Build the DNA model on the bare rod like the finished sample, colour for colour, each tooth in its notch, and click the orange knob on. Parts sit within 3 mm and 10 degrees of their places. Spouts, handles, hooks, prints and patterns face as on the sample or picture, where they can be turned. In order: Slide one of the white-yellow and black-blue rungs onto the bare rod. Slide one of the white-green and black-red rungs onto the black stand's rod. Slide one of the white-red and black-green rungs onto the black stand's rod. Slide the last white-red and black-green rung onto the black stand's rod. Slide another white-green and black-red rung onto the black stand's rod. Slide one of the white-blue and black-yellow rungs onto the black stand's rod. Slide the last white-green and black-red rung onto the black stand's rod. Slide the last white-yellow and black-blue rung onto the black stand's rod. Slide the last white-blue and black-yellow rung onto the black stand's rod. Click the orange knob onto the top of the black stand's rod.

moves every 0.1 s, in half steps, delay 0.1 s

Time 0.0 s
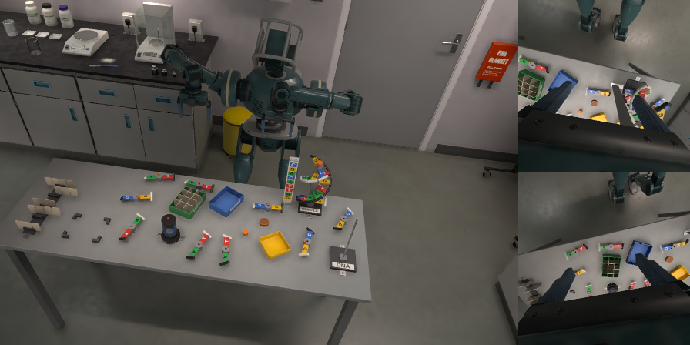C543 R449750599500600500599500488110e416711665 L539760593500600500599500487110e613717596

hold
R500496500 L500496500
R500482500e500482500 L500482500e500482500
R500466500e500464500 L500466500e500464500
R500454500e500454500 L500454500e500456500
R500448500e503454500 L500448500e499454501
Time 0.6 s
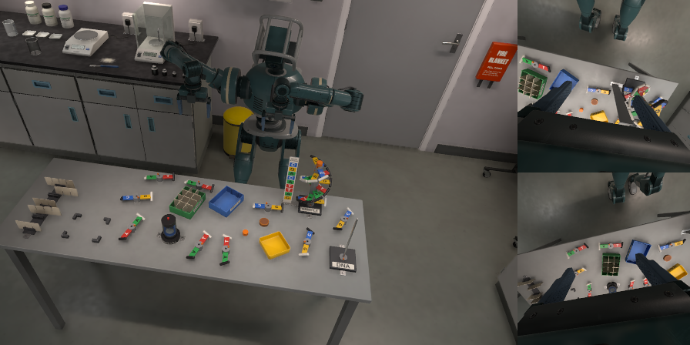C543 R449741599500600500599500488110e417704665 L539751593500600500599500487110e613711596

R500452500e503456500 L500452500e499456501
R500458500e500458500 L500458500e500458500
R500458500e500458500 L500460500e500458500
R500458500e500460500 L500458500e500460500
R500464500e500462500 L500462500e500462500
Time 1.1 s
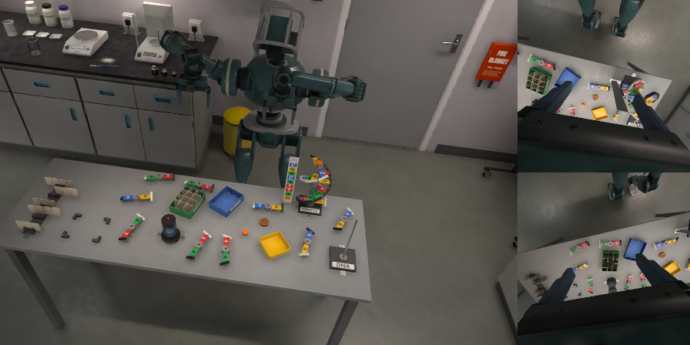C543 R449730599500600500599500488110e417693665 L539740593500600500599500487110e613699597

R500474500e496466501 L500474500e500466497
Re496482501 L500490500e502480496
hold
hold
hold
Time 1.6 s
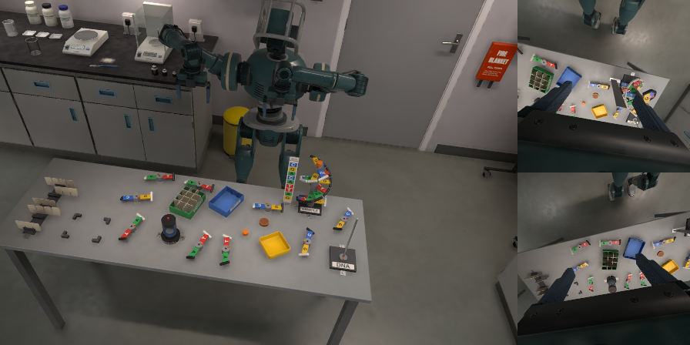C543 R449727599500600500599500488110e416688665 L539737593500600500599500487110e613695596

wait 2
R497498500
R492500500499504499500
R483500502497508497500
R474502504497510497500e492508518
R467502506497512494500e492508524
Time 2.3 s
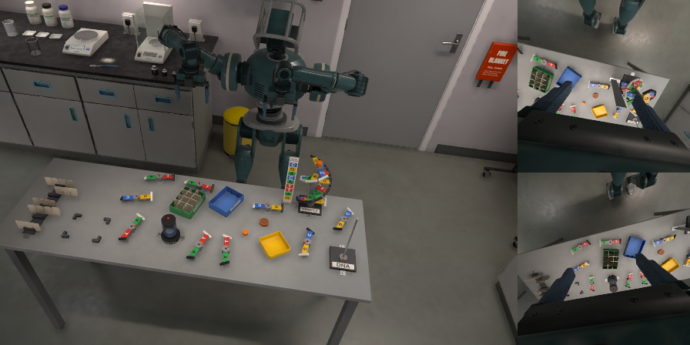C543 R446727599502600499599498484110e415690668 L539737593500600500599500487110e613695596

R462504505496516493500e489516526
R454508506495520491500e486522529
R449512506495520491500e483528532
R444516507493522490500e481534533
R442522507494524487500e480540534
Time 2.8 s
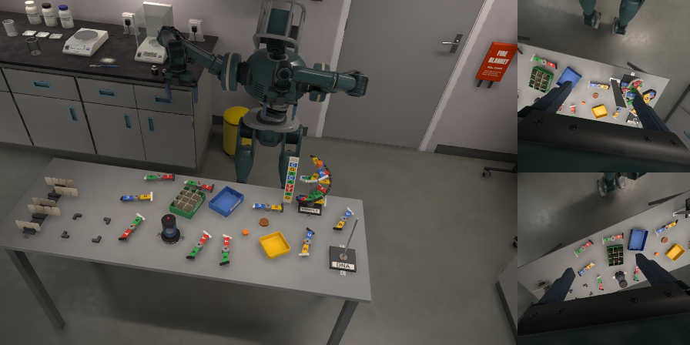C543 R434730601509599494594490468110e411697676 L539737593500600500599500487110e613695596

R439528507494524484500e480546534
R439536504492522483500e480554532
R445546499491520481500e480562523
R449556495492520480500e481568517
R455564487495518480500e483572508
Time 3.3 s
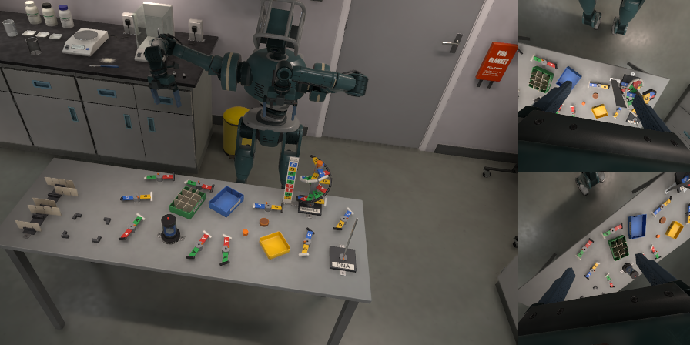C543 R418740602523596483582472450110e405713683 L539737593500600500599500487110e613695596

R466572477495514480500e485576495
R477580469494510481500e486578488
R492582459494508481500
R508584447497504484500e493574460
R523584442499498487500e498574445
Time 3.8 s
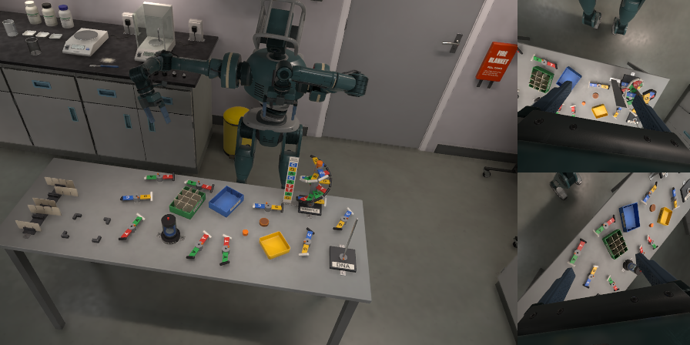C543 R411761594538589475569455444110e402733678 L539737593500600500599500487110e613694596

R539576432499494490500e504560439
R552570426499490493500e509550430
R562560422500488497500e514536423
R567550423499486501500e518526419
R572542424498484507500e522516418
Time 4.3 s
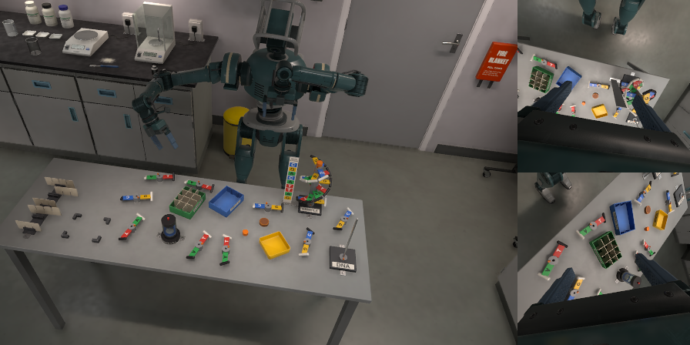C543 R424780575546586479570450450110e405746658 L539737593500600500599500487110e613695596

R573532426498482513500e525502418
R571522427496480517500e529492416
R567512431495480518500e532482422
R562506438493480522500e533474427
R552498442493482525500e534466434
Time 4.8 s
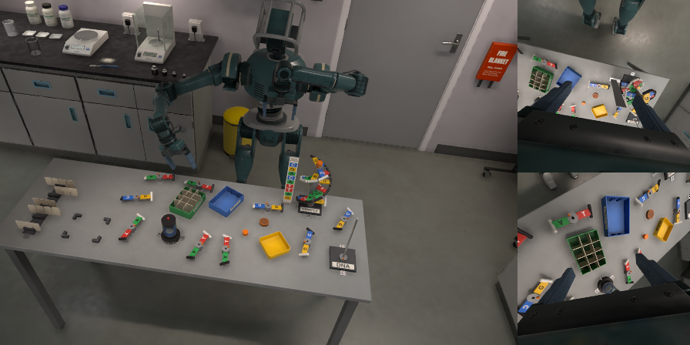C543 R444787555538591485584459465110e414743635 L539737593500600500599500487110e613695596

R544492447493484525500e534460442
R538486449492484527500e535456446
R529482455490486528500e533458453
R522478459490488525500e530464462
R516478464492490524500e530464470
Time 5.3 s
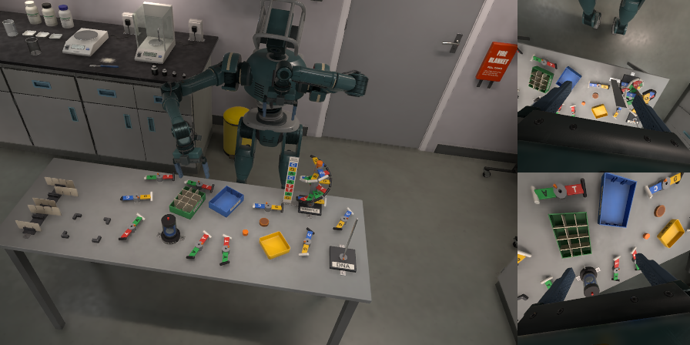C543 R454784541516597482596480481110e424732622 L539737593500600500599500487110e613695596

R511478468492492521500e528462472
R508478473492494518500e524466478
R504480478494494517500e519474485
R501484483495496513500e515480489
R501488489495498510500
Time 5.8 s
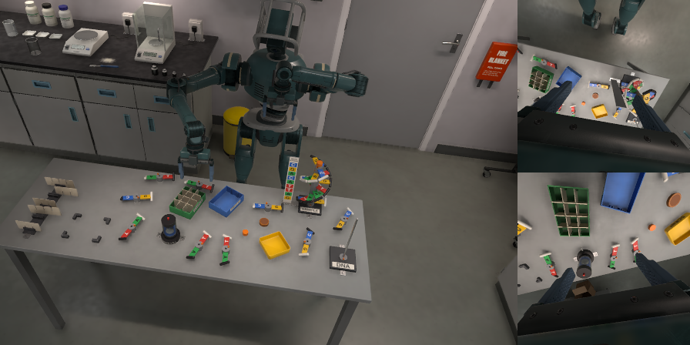C543 R456778533500597476599497489110e430724616 L539737593500600500599500487110e613694596

R500494494
hold
hold
hold
B501499498
B503498492
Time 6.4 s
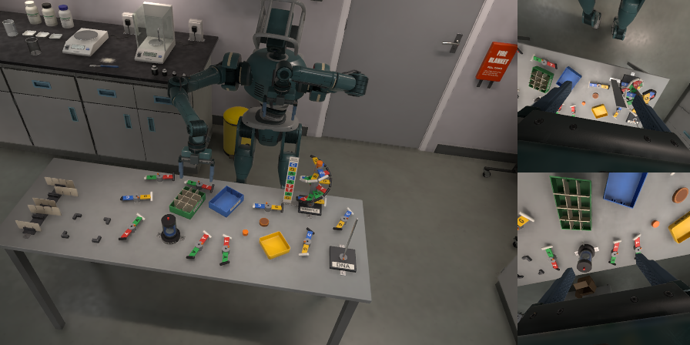C543 R456777532497597474599500489110e430723616 L539737593500600500599500487110e613695596

B507496482
B510493472
R499502499 B514490464
B517488455
B519486448
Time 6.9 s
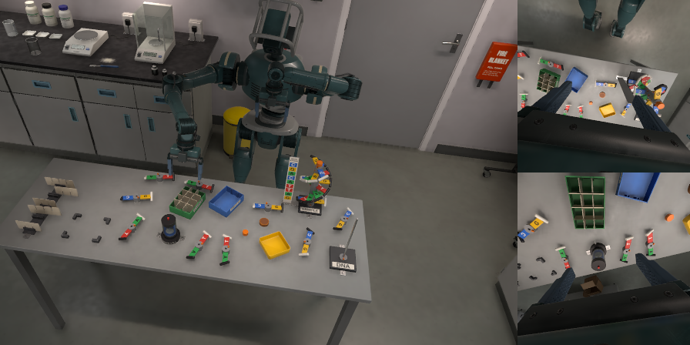C543 R435777537494597475598500478110e418723623 L524737588500600500597500476110e598695583

B521484441
B524482435
B526481430
B527479425
B528478422
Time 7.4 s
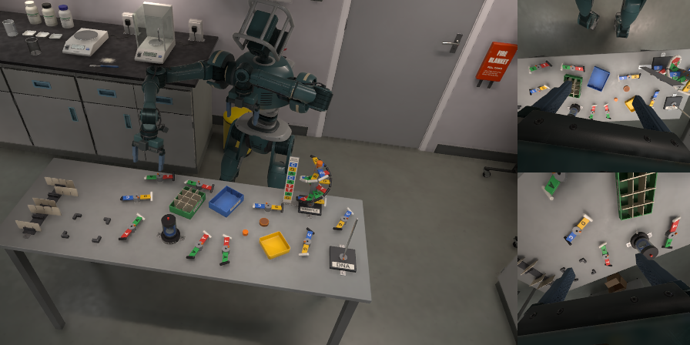C543 R395777554489597477590500457110e395723644 L493737583500600500589500455110e559695560

B529478421
B529478420
B529478421
B528478421
B528478422
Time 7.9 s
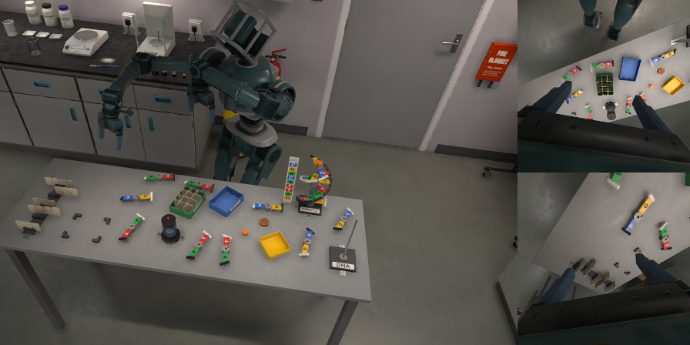C543 R348777589483597481573500432110e376723676 L451737588500600500572500430110e506695546

B526480427
B525481432
B523483437
B521485444
B518487451
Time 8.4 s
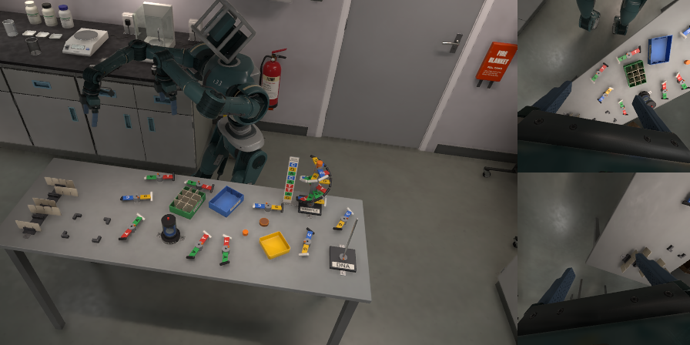C543 R318777630478597486553500415110e368723705 L417737603500600500551500414110e462695547

B515489458
B512491467
B509494477
B506497486
hold
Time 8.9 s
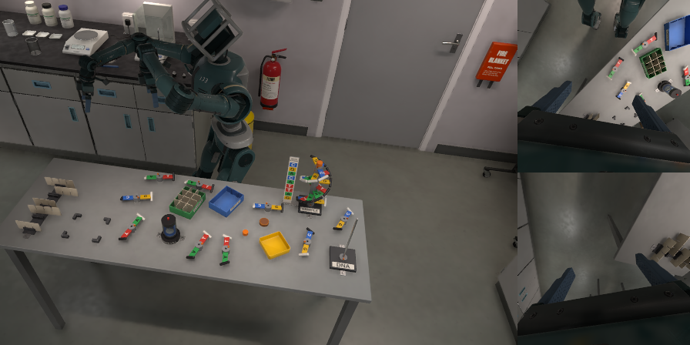C543 R307777654477597489541499409110e366723719 L401737614500600500539500408110e442694551

hold
hold
hold
hold
hold
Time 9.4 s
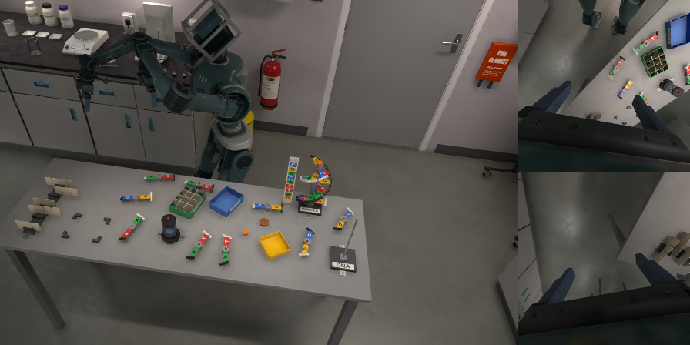C543 R307777654477597489541500409110e366723719 L402737614500600500539500408110e442694551

hold
L494520484501484499460
L485542465500466497460
L477564448500446494460
L473574441499430493460
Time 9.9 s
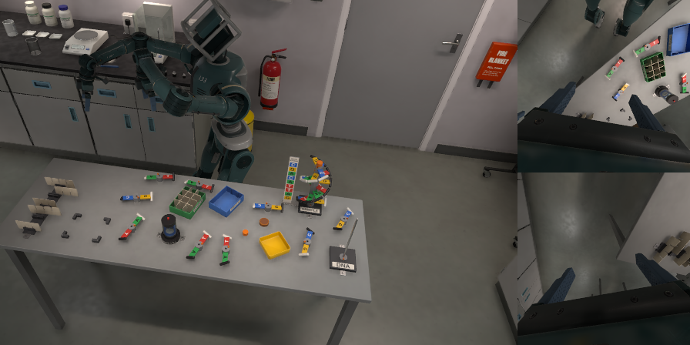C543 R307777654477597489541500409110e366723719 L399745607502600501560499420087e443699547

L473576438498420491460e511526476
L475574439496418493461e509522481
L476572441495416494500e506522483
L474572442493414493500e502524487
L476570444492414491500e496524493
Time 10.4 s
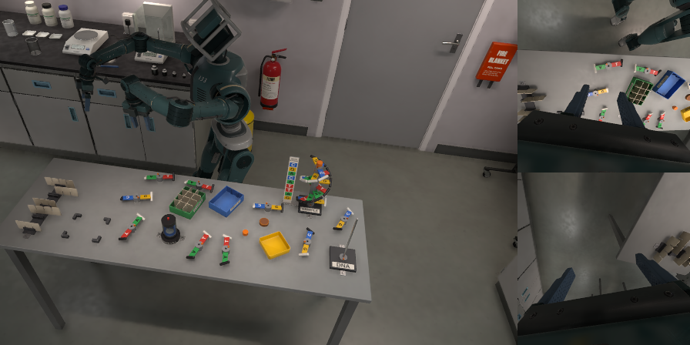C543 R307777654477597489541500409110e366723719 L391766590509600502599491486042e445706542

L477568445492414491500e495524494
L476566444490412492500e492524497
L476568444489412491500e487524501
L476570444486412491500
L476570444486414491500
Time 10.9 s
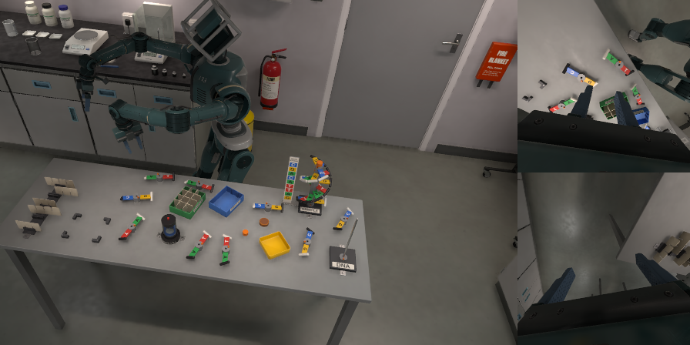C543 R307777654477597489541500409110e366723719 L385785575517598503575485564039e442713542

L474572445483416491500
L476576444483418491500
L476582444483420491500
L477584448483426491500
L481586458485436492500
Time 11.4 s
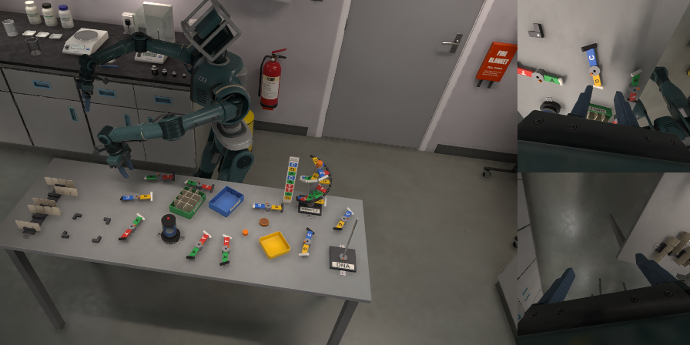C543 R307777654477597489541500409110e366723719 L378806560524597504508493599039e434725545

L486582467487452495500
L491566481493474498500
L496548493
L499524499
L499506499
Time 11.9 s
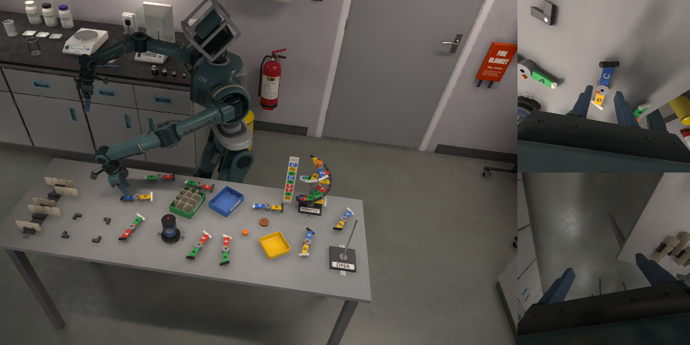C543 R307777654477597489541500409110e366723719 L376822555526596505485499599039e430736550

L500500500
hold
hold
hold
R500524500500500500460 L501530501
R500550500500500500460 L503558503500502500500
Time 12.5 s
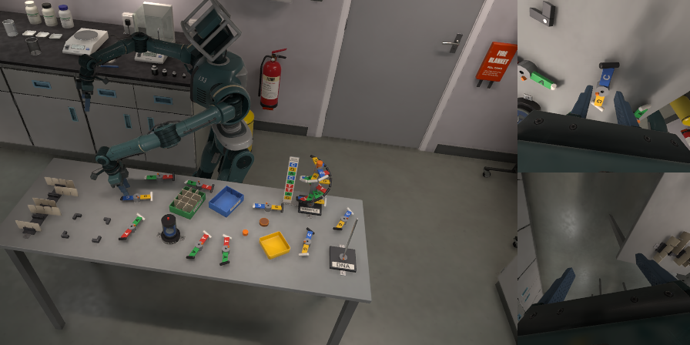C543 R307777654476597489541500409110e366724719 L376822555525597505485499599039e430737550

R499576501500500500460 L501562504
R499592501500500500460 L499546501
R500600500500500500460 L500532500
R500598497500500500460 L500520500500500500460
R500590500500500500468
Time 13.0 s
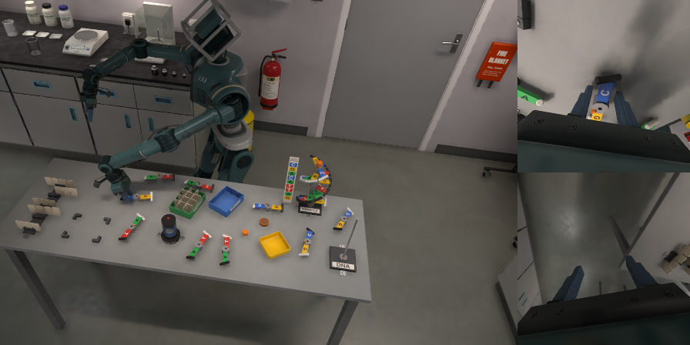C543 R307800654477597490541500409067e366735717 L377835556526597505486499599039e428746554

R500578500 L500502500
R500558500
R500540500 L500496500
R500520500 L500474500e502472493
L503444497
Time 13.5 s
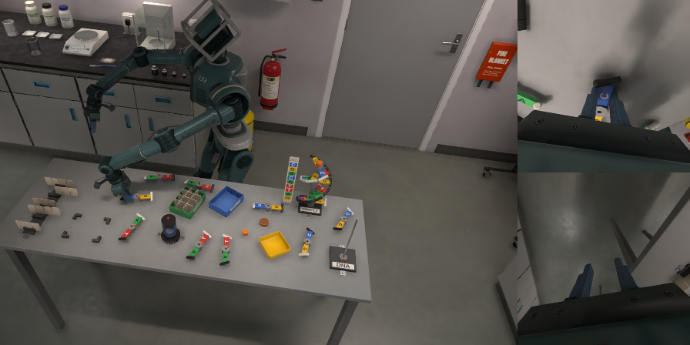C543 R307818654477597490541500409039e366742715 L377834556526596505486499599020e428743553

L514418482500504500500
R500498500 L529406466501510501500
L541408447501518501500
L551418434501524501500
L559430428501528501500e576462444
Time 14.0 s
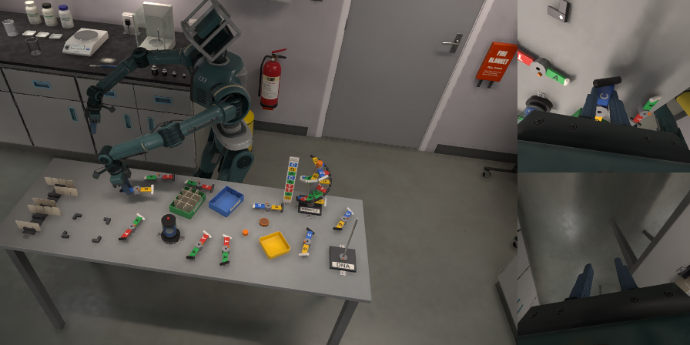C543 R307817654477597490541500409039e366742715 L385811545524597502498499600020e440726540

L563432424500532503500e583470446
L562436422499534501500
L562438422499536501500
L563438421500538500500
L562438419500538500500
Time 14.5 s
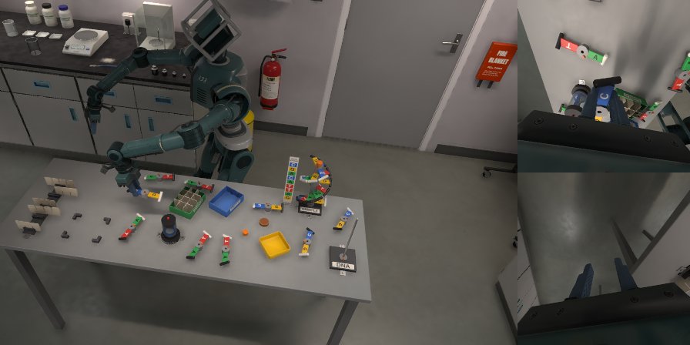C543 R307817654477597490541500409039e366742715 L400795526521598494527500596020e463718529

L560438421499536499500
L562438422499536499500
L562440422499536499500
L562440422497536497500e563490494
L563438421497534497500e557492497
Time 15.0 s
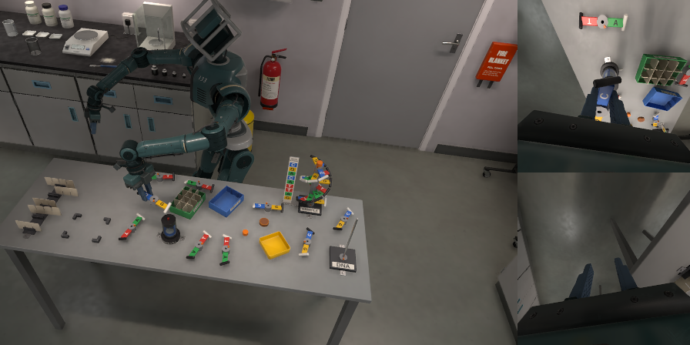C543 R307817654477597490541500409039e366742715 L417778504518597487558500581020e483716525

L562438422497532497500e550496498
L557442426497528497500
L548450437497522497500
L538462452497514497500
L526476469500510497500
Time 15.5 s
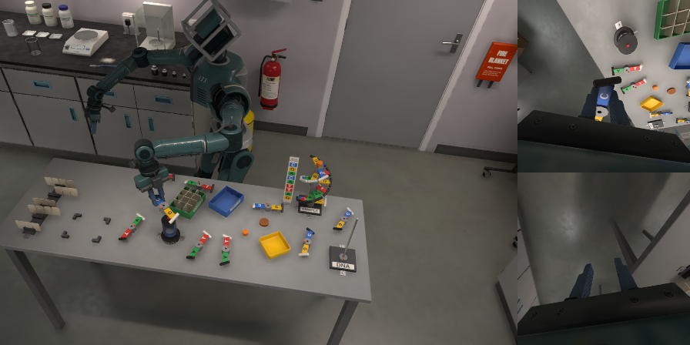C543 R307817654477597490541500409039e366742715 L433762485516597480577501564020e494715525

L512488484
hold
L500500500
hold
B500500501
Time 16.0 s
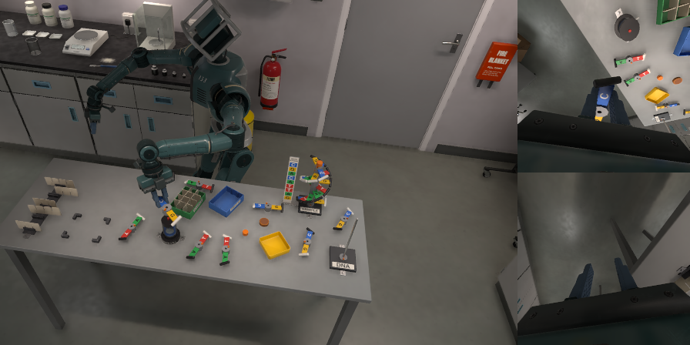C543 R307817654477597490541500409039e366742715 L435760482516597480579500561020e494715525

B498502509
B494506524
L501500499 B491509541
B488512554
B485514563
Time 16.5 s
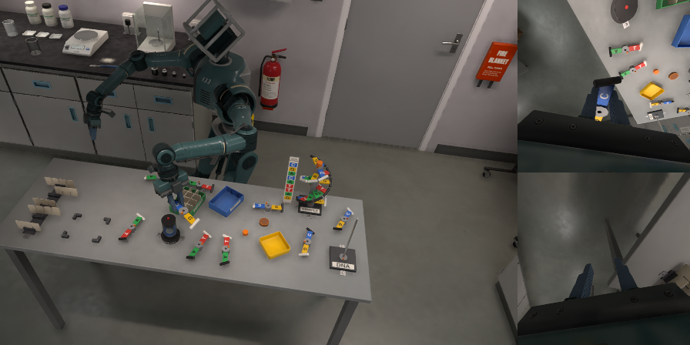C543 R313817633478597487551500414039e365742700 L460760477518597482572500570020e513715526

B484514566
B485514566
B486513561
L497500500499500499500 B488511551
B492508538
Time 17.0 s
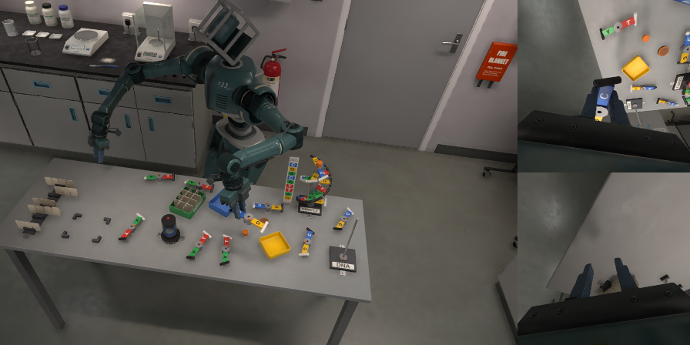C543 R336817591482597482571501429039e369742670 L516760475522597487552500585020e554715535

B496505521
B499503510
B500505514
B501510529
B501516546
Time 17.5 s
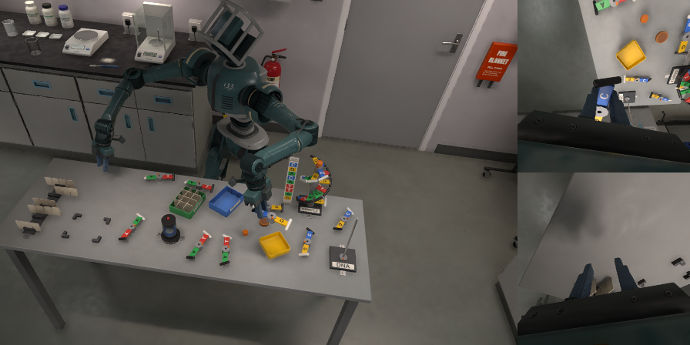C543 R342818579483597481575500434039e371742658 L530759476524596488546500589020e566715539

B501521558
B501524565
B500525567
B500524566
B500521559
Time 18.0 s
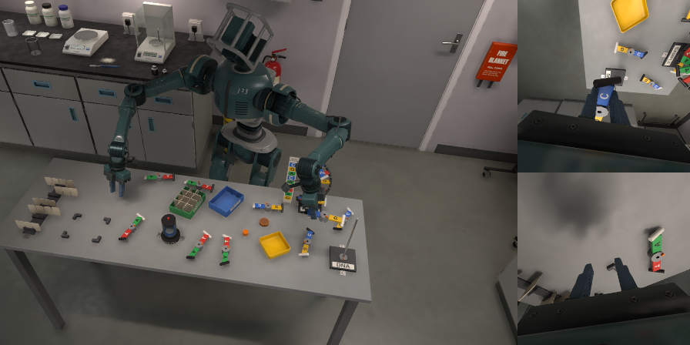C543 R374817537488597478589500454039e383742621 L581760481525597494524500597020e601715551

B501517548
B501512535
B501506518
L499498501
hold
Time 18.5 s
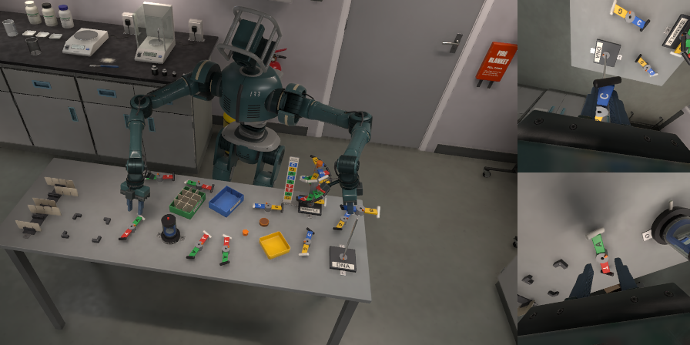C543 R392817520490597476593501464039e391742604 L604760487526597497513500599020e615715559

hold
hold
L503504500
L507518502
L510532502
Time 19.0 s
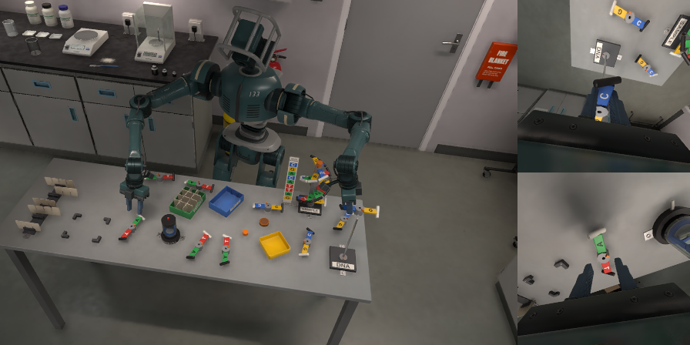C543 R391817521490597476593500464039e391742605 L604761487526597497513500599020e615716559

L510534502
L504530502
L500524500
L499520499
L500522500
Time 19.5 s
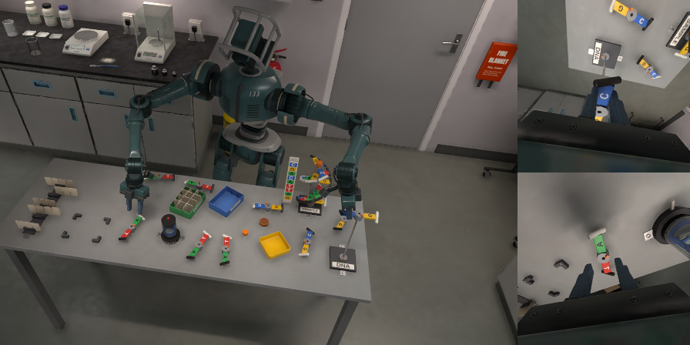C543 R391817520490597476593500464039e391742605 L605769487526597497513500599020e616719560

L500528500
L500542500
L500558500
L500582500
L500598500e499532493
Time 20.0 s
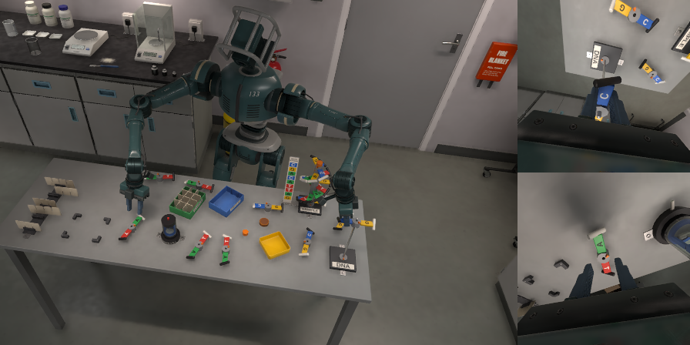C543 R391817520490597476593500464039e391742605 L605783487526597497513500599020e617722559

L500608500e496538490
L500610500e489528485
L500610500
L500608500
L500598500
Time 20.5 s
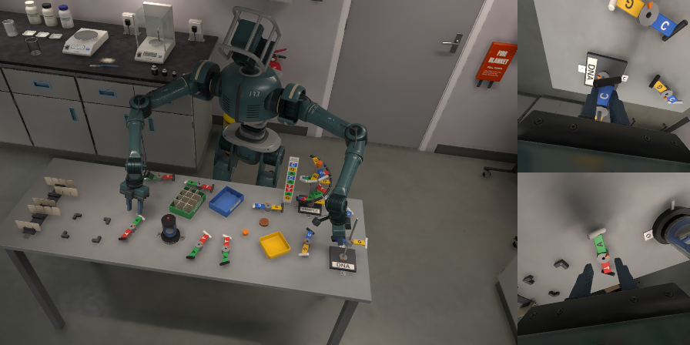C543 R391817520490597476593500464039e391742605 L605817487526597497513499599020e613730554

L500586500
L500564500
L500542500
L500526500e494518497
L500516500
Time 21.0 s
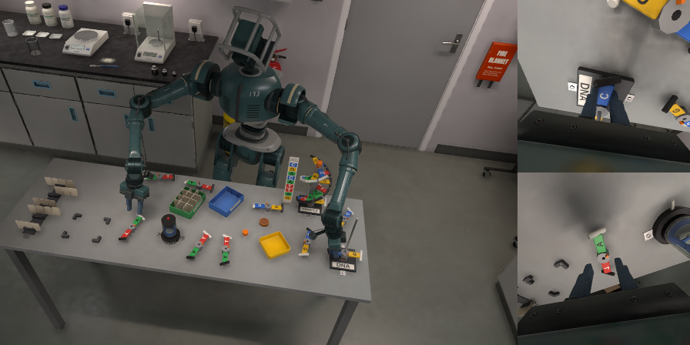C543 R391817520490597476593500464039e391742605 L604830487526597497513500599020e608737550

hold
hold
hold
R500500500 L500504500501502501519
hold
L500502500
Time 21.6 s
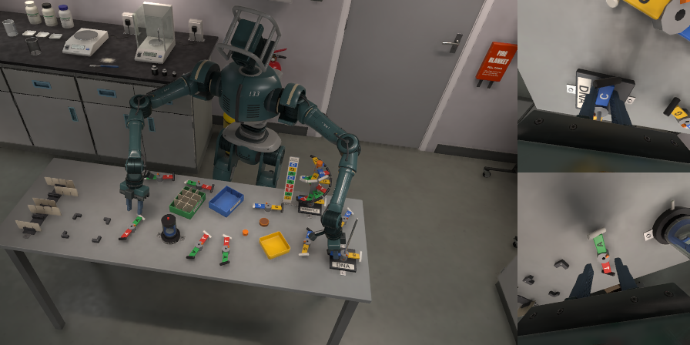C543 R391817521490597476593500464039e391742605 L604831487525597497514499599033e608738550

hold
hold
hold
L497484500
L490458501
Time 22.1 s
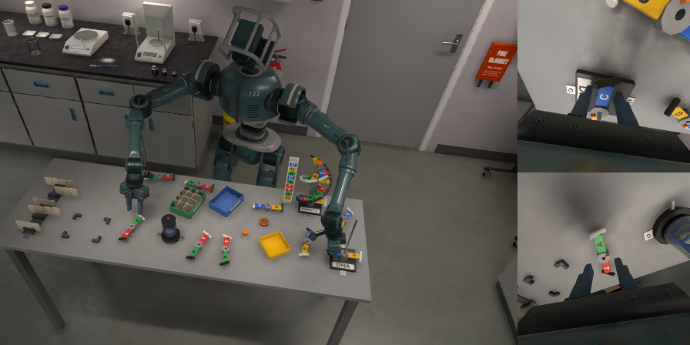C543 R391817520490597476593500464039e391742605 L604830487525597497514499599039e609737551

L469438504500502500500
L439428507501508501500
L410436508503518503500
L393458510504530504500
L383478511505540506500
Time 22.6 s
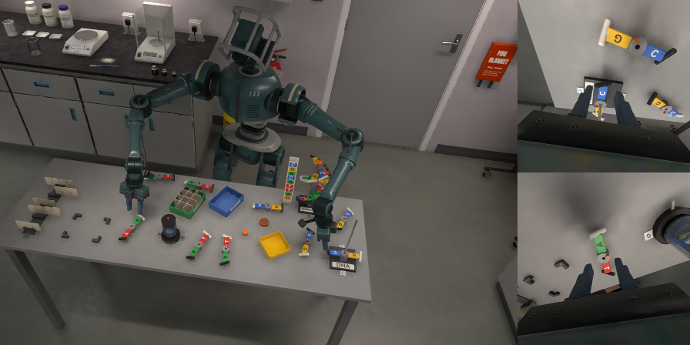C543 R391817521490597476593500464039e391742605 L586814489523597495527498596039e610731551

L381492511505546506500e464490473
L381498511504548507500e462492470
L379500513504550507500e455494468
L382500513503552506500
L379500513503554506500
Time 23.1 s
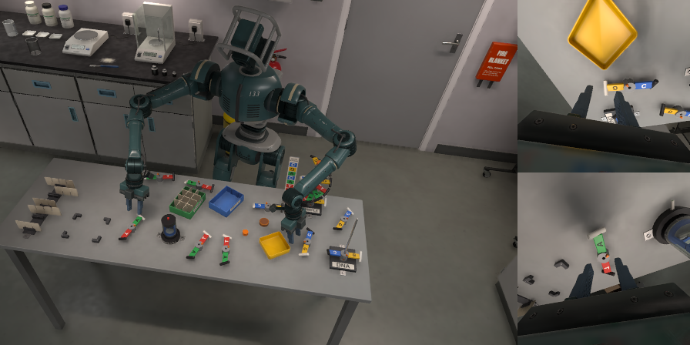C543 R391817521490597476593500464039e391742605 L553812493514599490568498573039e599730543

L381500511500554506500
L379500513500556506500
L383500511498556504500
L381500511497556503500
L382500510494554503500e426498478
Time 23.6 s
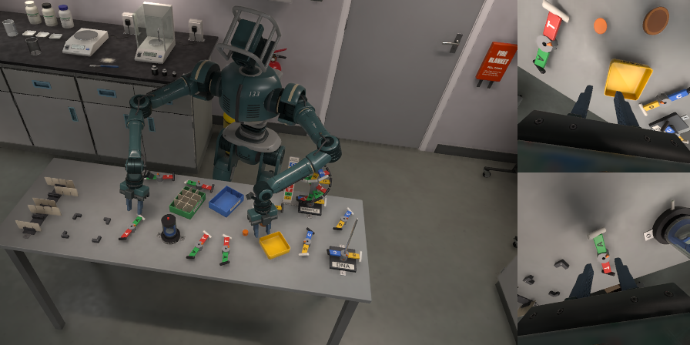C543 R391817521490597476593500464039e391742605 L520812496503599485596501529039e581731535

L383500511494554503500
L379498513494554503500
L381500511493550501500
L381504511492546500500
L379510513492544500500
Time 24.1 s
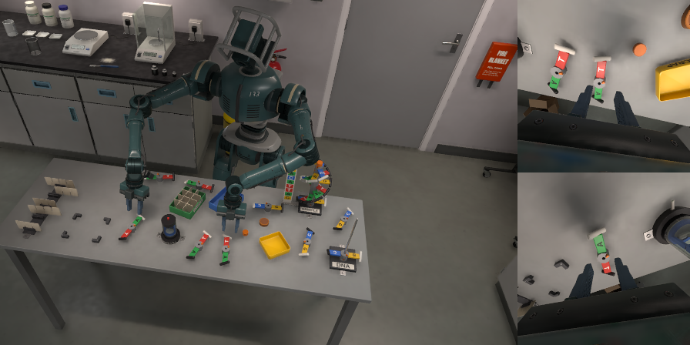C543 R391817521490597476593500464039e391742605 L487813499494598479598502481039e558733531

L390524513493538501500
L409540510494530500500
L437548506494520500500
L470546503
L492534500
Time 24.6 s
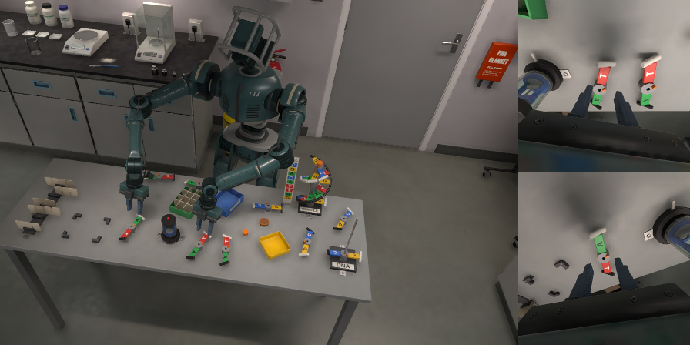C543 R391817521490597476593500464039e391742605 L466823501489597477591500458039e539741534

hold
L500502500
hold
hold
R499524501 L500518500
R499546501 L500538500
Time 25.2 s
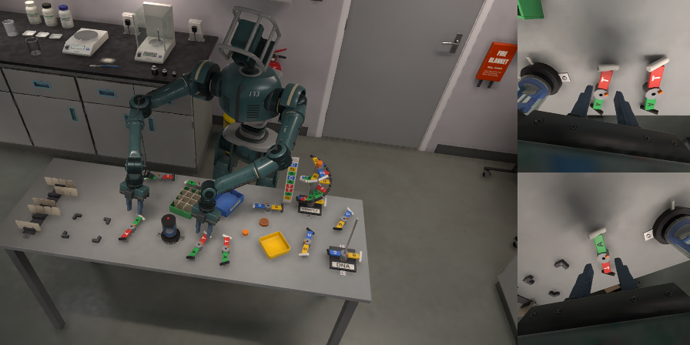C543 R391818520490597476593500464039e391743605 L466825501489597476591500458039e539743535

R497556500 L499546501
R497554500 L499540499
R499554501500500503500 L501532499
R500548500 L500520500500500500460
R500536500500500500500 L500508500
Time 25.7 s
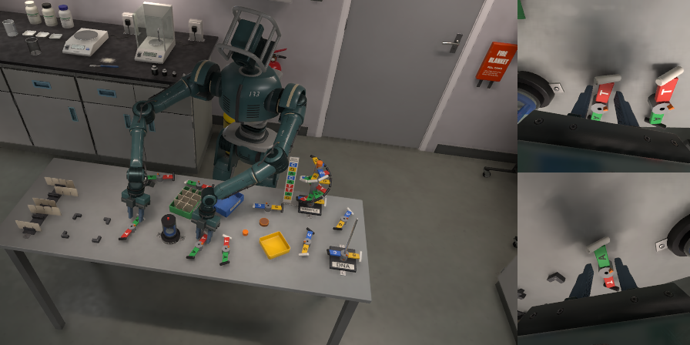C543 R391834521489597476593502464039e395751602 L466836501489597477591500458039e536749537

R500522500500500500461 L500502500
R500510500
hold
hold
hold
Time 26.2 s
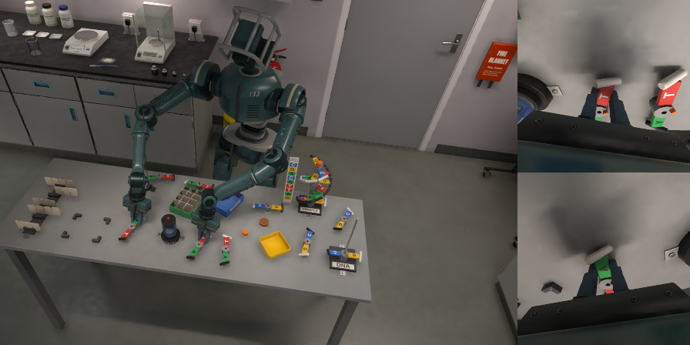C543 R391837521489597476593502464021e396752602 L466836501489597477591500458020e536749537

hold
L500496500
L500474500
R500494500 L500446500
R500470500 L501416501
R500442500500502500500 L505396506503500500500
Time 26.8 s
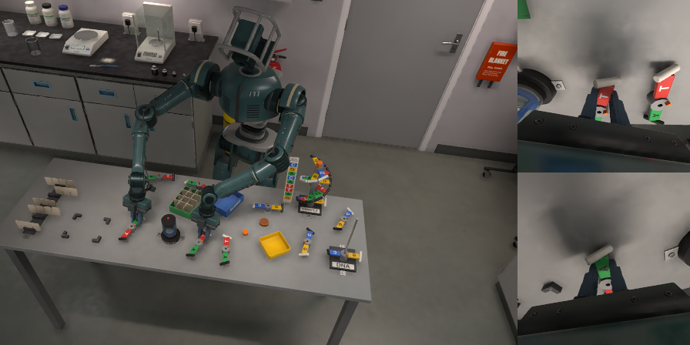C543 R391836521489597477593502464021e395751602 L466828501489597477591500458020e539743535

R503410503502516496500 L508388509504500499500e523432487
R503390506505532493500 L509386510506498497500
R502388509507554493500 L511388512507496496500
R505396512507572493500 L512390513509496498500
R505402512507582493500 L512390513507498499500
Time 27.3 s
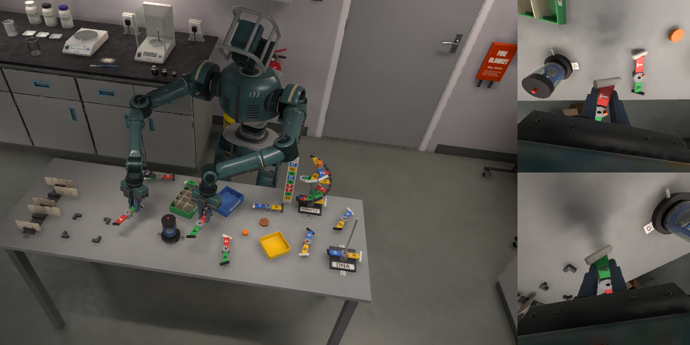C543 R391810522487598483577499437021e391737604 L469797504491598481591501460020e546725533

R504406513506586495500 L511390515506498497500
R505408512504588499500 L511390515507496496500
R505410512506588503500e521450478 L512392513507496496500e507444510
R505408512504586504500 L511400512506498497500
R504408513502582509500 L509414510504498499500
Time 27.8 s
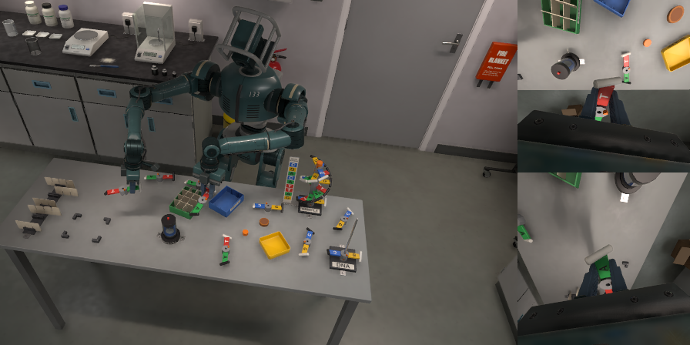C543 R393784525482598500507502400021e395724599 L472767508493599487593501462020e549711535

R504410513501576510500 L505434509
R504416510501564510500 L505456506501500499500
R504436507501546507500 L503478503501500499500
R503456506500528506500
R500478503500514503500
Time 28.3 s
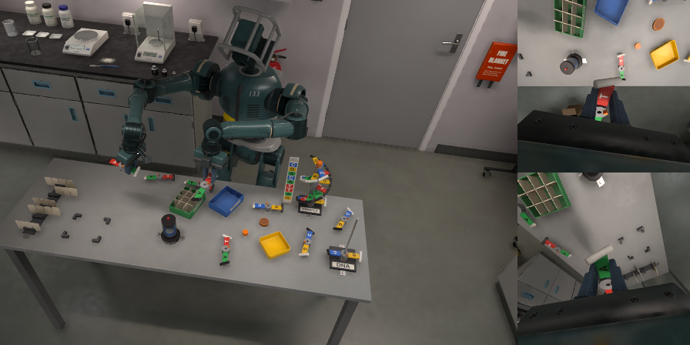C543 R394762528478597513451501413021e401715595 L473754510494599489593501463020e549706536

R500494500
hold
hold
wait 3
R499500501
hold
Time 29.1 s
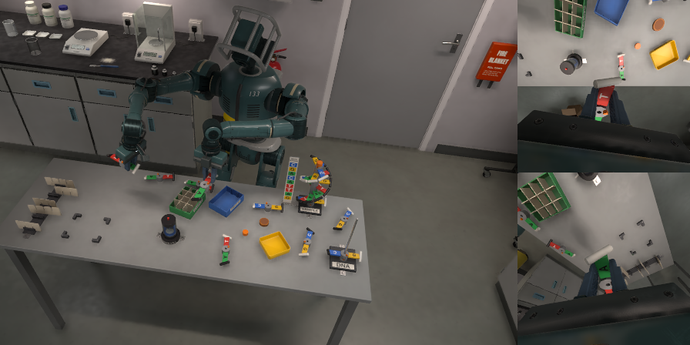C543 R394761528478597514448500415021e402715595 L473754510494599489593501463020e549706536

hold
R500500500
hold
B500501503
B499506513
B497512527
B496518542
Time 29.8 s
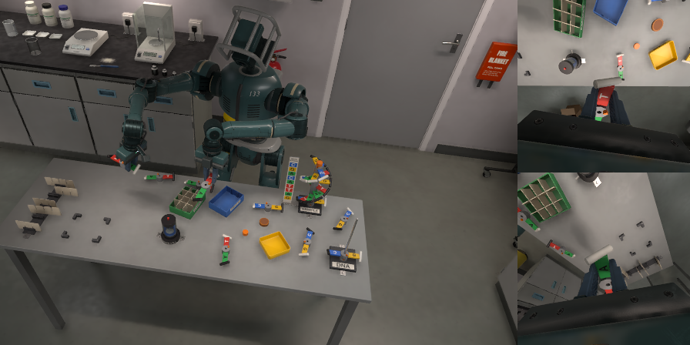C543 R398761525478597513450500413021e406715590 L478754509495599488594501465020e555706537

B494524553
B493528563
B492530569
B492531572
B492532572
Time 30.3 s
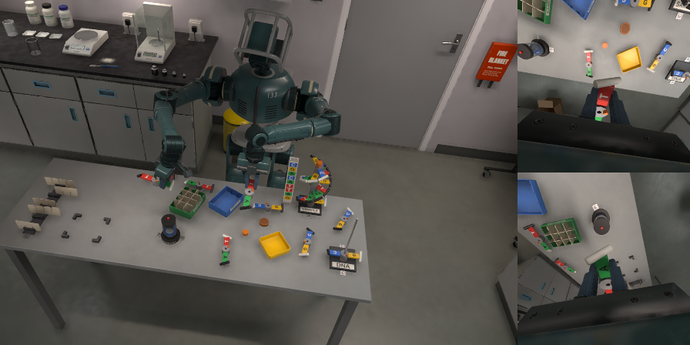C543 R442761502475597508471501404021e437715566 L524754503497599488599501487020e595707550

B492530569
B493528564
B494523554
B496519544
B497513531
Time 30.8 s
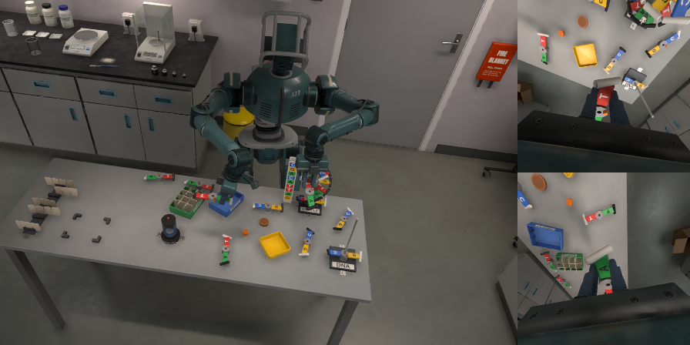C543 R493761489474596502494500400021e470715550 L572754510500599487599502511020e628707570

B499507516
B500504508
B502506513
B504512527
B506519542
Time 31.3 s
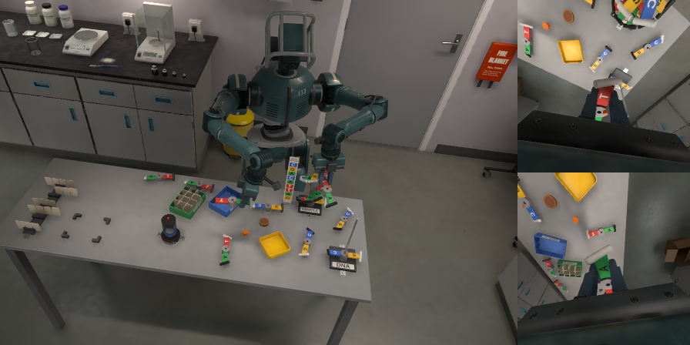C543 R507761486475597500501500400021e481715546 L584754513502599487598501518020e637706577

B507524554
B508529563
B509532569
B509533572
B509533573
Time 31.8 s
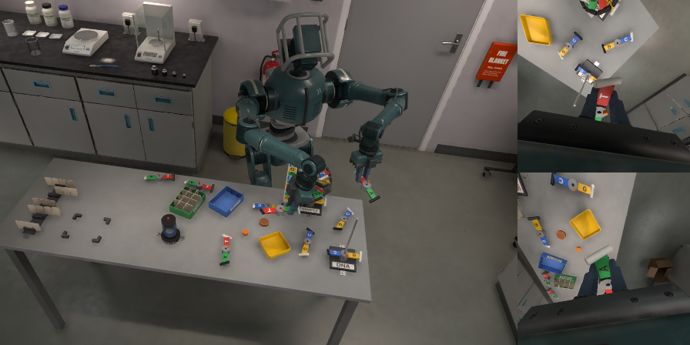C543 R559761481475597494523500403021e522715533 L629754524504599488592501539020e666706600

B509532570
B508528563
B507524555
B506519543
B504513529
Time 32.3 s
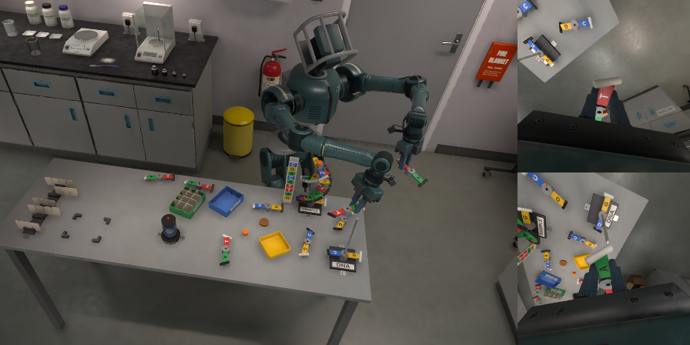C543 R614761489476596488546500411021e563715530 L671754547506599489580502560020e689707627

B502507515
hold
hold
hold
hold
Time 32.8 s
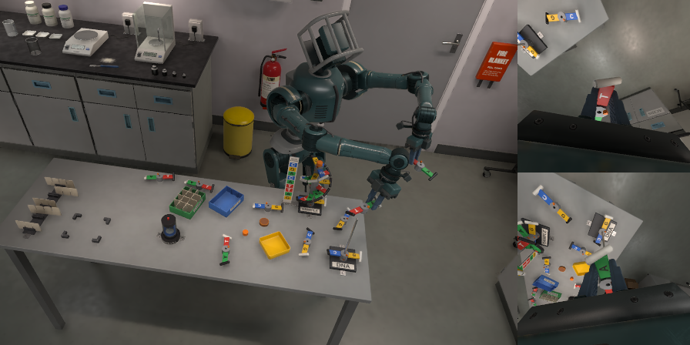C543 R622761491477597487549500413021e568715530 L677754551507599490578501563020e691706630

hold
hold
hold
R488518492
R478534488500502500500
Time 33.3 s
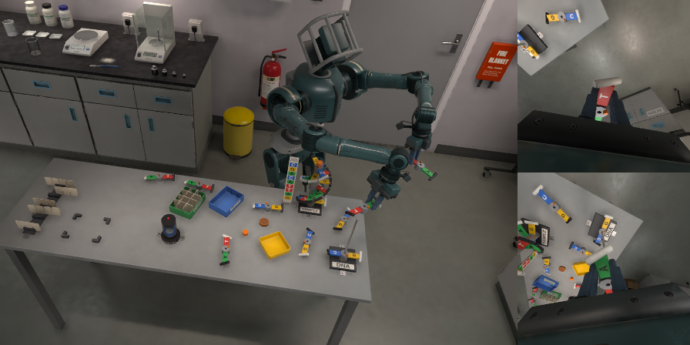C543 R622761491477597487549500413021e567716530 L677754552507599489577501563020e691706631

R483536491
R494530497
R500524500
R500520500
R500522500
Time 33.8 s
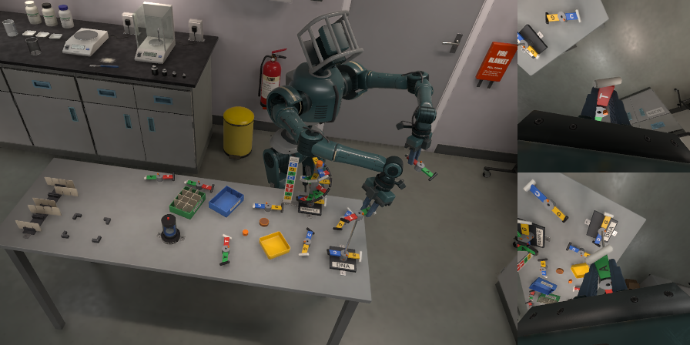C543 R619770489477597488549500413021e564719528 L677754552507599489577501563020e691706631

R500528500
R500538500
R500552500
R500572500
R500588500
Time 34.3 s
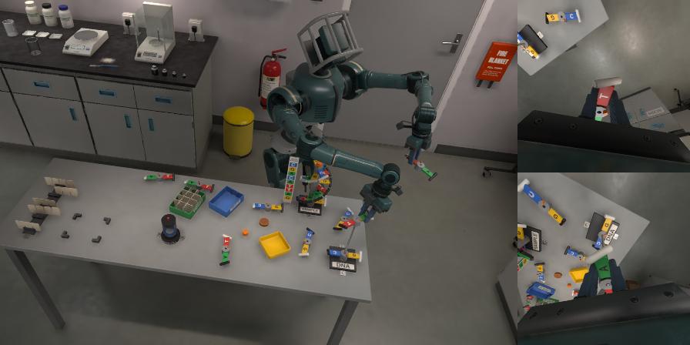C543 R619783489477596488549500413021e564725527 L677754552507599489577501563020e691706631

R500596500
R500598500
R500598500
R500598500
R501590501
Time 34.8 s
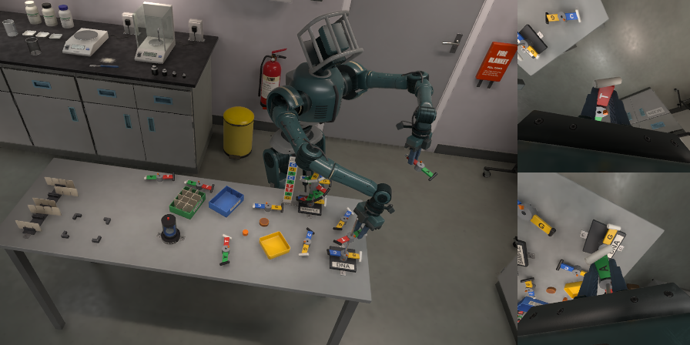C543 R619807489477596488549501413021e567738528 L677754552507599489577501563020e691706631

R500578500
R500556500
R500538500
R500524500
R501516499
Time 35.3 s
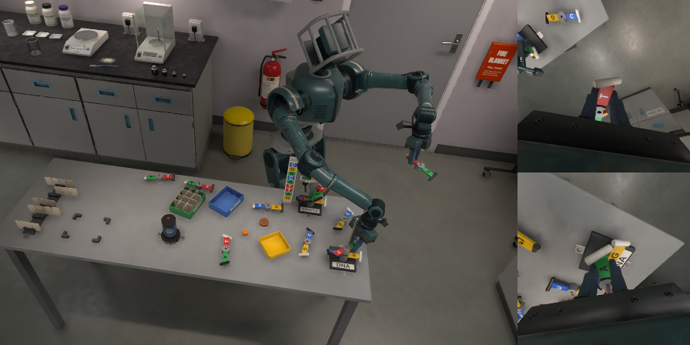C543 R619823489477596487549500413021e570746530 L677754552507599489577501563020e691706631

hold
R500502500
hold
hold
R500502500501500499519 L510508493496522498500
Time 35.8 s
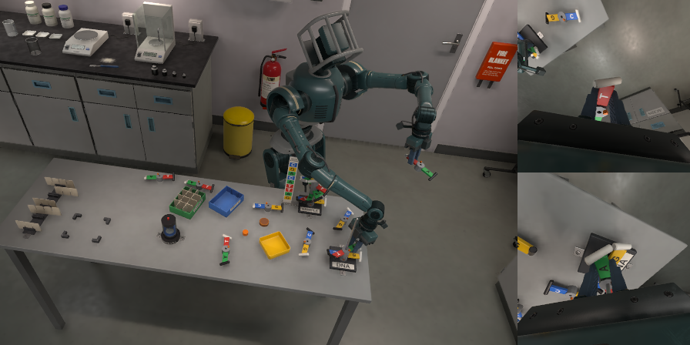C543 R619825489476596487549500413021e570747531 L677754552507599489577501563020e691706631

L519514488492544497500
L525518486487558495500
R501494501 L525518486486564494500
R506474503 L520516487488554492500
R510448508500498500500 L515512489490538495500
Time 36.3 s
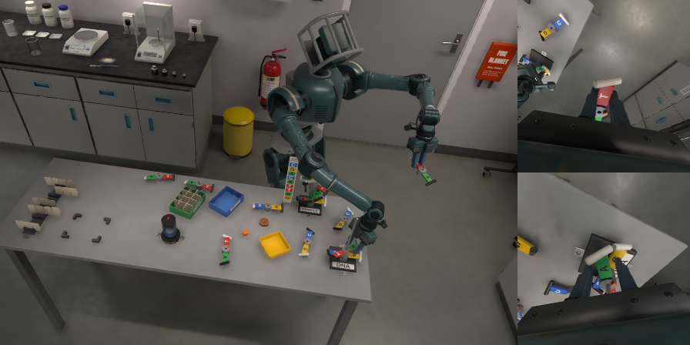C543 R620823490477597487549500413040e570745530 L683759548503597477598501519020e696712635

R513426523501492499500 L509506495494520497500
R514418542501484499500
R498442564504466499500
R478472580507448496500
R445494561509438495500
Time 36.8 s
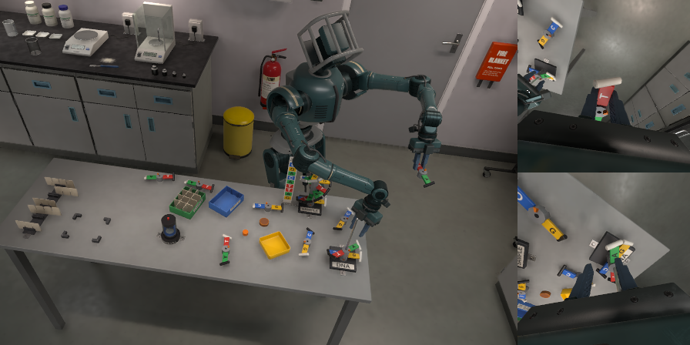C543 R620807503482597485569502428040e559736526 L684760547502597474600500510020e696714636

R418500531507432496500
R408504503504430496500
R407508487502428496500e384488506 Le500500500
R413514473500430497500
R418518461499430499500
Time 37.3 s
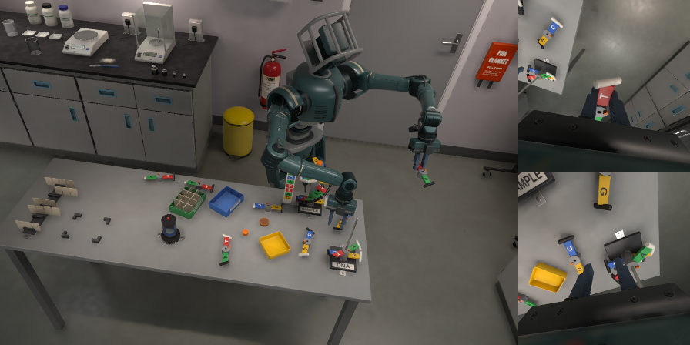C543 R597808504498598482599500485040e527733525 L684760547502597474600500510020e696714636

R423524451496430498500
R425528444493432498500
R433530444492442500500
R444528448493452501500
R458522457493464501500
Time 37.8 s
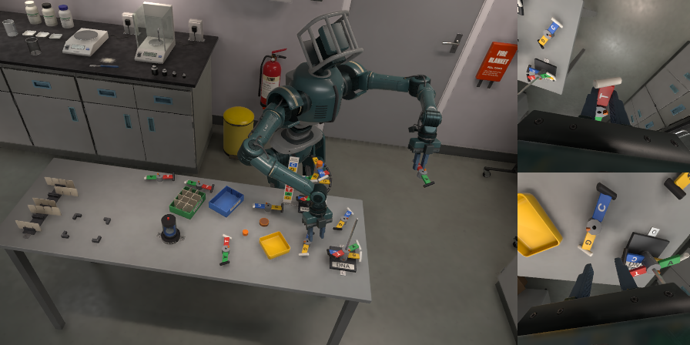C543 R578816490510597479591500541040e509735531 L684760547502597474600500510020e696714636

R470514470494478500500
R487506485497490500500
R496502496
hold
R500500500
B500500499
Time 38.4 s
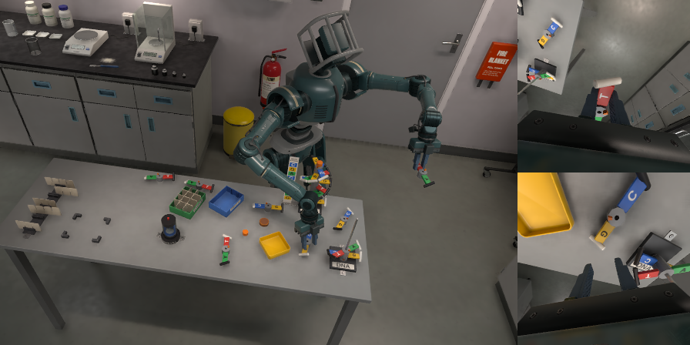C543 R574818486512597477586501550040e507736533 L684760547502597474600500510020e696714636

B501499493
B503498480
B505497465
B507495452
B508494442
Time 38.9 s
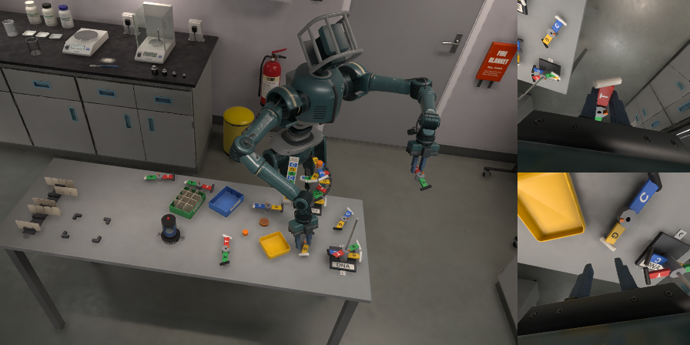C543 R562817485510597476590501544040e496736538 L677760538500597474600500502020e695714622

B509493435
B509493430
B510493428
B510493428
B509493433
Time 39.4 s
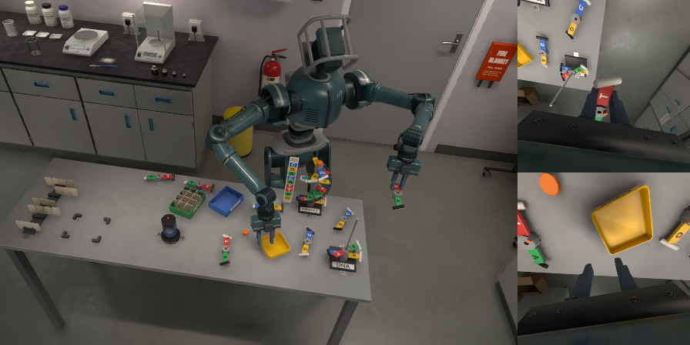C543 R520818488504597475598501519040e470736557 L645760510494597475597500477020e684714586

B508494440
B507495449
B506496461
B504498473
B501499488
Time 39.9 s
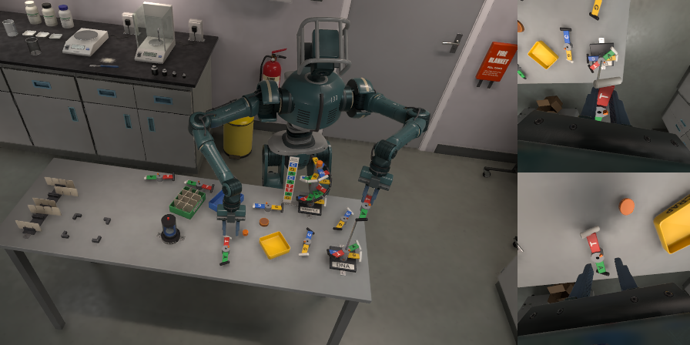C543 R490818498499597474600501500040e456736573 L617760495489597476591500458020e672713564

hold
hold
hold
hold
hold
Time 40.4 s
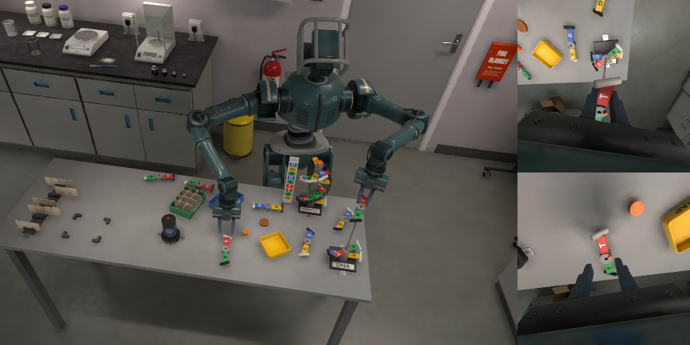C543 R489818499499597474600501498040e456736573 L615760495489597476590500457020e671714564

hold
L501518499
L503536497
L504540499
L503532500
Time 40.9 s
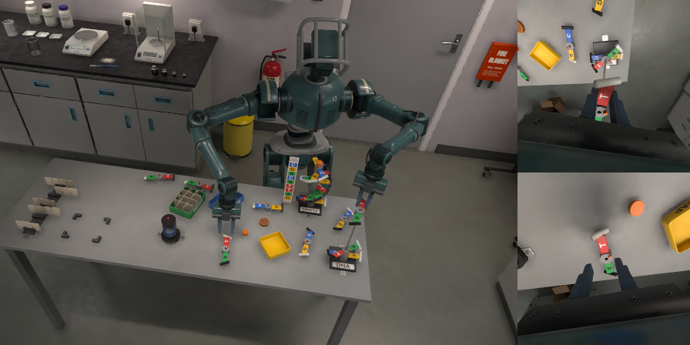C543 R489818499499597474600501498040e456736573 L616766494489597477590500457020e672716564

L500526500
L500520500
L500522500
L500528500
L500542500
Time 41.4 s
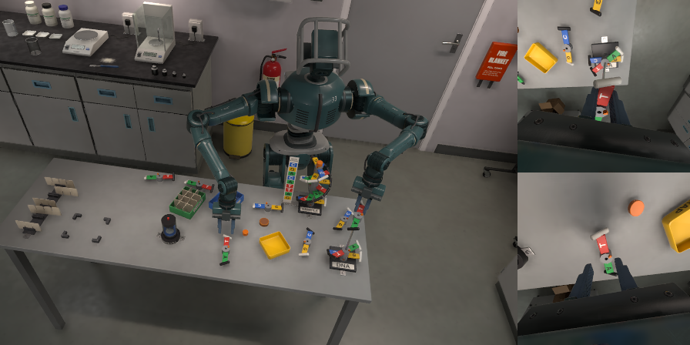C543 R489818499499597474600501498040e456736573 L616772494489597476590500457020e673720563

L500558500
L501580499
L500596500
L500608500
L500608500
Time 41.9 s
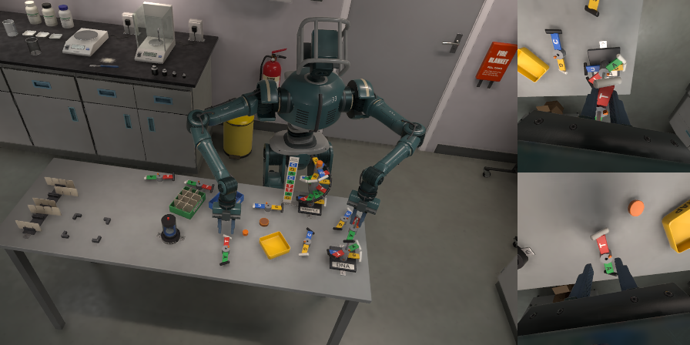C543 R489818499499597474600501498040e456736573 L616795494489597477590500457020e672730562

L500600500
L500586500
L500564500
L500542500
L500526500
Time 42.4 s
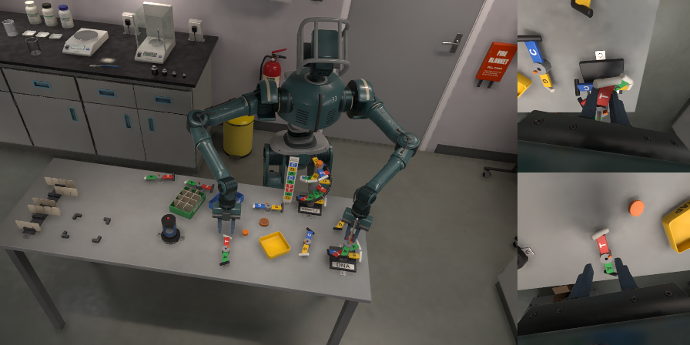C543 R489818499499597474600501498040e456736573 L616816494488597477590500457020e670741561

L500516500
hold
hold
hold
R501524499 L501502501501500499519
R503546497
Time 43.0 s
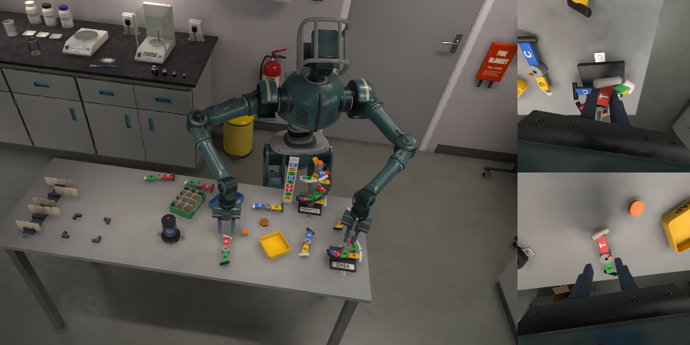C543 R489818499499597474600501498040e456736573 L616817494488596476590500457020e670742561

R503554497
R501552499 L500496500
R500552500 L501474504e507478502
R500550500 L508448512501498501500
R500538500 L524428527503490503500
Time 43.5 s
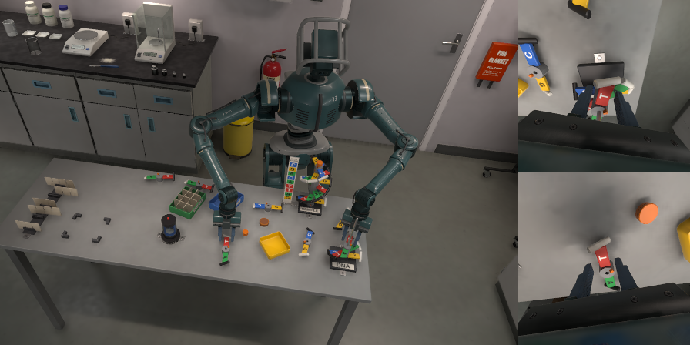C543 R489832498499597474600501499040e460741568 L616814495489597477590500457039e672738562

R500522500500498500460 L540422542504476504500
R500508500 L554432551507454510500
R500502500500500500500 L561450552511434515500
L564464553513424515500
R501494499 L563472551513418515500
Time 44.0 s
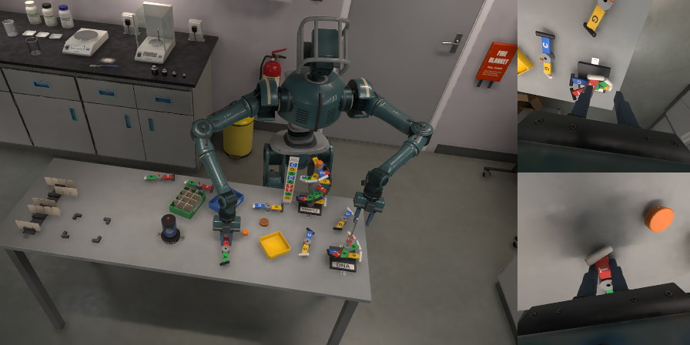C543 R489837498499597474600501499021e461742567 L631796509490597479599511504039e688730574

R500470500 L561478550513416515500
R506442500e490490507 L561482550513418515500e544486552
R530418500e488474511 L560482548512418513500
R557406500500498500500e499468496 L560482548512416513500
R581410497500496500500 L561482547512416513500
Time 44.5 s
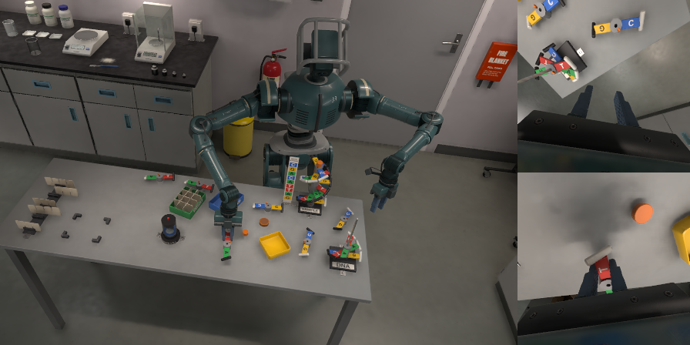C543 R494823498499597474600501499021e459736569 L646791521492598482570518569039e701727589

R598428498 L561482547511416512500
R608438494500496500500 L563480548511416509500
R611444494500494500500 L564480550511420509500
R615446496500494500500 L563482548508428509500
R616446497501494499500 L557484545507438507500e520498560
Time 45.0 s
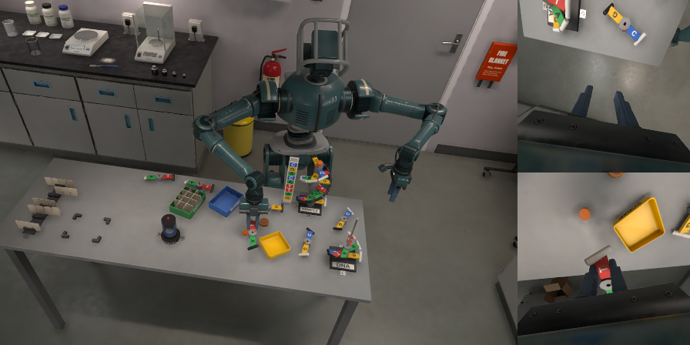C543 R522804497500597474600501503021e469732557 L663785534494599486500514599039e709727607

R612448495501494499500 L544488536507454505500e512496543
R612446495500492500500 L531490526506470503500
R612448495500492500500 L516496512501486501500
R612448495499494499500
R615446496499494499500 L500500500
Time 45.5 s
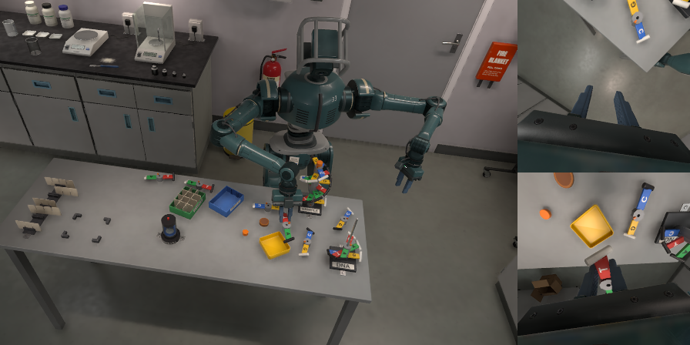C543 R553790495502597475600500510021e489726544 L672783541494599488469510595039e711727614

R615446496500494500500
R613448497500494500500
R613446497499494499500
R612446495499494499500
R612448495500494500500
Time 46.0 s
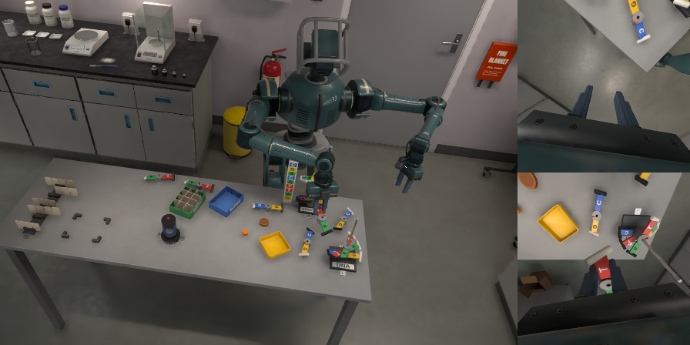C543 R584775494504597475599500515021e516720538 L672783541494599488470510595039e711727614

R605454497
R592466497497496500500
R570480496
R548494497499498499500
R526502498
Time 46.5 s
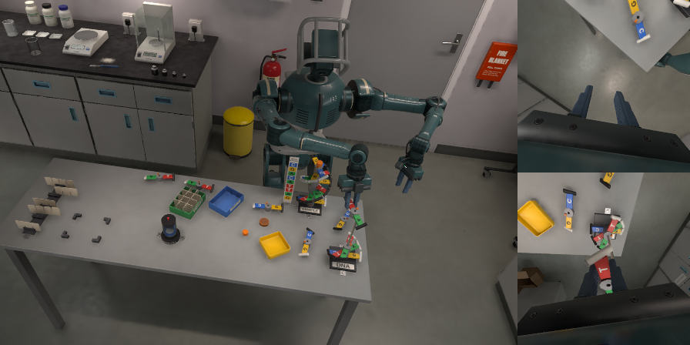C543 R609766493504597474598500518021e540717540 L672783541494599488470510595039e711727614

hold
hold
hold
R499510501500502500500
R500518500
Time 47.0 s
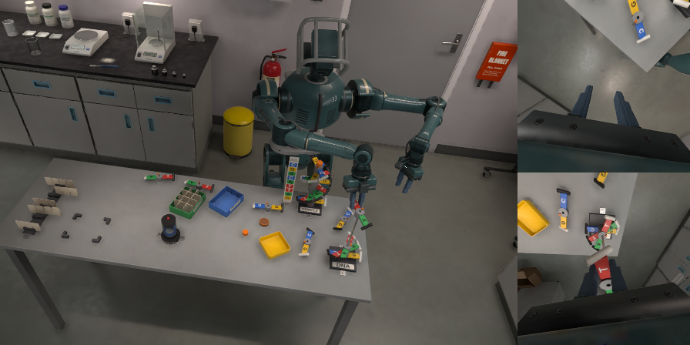C543 R611766493505597474598500518021e541718540 L672783541494599488470510595039e711727614

R500522500501502501500
R500520500
R500522500
R500526500
R500538500
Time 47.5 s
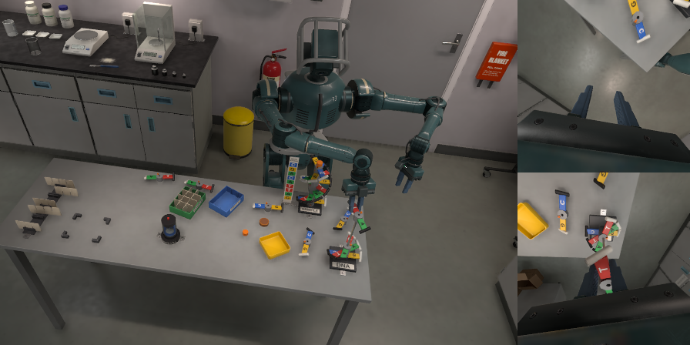C543 R610773493504597475599501517021e541721540 L672783541494599488470510595039e711727614

R500550500
R497568500
R500582500
R500590500
R500592500
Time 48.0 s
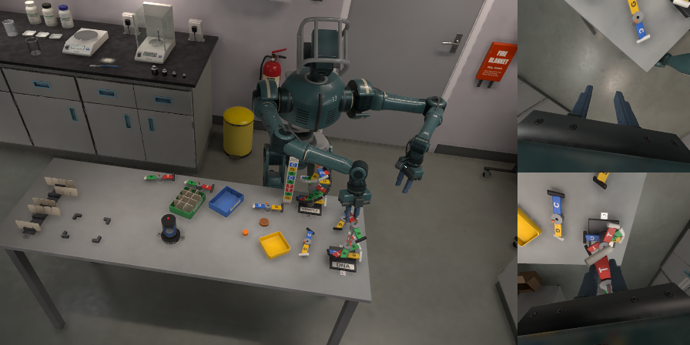C543 R610790493504597475598501517021e541730539 L672783541494599488470510595039e711727614

R500586500
R500572500
R500556500
R500538500
R500522500
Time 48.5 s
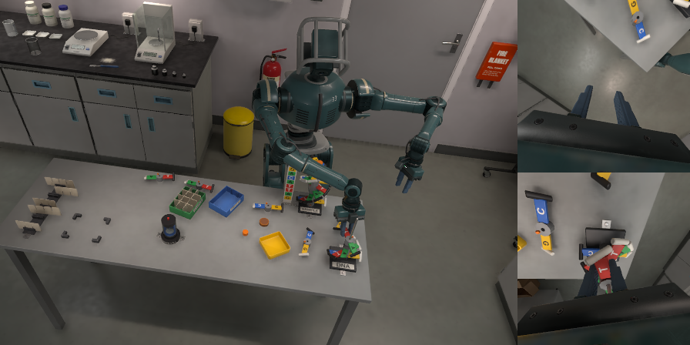C543 R610810494503597475598501517021e543740540 L672783541494599488470510595039e711727614

R500514500
hold
hold
R500502500500500500500
hold
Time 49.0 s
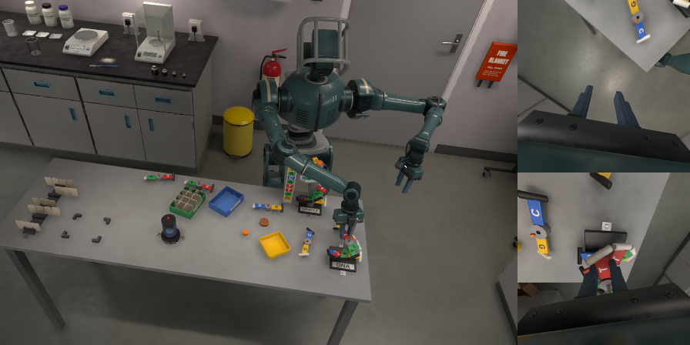C543 R610812494504597474598501517021e543741540 L672783541494599488470510595039e711727614

R500502500500500500519 L497498500501498499500
L481486506506490497500
L460470512510480496500
L437454520517466492500
R499494501 L424444526523454487500
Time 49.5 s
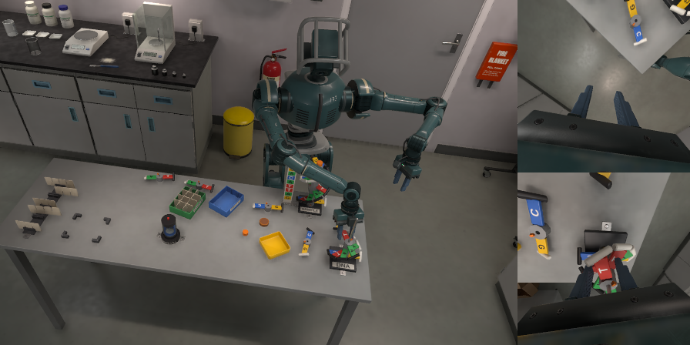C543 R610812494504597474598501517040e543741540 L666779543498600493460505591039e709724607

R497472506 L418442529526448484500e459452416
R492446510 L421442526524448481500e450446418
R471426507500504500500 L428446525521452481500
R443420497501508501500 L434452522515460484500
R417446480503516500500 L450464516510472488500
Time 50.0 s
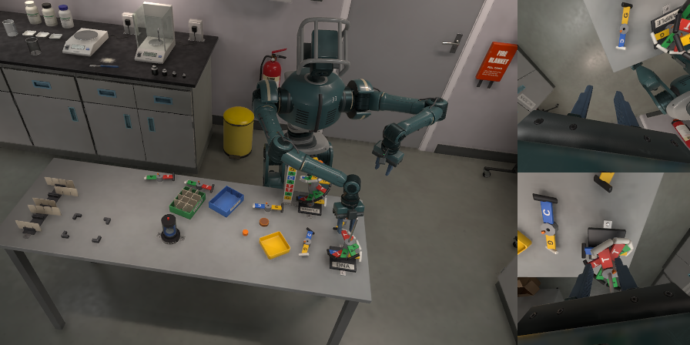C543 R604798495503597474599501514040e534732538 L643762551512598518421499562039e696712587

R398476465501524499500e421476493 L464476511507484493500
R389504458503528500500 L483488505503492497500
R390520457501530501500 L496496501
R393536457501532501500
R394546458500534500500
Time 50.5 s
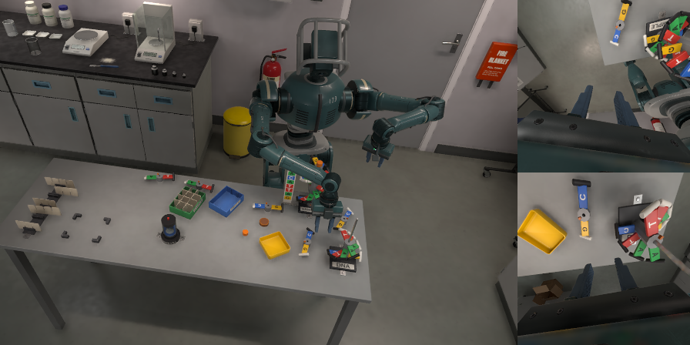C543 R578797485497597475600501491040e515731537 L639759552514597522417500555039e693709584

R399554460500532500500
R403558461499530501500
R415556466499526501500
R426552470499522501500
R443540476497514500500
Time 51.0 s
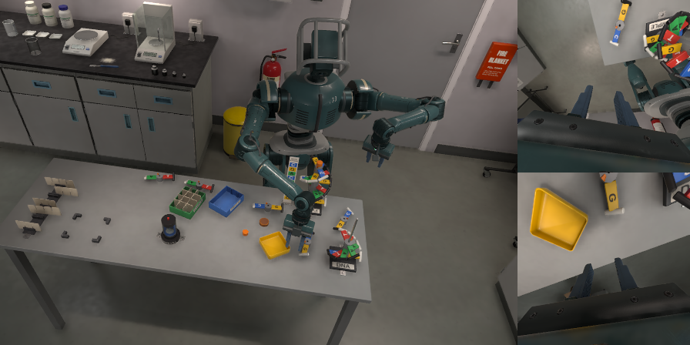C543 R552812475490597477593501464040e506739539 L639759552514597522417500556039e693709584

R462526485497508500500
R480512493
hold
hold
hold
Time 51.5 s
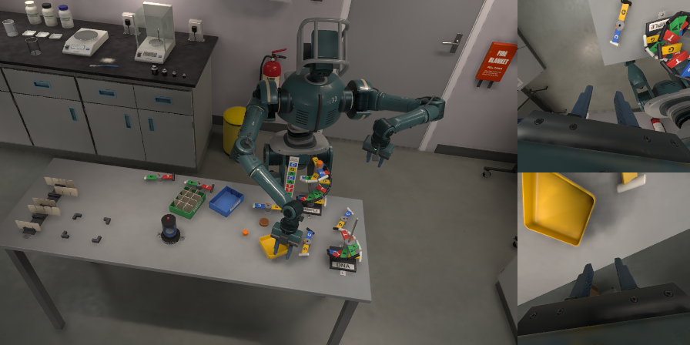C543 R544817472489596476591501459040e504741539 L639759552514597522417500556039e693709584

hold
hold
R504498499
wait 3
B499500497
B498499487
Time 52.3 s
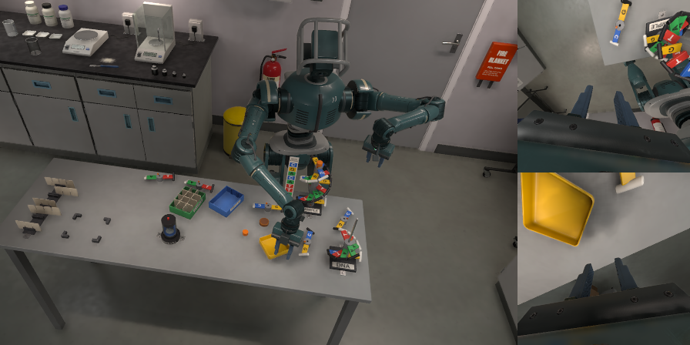C543 R545817472489596476591501459040e504740539 L639759552514597522417500556039e693709583

B497498473
B495497459
B493496446
B492496437
B491496431
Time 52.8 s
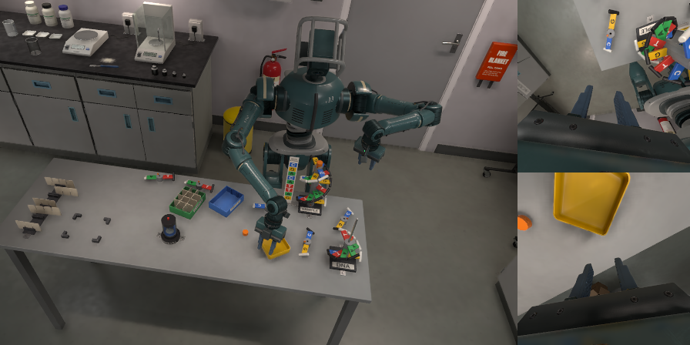C543 R520817481485596478585501447040e487740555 L625759547517597520426500567039e681709568

B490495427
B490495429
B491495431
B492496436
B493497445
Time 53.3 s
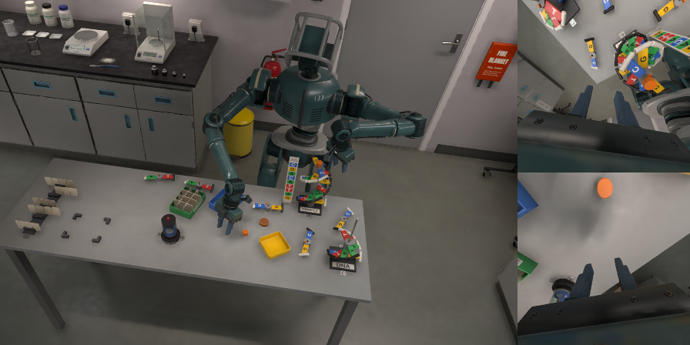C543 R479817506480596482567500426040e467740586 L597759542522597514446500584039e657709548

B494497456
B496498469
B498499483
B500499492
B500499488
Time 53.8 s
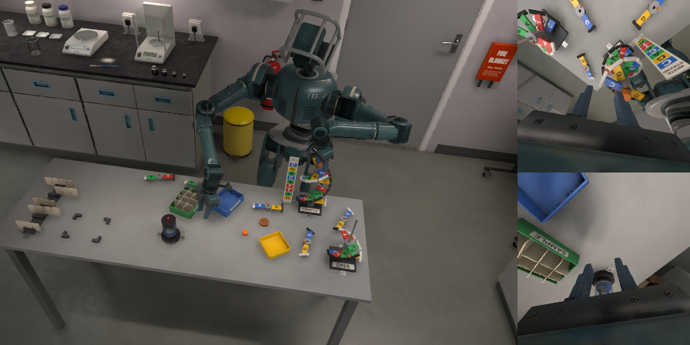C543 R462817522478596485558500418040e461740600 L583759542523597511457500590039e646709541

B500498473
B500497458
B500495447
B500495437
B501494430
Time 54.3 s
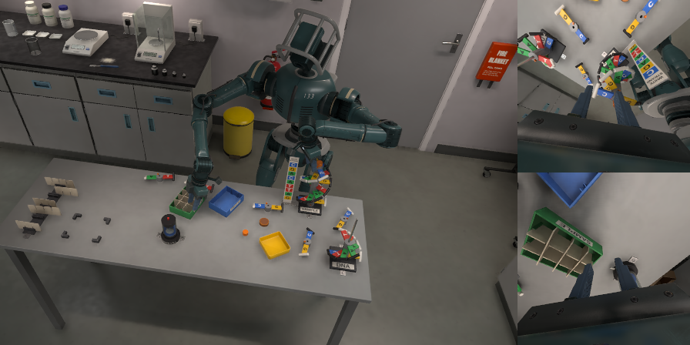C543 R444817539476596488546501411040e454740619 L568759542524597508470500595039e626709532

B501494427
B500494427
B500495432
B500495438
B500496447
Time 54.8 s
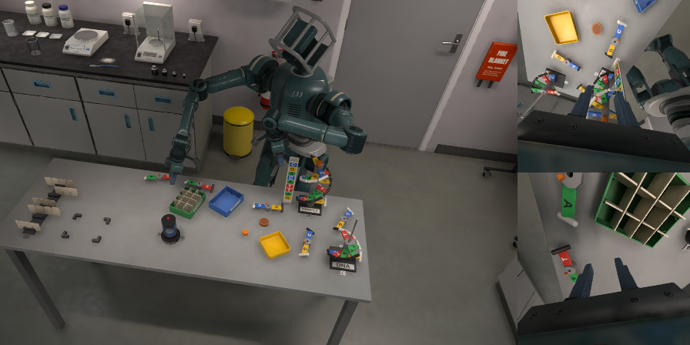C543 R418817578474596495520500402040e448740653 L538759549526597501496500600039e592709523

B500497458
B500498471
R501500499 L501500499500500500500 B500499486
hold
hold
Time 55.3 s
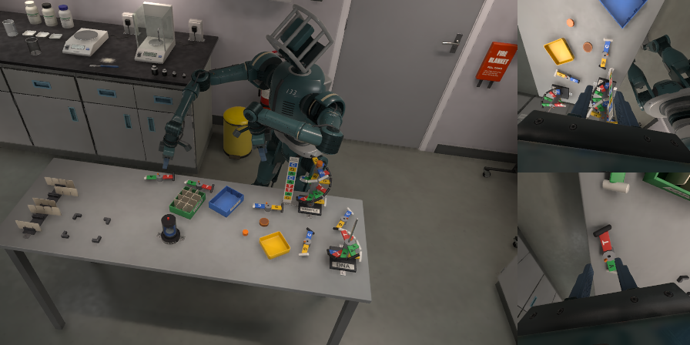C543 R410817597474596498509500400040e449740665 L526759554526597498508500600039e579709522

hold
hold
L500524500
L501552499
L503580497
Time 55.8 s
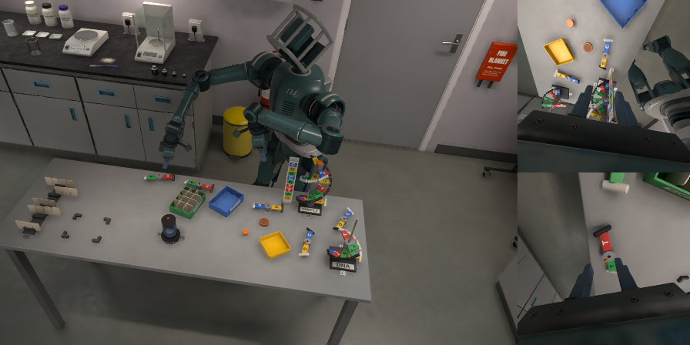C543 R410817596474596498509501400040e449740664 L526762553526597498508500600039e579712521

L501598499
L503606500500498500500
L503606500e490540495
L501604499
L501604499
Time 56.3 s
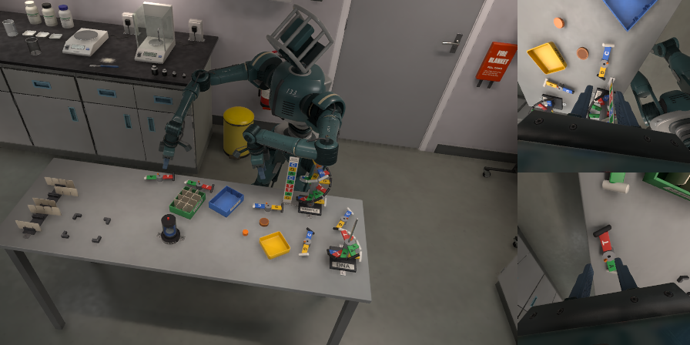C543 R410817596474596498509501400040e449740664 L527789553527596499507500600039e577723519

L503604497
L501602499499498501500
L503596500
L500584500
L500562500e486524505
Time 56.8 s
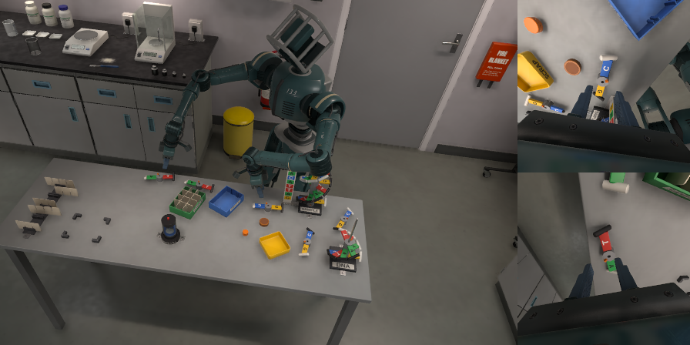C543 R410817596474596498509501400040e449740664 L527817553526596498506500600039e573736520

L500544500
L500522500
hold
hold
hold
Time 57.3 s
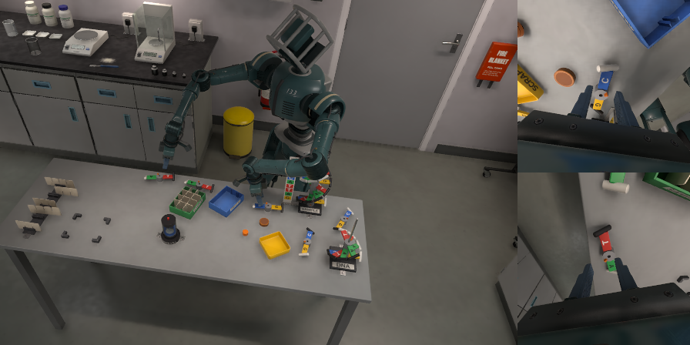C543 R410817596474596498509501400040e449741664 L527825553526597498506500600039e572739520

hold
R502538490500498500500 L500518500
R504572483 L501536499
R505570487501498499500 L501544499
R500544494500498500500 L499540499
R500536500 L499532501
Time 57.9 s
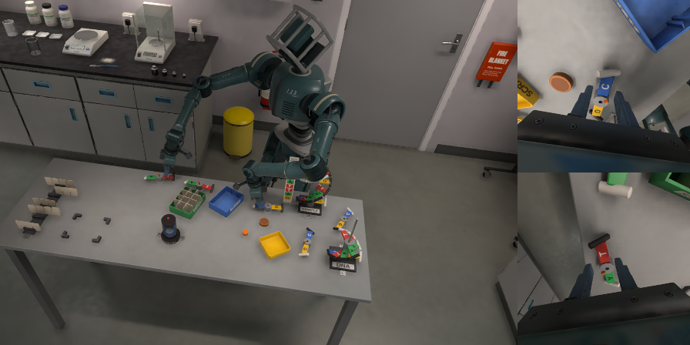C543 R411829594474597498510501401040e452748659 L527832553526597499506500600039e570743521

R500538500 L500520500501500501460
R500532500 L500510500
R500520500500500500460 L500502500500500500500
hold
R500502500
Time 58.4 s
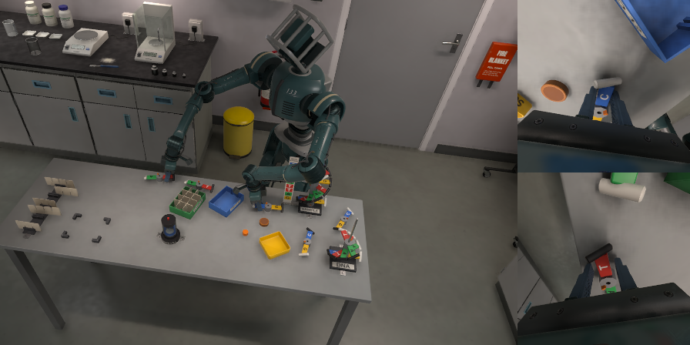C543 R411837594474596498511501401030e454752657 L527836553526597499506499600021e570745522

hold
hold
R500500500
L500496500
L500472500
R500496500 L499442499
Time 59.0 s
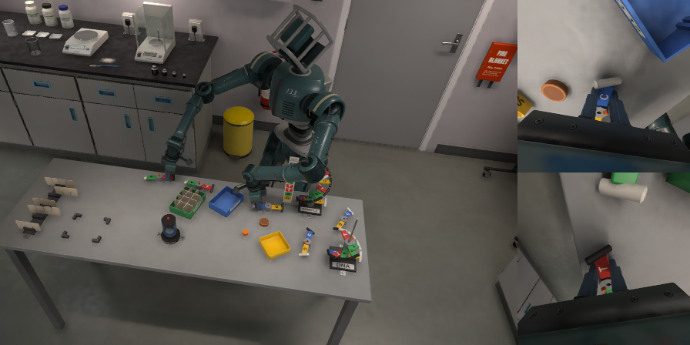C543 R411837594474596498511501401021e454752657 L527835553526597499506500600020e570743521

R500472500 L492412491500496500500
R499442501500502500500 L484390482499494501500
R498416513497516497500 L474382472497488503500
R493402525495532494500 L469388466496484504500
R490402536493554490500 L464388460497480506500e508440500
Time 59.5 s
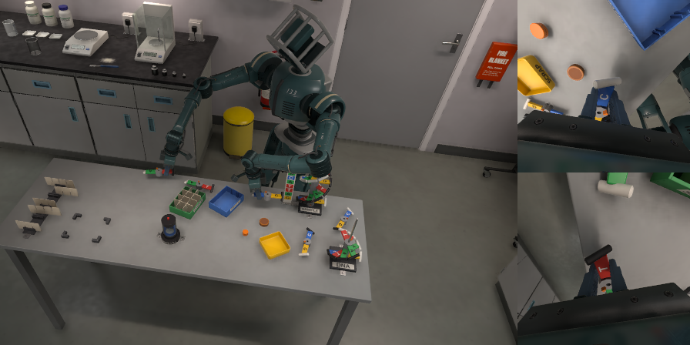C543 R410820597475597499499498400021e449743663 L522805547523597499498502600020e576730519

R489412542492572485500 L461392460497480506500
R491422543492584485500 L458392457495478507500
R491428543495586486500 L461394457495478507500
R489432545496586487500 L461394457495478507500
R489434545499588490500 L460396458495480507500
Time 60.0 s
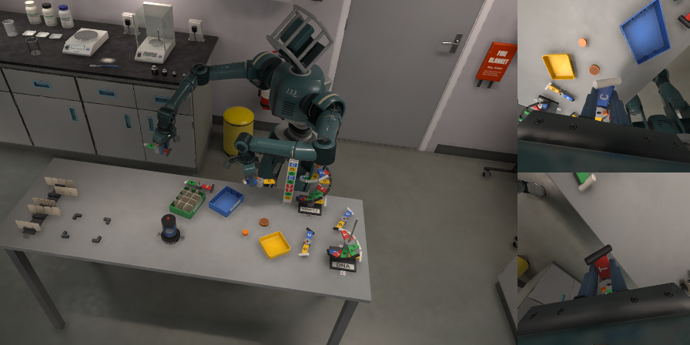C543 R408800607488599505436496423021e447733671 L512778537518598500479504598020e576717520

R489436545502590490500 L462404461497484506500
R489436545505590490500 L468414464498486504500
R489436545507588493500 L477436475500490503500
R489434545512588495500 L484456482499494501500
R488430546513588496500 L492480491
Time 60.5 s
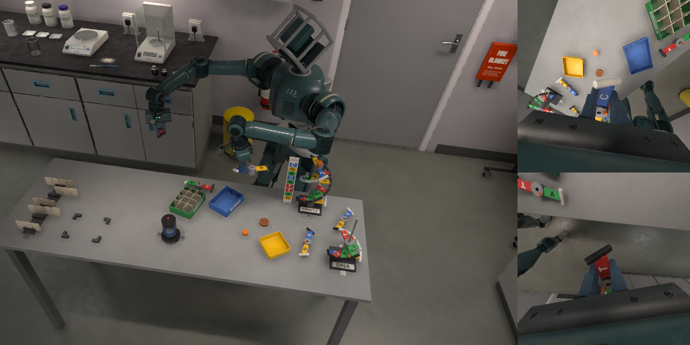C543 R405782619504599512400504498021e446726673 L504756528514599500466504594020e571710523

R488430546514582498500 L497496497
R488432546514576498500
R489438542514564498500
R493452534513546499500
R495466524508530500500 L500500500
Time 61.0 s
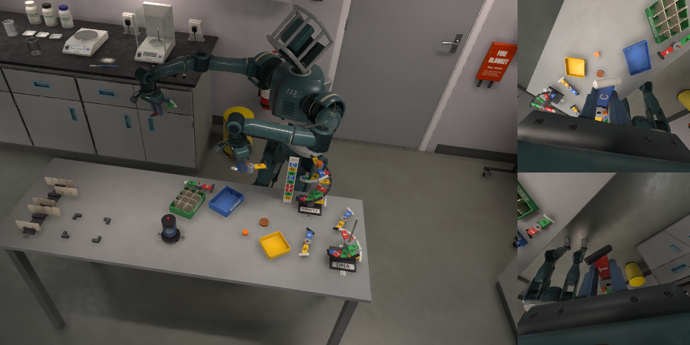C543 R402764631517597517422502563021e447719672 L503754527514599500466505594020e570710524

R495482513506514500500
hold
hold
R500500500500500500500
B500500501
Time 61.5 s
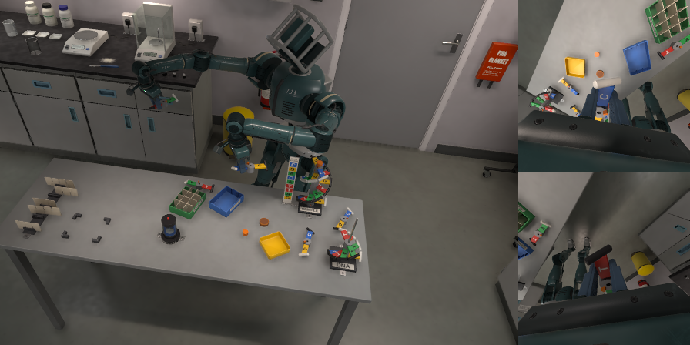C543 R401761633518596519428500570021e448718671 L503754527514599500466505594020e570709524

B500501506
B499502516
B498504527
B497505538
B496506548
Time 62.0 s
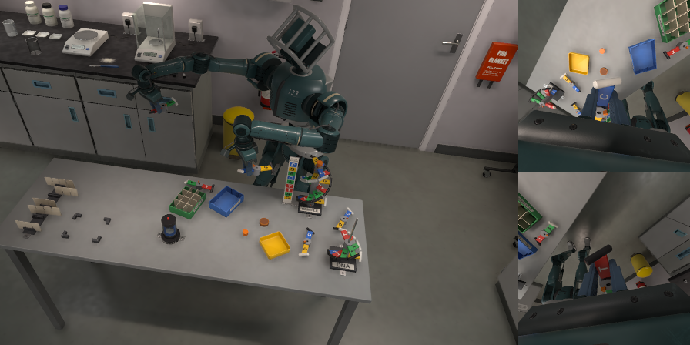C543 R404761620517597520423500564021e448718661 L514754522514599501459505591020e581709524

B495507557
B494508565
B494509571
B494510575
B494510576
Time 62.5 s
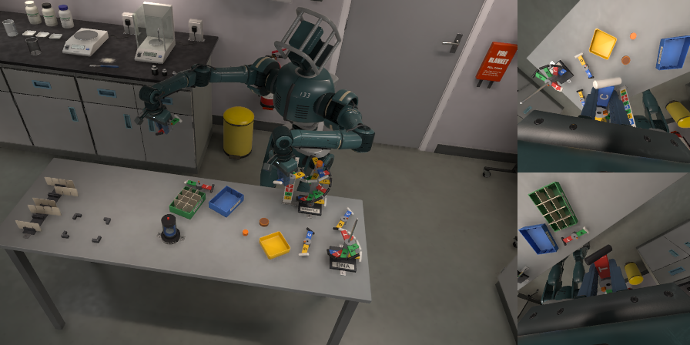C543 R421761579511596524410500543021e454718630 L552754511513599504437505578020e617710529

B493509578
B493509578
B493509576
B494509571
B495508564
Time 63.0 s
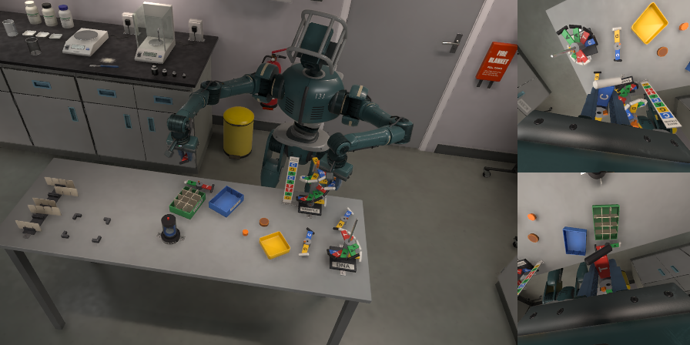C543 R456761536503596526401500513021e470718597 L602754512511599508416505555020e655710547

B496508558
B496506550
B497505540
B497504529
B498503519
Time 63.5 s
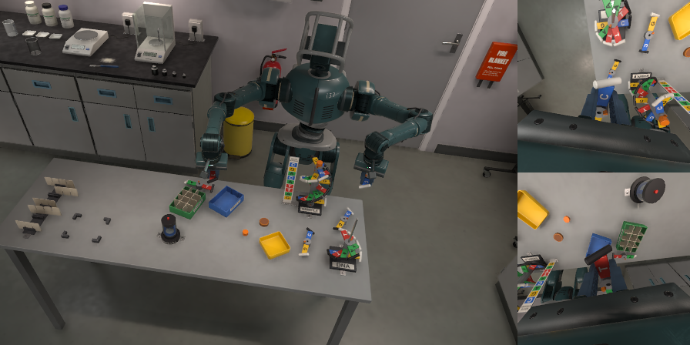C543 R478761519499596526400500498021e484718579 L625754517510599509409505542020e675710563

B500501508
B501501507
B501502515
B501504528
B502506539
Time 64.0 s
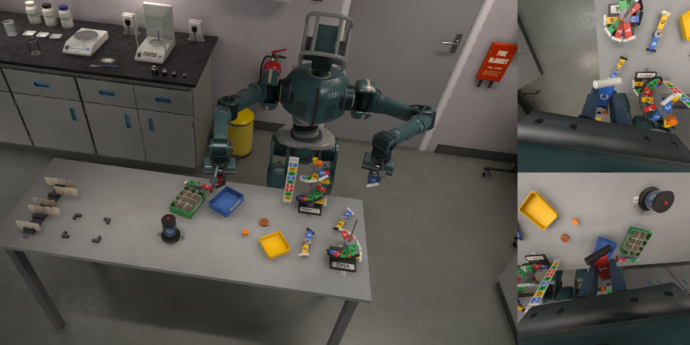C543 R489761512498597526400500491021e489718573 L636754520509599510406505535020e681709568

B503507549
B503508558
B503510565
B503511570
B504511575
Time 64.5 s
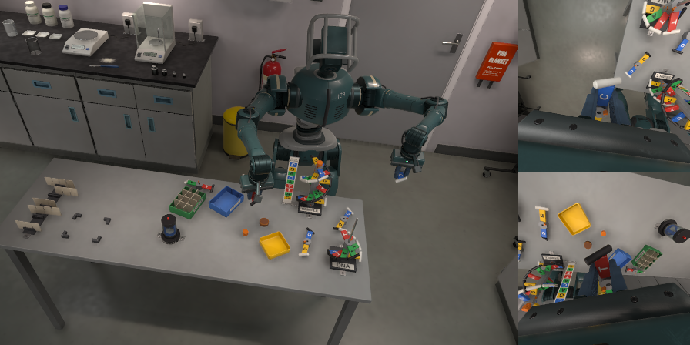C543 R523761493492596525404500470021e513718552 L666754532507599512401505514020e701709590

B504511578
B504511577
B503511575
B503511572
B503511568
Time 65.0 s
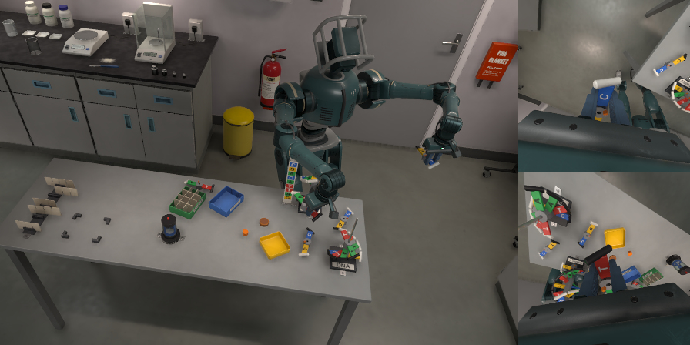C543 R576761480485596522417500444021e549718533 L702754558503599513401505486020e719710623

B503509562
B503508554
B503506544
B502505533
B501503522
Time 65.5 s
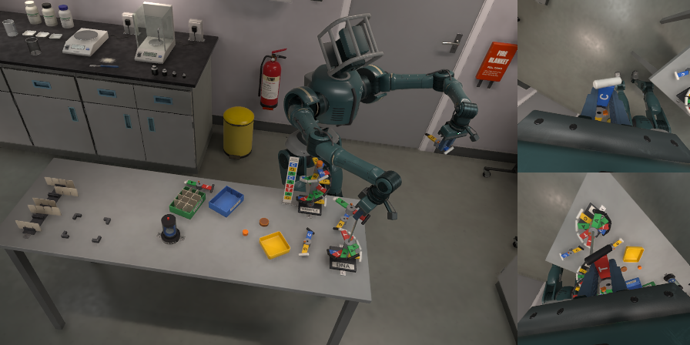C543 R613761480481596518429500430021e576718527 L721754580500599513406505467020e725710647

B500502511
hold
hold
R500500500
hold
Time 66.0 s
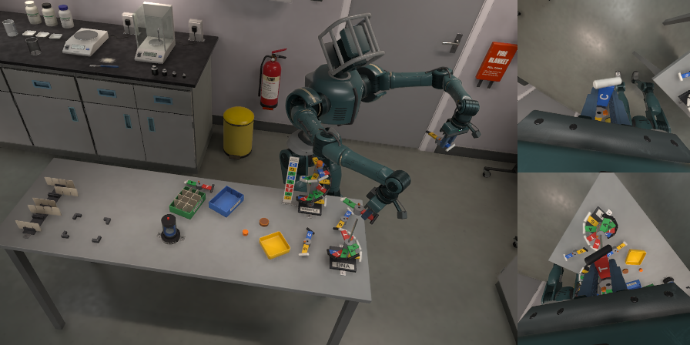C543 R616761480481597518430500428021e578718527 L722754582500599514406505465020e725709650

hold
hold
R508518500
R514534501499500499500
R511536501
R503530500
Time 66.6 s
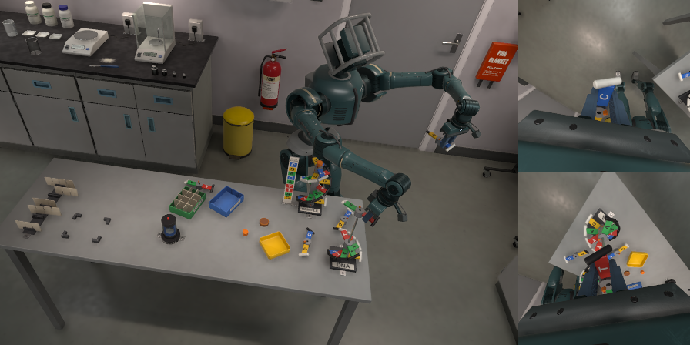C543 R618766480481597518430500428021e579720526 L722754583500599514406505465020e725709650

R500524500
R499520499
R500522500
R500528500
R500540500
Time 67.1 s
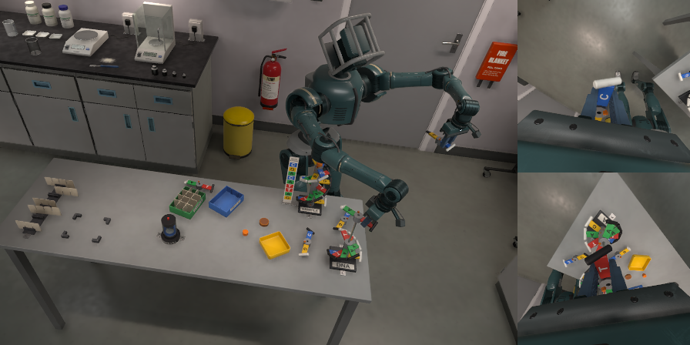C543 R618773480482597517430500428021e577724526 L722754583500599514406505465020e725709650

R500556500
R501578499
R500594500
R500592500
R500584500
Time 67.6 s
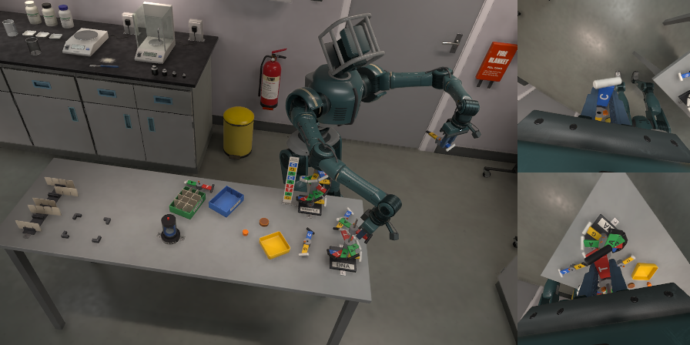C543 R618794480481597518430499428021e577734525 L722754583500599514406505465020e725709650

R501564499
R501542499
R500526500
R500514500
R500506500
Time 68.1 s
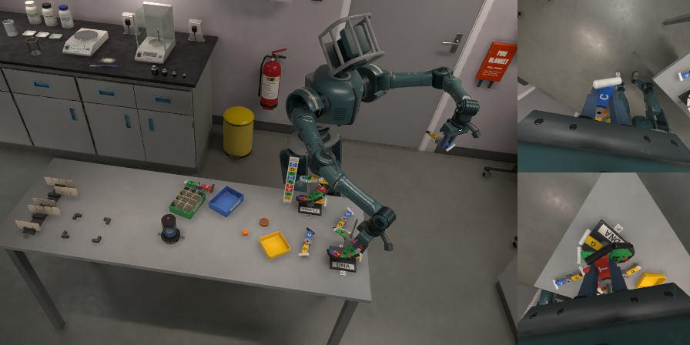C543 R618805480481597517430499428021e579739526 L722754583500599514406505465020e725709650

hold
hold
R500502500500500500519 L495504477500520500500
L492508453501544499500
L490512436504566499500
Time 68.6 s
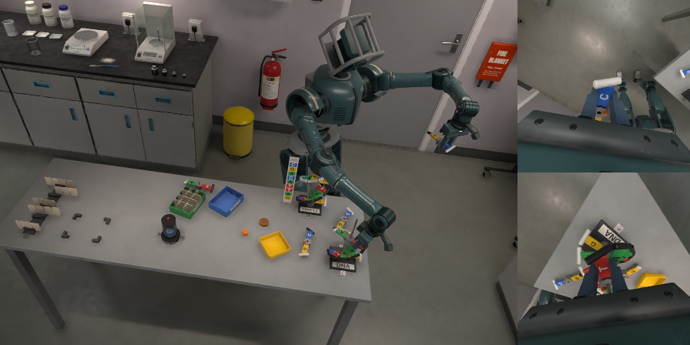C543 R618805480481597517431499428030e580739526 L721755578503599514402505481020e724710645

R500496497 L488514427507584499500
R504472496 L488514424509592498500
R508444490 L489514426510594499500
R495418483497510500500 L489512432510584499500
R478404476496522498500 L489510437511574498500
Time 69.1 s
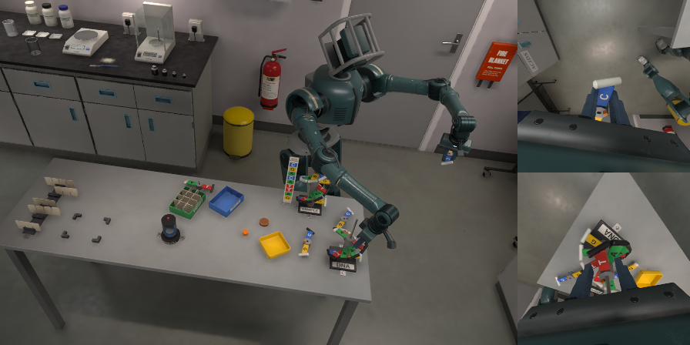C543 R618795478482597517429499430040e580734526 L718759558515598515419504558020e713712625

R452410471493542498500 L491508449510556499500
R431428471490560498500 L493506463507536499500
R416452479490568495500 L497504481503518500500
R410470490493574495500
R409492504494576497500 L500500500
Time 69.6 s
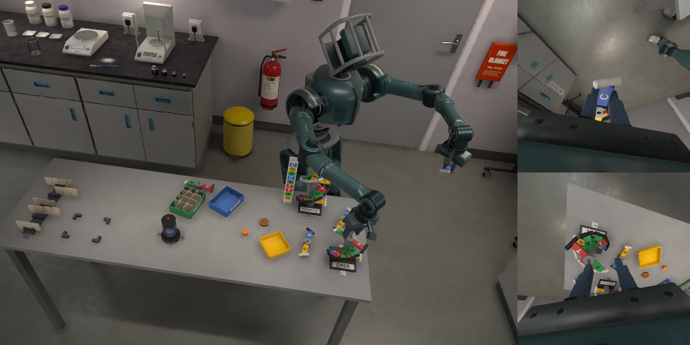C543 R597777472496599516401498486040e559726524 L717760550520597515440500580020e706713616

R413514517496578496500
R417532527500580494500
R422540536503580494500
R427546542505578493500
R430552545506576495500
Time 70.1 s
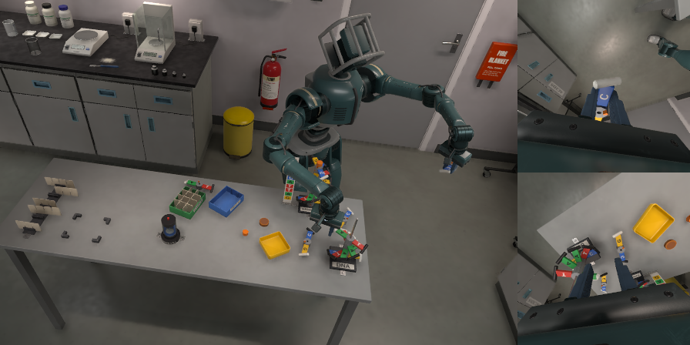C543 R577786480511598514414502550040e527731533 L717760550520597515440500580020e706713616

R428554546509572495500
R428558549510568493500
R422560552509554495500
R420562551507536496500
R418564553504518499500
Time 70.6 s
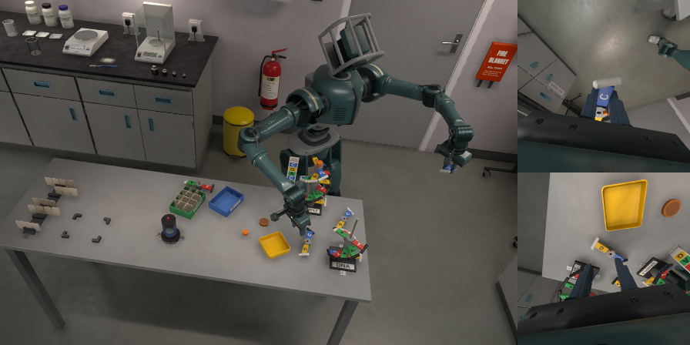C543 R556801493522597511453500588040e506733549 L717760550520597515440500580020e706713616

R417564554
R423558549e464498549 Le500500500
R431552543
R450538532
R465526524
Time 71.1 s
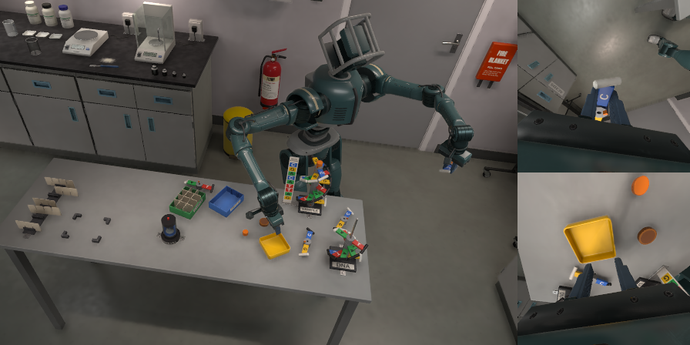C543 R536817506522597511455500589040e497732561 L717760550520597515440500580020e706713616

R483512510
R494504503
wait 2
R500500500
hold
R499500499
hold
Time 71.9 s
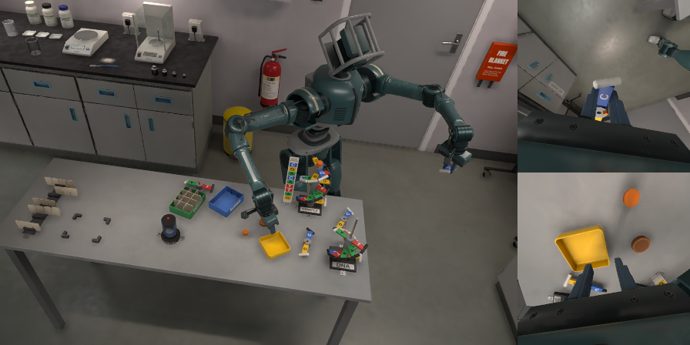C543 R534818507522597511455500589040e496732562 L717760550520597515440500580020e706713616

hold
hold
B500499496
B500498484
B499497468
R497502500 B499495452
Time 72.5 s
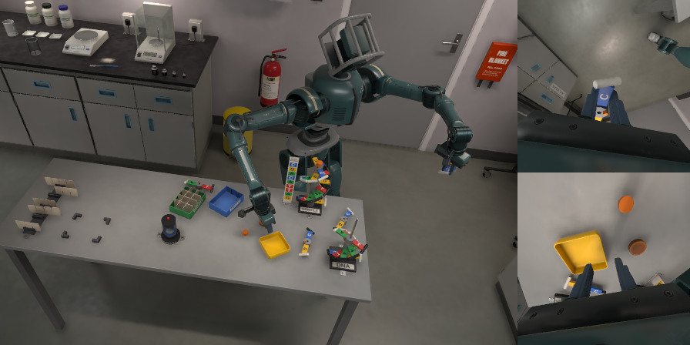C543 R527818510522597510459500591040e491732567 L712761544521597514444500583020e704713611

L497498500 B499493442
B499492435
B499492433
B499493436
B499494443
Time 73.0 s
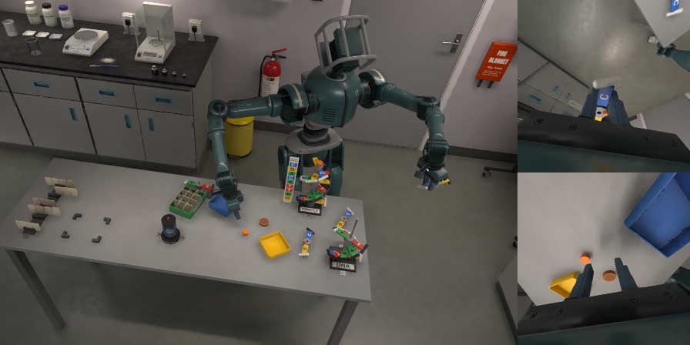C543 R493818530524597505482500598040e472732594 L680760519524597509465500594020e689713586

B499495455
B500497471
B500499487
B501499490
B502497479
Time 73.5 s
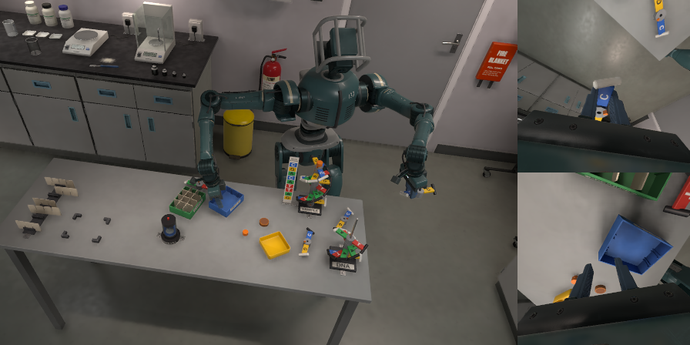C543 R480818541525597502493500600040e466732606 L665760510524597506476500597020e681713576

B503495462
B504493447
B505492437
B506491432
B506491433
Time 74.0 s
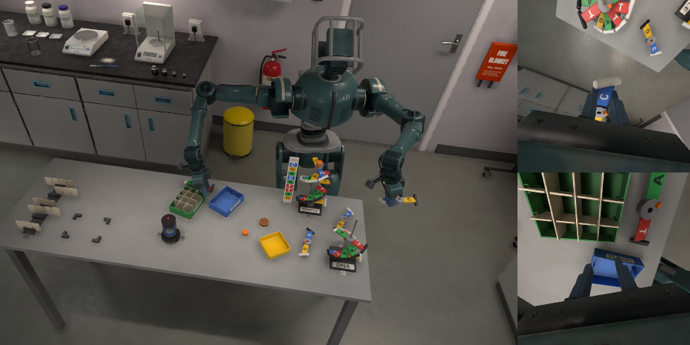C543 R459818562525597497512500599040e458732630 L634760496525597501495500600020e662713557

B505492438
B504493448
B503495460
B502497477
hold
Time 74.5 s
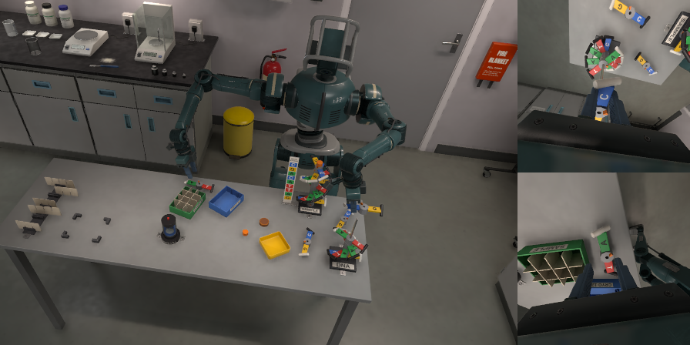C543 R444818585524597493529500596040e455732651 L604760489525597497513500599020e643713544

hold
hold
hold
hold
L497518497
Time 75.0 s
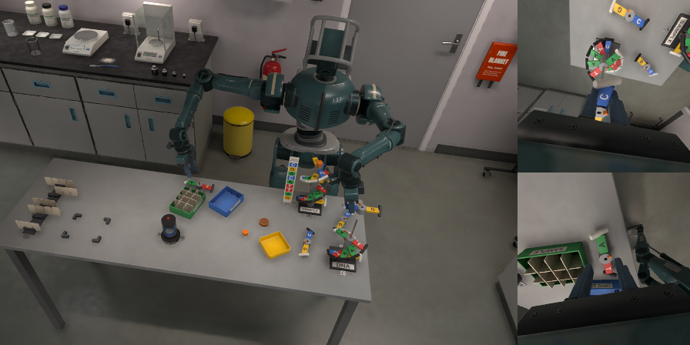C543 R444818585524597493529500596040e455732651 L605761488525597497513500599020e643713544

L496534496
L497538497
L497532500
L500524500
L501520501
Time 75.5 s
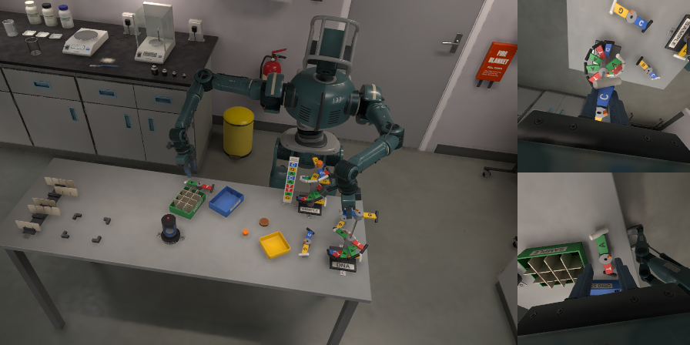C543 R444818585524597493529500596040e455732651 L604769488525597497512500599020e643718543

L500522500
L500526500
L500534500
L500546500
L500562500
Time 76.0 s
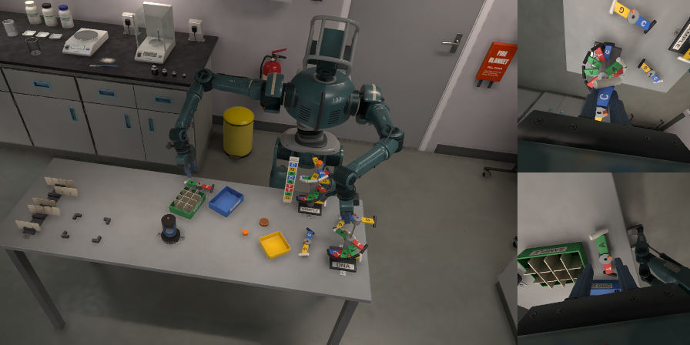C543 R444818585524597493529500596040e455732651 L604777488525597497513500599020e644722543

L501574499
L500574500
L500566500
L500548500
L500532500
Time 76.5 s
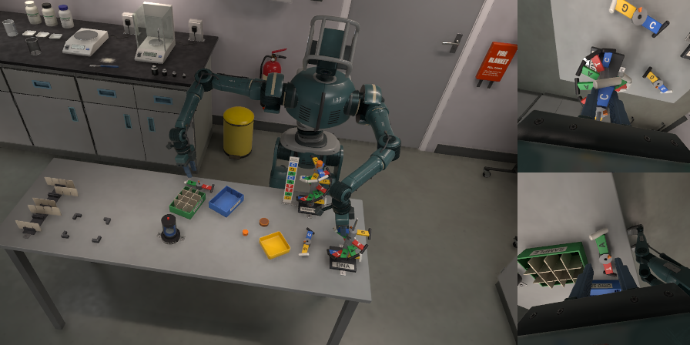C543 R444818585524597493529500596040e455732651 L604795488525597497512500599020e644731542

L500522500
L500514500
hold
hold
hold
R500522500 L500504500500502500519
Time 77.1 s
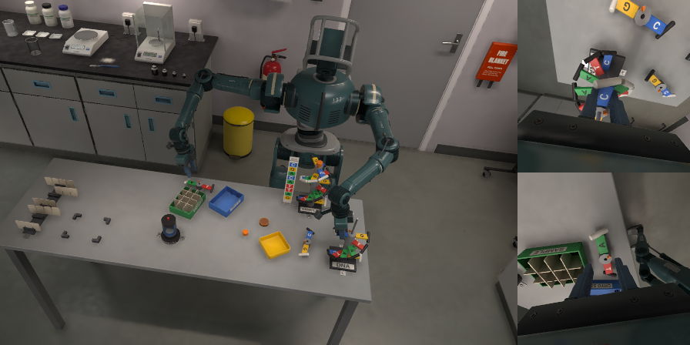C543 R444818585524597493529500596040e455732651 L604798488525597497512500599020e643732542

R500544500
R500552500
R500550500 L499494499
R499550501 L493472501
R499548501 L487446504
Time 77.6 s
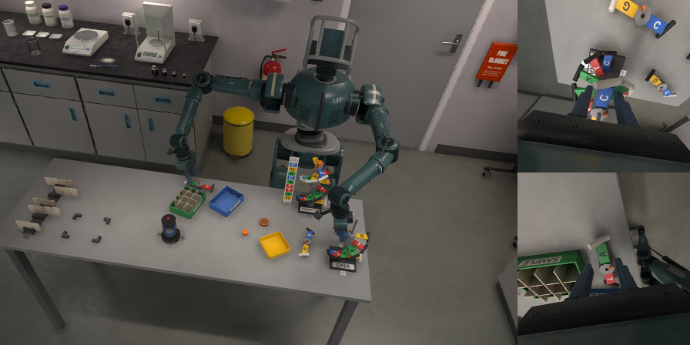C543 R444830585524597493529500596040e454733644 L604798488525597497513500599039e643731542

R500536500 L487416509501500501500
R500522500500500500460 L492396515501500504500
R501510501 L503388521502502509500
L511390527504504513500
L516402529504506513500
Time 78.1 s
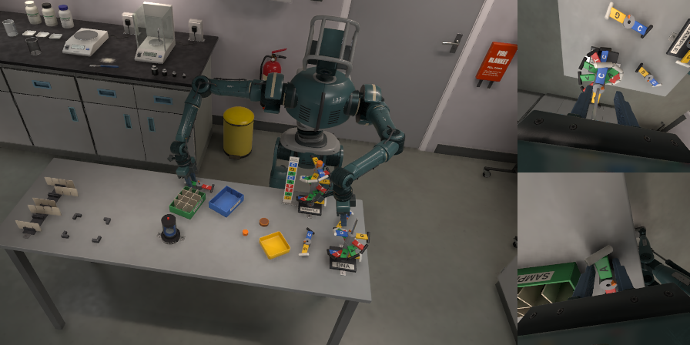C543 R444837585524597493529500596023e453734641 L603772492521598497515500599039e650718543

R499494499 L517418528502506511500
R499472499 L516436521
R502442496 L512458513501500504500
R512416481 L504478507503500503500
R522402459
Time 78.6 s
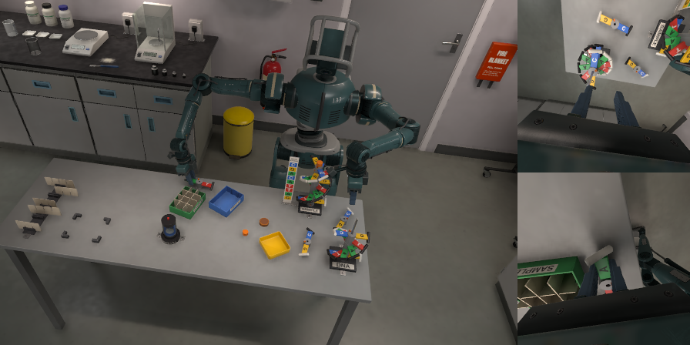C543 R444828584524597493529500596021e454732646 L606754498513599498518500598039e657711546

R531404439
R538414425
R545420416
R545426413
R547430412
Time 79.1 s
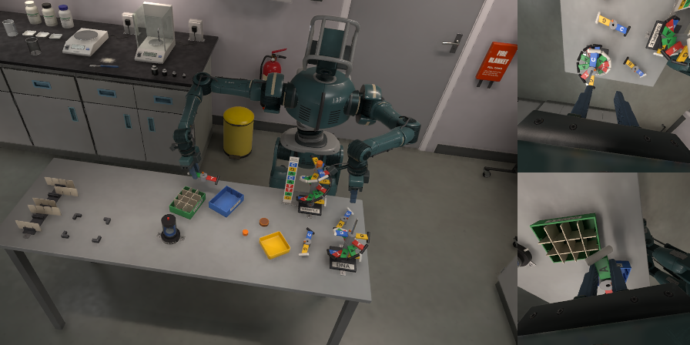C543 R454804565524597493529500596021e453733638 L606754498513599499518499598039e657711546

R545432413
R547428409499498499500e502492419 Le500500500
R547430409
R547430412
R547432412
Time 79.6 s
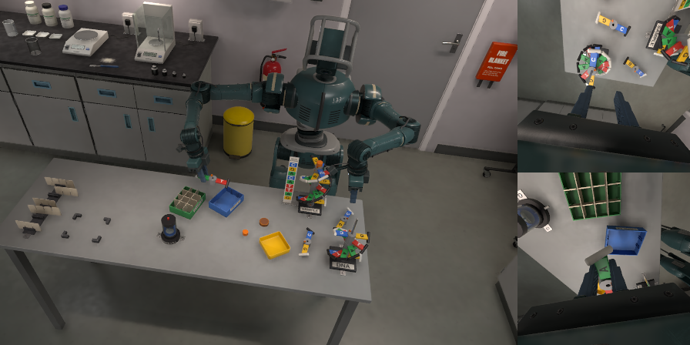C543 R467784540525597493528500596021e454731616 L606754498513599499518499598039e657711546

R547430412
R545432413
R542436418
R537444431
R528458448
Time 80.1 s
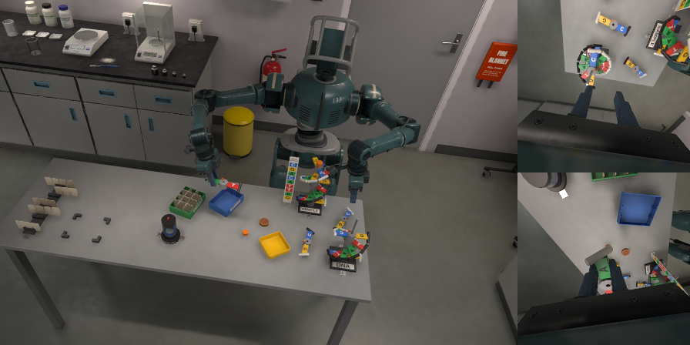C543 R480765515525597493528499596021e464724593 L606754498513599499518499598039e657711546

R519472464
R508486482
hold
hold
hold
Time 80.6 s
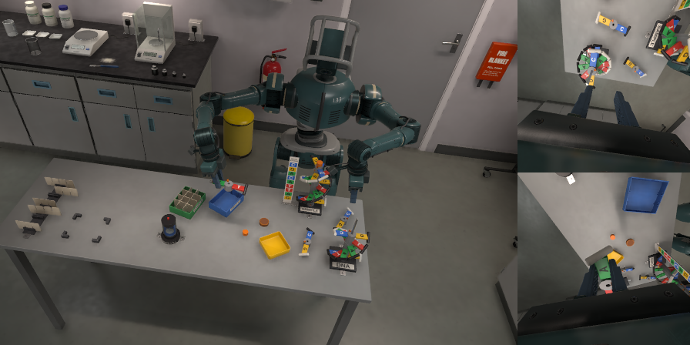C543 R482761510525597493529500596021e468723588 L606754498513599499518499598039e657711546

B500500503
B499500511
B498501522
L503500500 B497501533
B497501543
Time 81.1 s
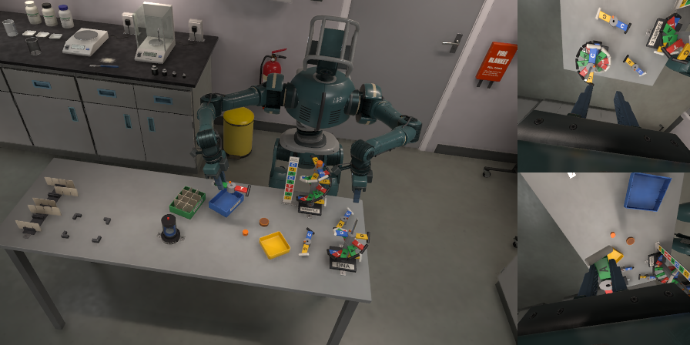C543 R488761506525597494524500597021e471723581 L613754499513599499513499599039e663711551

B496501553
B495502562
B495502568
B495502572
B494502576
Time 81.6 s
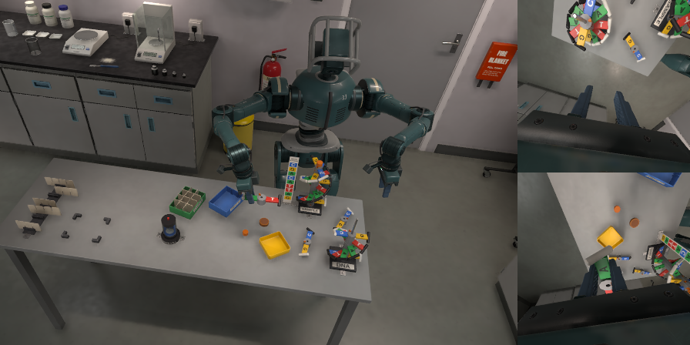C543 R522761490526597500502500600021e489723558 L644754510513599502491499600039e682711573

B494502578
B494502578
B494501576
R500500500 B494501571
B495502568
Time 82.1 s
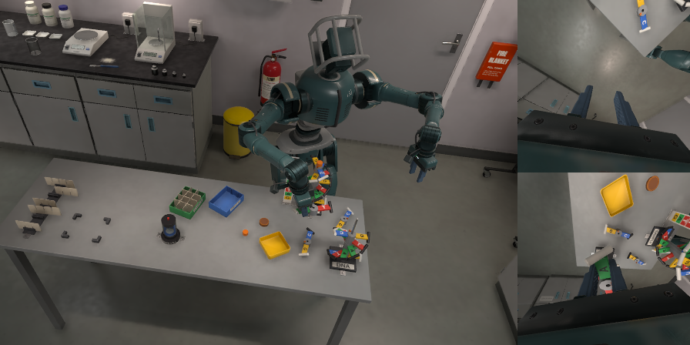C543 R569761480525597507473500596021e518723535 L680754535511599506462499593039e698711606

B496502560
B496501552
B497501543
B498501533
B498501521
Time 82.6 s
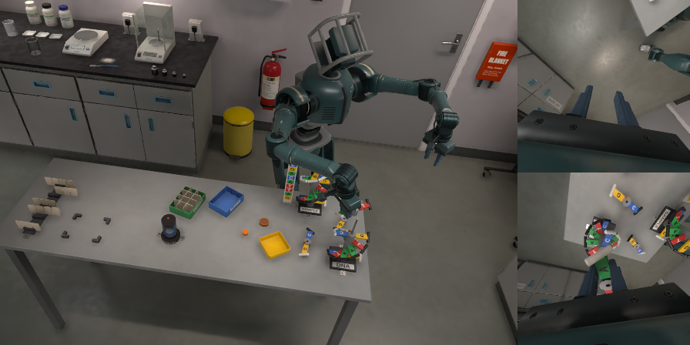C543 R602761481523597512454500589021e539723526 L700754558510599508444499583039e703711629

B499500510
hold
hold
hold
hold
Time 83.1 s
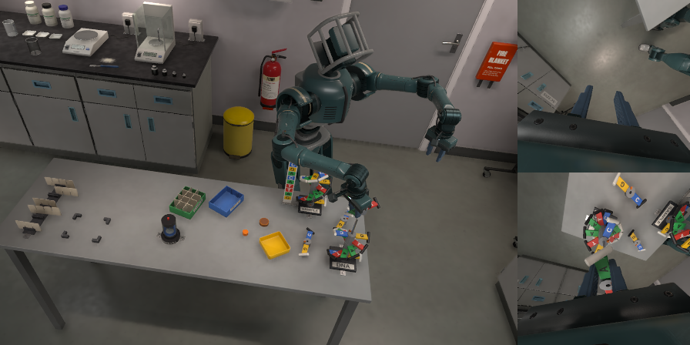C543 R607761482523597513452500588021e541723525 L702754561510599508442499582039e703711631

hold
hold
R493518498
R487536498499500501500
R490538498
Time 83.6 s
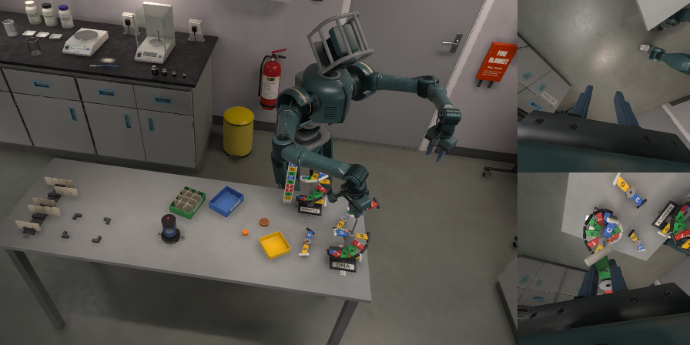C543 R606764482522597512452500587021e539724525 L703754561510599508442499582039e703711631

R496532498
R500526500
R500522500
R500520500
R499526501
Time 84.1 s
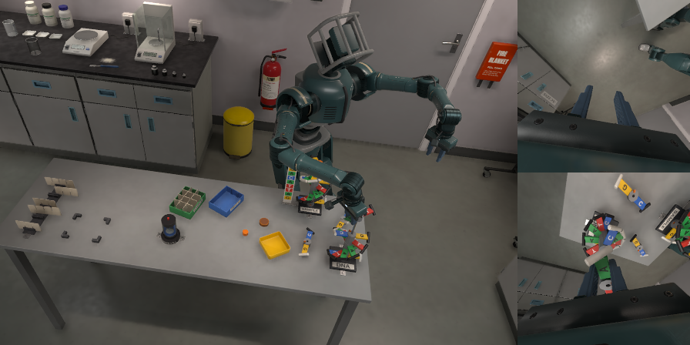C543 R605771481522597512452500587021e538727525 L702754561510599508442499582039e703711631

R499540501
R500552500
R500564500
R500568500
R500556500
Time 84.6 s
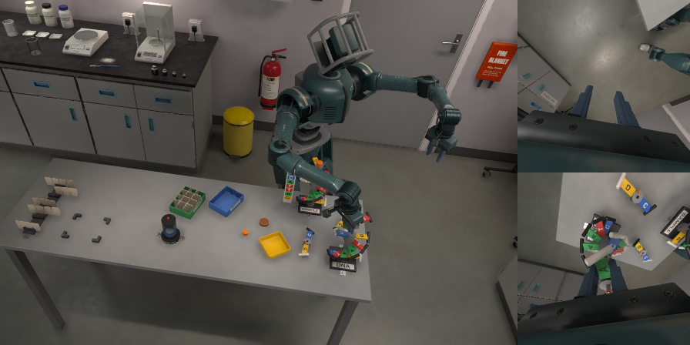C543 R605785482522597512451500587021e537733525 L702754561510599508442499582039e703711631

R500540500
R501522499
R500514500
hold
R500502500
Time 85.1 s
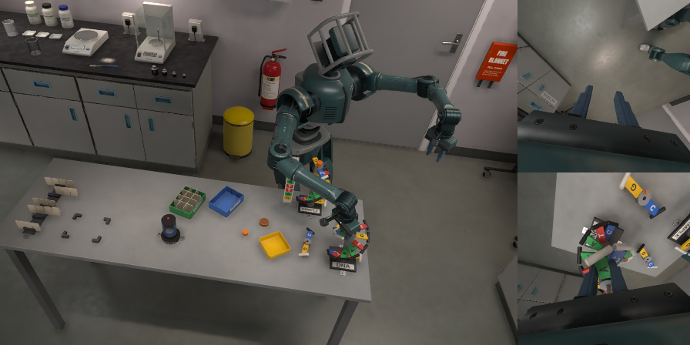C543 R605793482522597512451500587021e538735526 L702754561510599508442499582039e703711631

hold
hold
R500502500501500501519
hold
hold
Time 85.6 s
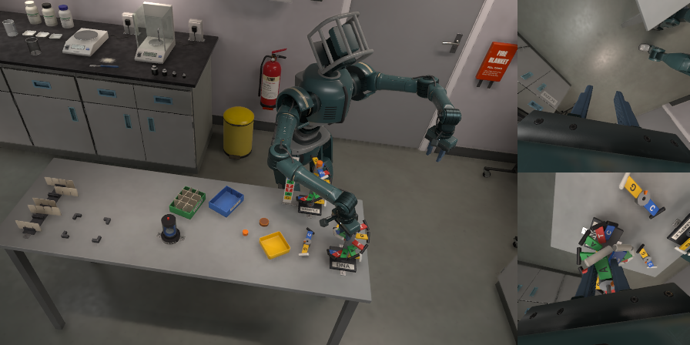C543 R605793481521597513451499587035e538735525 L702754561510599508442499582039e703711631

hold
R500496500
R494474497
R485446495
R466424501500496500500
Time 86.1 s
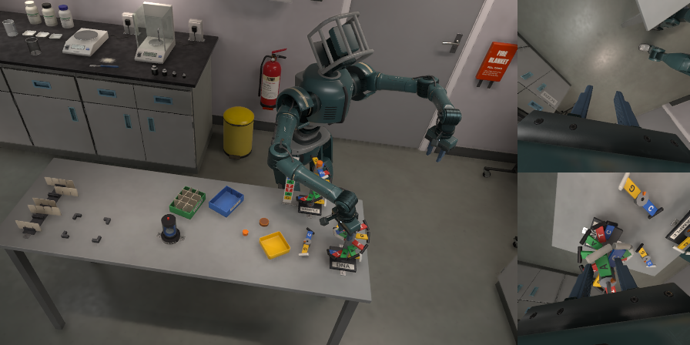C543 R602785481521597513451499587040e537733526 L703754561510599508442499582039e703711631

R446418512499490501500
R424448529499478501500
R410492544499466501500
R416542544500460500500
R433578536501456501500
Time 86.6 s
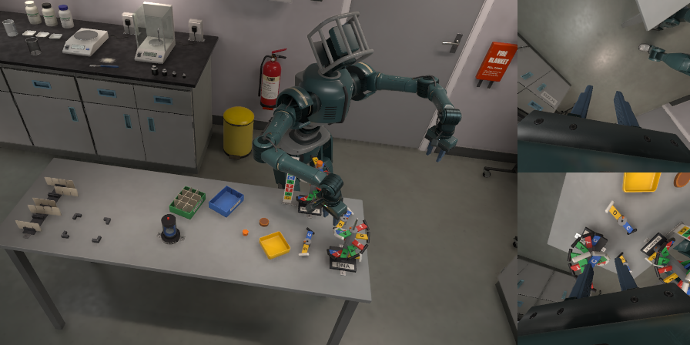C543 R584780489518597516433500574040e520731531 L702754561510599508442499582039e703711631

R455602528501454501500
R471608518501456501500e493518504
R477612513503458500500
R481612509501460499500
R487604506501468499500
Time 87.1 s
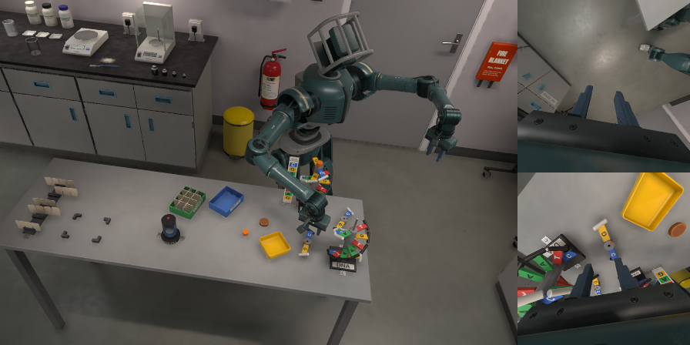C543 R574812494509597524407499538040e518738533 L702754561510599508442499582039e703711631

R491592505501478499500
R496570504500488500500
R499546501
R500522500
hold
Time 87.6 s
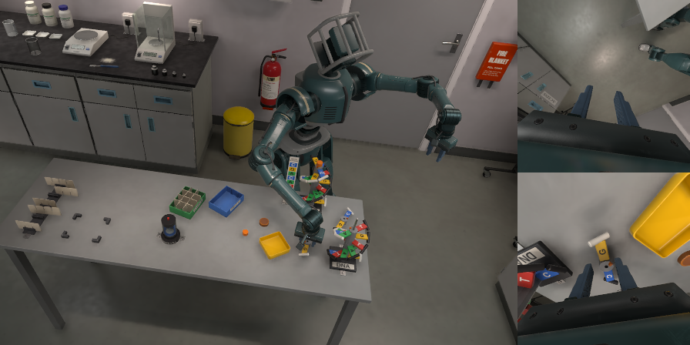C543 R573826495507597524405499531040e522743531 L702754561510599508442499582039e703711631

hold
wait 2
R500518500
R500538500
R500546500501500499500
R500542500
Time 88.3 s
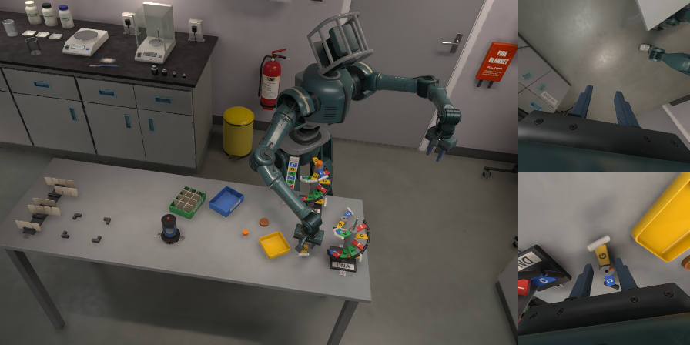C543 R573832495507597525405499531040e524746531 L702754561510599508442499582039e703711631

R500530500
R501520501499500501460
R500510500
hold
hold
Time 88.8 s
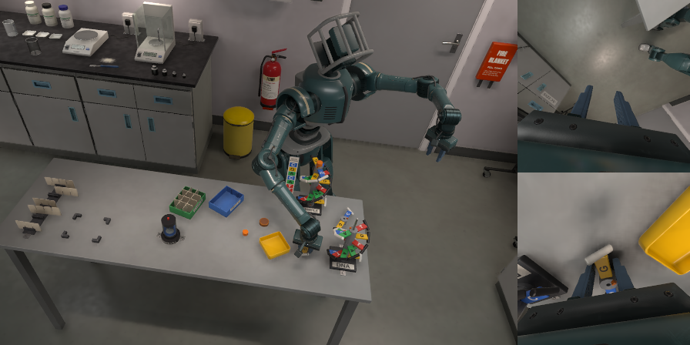C543 R573837495507597524405499531022e525748531 L702754561510599508442499582039e703711631

hold
hold
R500494500
R500470500
R500440497
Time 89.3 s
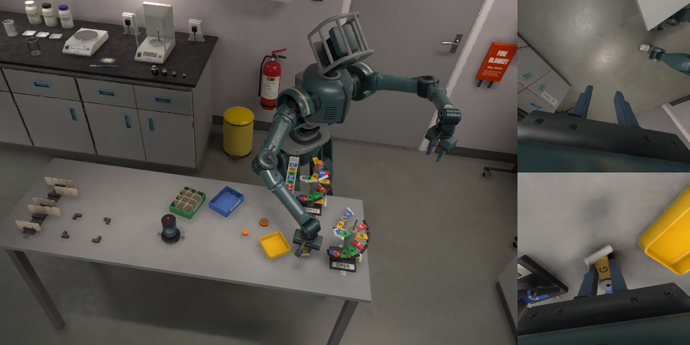C543 R573834495507597524405499531021e524747531 L702754561510599508442499582039e703711631

R500410492
R502388485501502499500
R503380476501504499500e490458498
R501380469500504500500
R502380463500504500500
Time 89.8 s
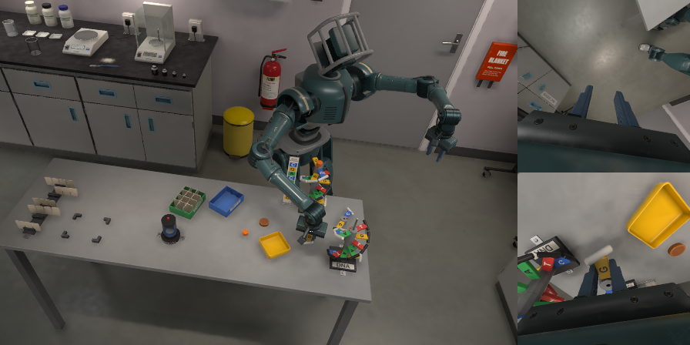C543 R574805490508597524406500533021e520737531 L702754561510599508442499582039e703712631

R502384460501506501500
R508386461501506501500
R516386461500506500500
R533390462500506500500
R552400469500506500500
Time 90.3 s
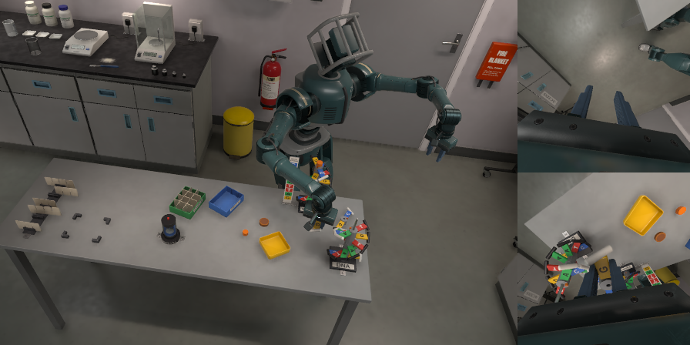C543 R579771478510596524408500539021e530728527 L702754561510599508442499582039e703712631

R583428481500504500500
R605458494500504500500
R609486504499504501500
R595504506499504501500
R569516505
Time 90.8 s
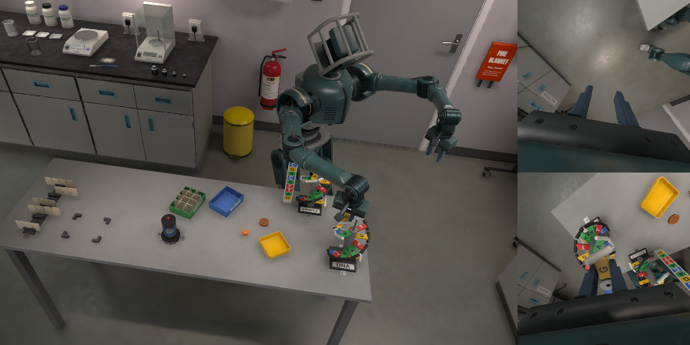C543 R605764478510597524409499542021e554723525 L703754561510599508442499582039e703712631

R544520504
R518514502
R506504500
R500500500
hold
R500502500500502500500
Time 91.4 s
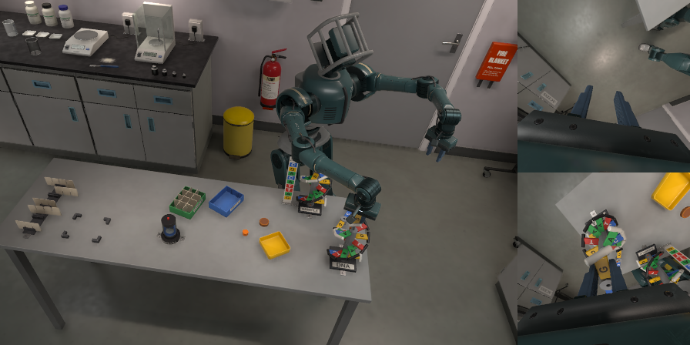C543 R609766478510597523409499543021e559724525 L702754561510599508442499582039e703712631

R500510500
R499520499500502500500
R499522499
R500520500
R500522500
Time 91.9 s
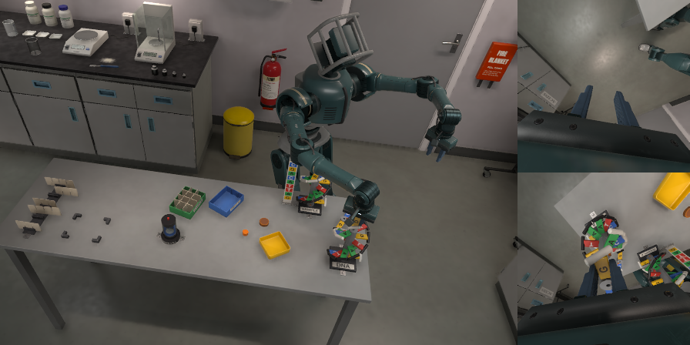C543 R609771478511597523410499544021e558726524 L702754561510599508442499582039e703712631

R499528501
R500544500
R501558499
R500554500
R500542500
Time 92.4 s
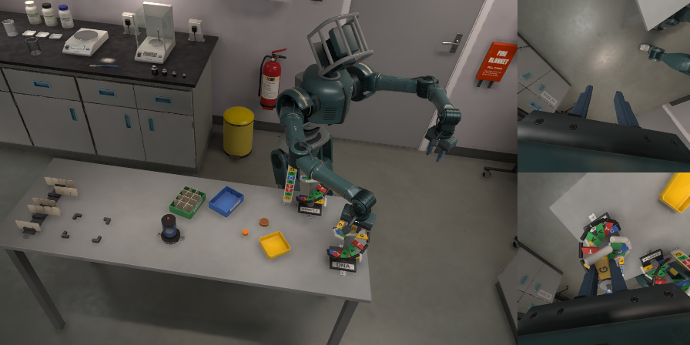C543 R608782478510597523410499544021e556731524 L702754561510599508442499582039e703712631

R500528500
R500516500
R500508500
hold
hold
R500502500500500500519
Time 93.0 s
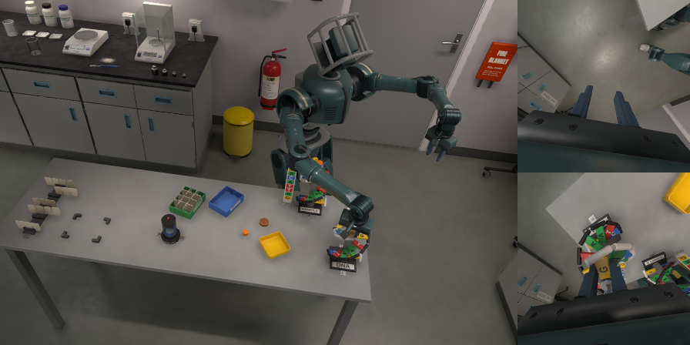C543 R608786478511597523410499544021e556733524 L702754561510599508442499582039e703712631

hold
hold
hold
R499484496
R496458490
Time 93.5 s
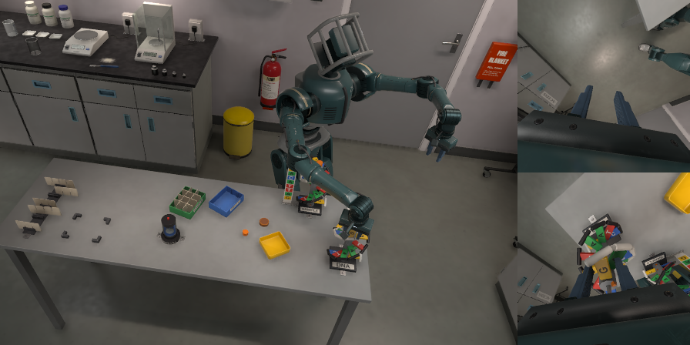C543 R608786478511597523410499544040e556733524 L702754561510599508442499582039e703712631

R496428498e503458500
R498402515e484450503
R502402547500502500500
R510424583500504500500
R516452607500504500500
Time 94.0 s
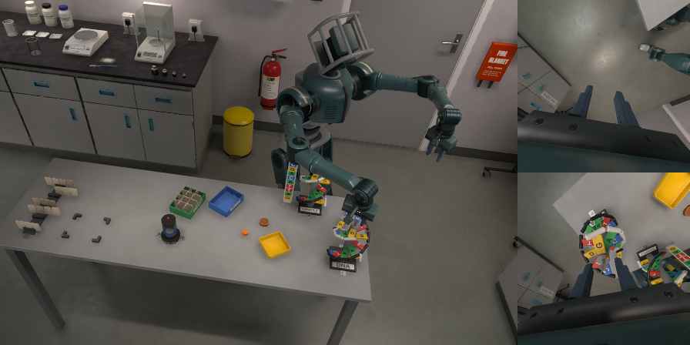C543 R609765484511597523411500545040e549723525 L703754561510599508442499582039e704711631

R520470617500506500500
R521484621503506500500
R524498624503506500500
R520524614503506500500
R518560597503506500500
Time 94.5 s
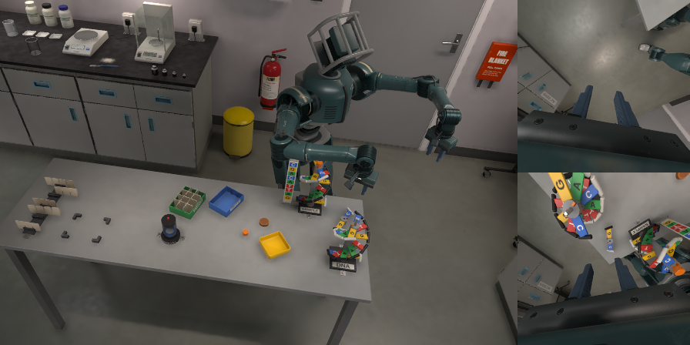C543 R615760516513597522413500549040e538723526 L702754561510599508442499582039e704711631

R514592571503506500500
R508612544501504499500e487536501
R505622523501504499500e490536501
R502624509501506499500
R501624501500506500500
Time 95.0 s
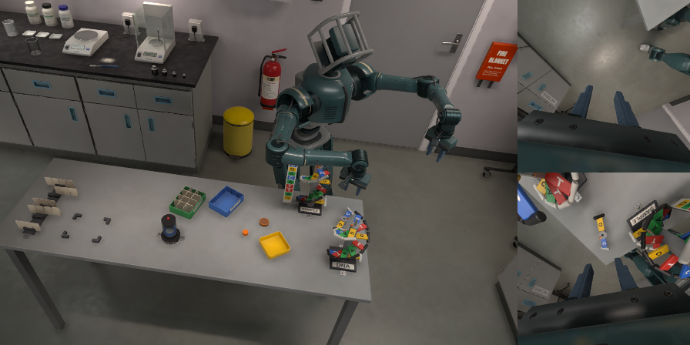C543 R617787530513597522416500554040e535733526 L702754561510599508442499582039e703711631

R500626500500504500500
R500618500500504500500
R500606500
R500586500
R500564500
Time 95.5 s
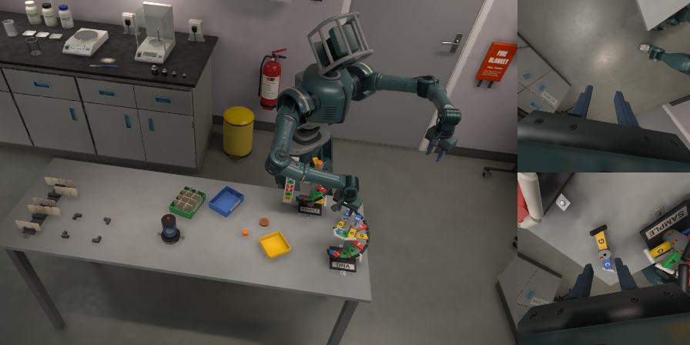C543 R616821530513597522417499556040e538745526 L702754561510599508442499582039e703711631

R500536500
R500514500e503502500
Re501494499
hold
R500500500
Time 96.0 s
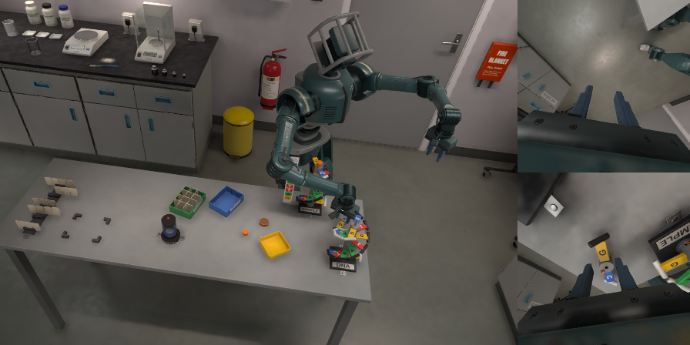C543 R616826530514597521417499556040e539746526 L702754561510599508442499582039e703711631

R500510500
R500528500500502500500
R501540501
R500544500
R500536500
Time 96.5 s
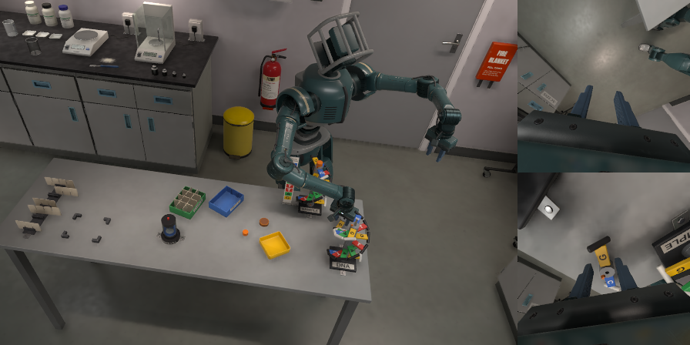C543 R616832530514597521418499557040e541750527 L702754561510599508442499582039e703711631

R499526501
R500514500500500500460
hold
hold
hold
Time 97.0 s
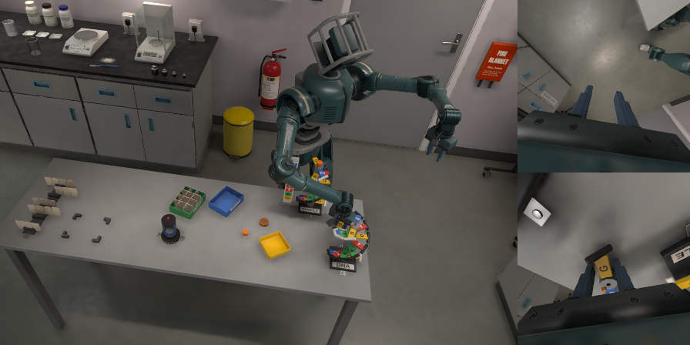C543 R616837530514597521418499557024e542751527 L702754561510599508442499582039e703711631

hold
hold
R500484500
R500456500
R500424500
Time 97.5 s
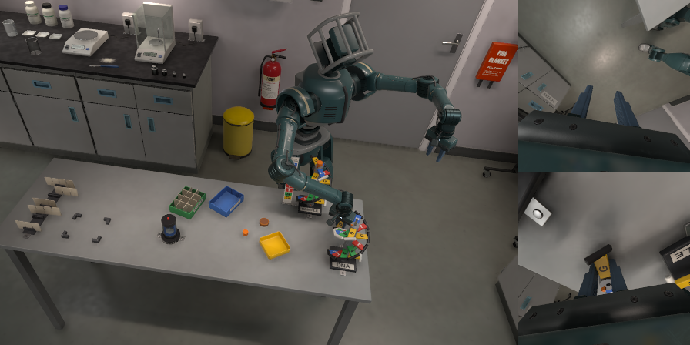C543 R616834530514597521418499557021e541750527 L703754561510599508442499582039e703711631

R500396500
R500378500e478448496
R499376501e483444496
R500374500
R500376500
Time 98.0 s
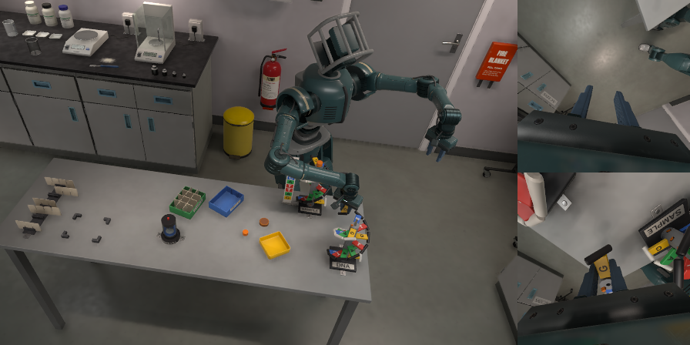C543 R617804530514597521418500557021e535736526 L702754561510599508442499582039e703711631

R500374500
R500376500
R500384497497490497500
R499398496492470494500
R499420493486446491500
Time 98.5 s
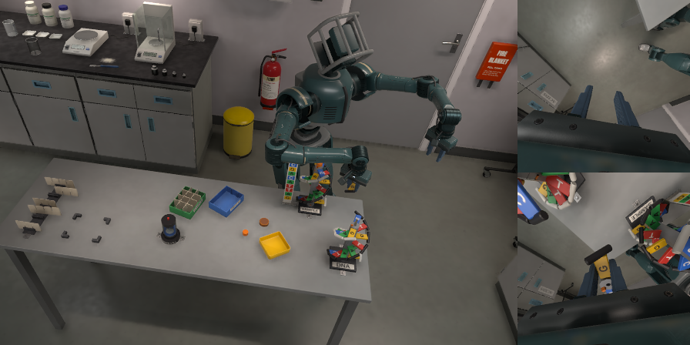C543 R617771529515597521415502552021e535726526 L702754561510599508442499582039e703711631

R499442490481424488500
R499456484478410488500e513482499
R498464480475404487500e508482500
R497470479475404490500
R496474474475402493500
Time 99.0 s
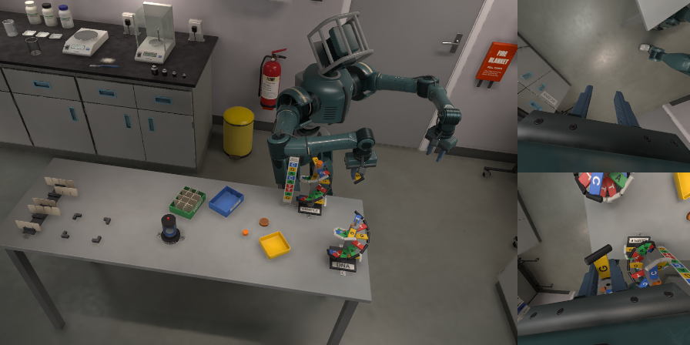C543 R616757526513598512404516477021e538722526 L702754561510599508442499582039e703711631

R496482469476402495500
R494490467476404497500
R493496466477404499500
R495502464477402502500
R495508464477400505500e500500500
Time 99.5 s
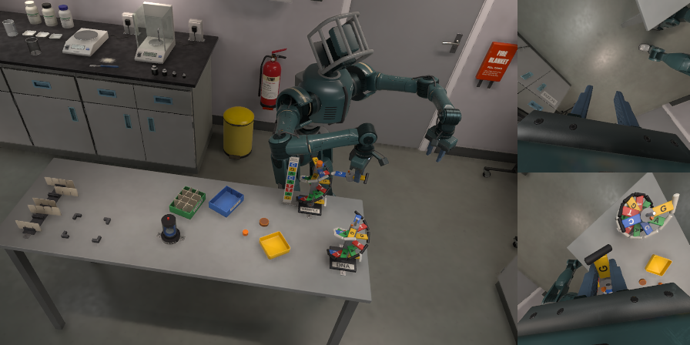C543 R615753517510599501461505408021e539722526 L702754561510599508442499582039e703711631

R495512464478400506500e497502500
R493512466480402508500e497504500
R494514467480402510500e497504500
R494516467480404513500e497506500
R493518466481404515500e497506500
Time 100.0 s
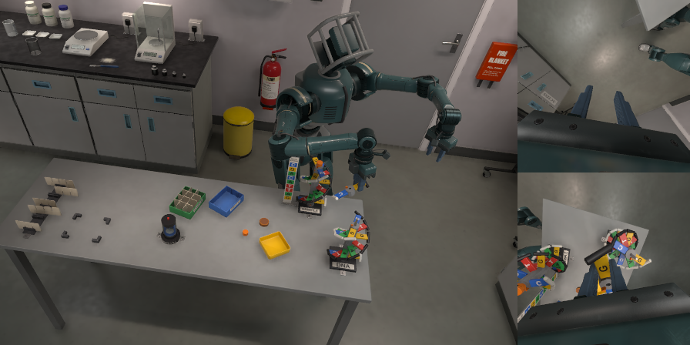C543 R613756508508599490551487415021e538723526 L702754561510599508442499582039e703711631

R495518464481402517500e497506500
R495518464482404519500e500502500
R495520464483408520500
R493520466485418519500
R496524471486434518500
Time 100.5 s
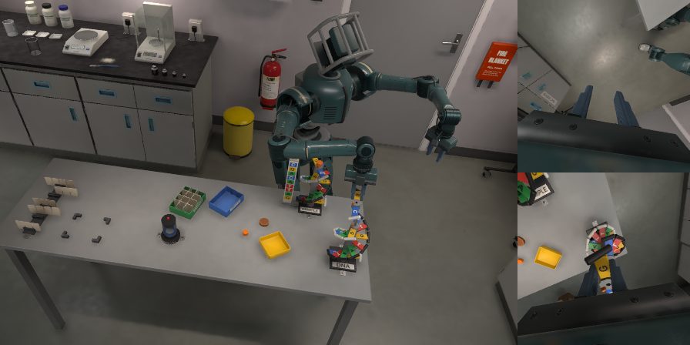C543 R611762498505598479599492488021e537725526 L703754561510599508442499582039e703711631

R497526479492454512500
R499520487495474507500
hold
hold
R500498500500500500500
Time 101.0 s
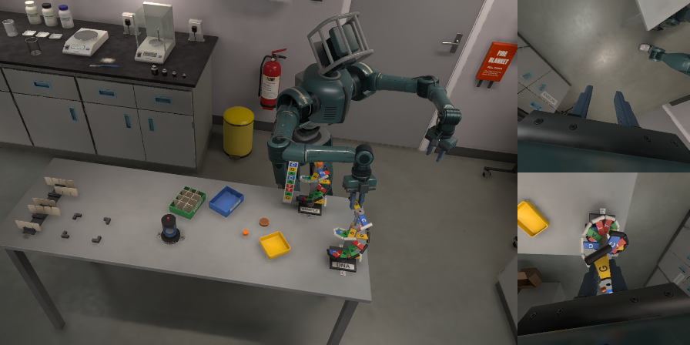C543 R611766494504597475598500518021e537726526 L702754561510599508442499582039e703711631

hold
R500500500
R500506500
R501514499
R500520497
R500520500
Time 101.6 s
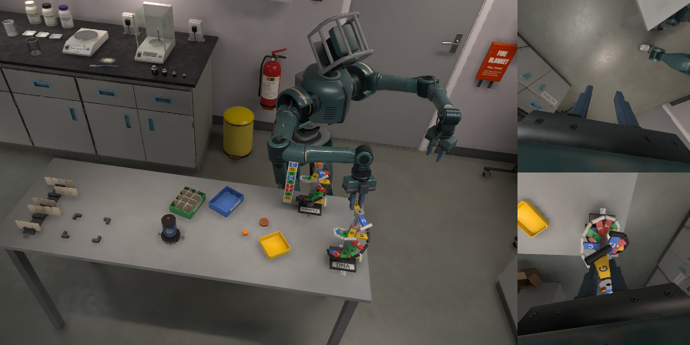C543 R611768494504597475598500518021e537727526 L702754561510599508442499582039e703711631

R500520500
R500524500
R500530500
R500538500
R500538500
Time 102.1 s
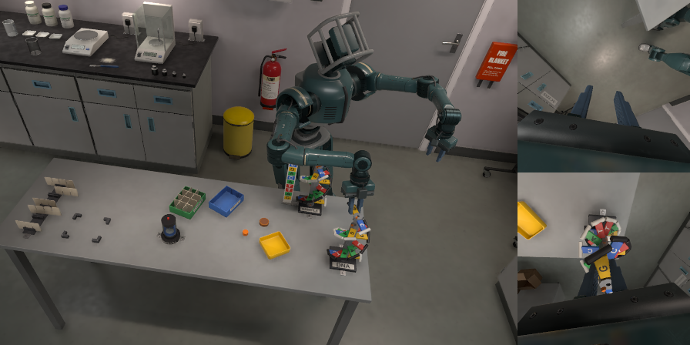C543 R611777494504597475598500518021e536730526 L702754561510599508442499582039e703711631

R500526500
R500512500
R500504500
hold
hold
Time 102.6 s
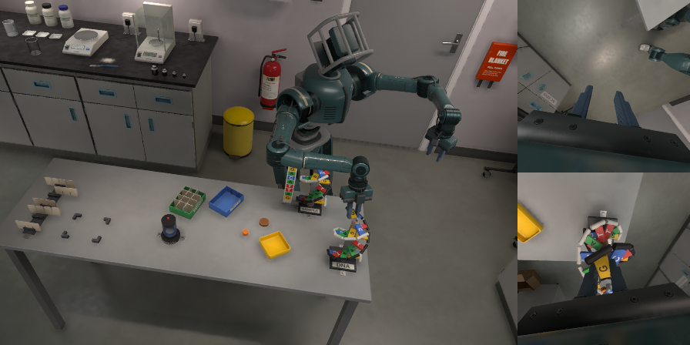C543 R611780494504597475598500518021e536731526 L702754562510599508442499582039e703711631

R499502499501502501519
hold
hold
hold
R501494501500500500504
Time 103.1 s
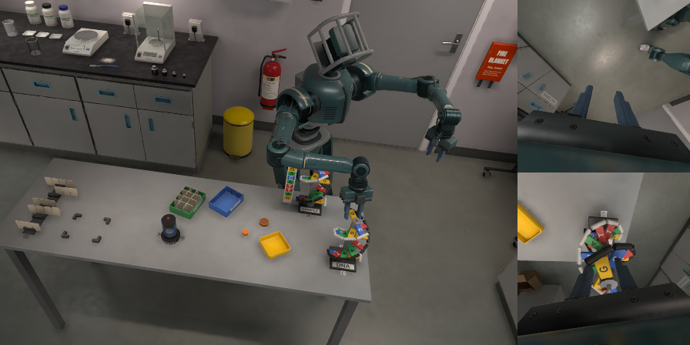C543 R611780493503597475599501517043e536731526 L702754561510599508442499582039e703711631

R500472506
R494446514
R472424523501502499500
R448418526503508497500
R417448524506514497500
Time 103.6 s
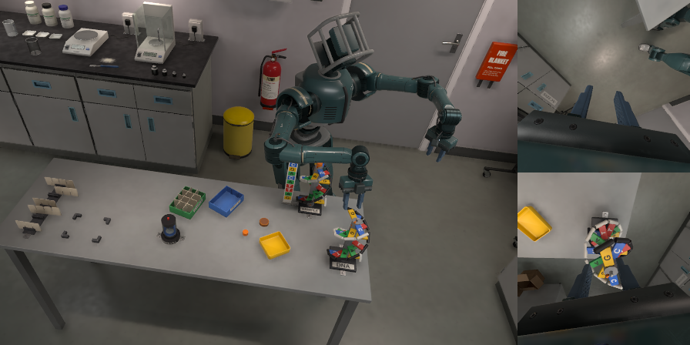C543 R605765498504597476599499515044e531727527 L703754561510599508442499582039e703711631

R393484522507520496500
R386516517507526496500
R389538517510528496500
R392552517510530496500
R394558518510532496500
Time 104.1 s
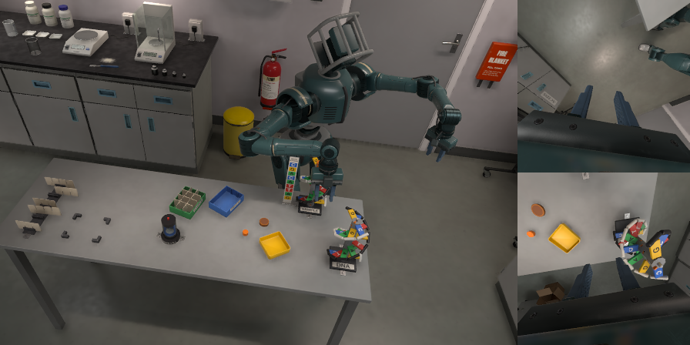C543 R576770503503598482599495491044e506730540 L702754561510599508442499582039e703711631

R399564516510532496500
R400566515510534496500
R403566515510534499500
R403566515510534499500
R403566515509532498500e459504565 Le500498500
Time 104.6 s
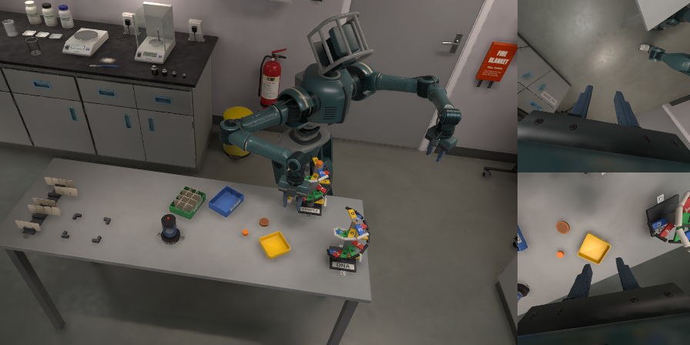C543 R548787507502600490591495460044e488731559 L702754561510599508442499582039e703711631

R402568517509532498500
R403570515508532500500
R403570515508530500500
R409574513507528502500
R414580513507526502500e489500524
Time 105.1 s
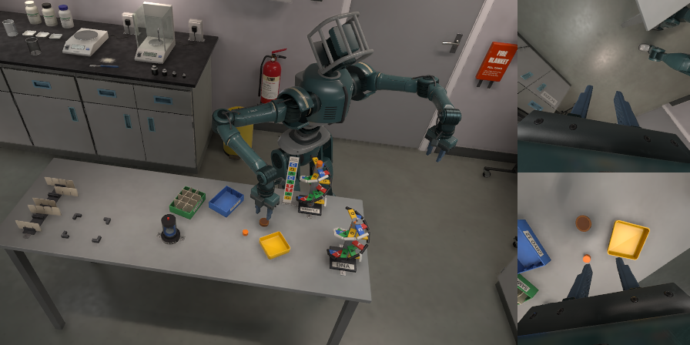C543 R521807512500600498576498435044e481730572 L702754561510599508442499582039e703711631

R432580511504520502500e495504510
R450576508503514500500e500502497
R471562504e505502485
R487546501501502501500e505506482
R497524500e505502490
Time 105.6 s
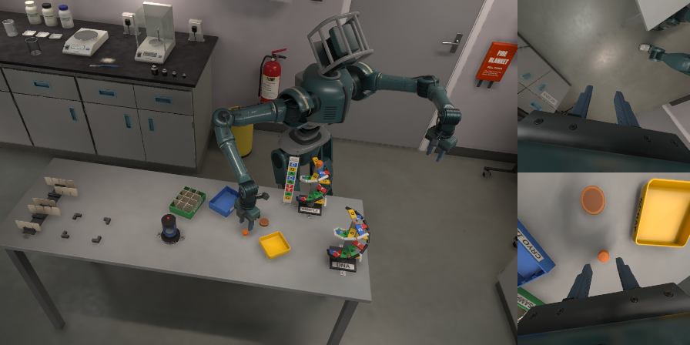C543 R509825514499600501568501426044e481731571 L702754561510599508442499582039e703711631

hold
hold
hold
R500518500
R501536501
R501544501
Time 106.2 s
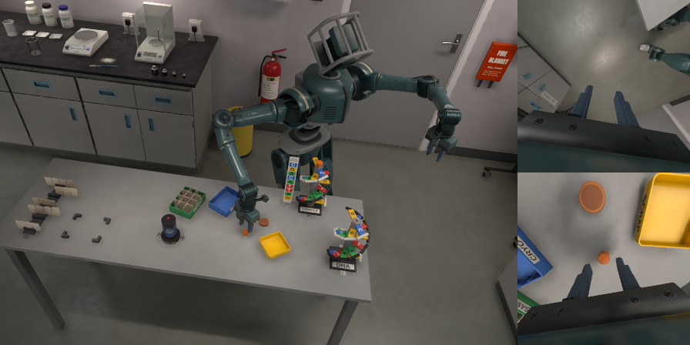C543 R509829514499600501568501427044e483732568 L702754561510599508442499582039e703711631

R501540499
R501532499
R500520500500502500460
R499510501499502499460
R500502500499500499462
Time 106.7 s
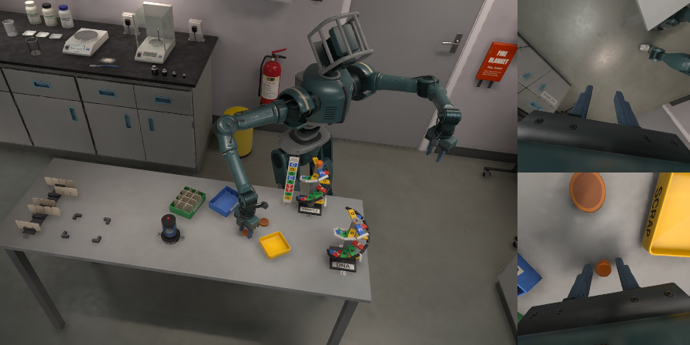C543 R509837514499600501567501426034e485732564 L702754561510599508442499582039e703711631

hold
hold
hold
R500496500
R500472500
R504444499
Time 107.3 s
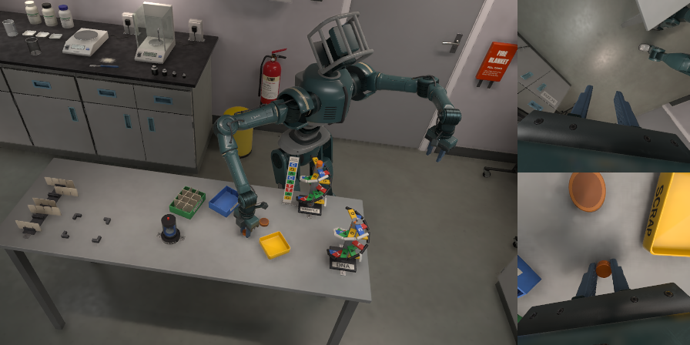C543 R509836514499600500567501426024e484732565 L702754561510599508442499582039e703711631

R520418495e483498535
R542404489e487504525
R563404483501498501500
R576416480
R588422474500498500500
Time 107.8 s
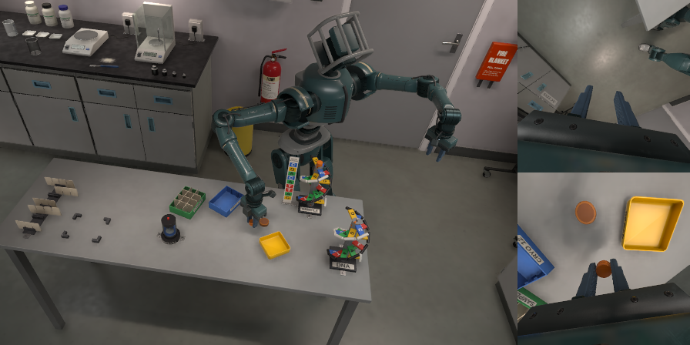C543 R520813511499600500568501427024e483732568 L702754561510599508442499582039e703711631

R590428475
R593430475500498500500
R595432473
R595430473501498499500
R593432475501496499500
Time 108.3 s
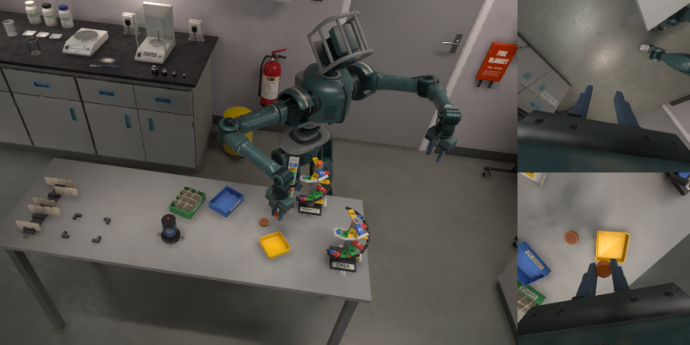C543 R548792503500600501569501428024e492732553 L702754561510599508442499582039e703711631

R593432475
R595432476500498500500
R598432474
R596438472500498500500
R598442474e584472450
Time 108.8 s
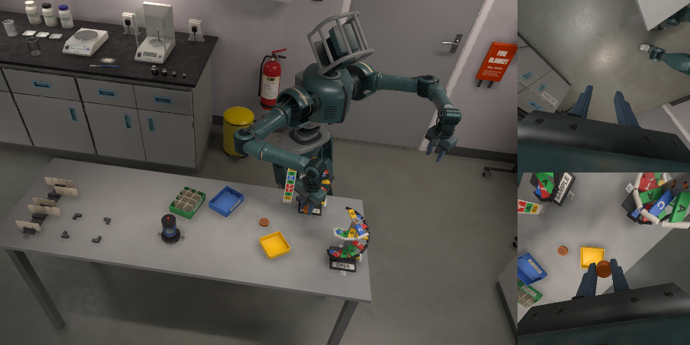C543 R574773496500600501571501429024e512729535 L702754561510599508442499582039e703711631

R600446474497498500500
R603458471497496500500
R609472468
R602490472
R592502476
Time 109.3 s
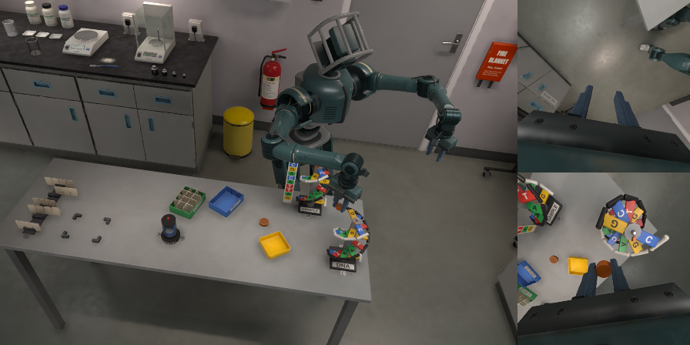C543 R600764489499600501572501431024e540723526 L702754561510599508442499582039e703711631

R565516482
R537522488
R516516494
hold
hold
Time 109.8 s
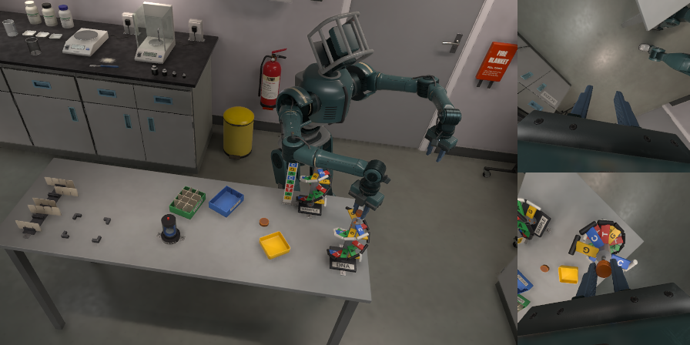C543 R612767485500600500572500431024e550723524 L702754561510599508442499582039e703711631

R499510501500498500500
R500520503
R500524500
R500522500
R500518500
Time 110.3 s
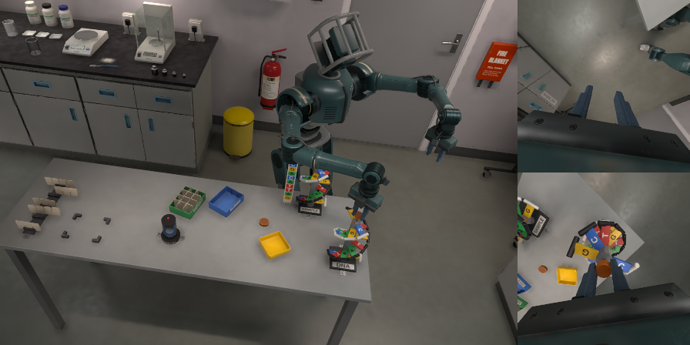C543 R612771486499600500573500431024e549725524 L702754561510599508442499582039e703711631

R500518500
R500524500
R500530500
R500538500
R500548500
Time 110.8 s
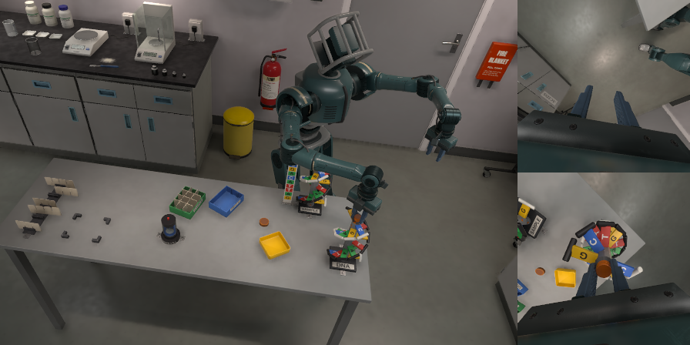C543 R612774486500600499573499431024e549727524 L702754562510599508442499582039e703711631

R499548499
hold
hold
R499526499501500501500
R500508500500500500500
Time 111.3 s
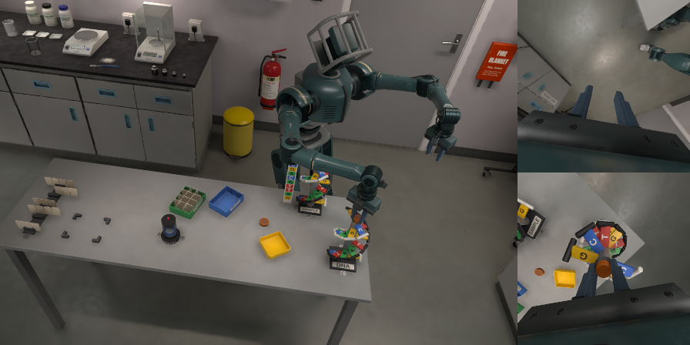C543 R612774486501600499572499431024e548727524 L702754562510599508442499582039e703711631

R500500500
R500494500
hold
hold
R500494500499500499519
hold
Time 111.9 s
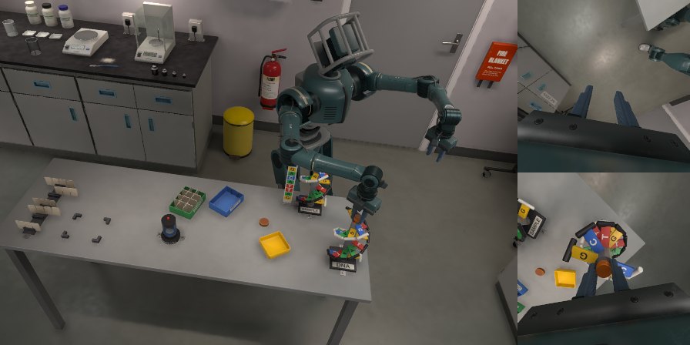C543 R612774486501600499572499431026e548727524 L703754561510599508442499582039e703711631

hold
hold
R500498500
R500478500
R499454501
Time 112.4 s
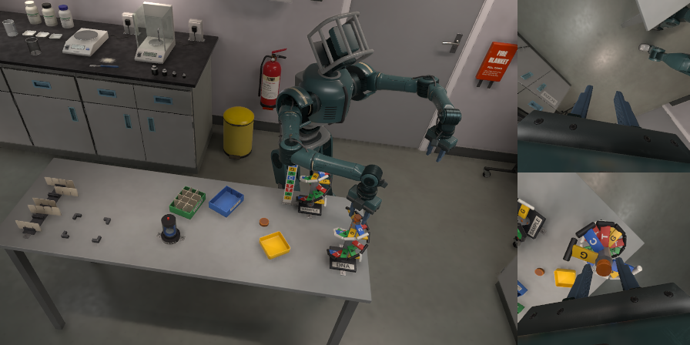C543 R612772486501600499572499431043e548726524 L702754561510599508442499582039e703711631

R492434510500498500500
R483424520500494500532
R470440535501488501500
R462468548501486501500
R464488544501488501500
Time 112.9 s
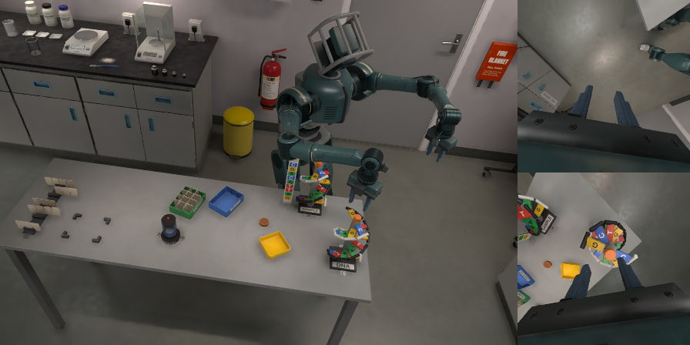C543 R608756492501600499577499436058e542720526 L703754561510599508442499582039e703711631

R476498530501492501500e464496508
R488500516
hold
hold
hold
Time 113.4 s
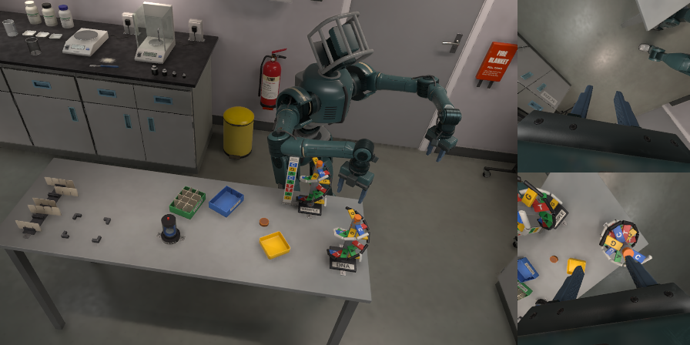C543 R603755497500600500580500439075e537720527 L703754561510599508442499582039e703711631

hold
hold
hold
hold
hold
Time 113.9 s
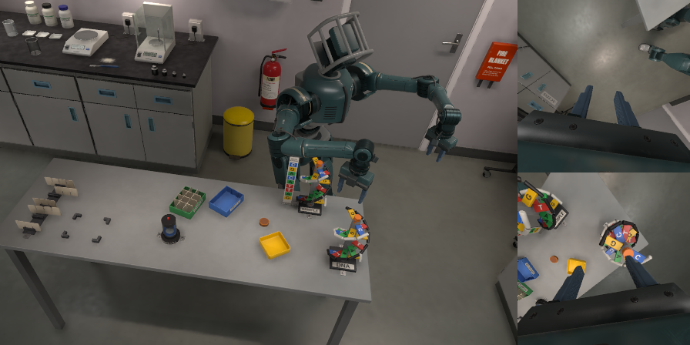C543 R603755497500600500580500439075e537720526 L702754561510599508442499582039e703711631

hold
hold
hold
hold
hold
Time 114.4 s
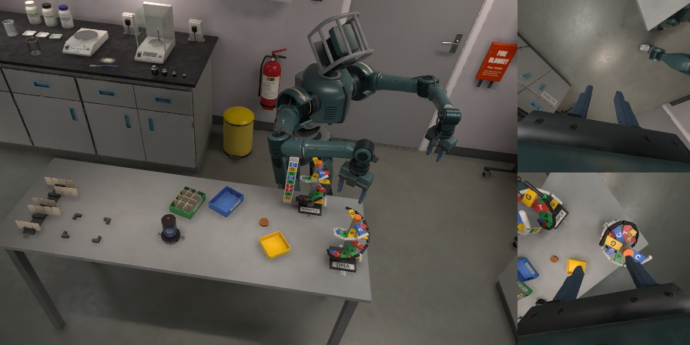C543 R603755497500600500580500439075e537720526 L702754561510599508442499582039e703711631

done
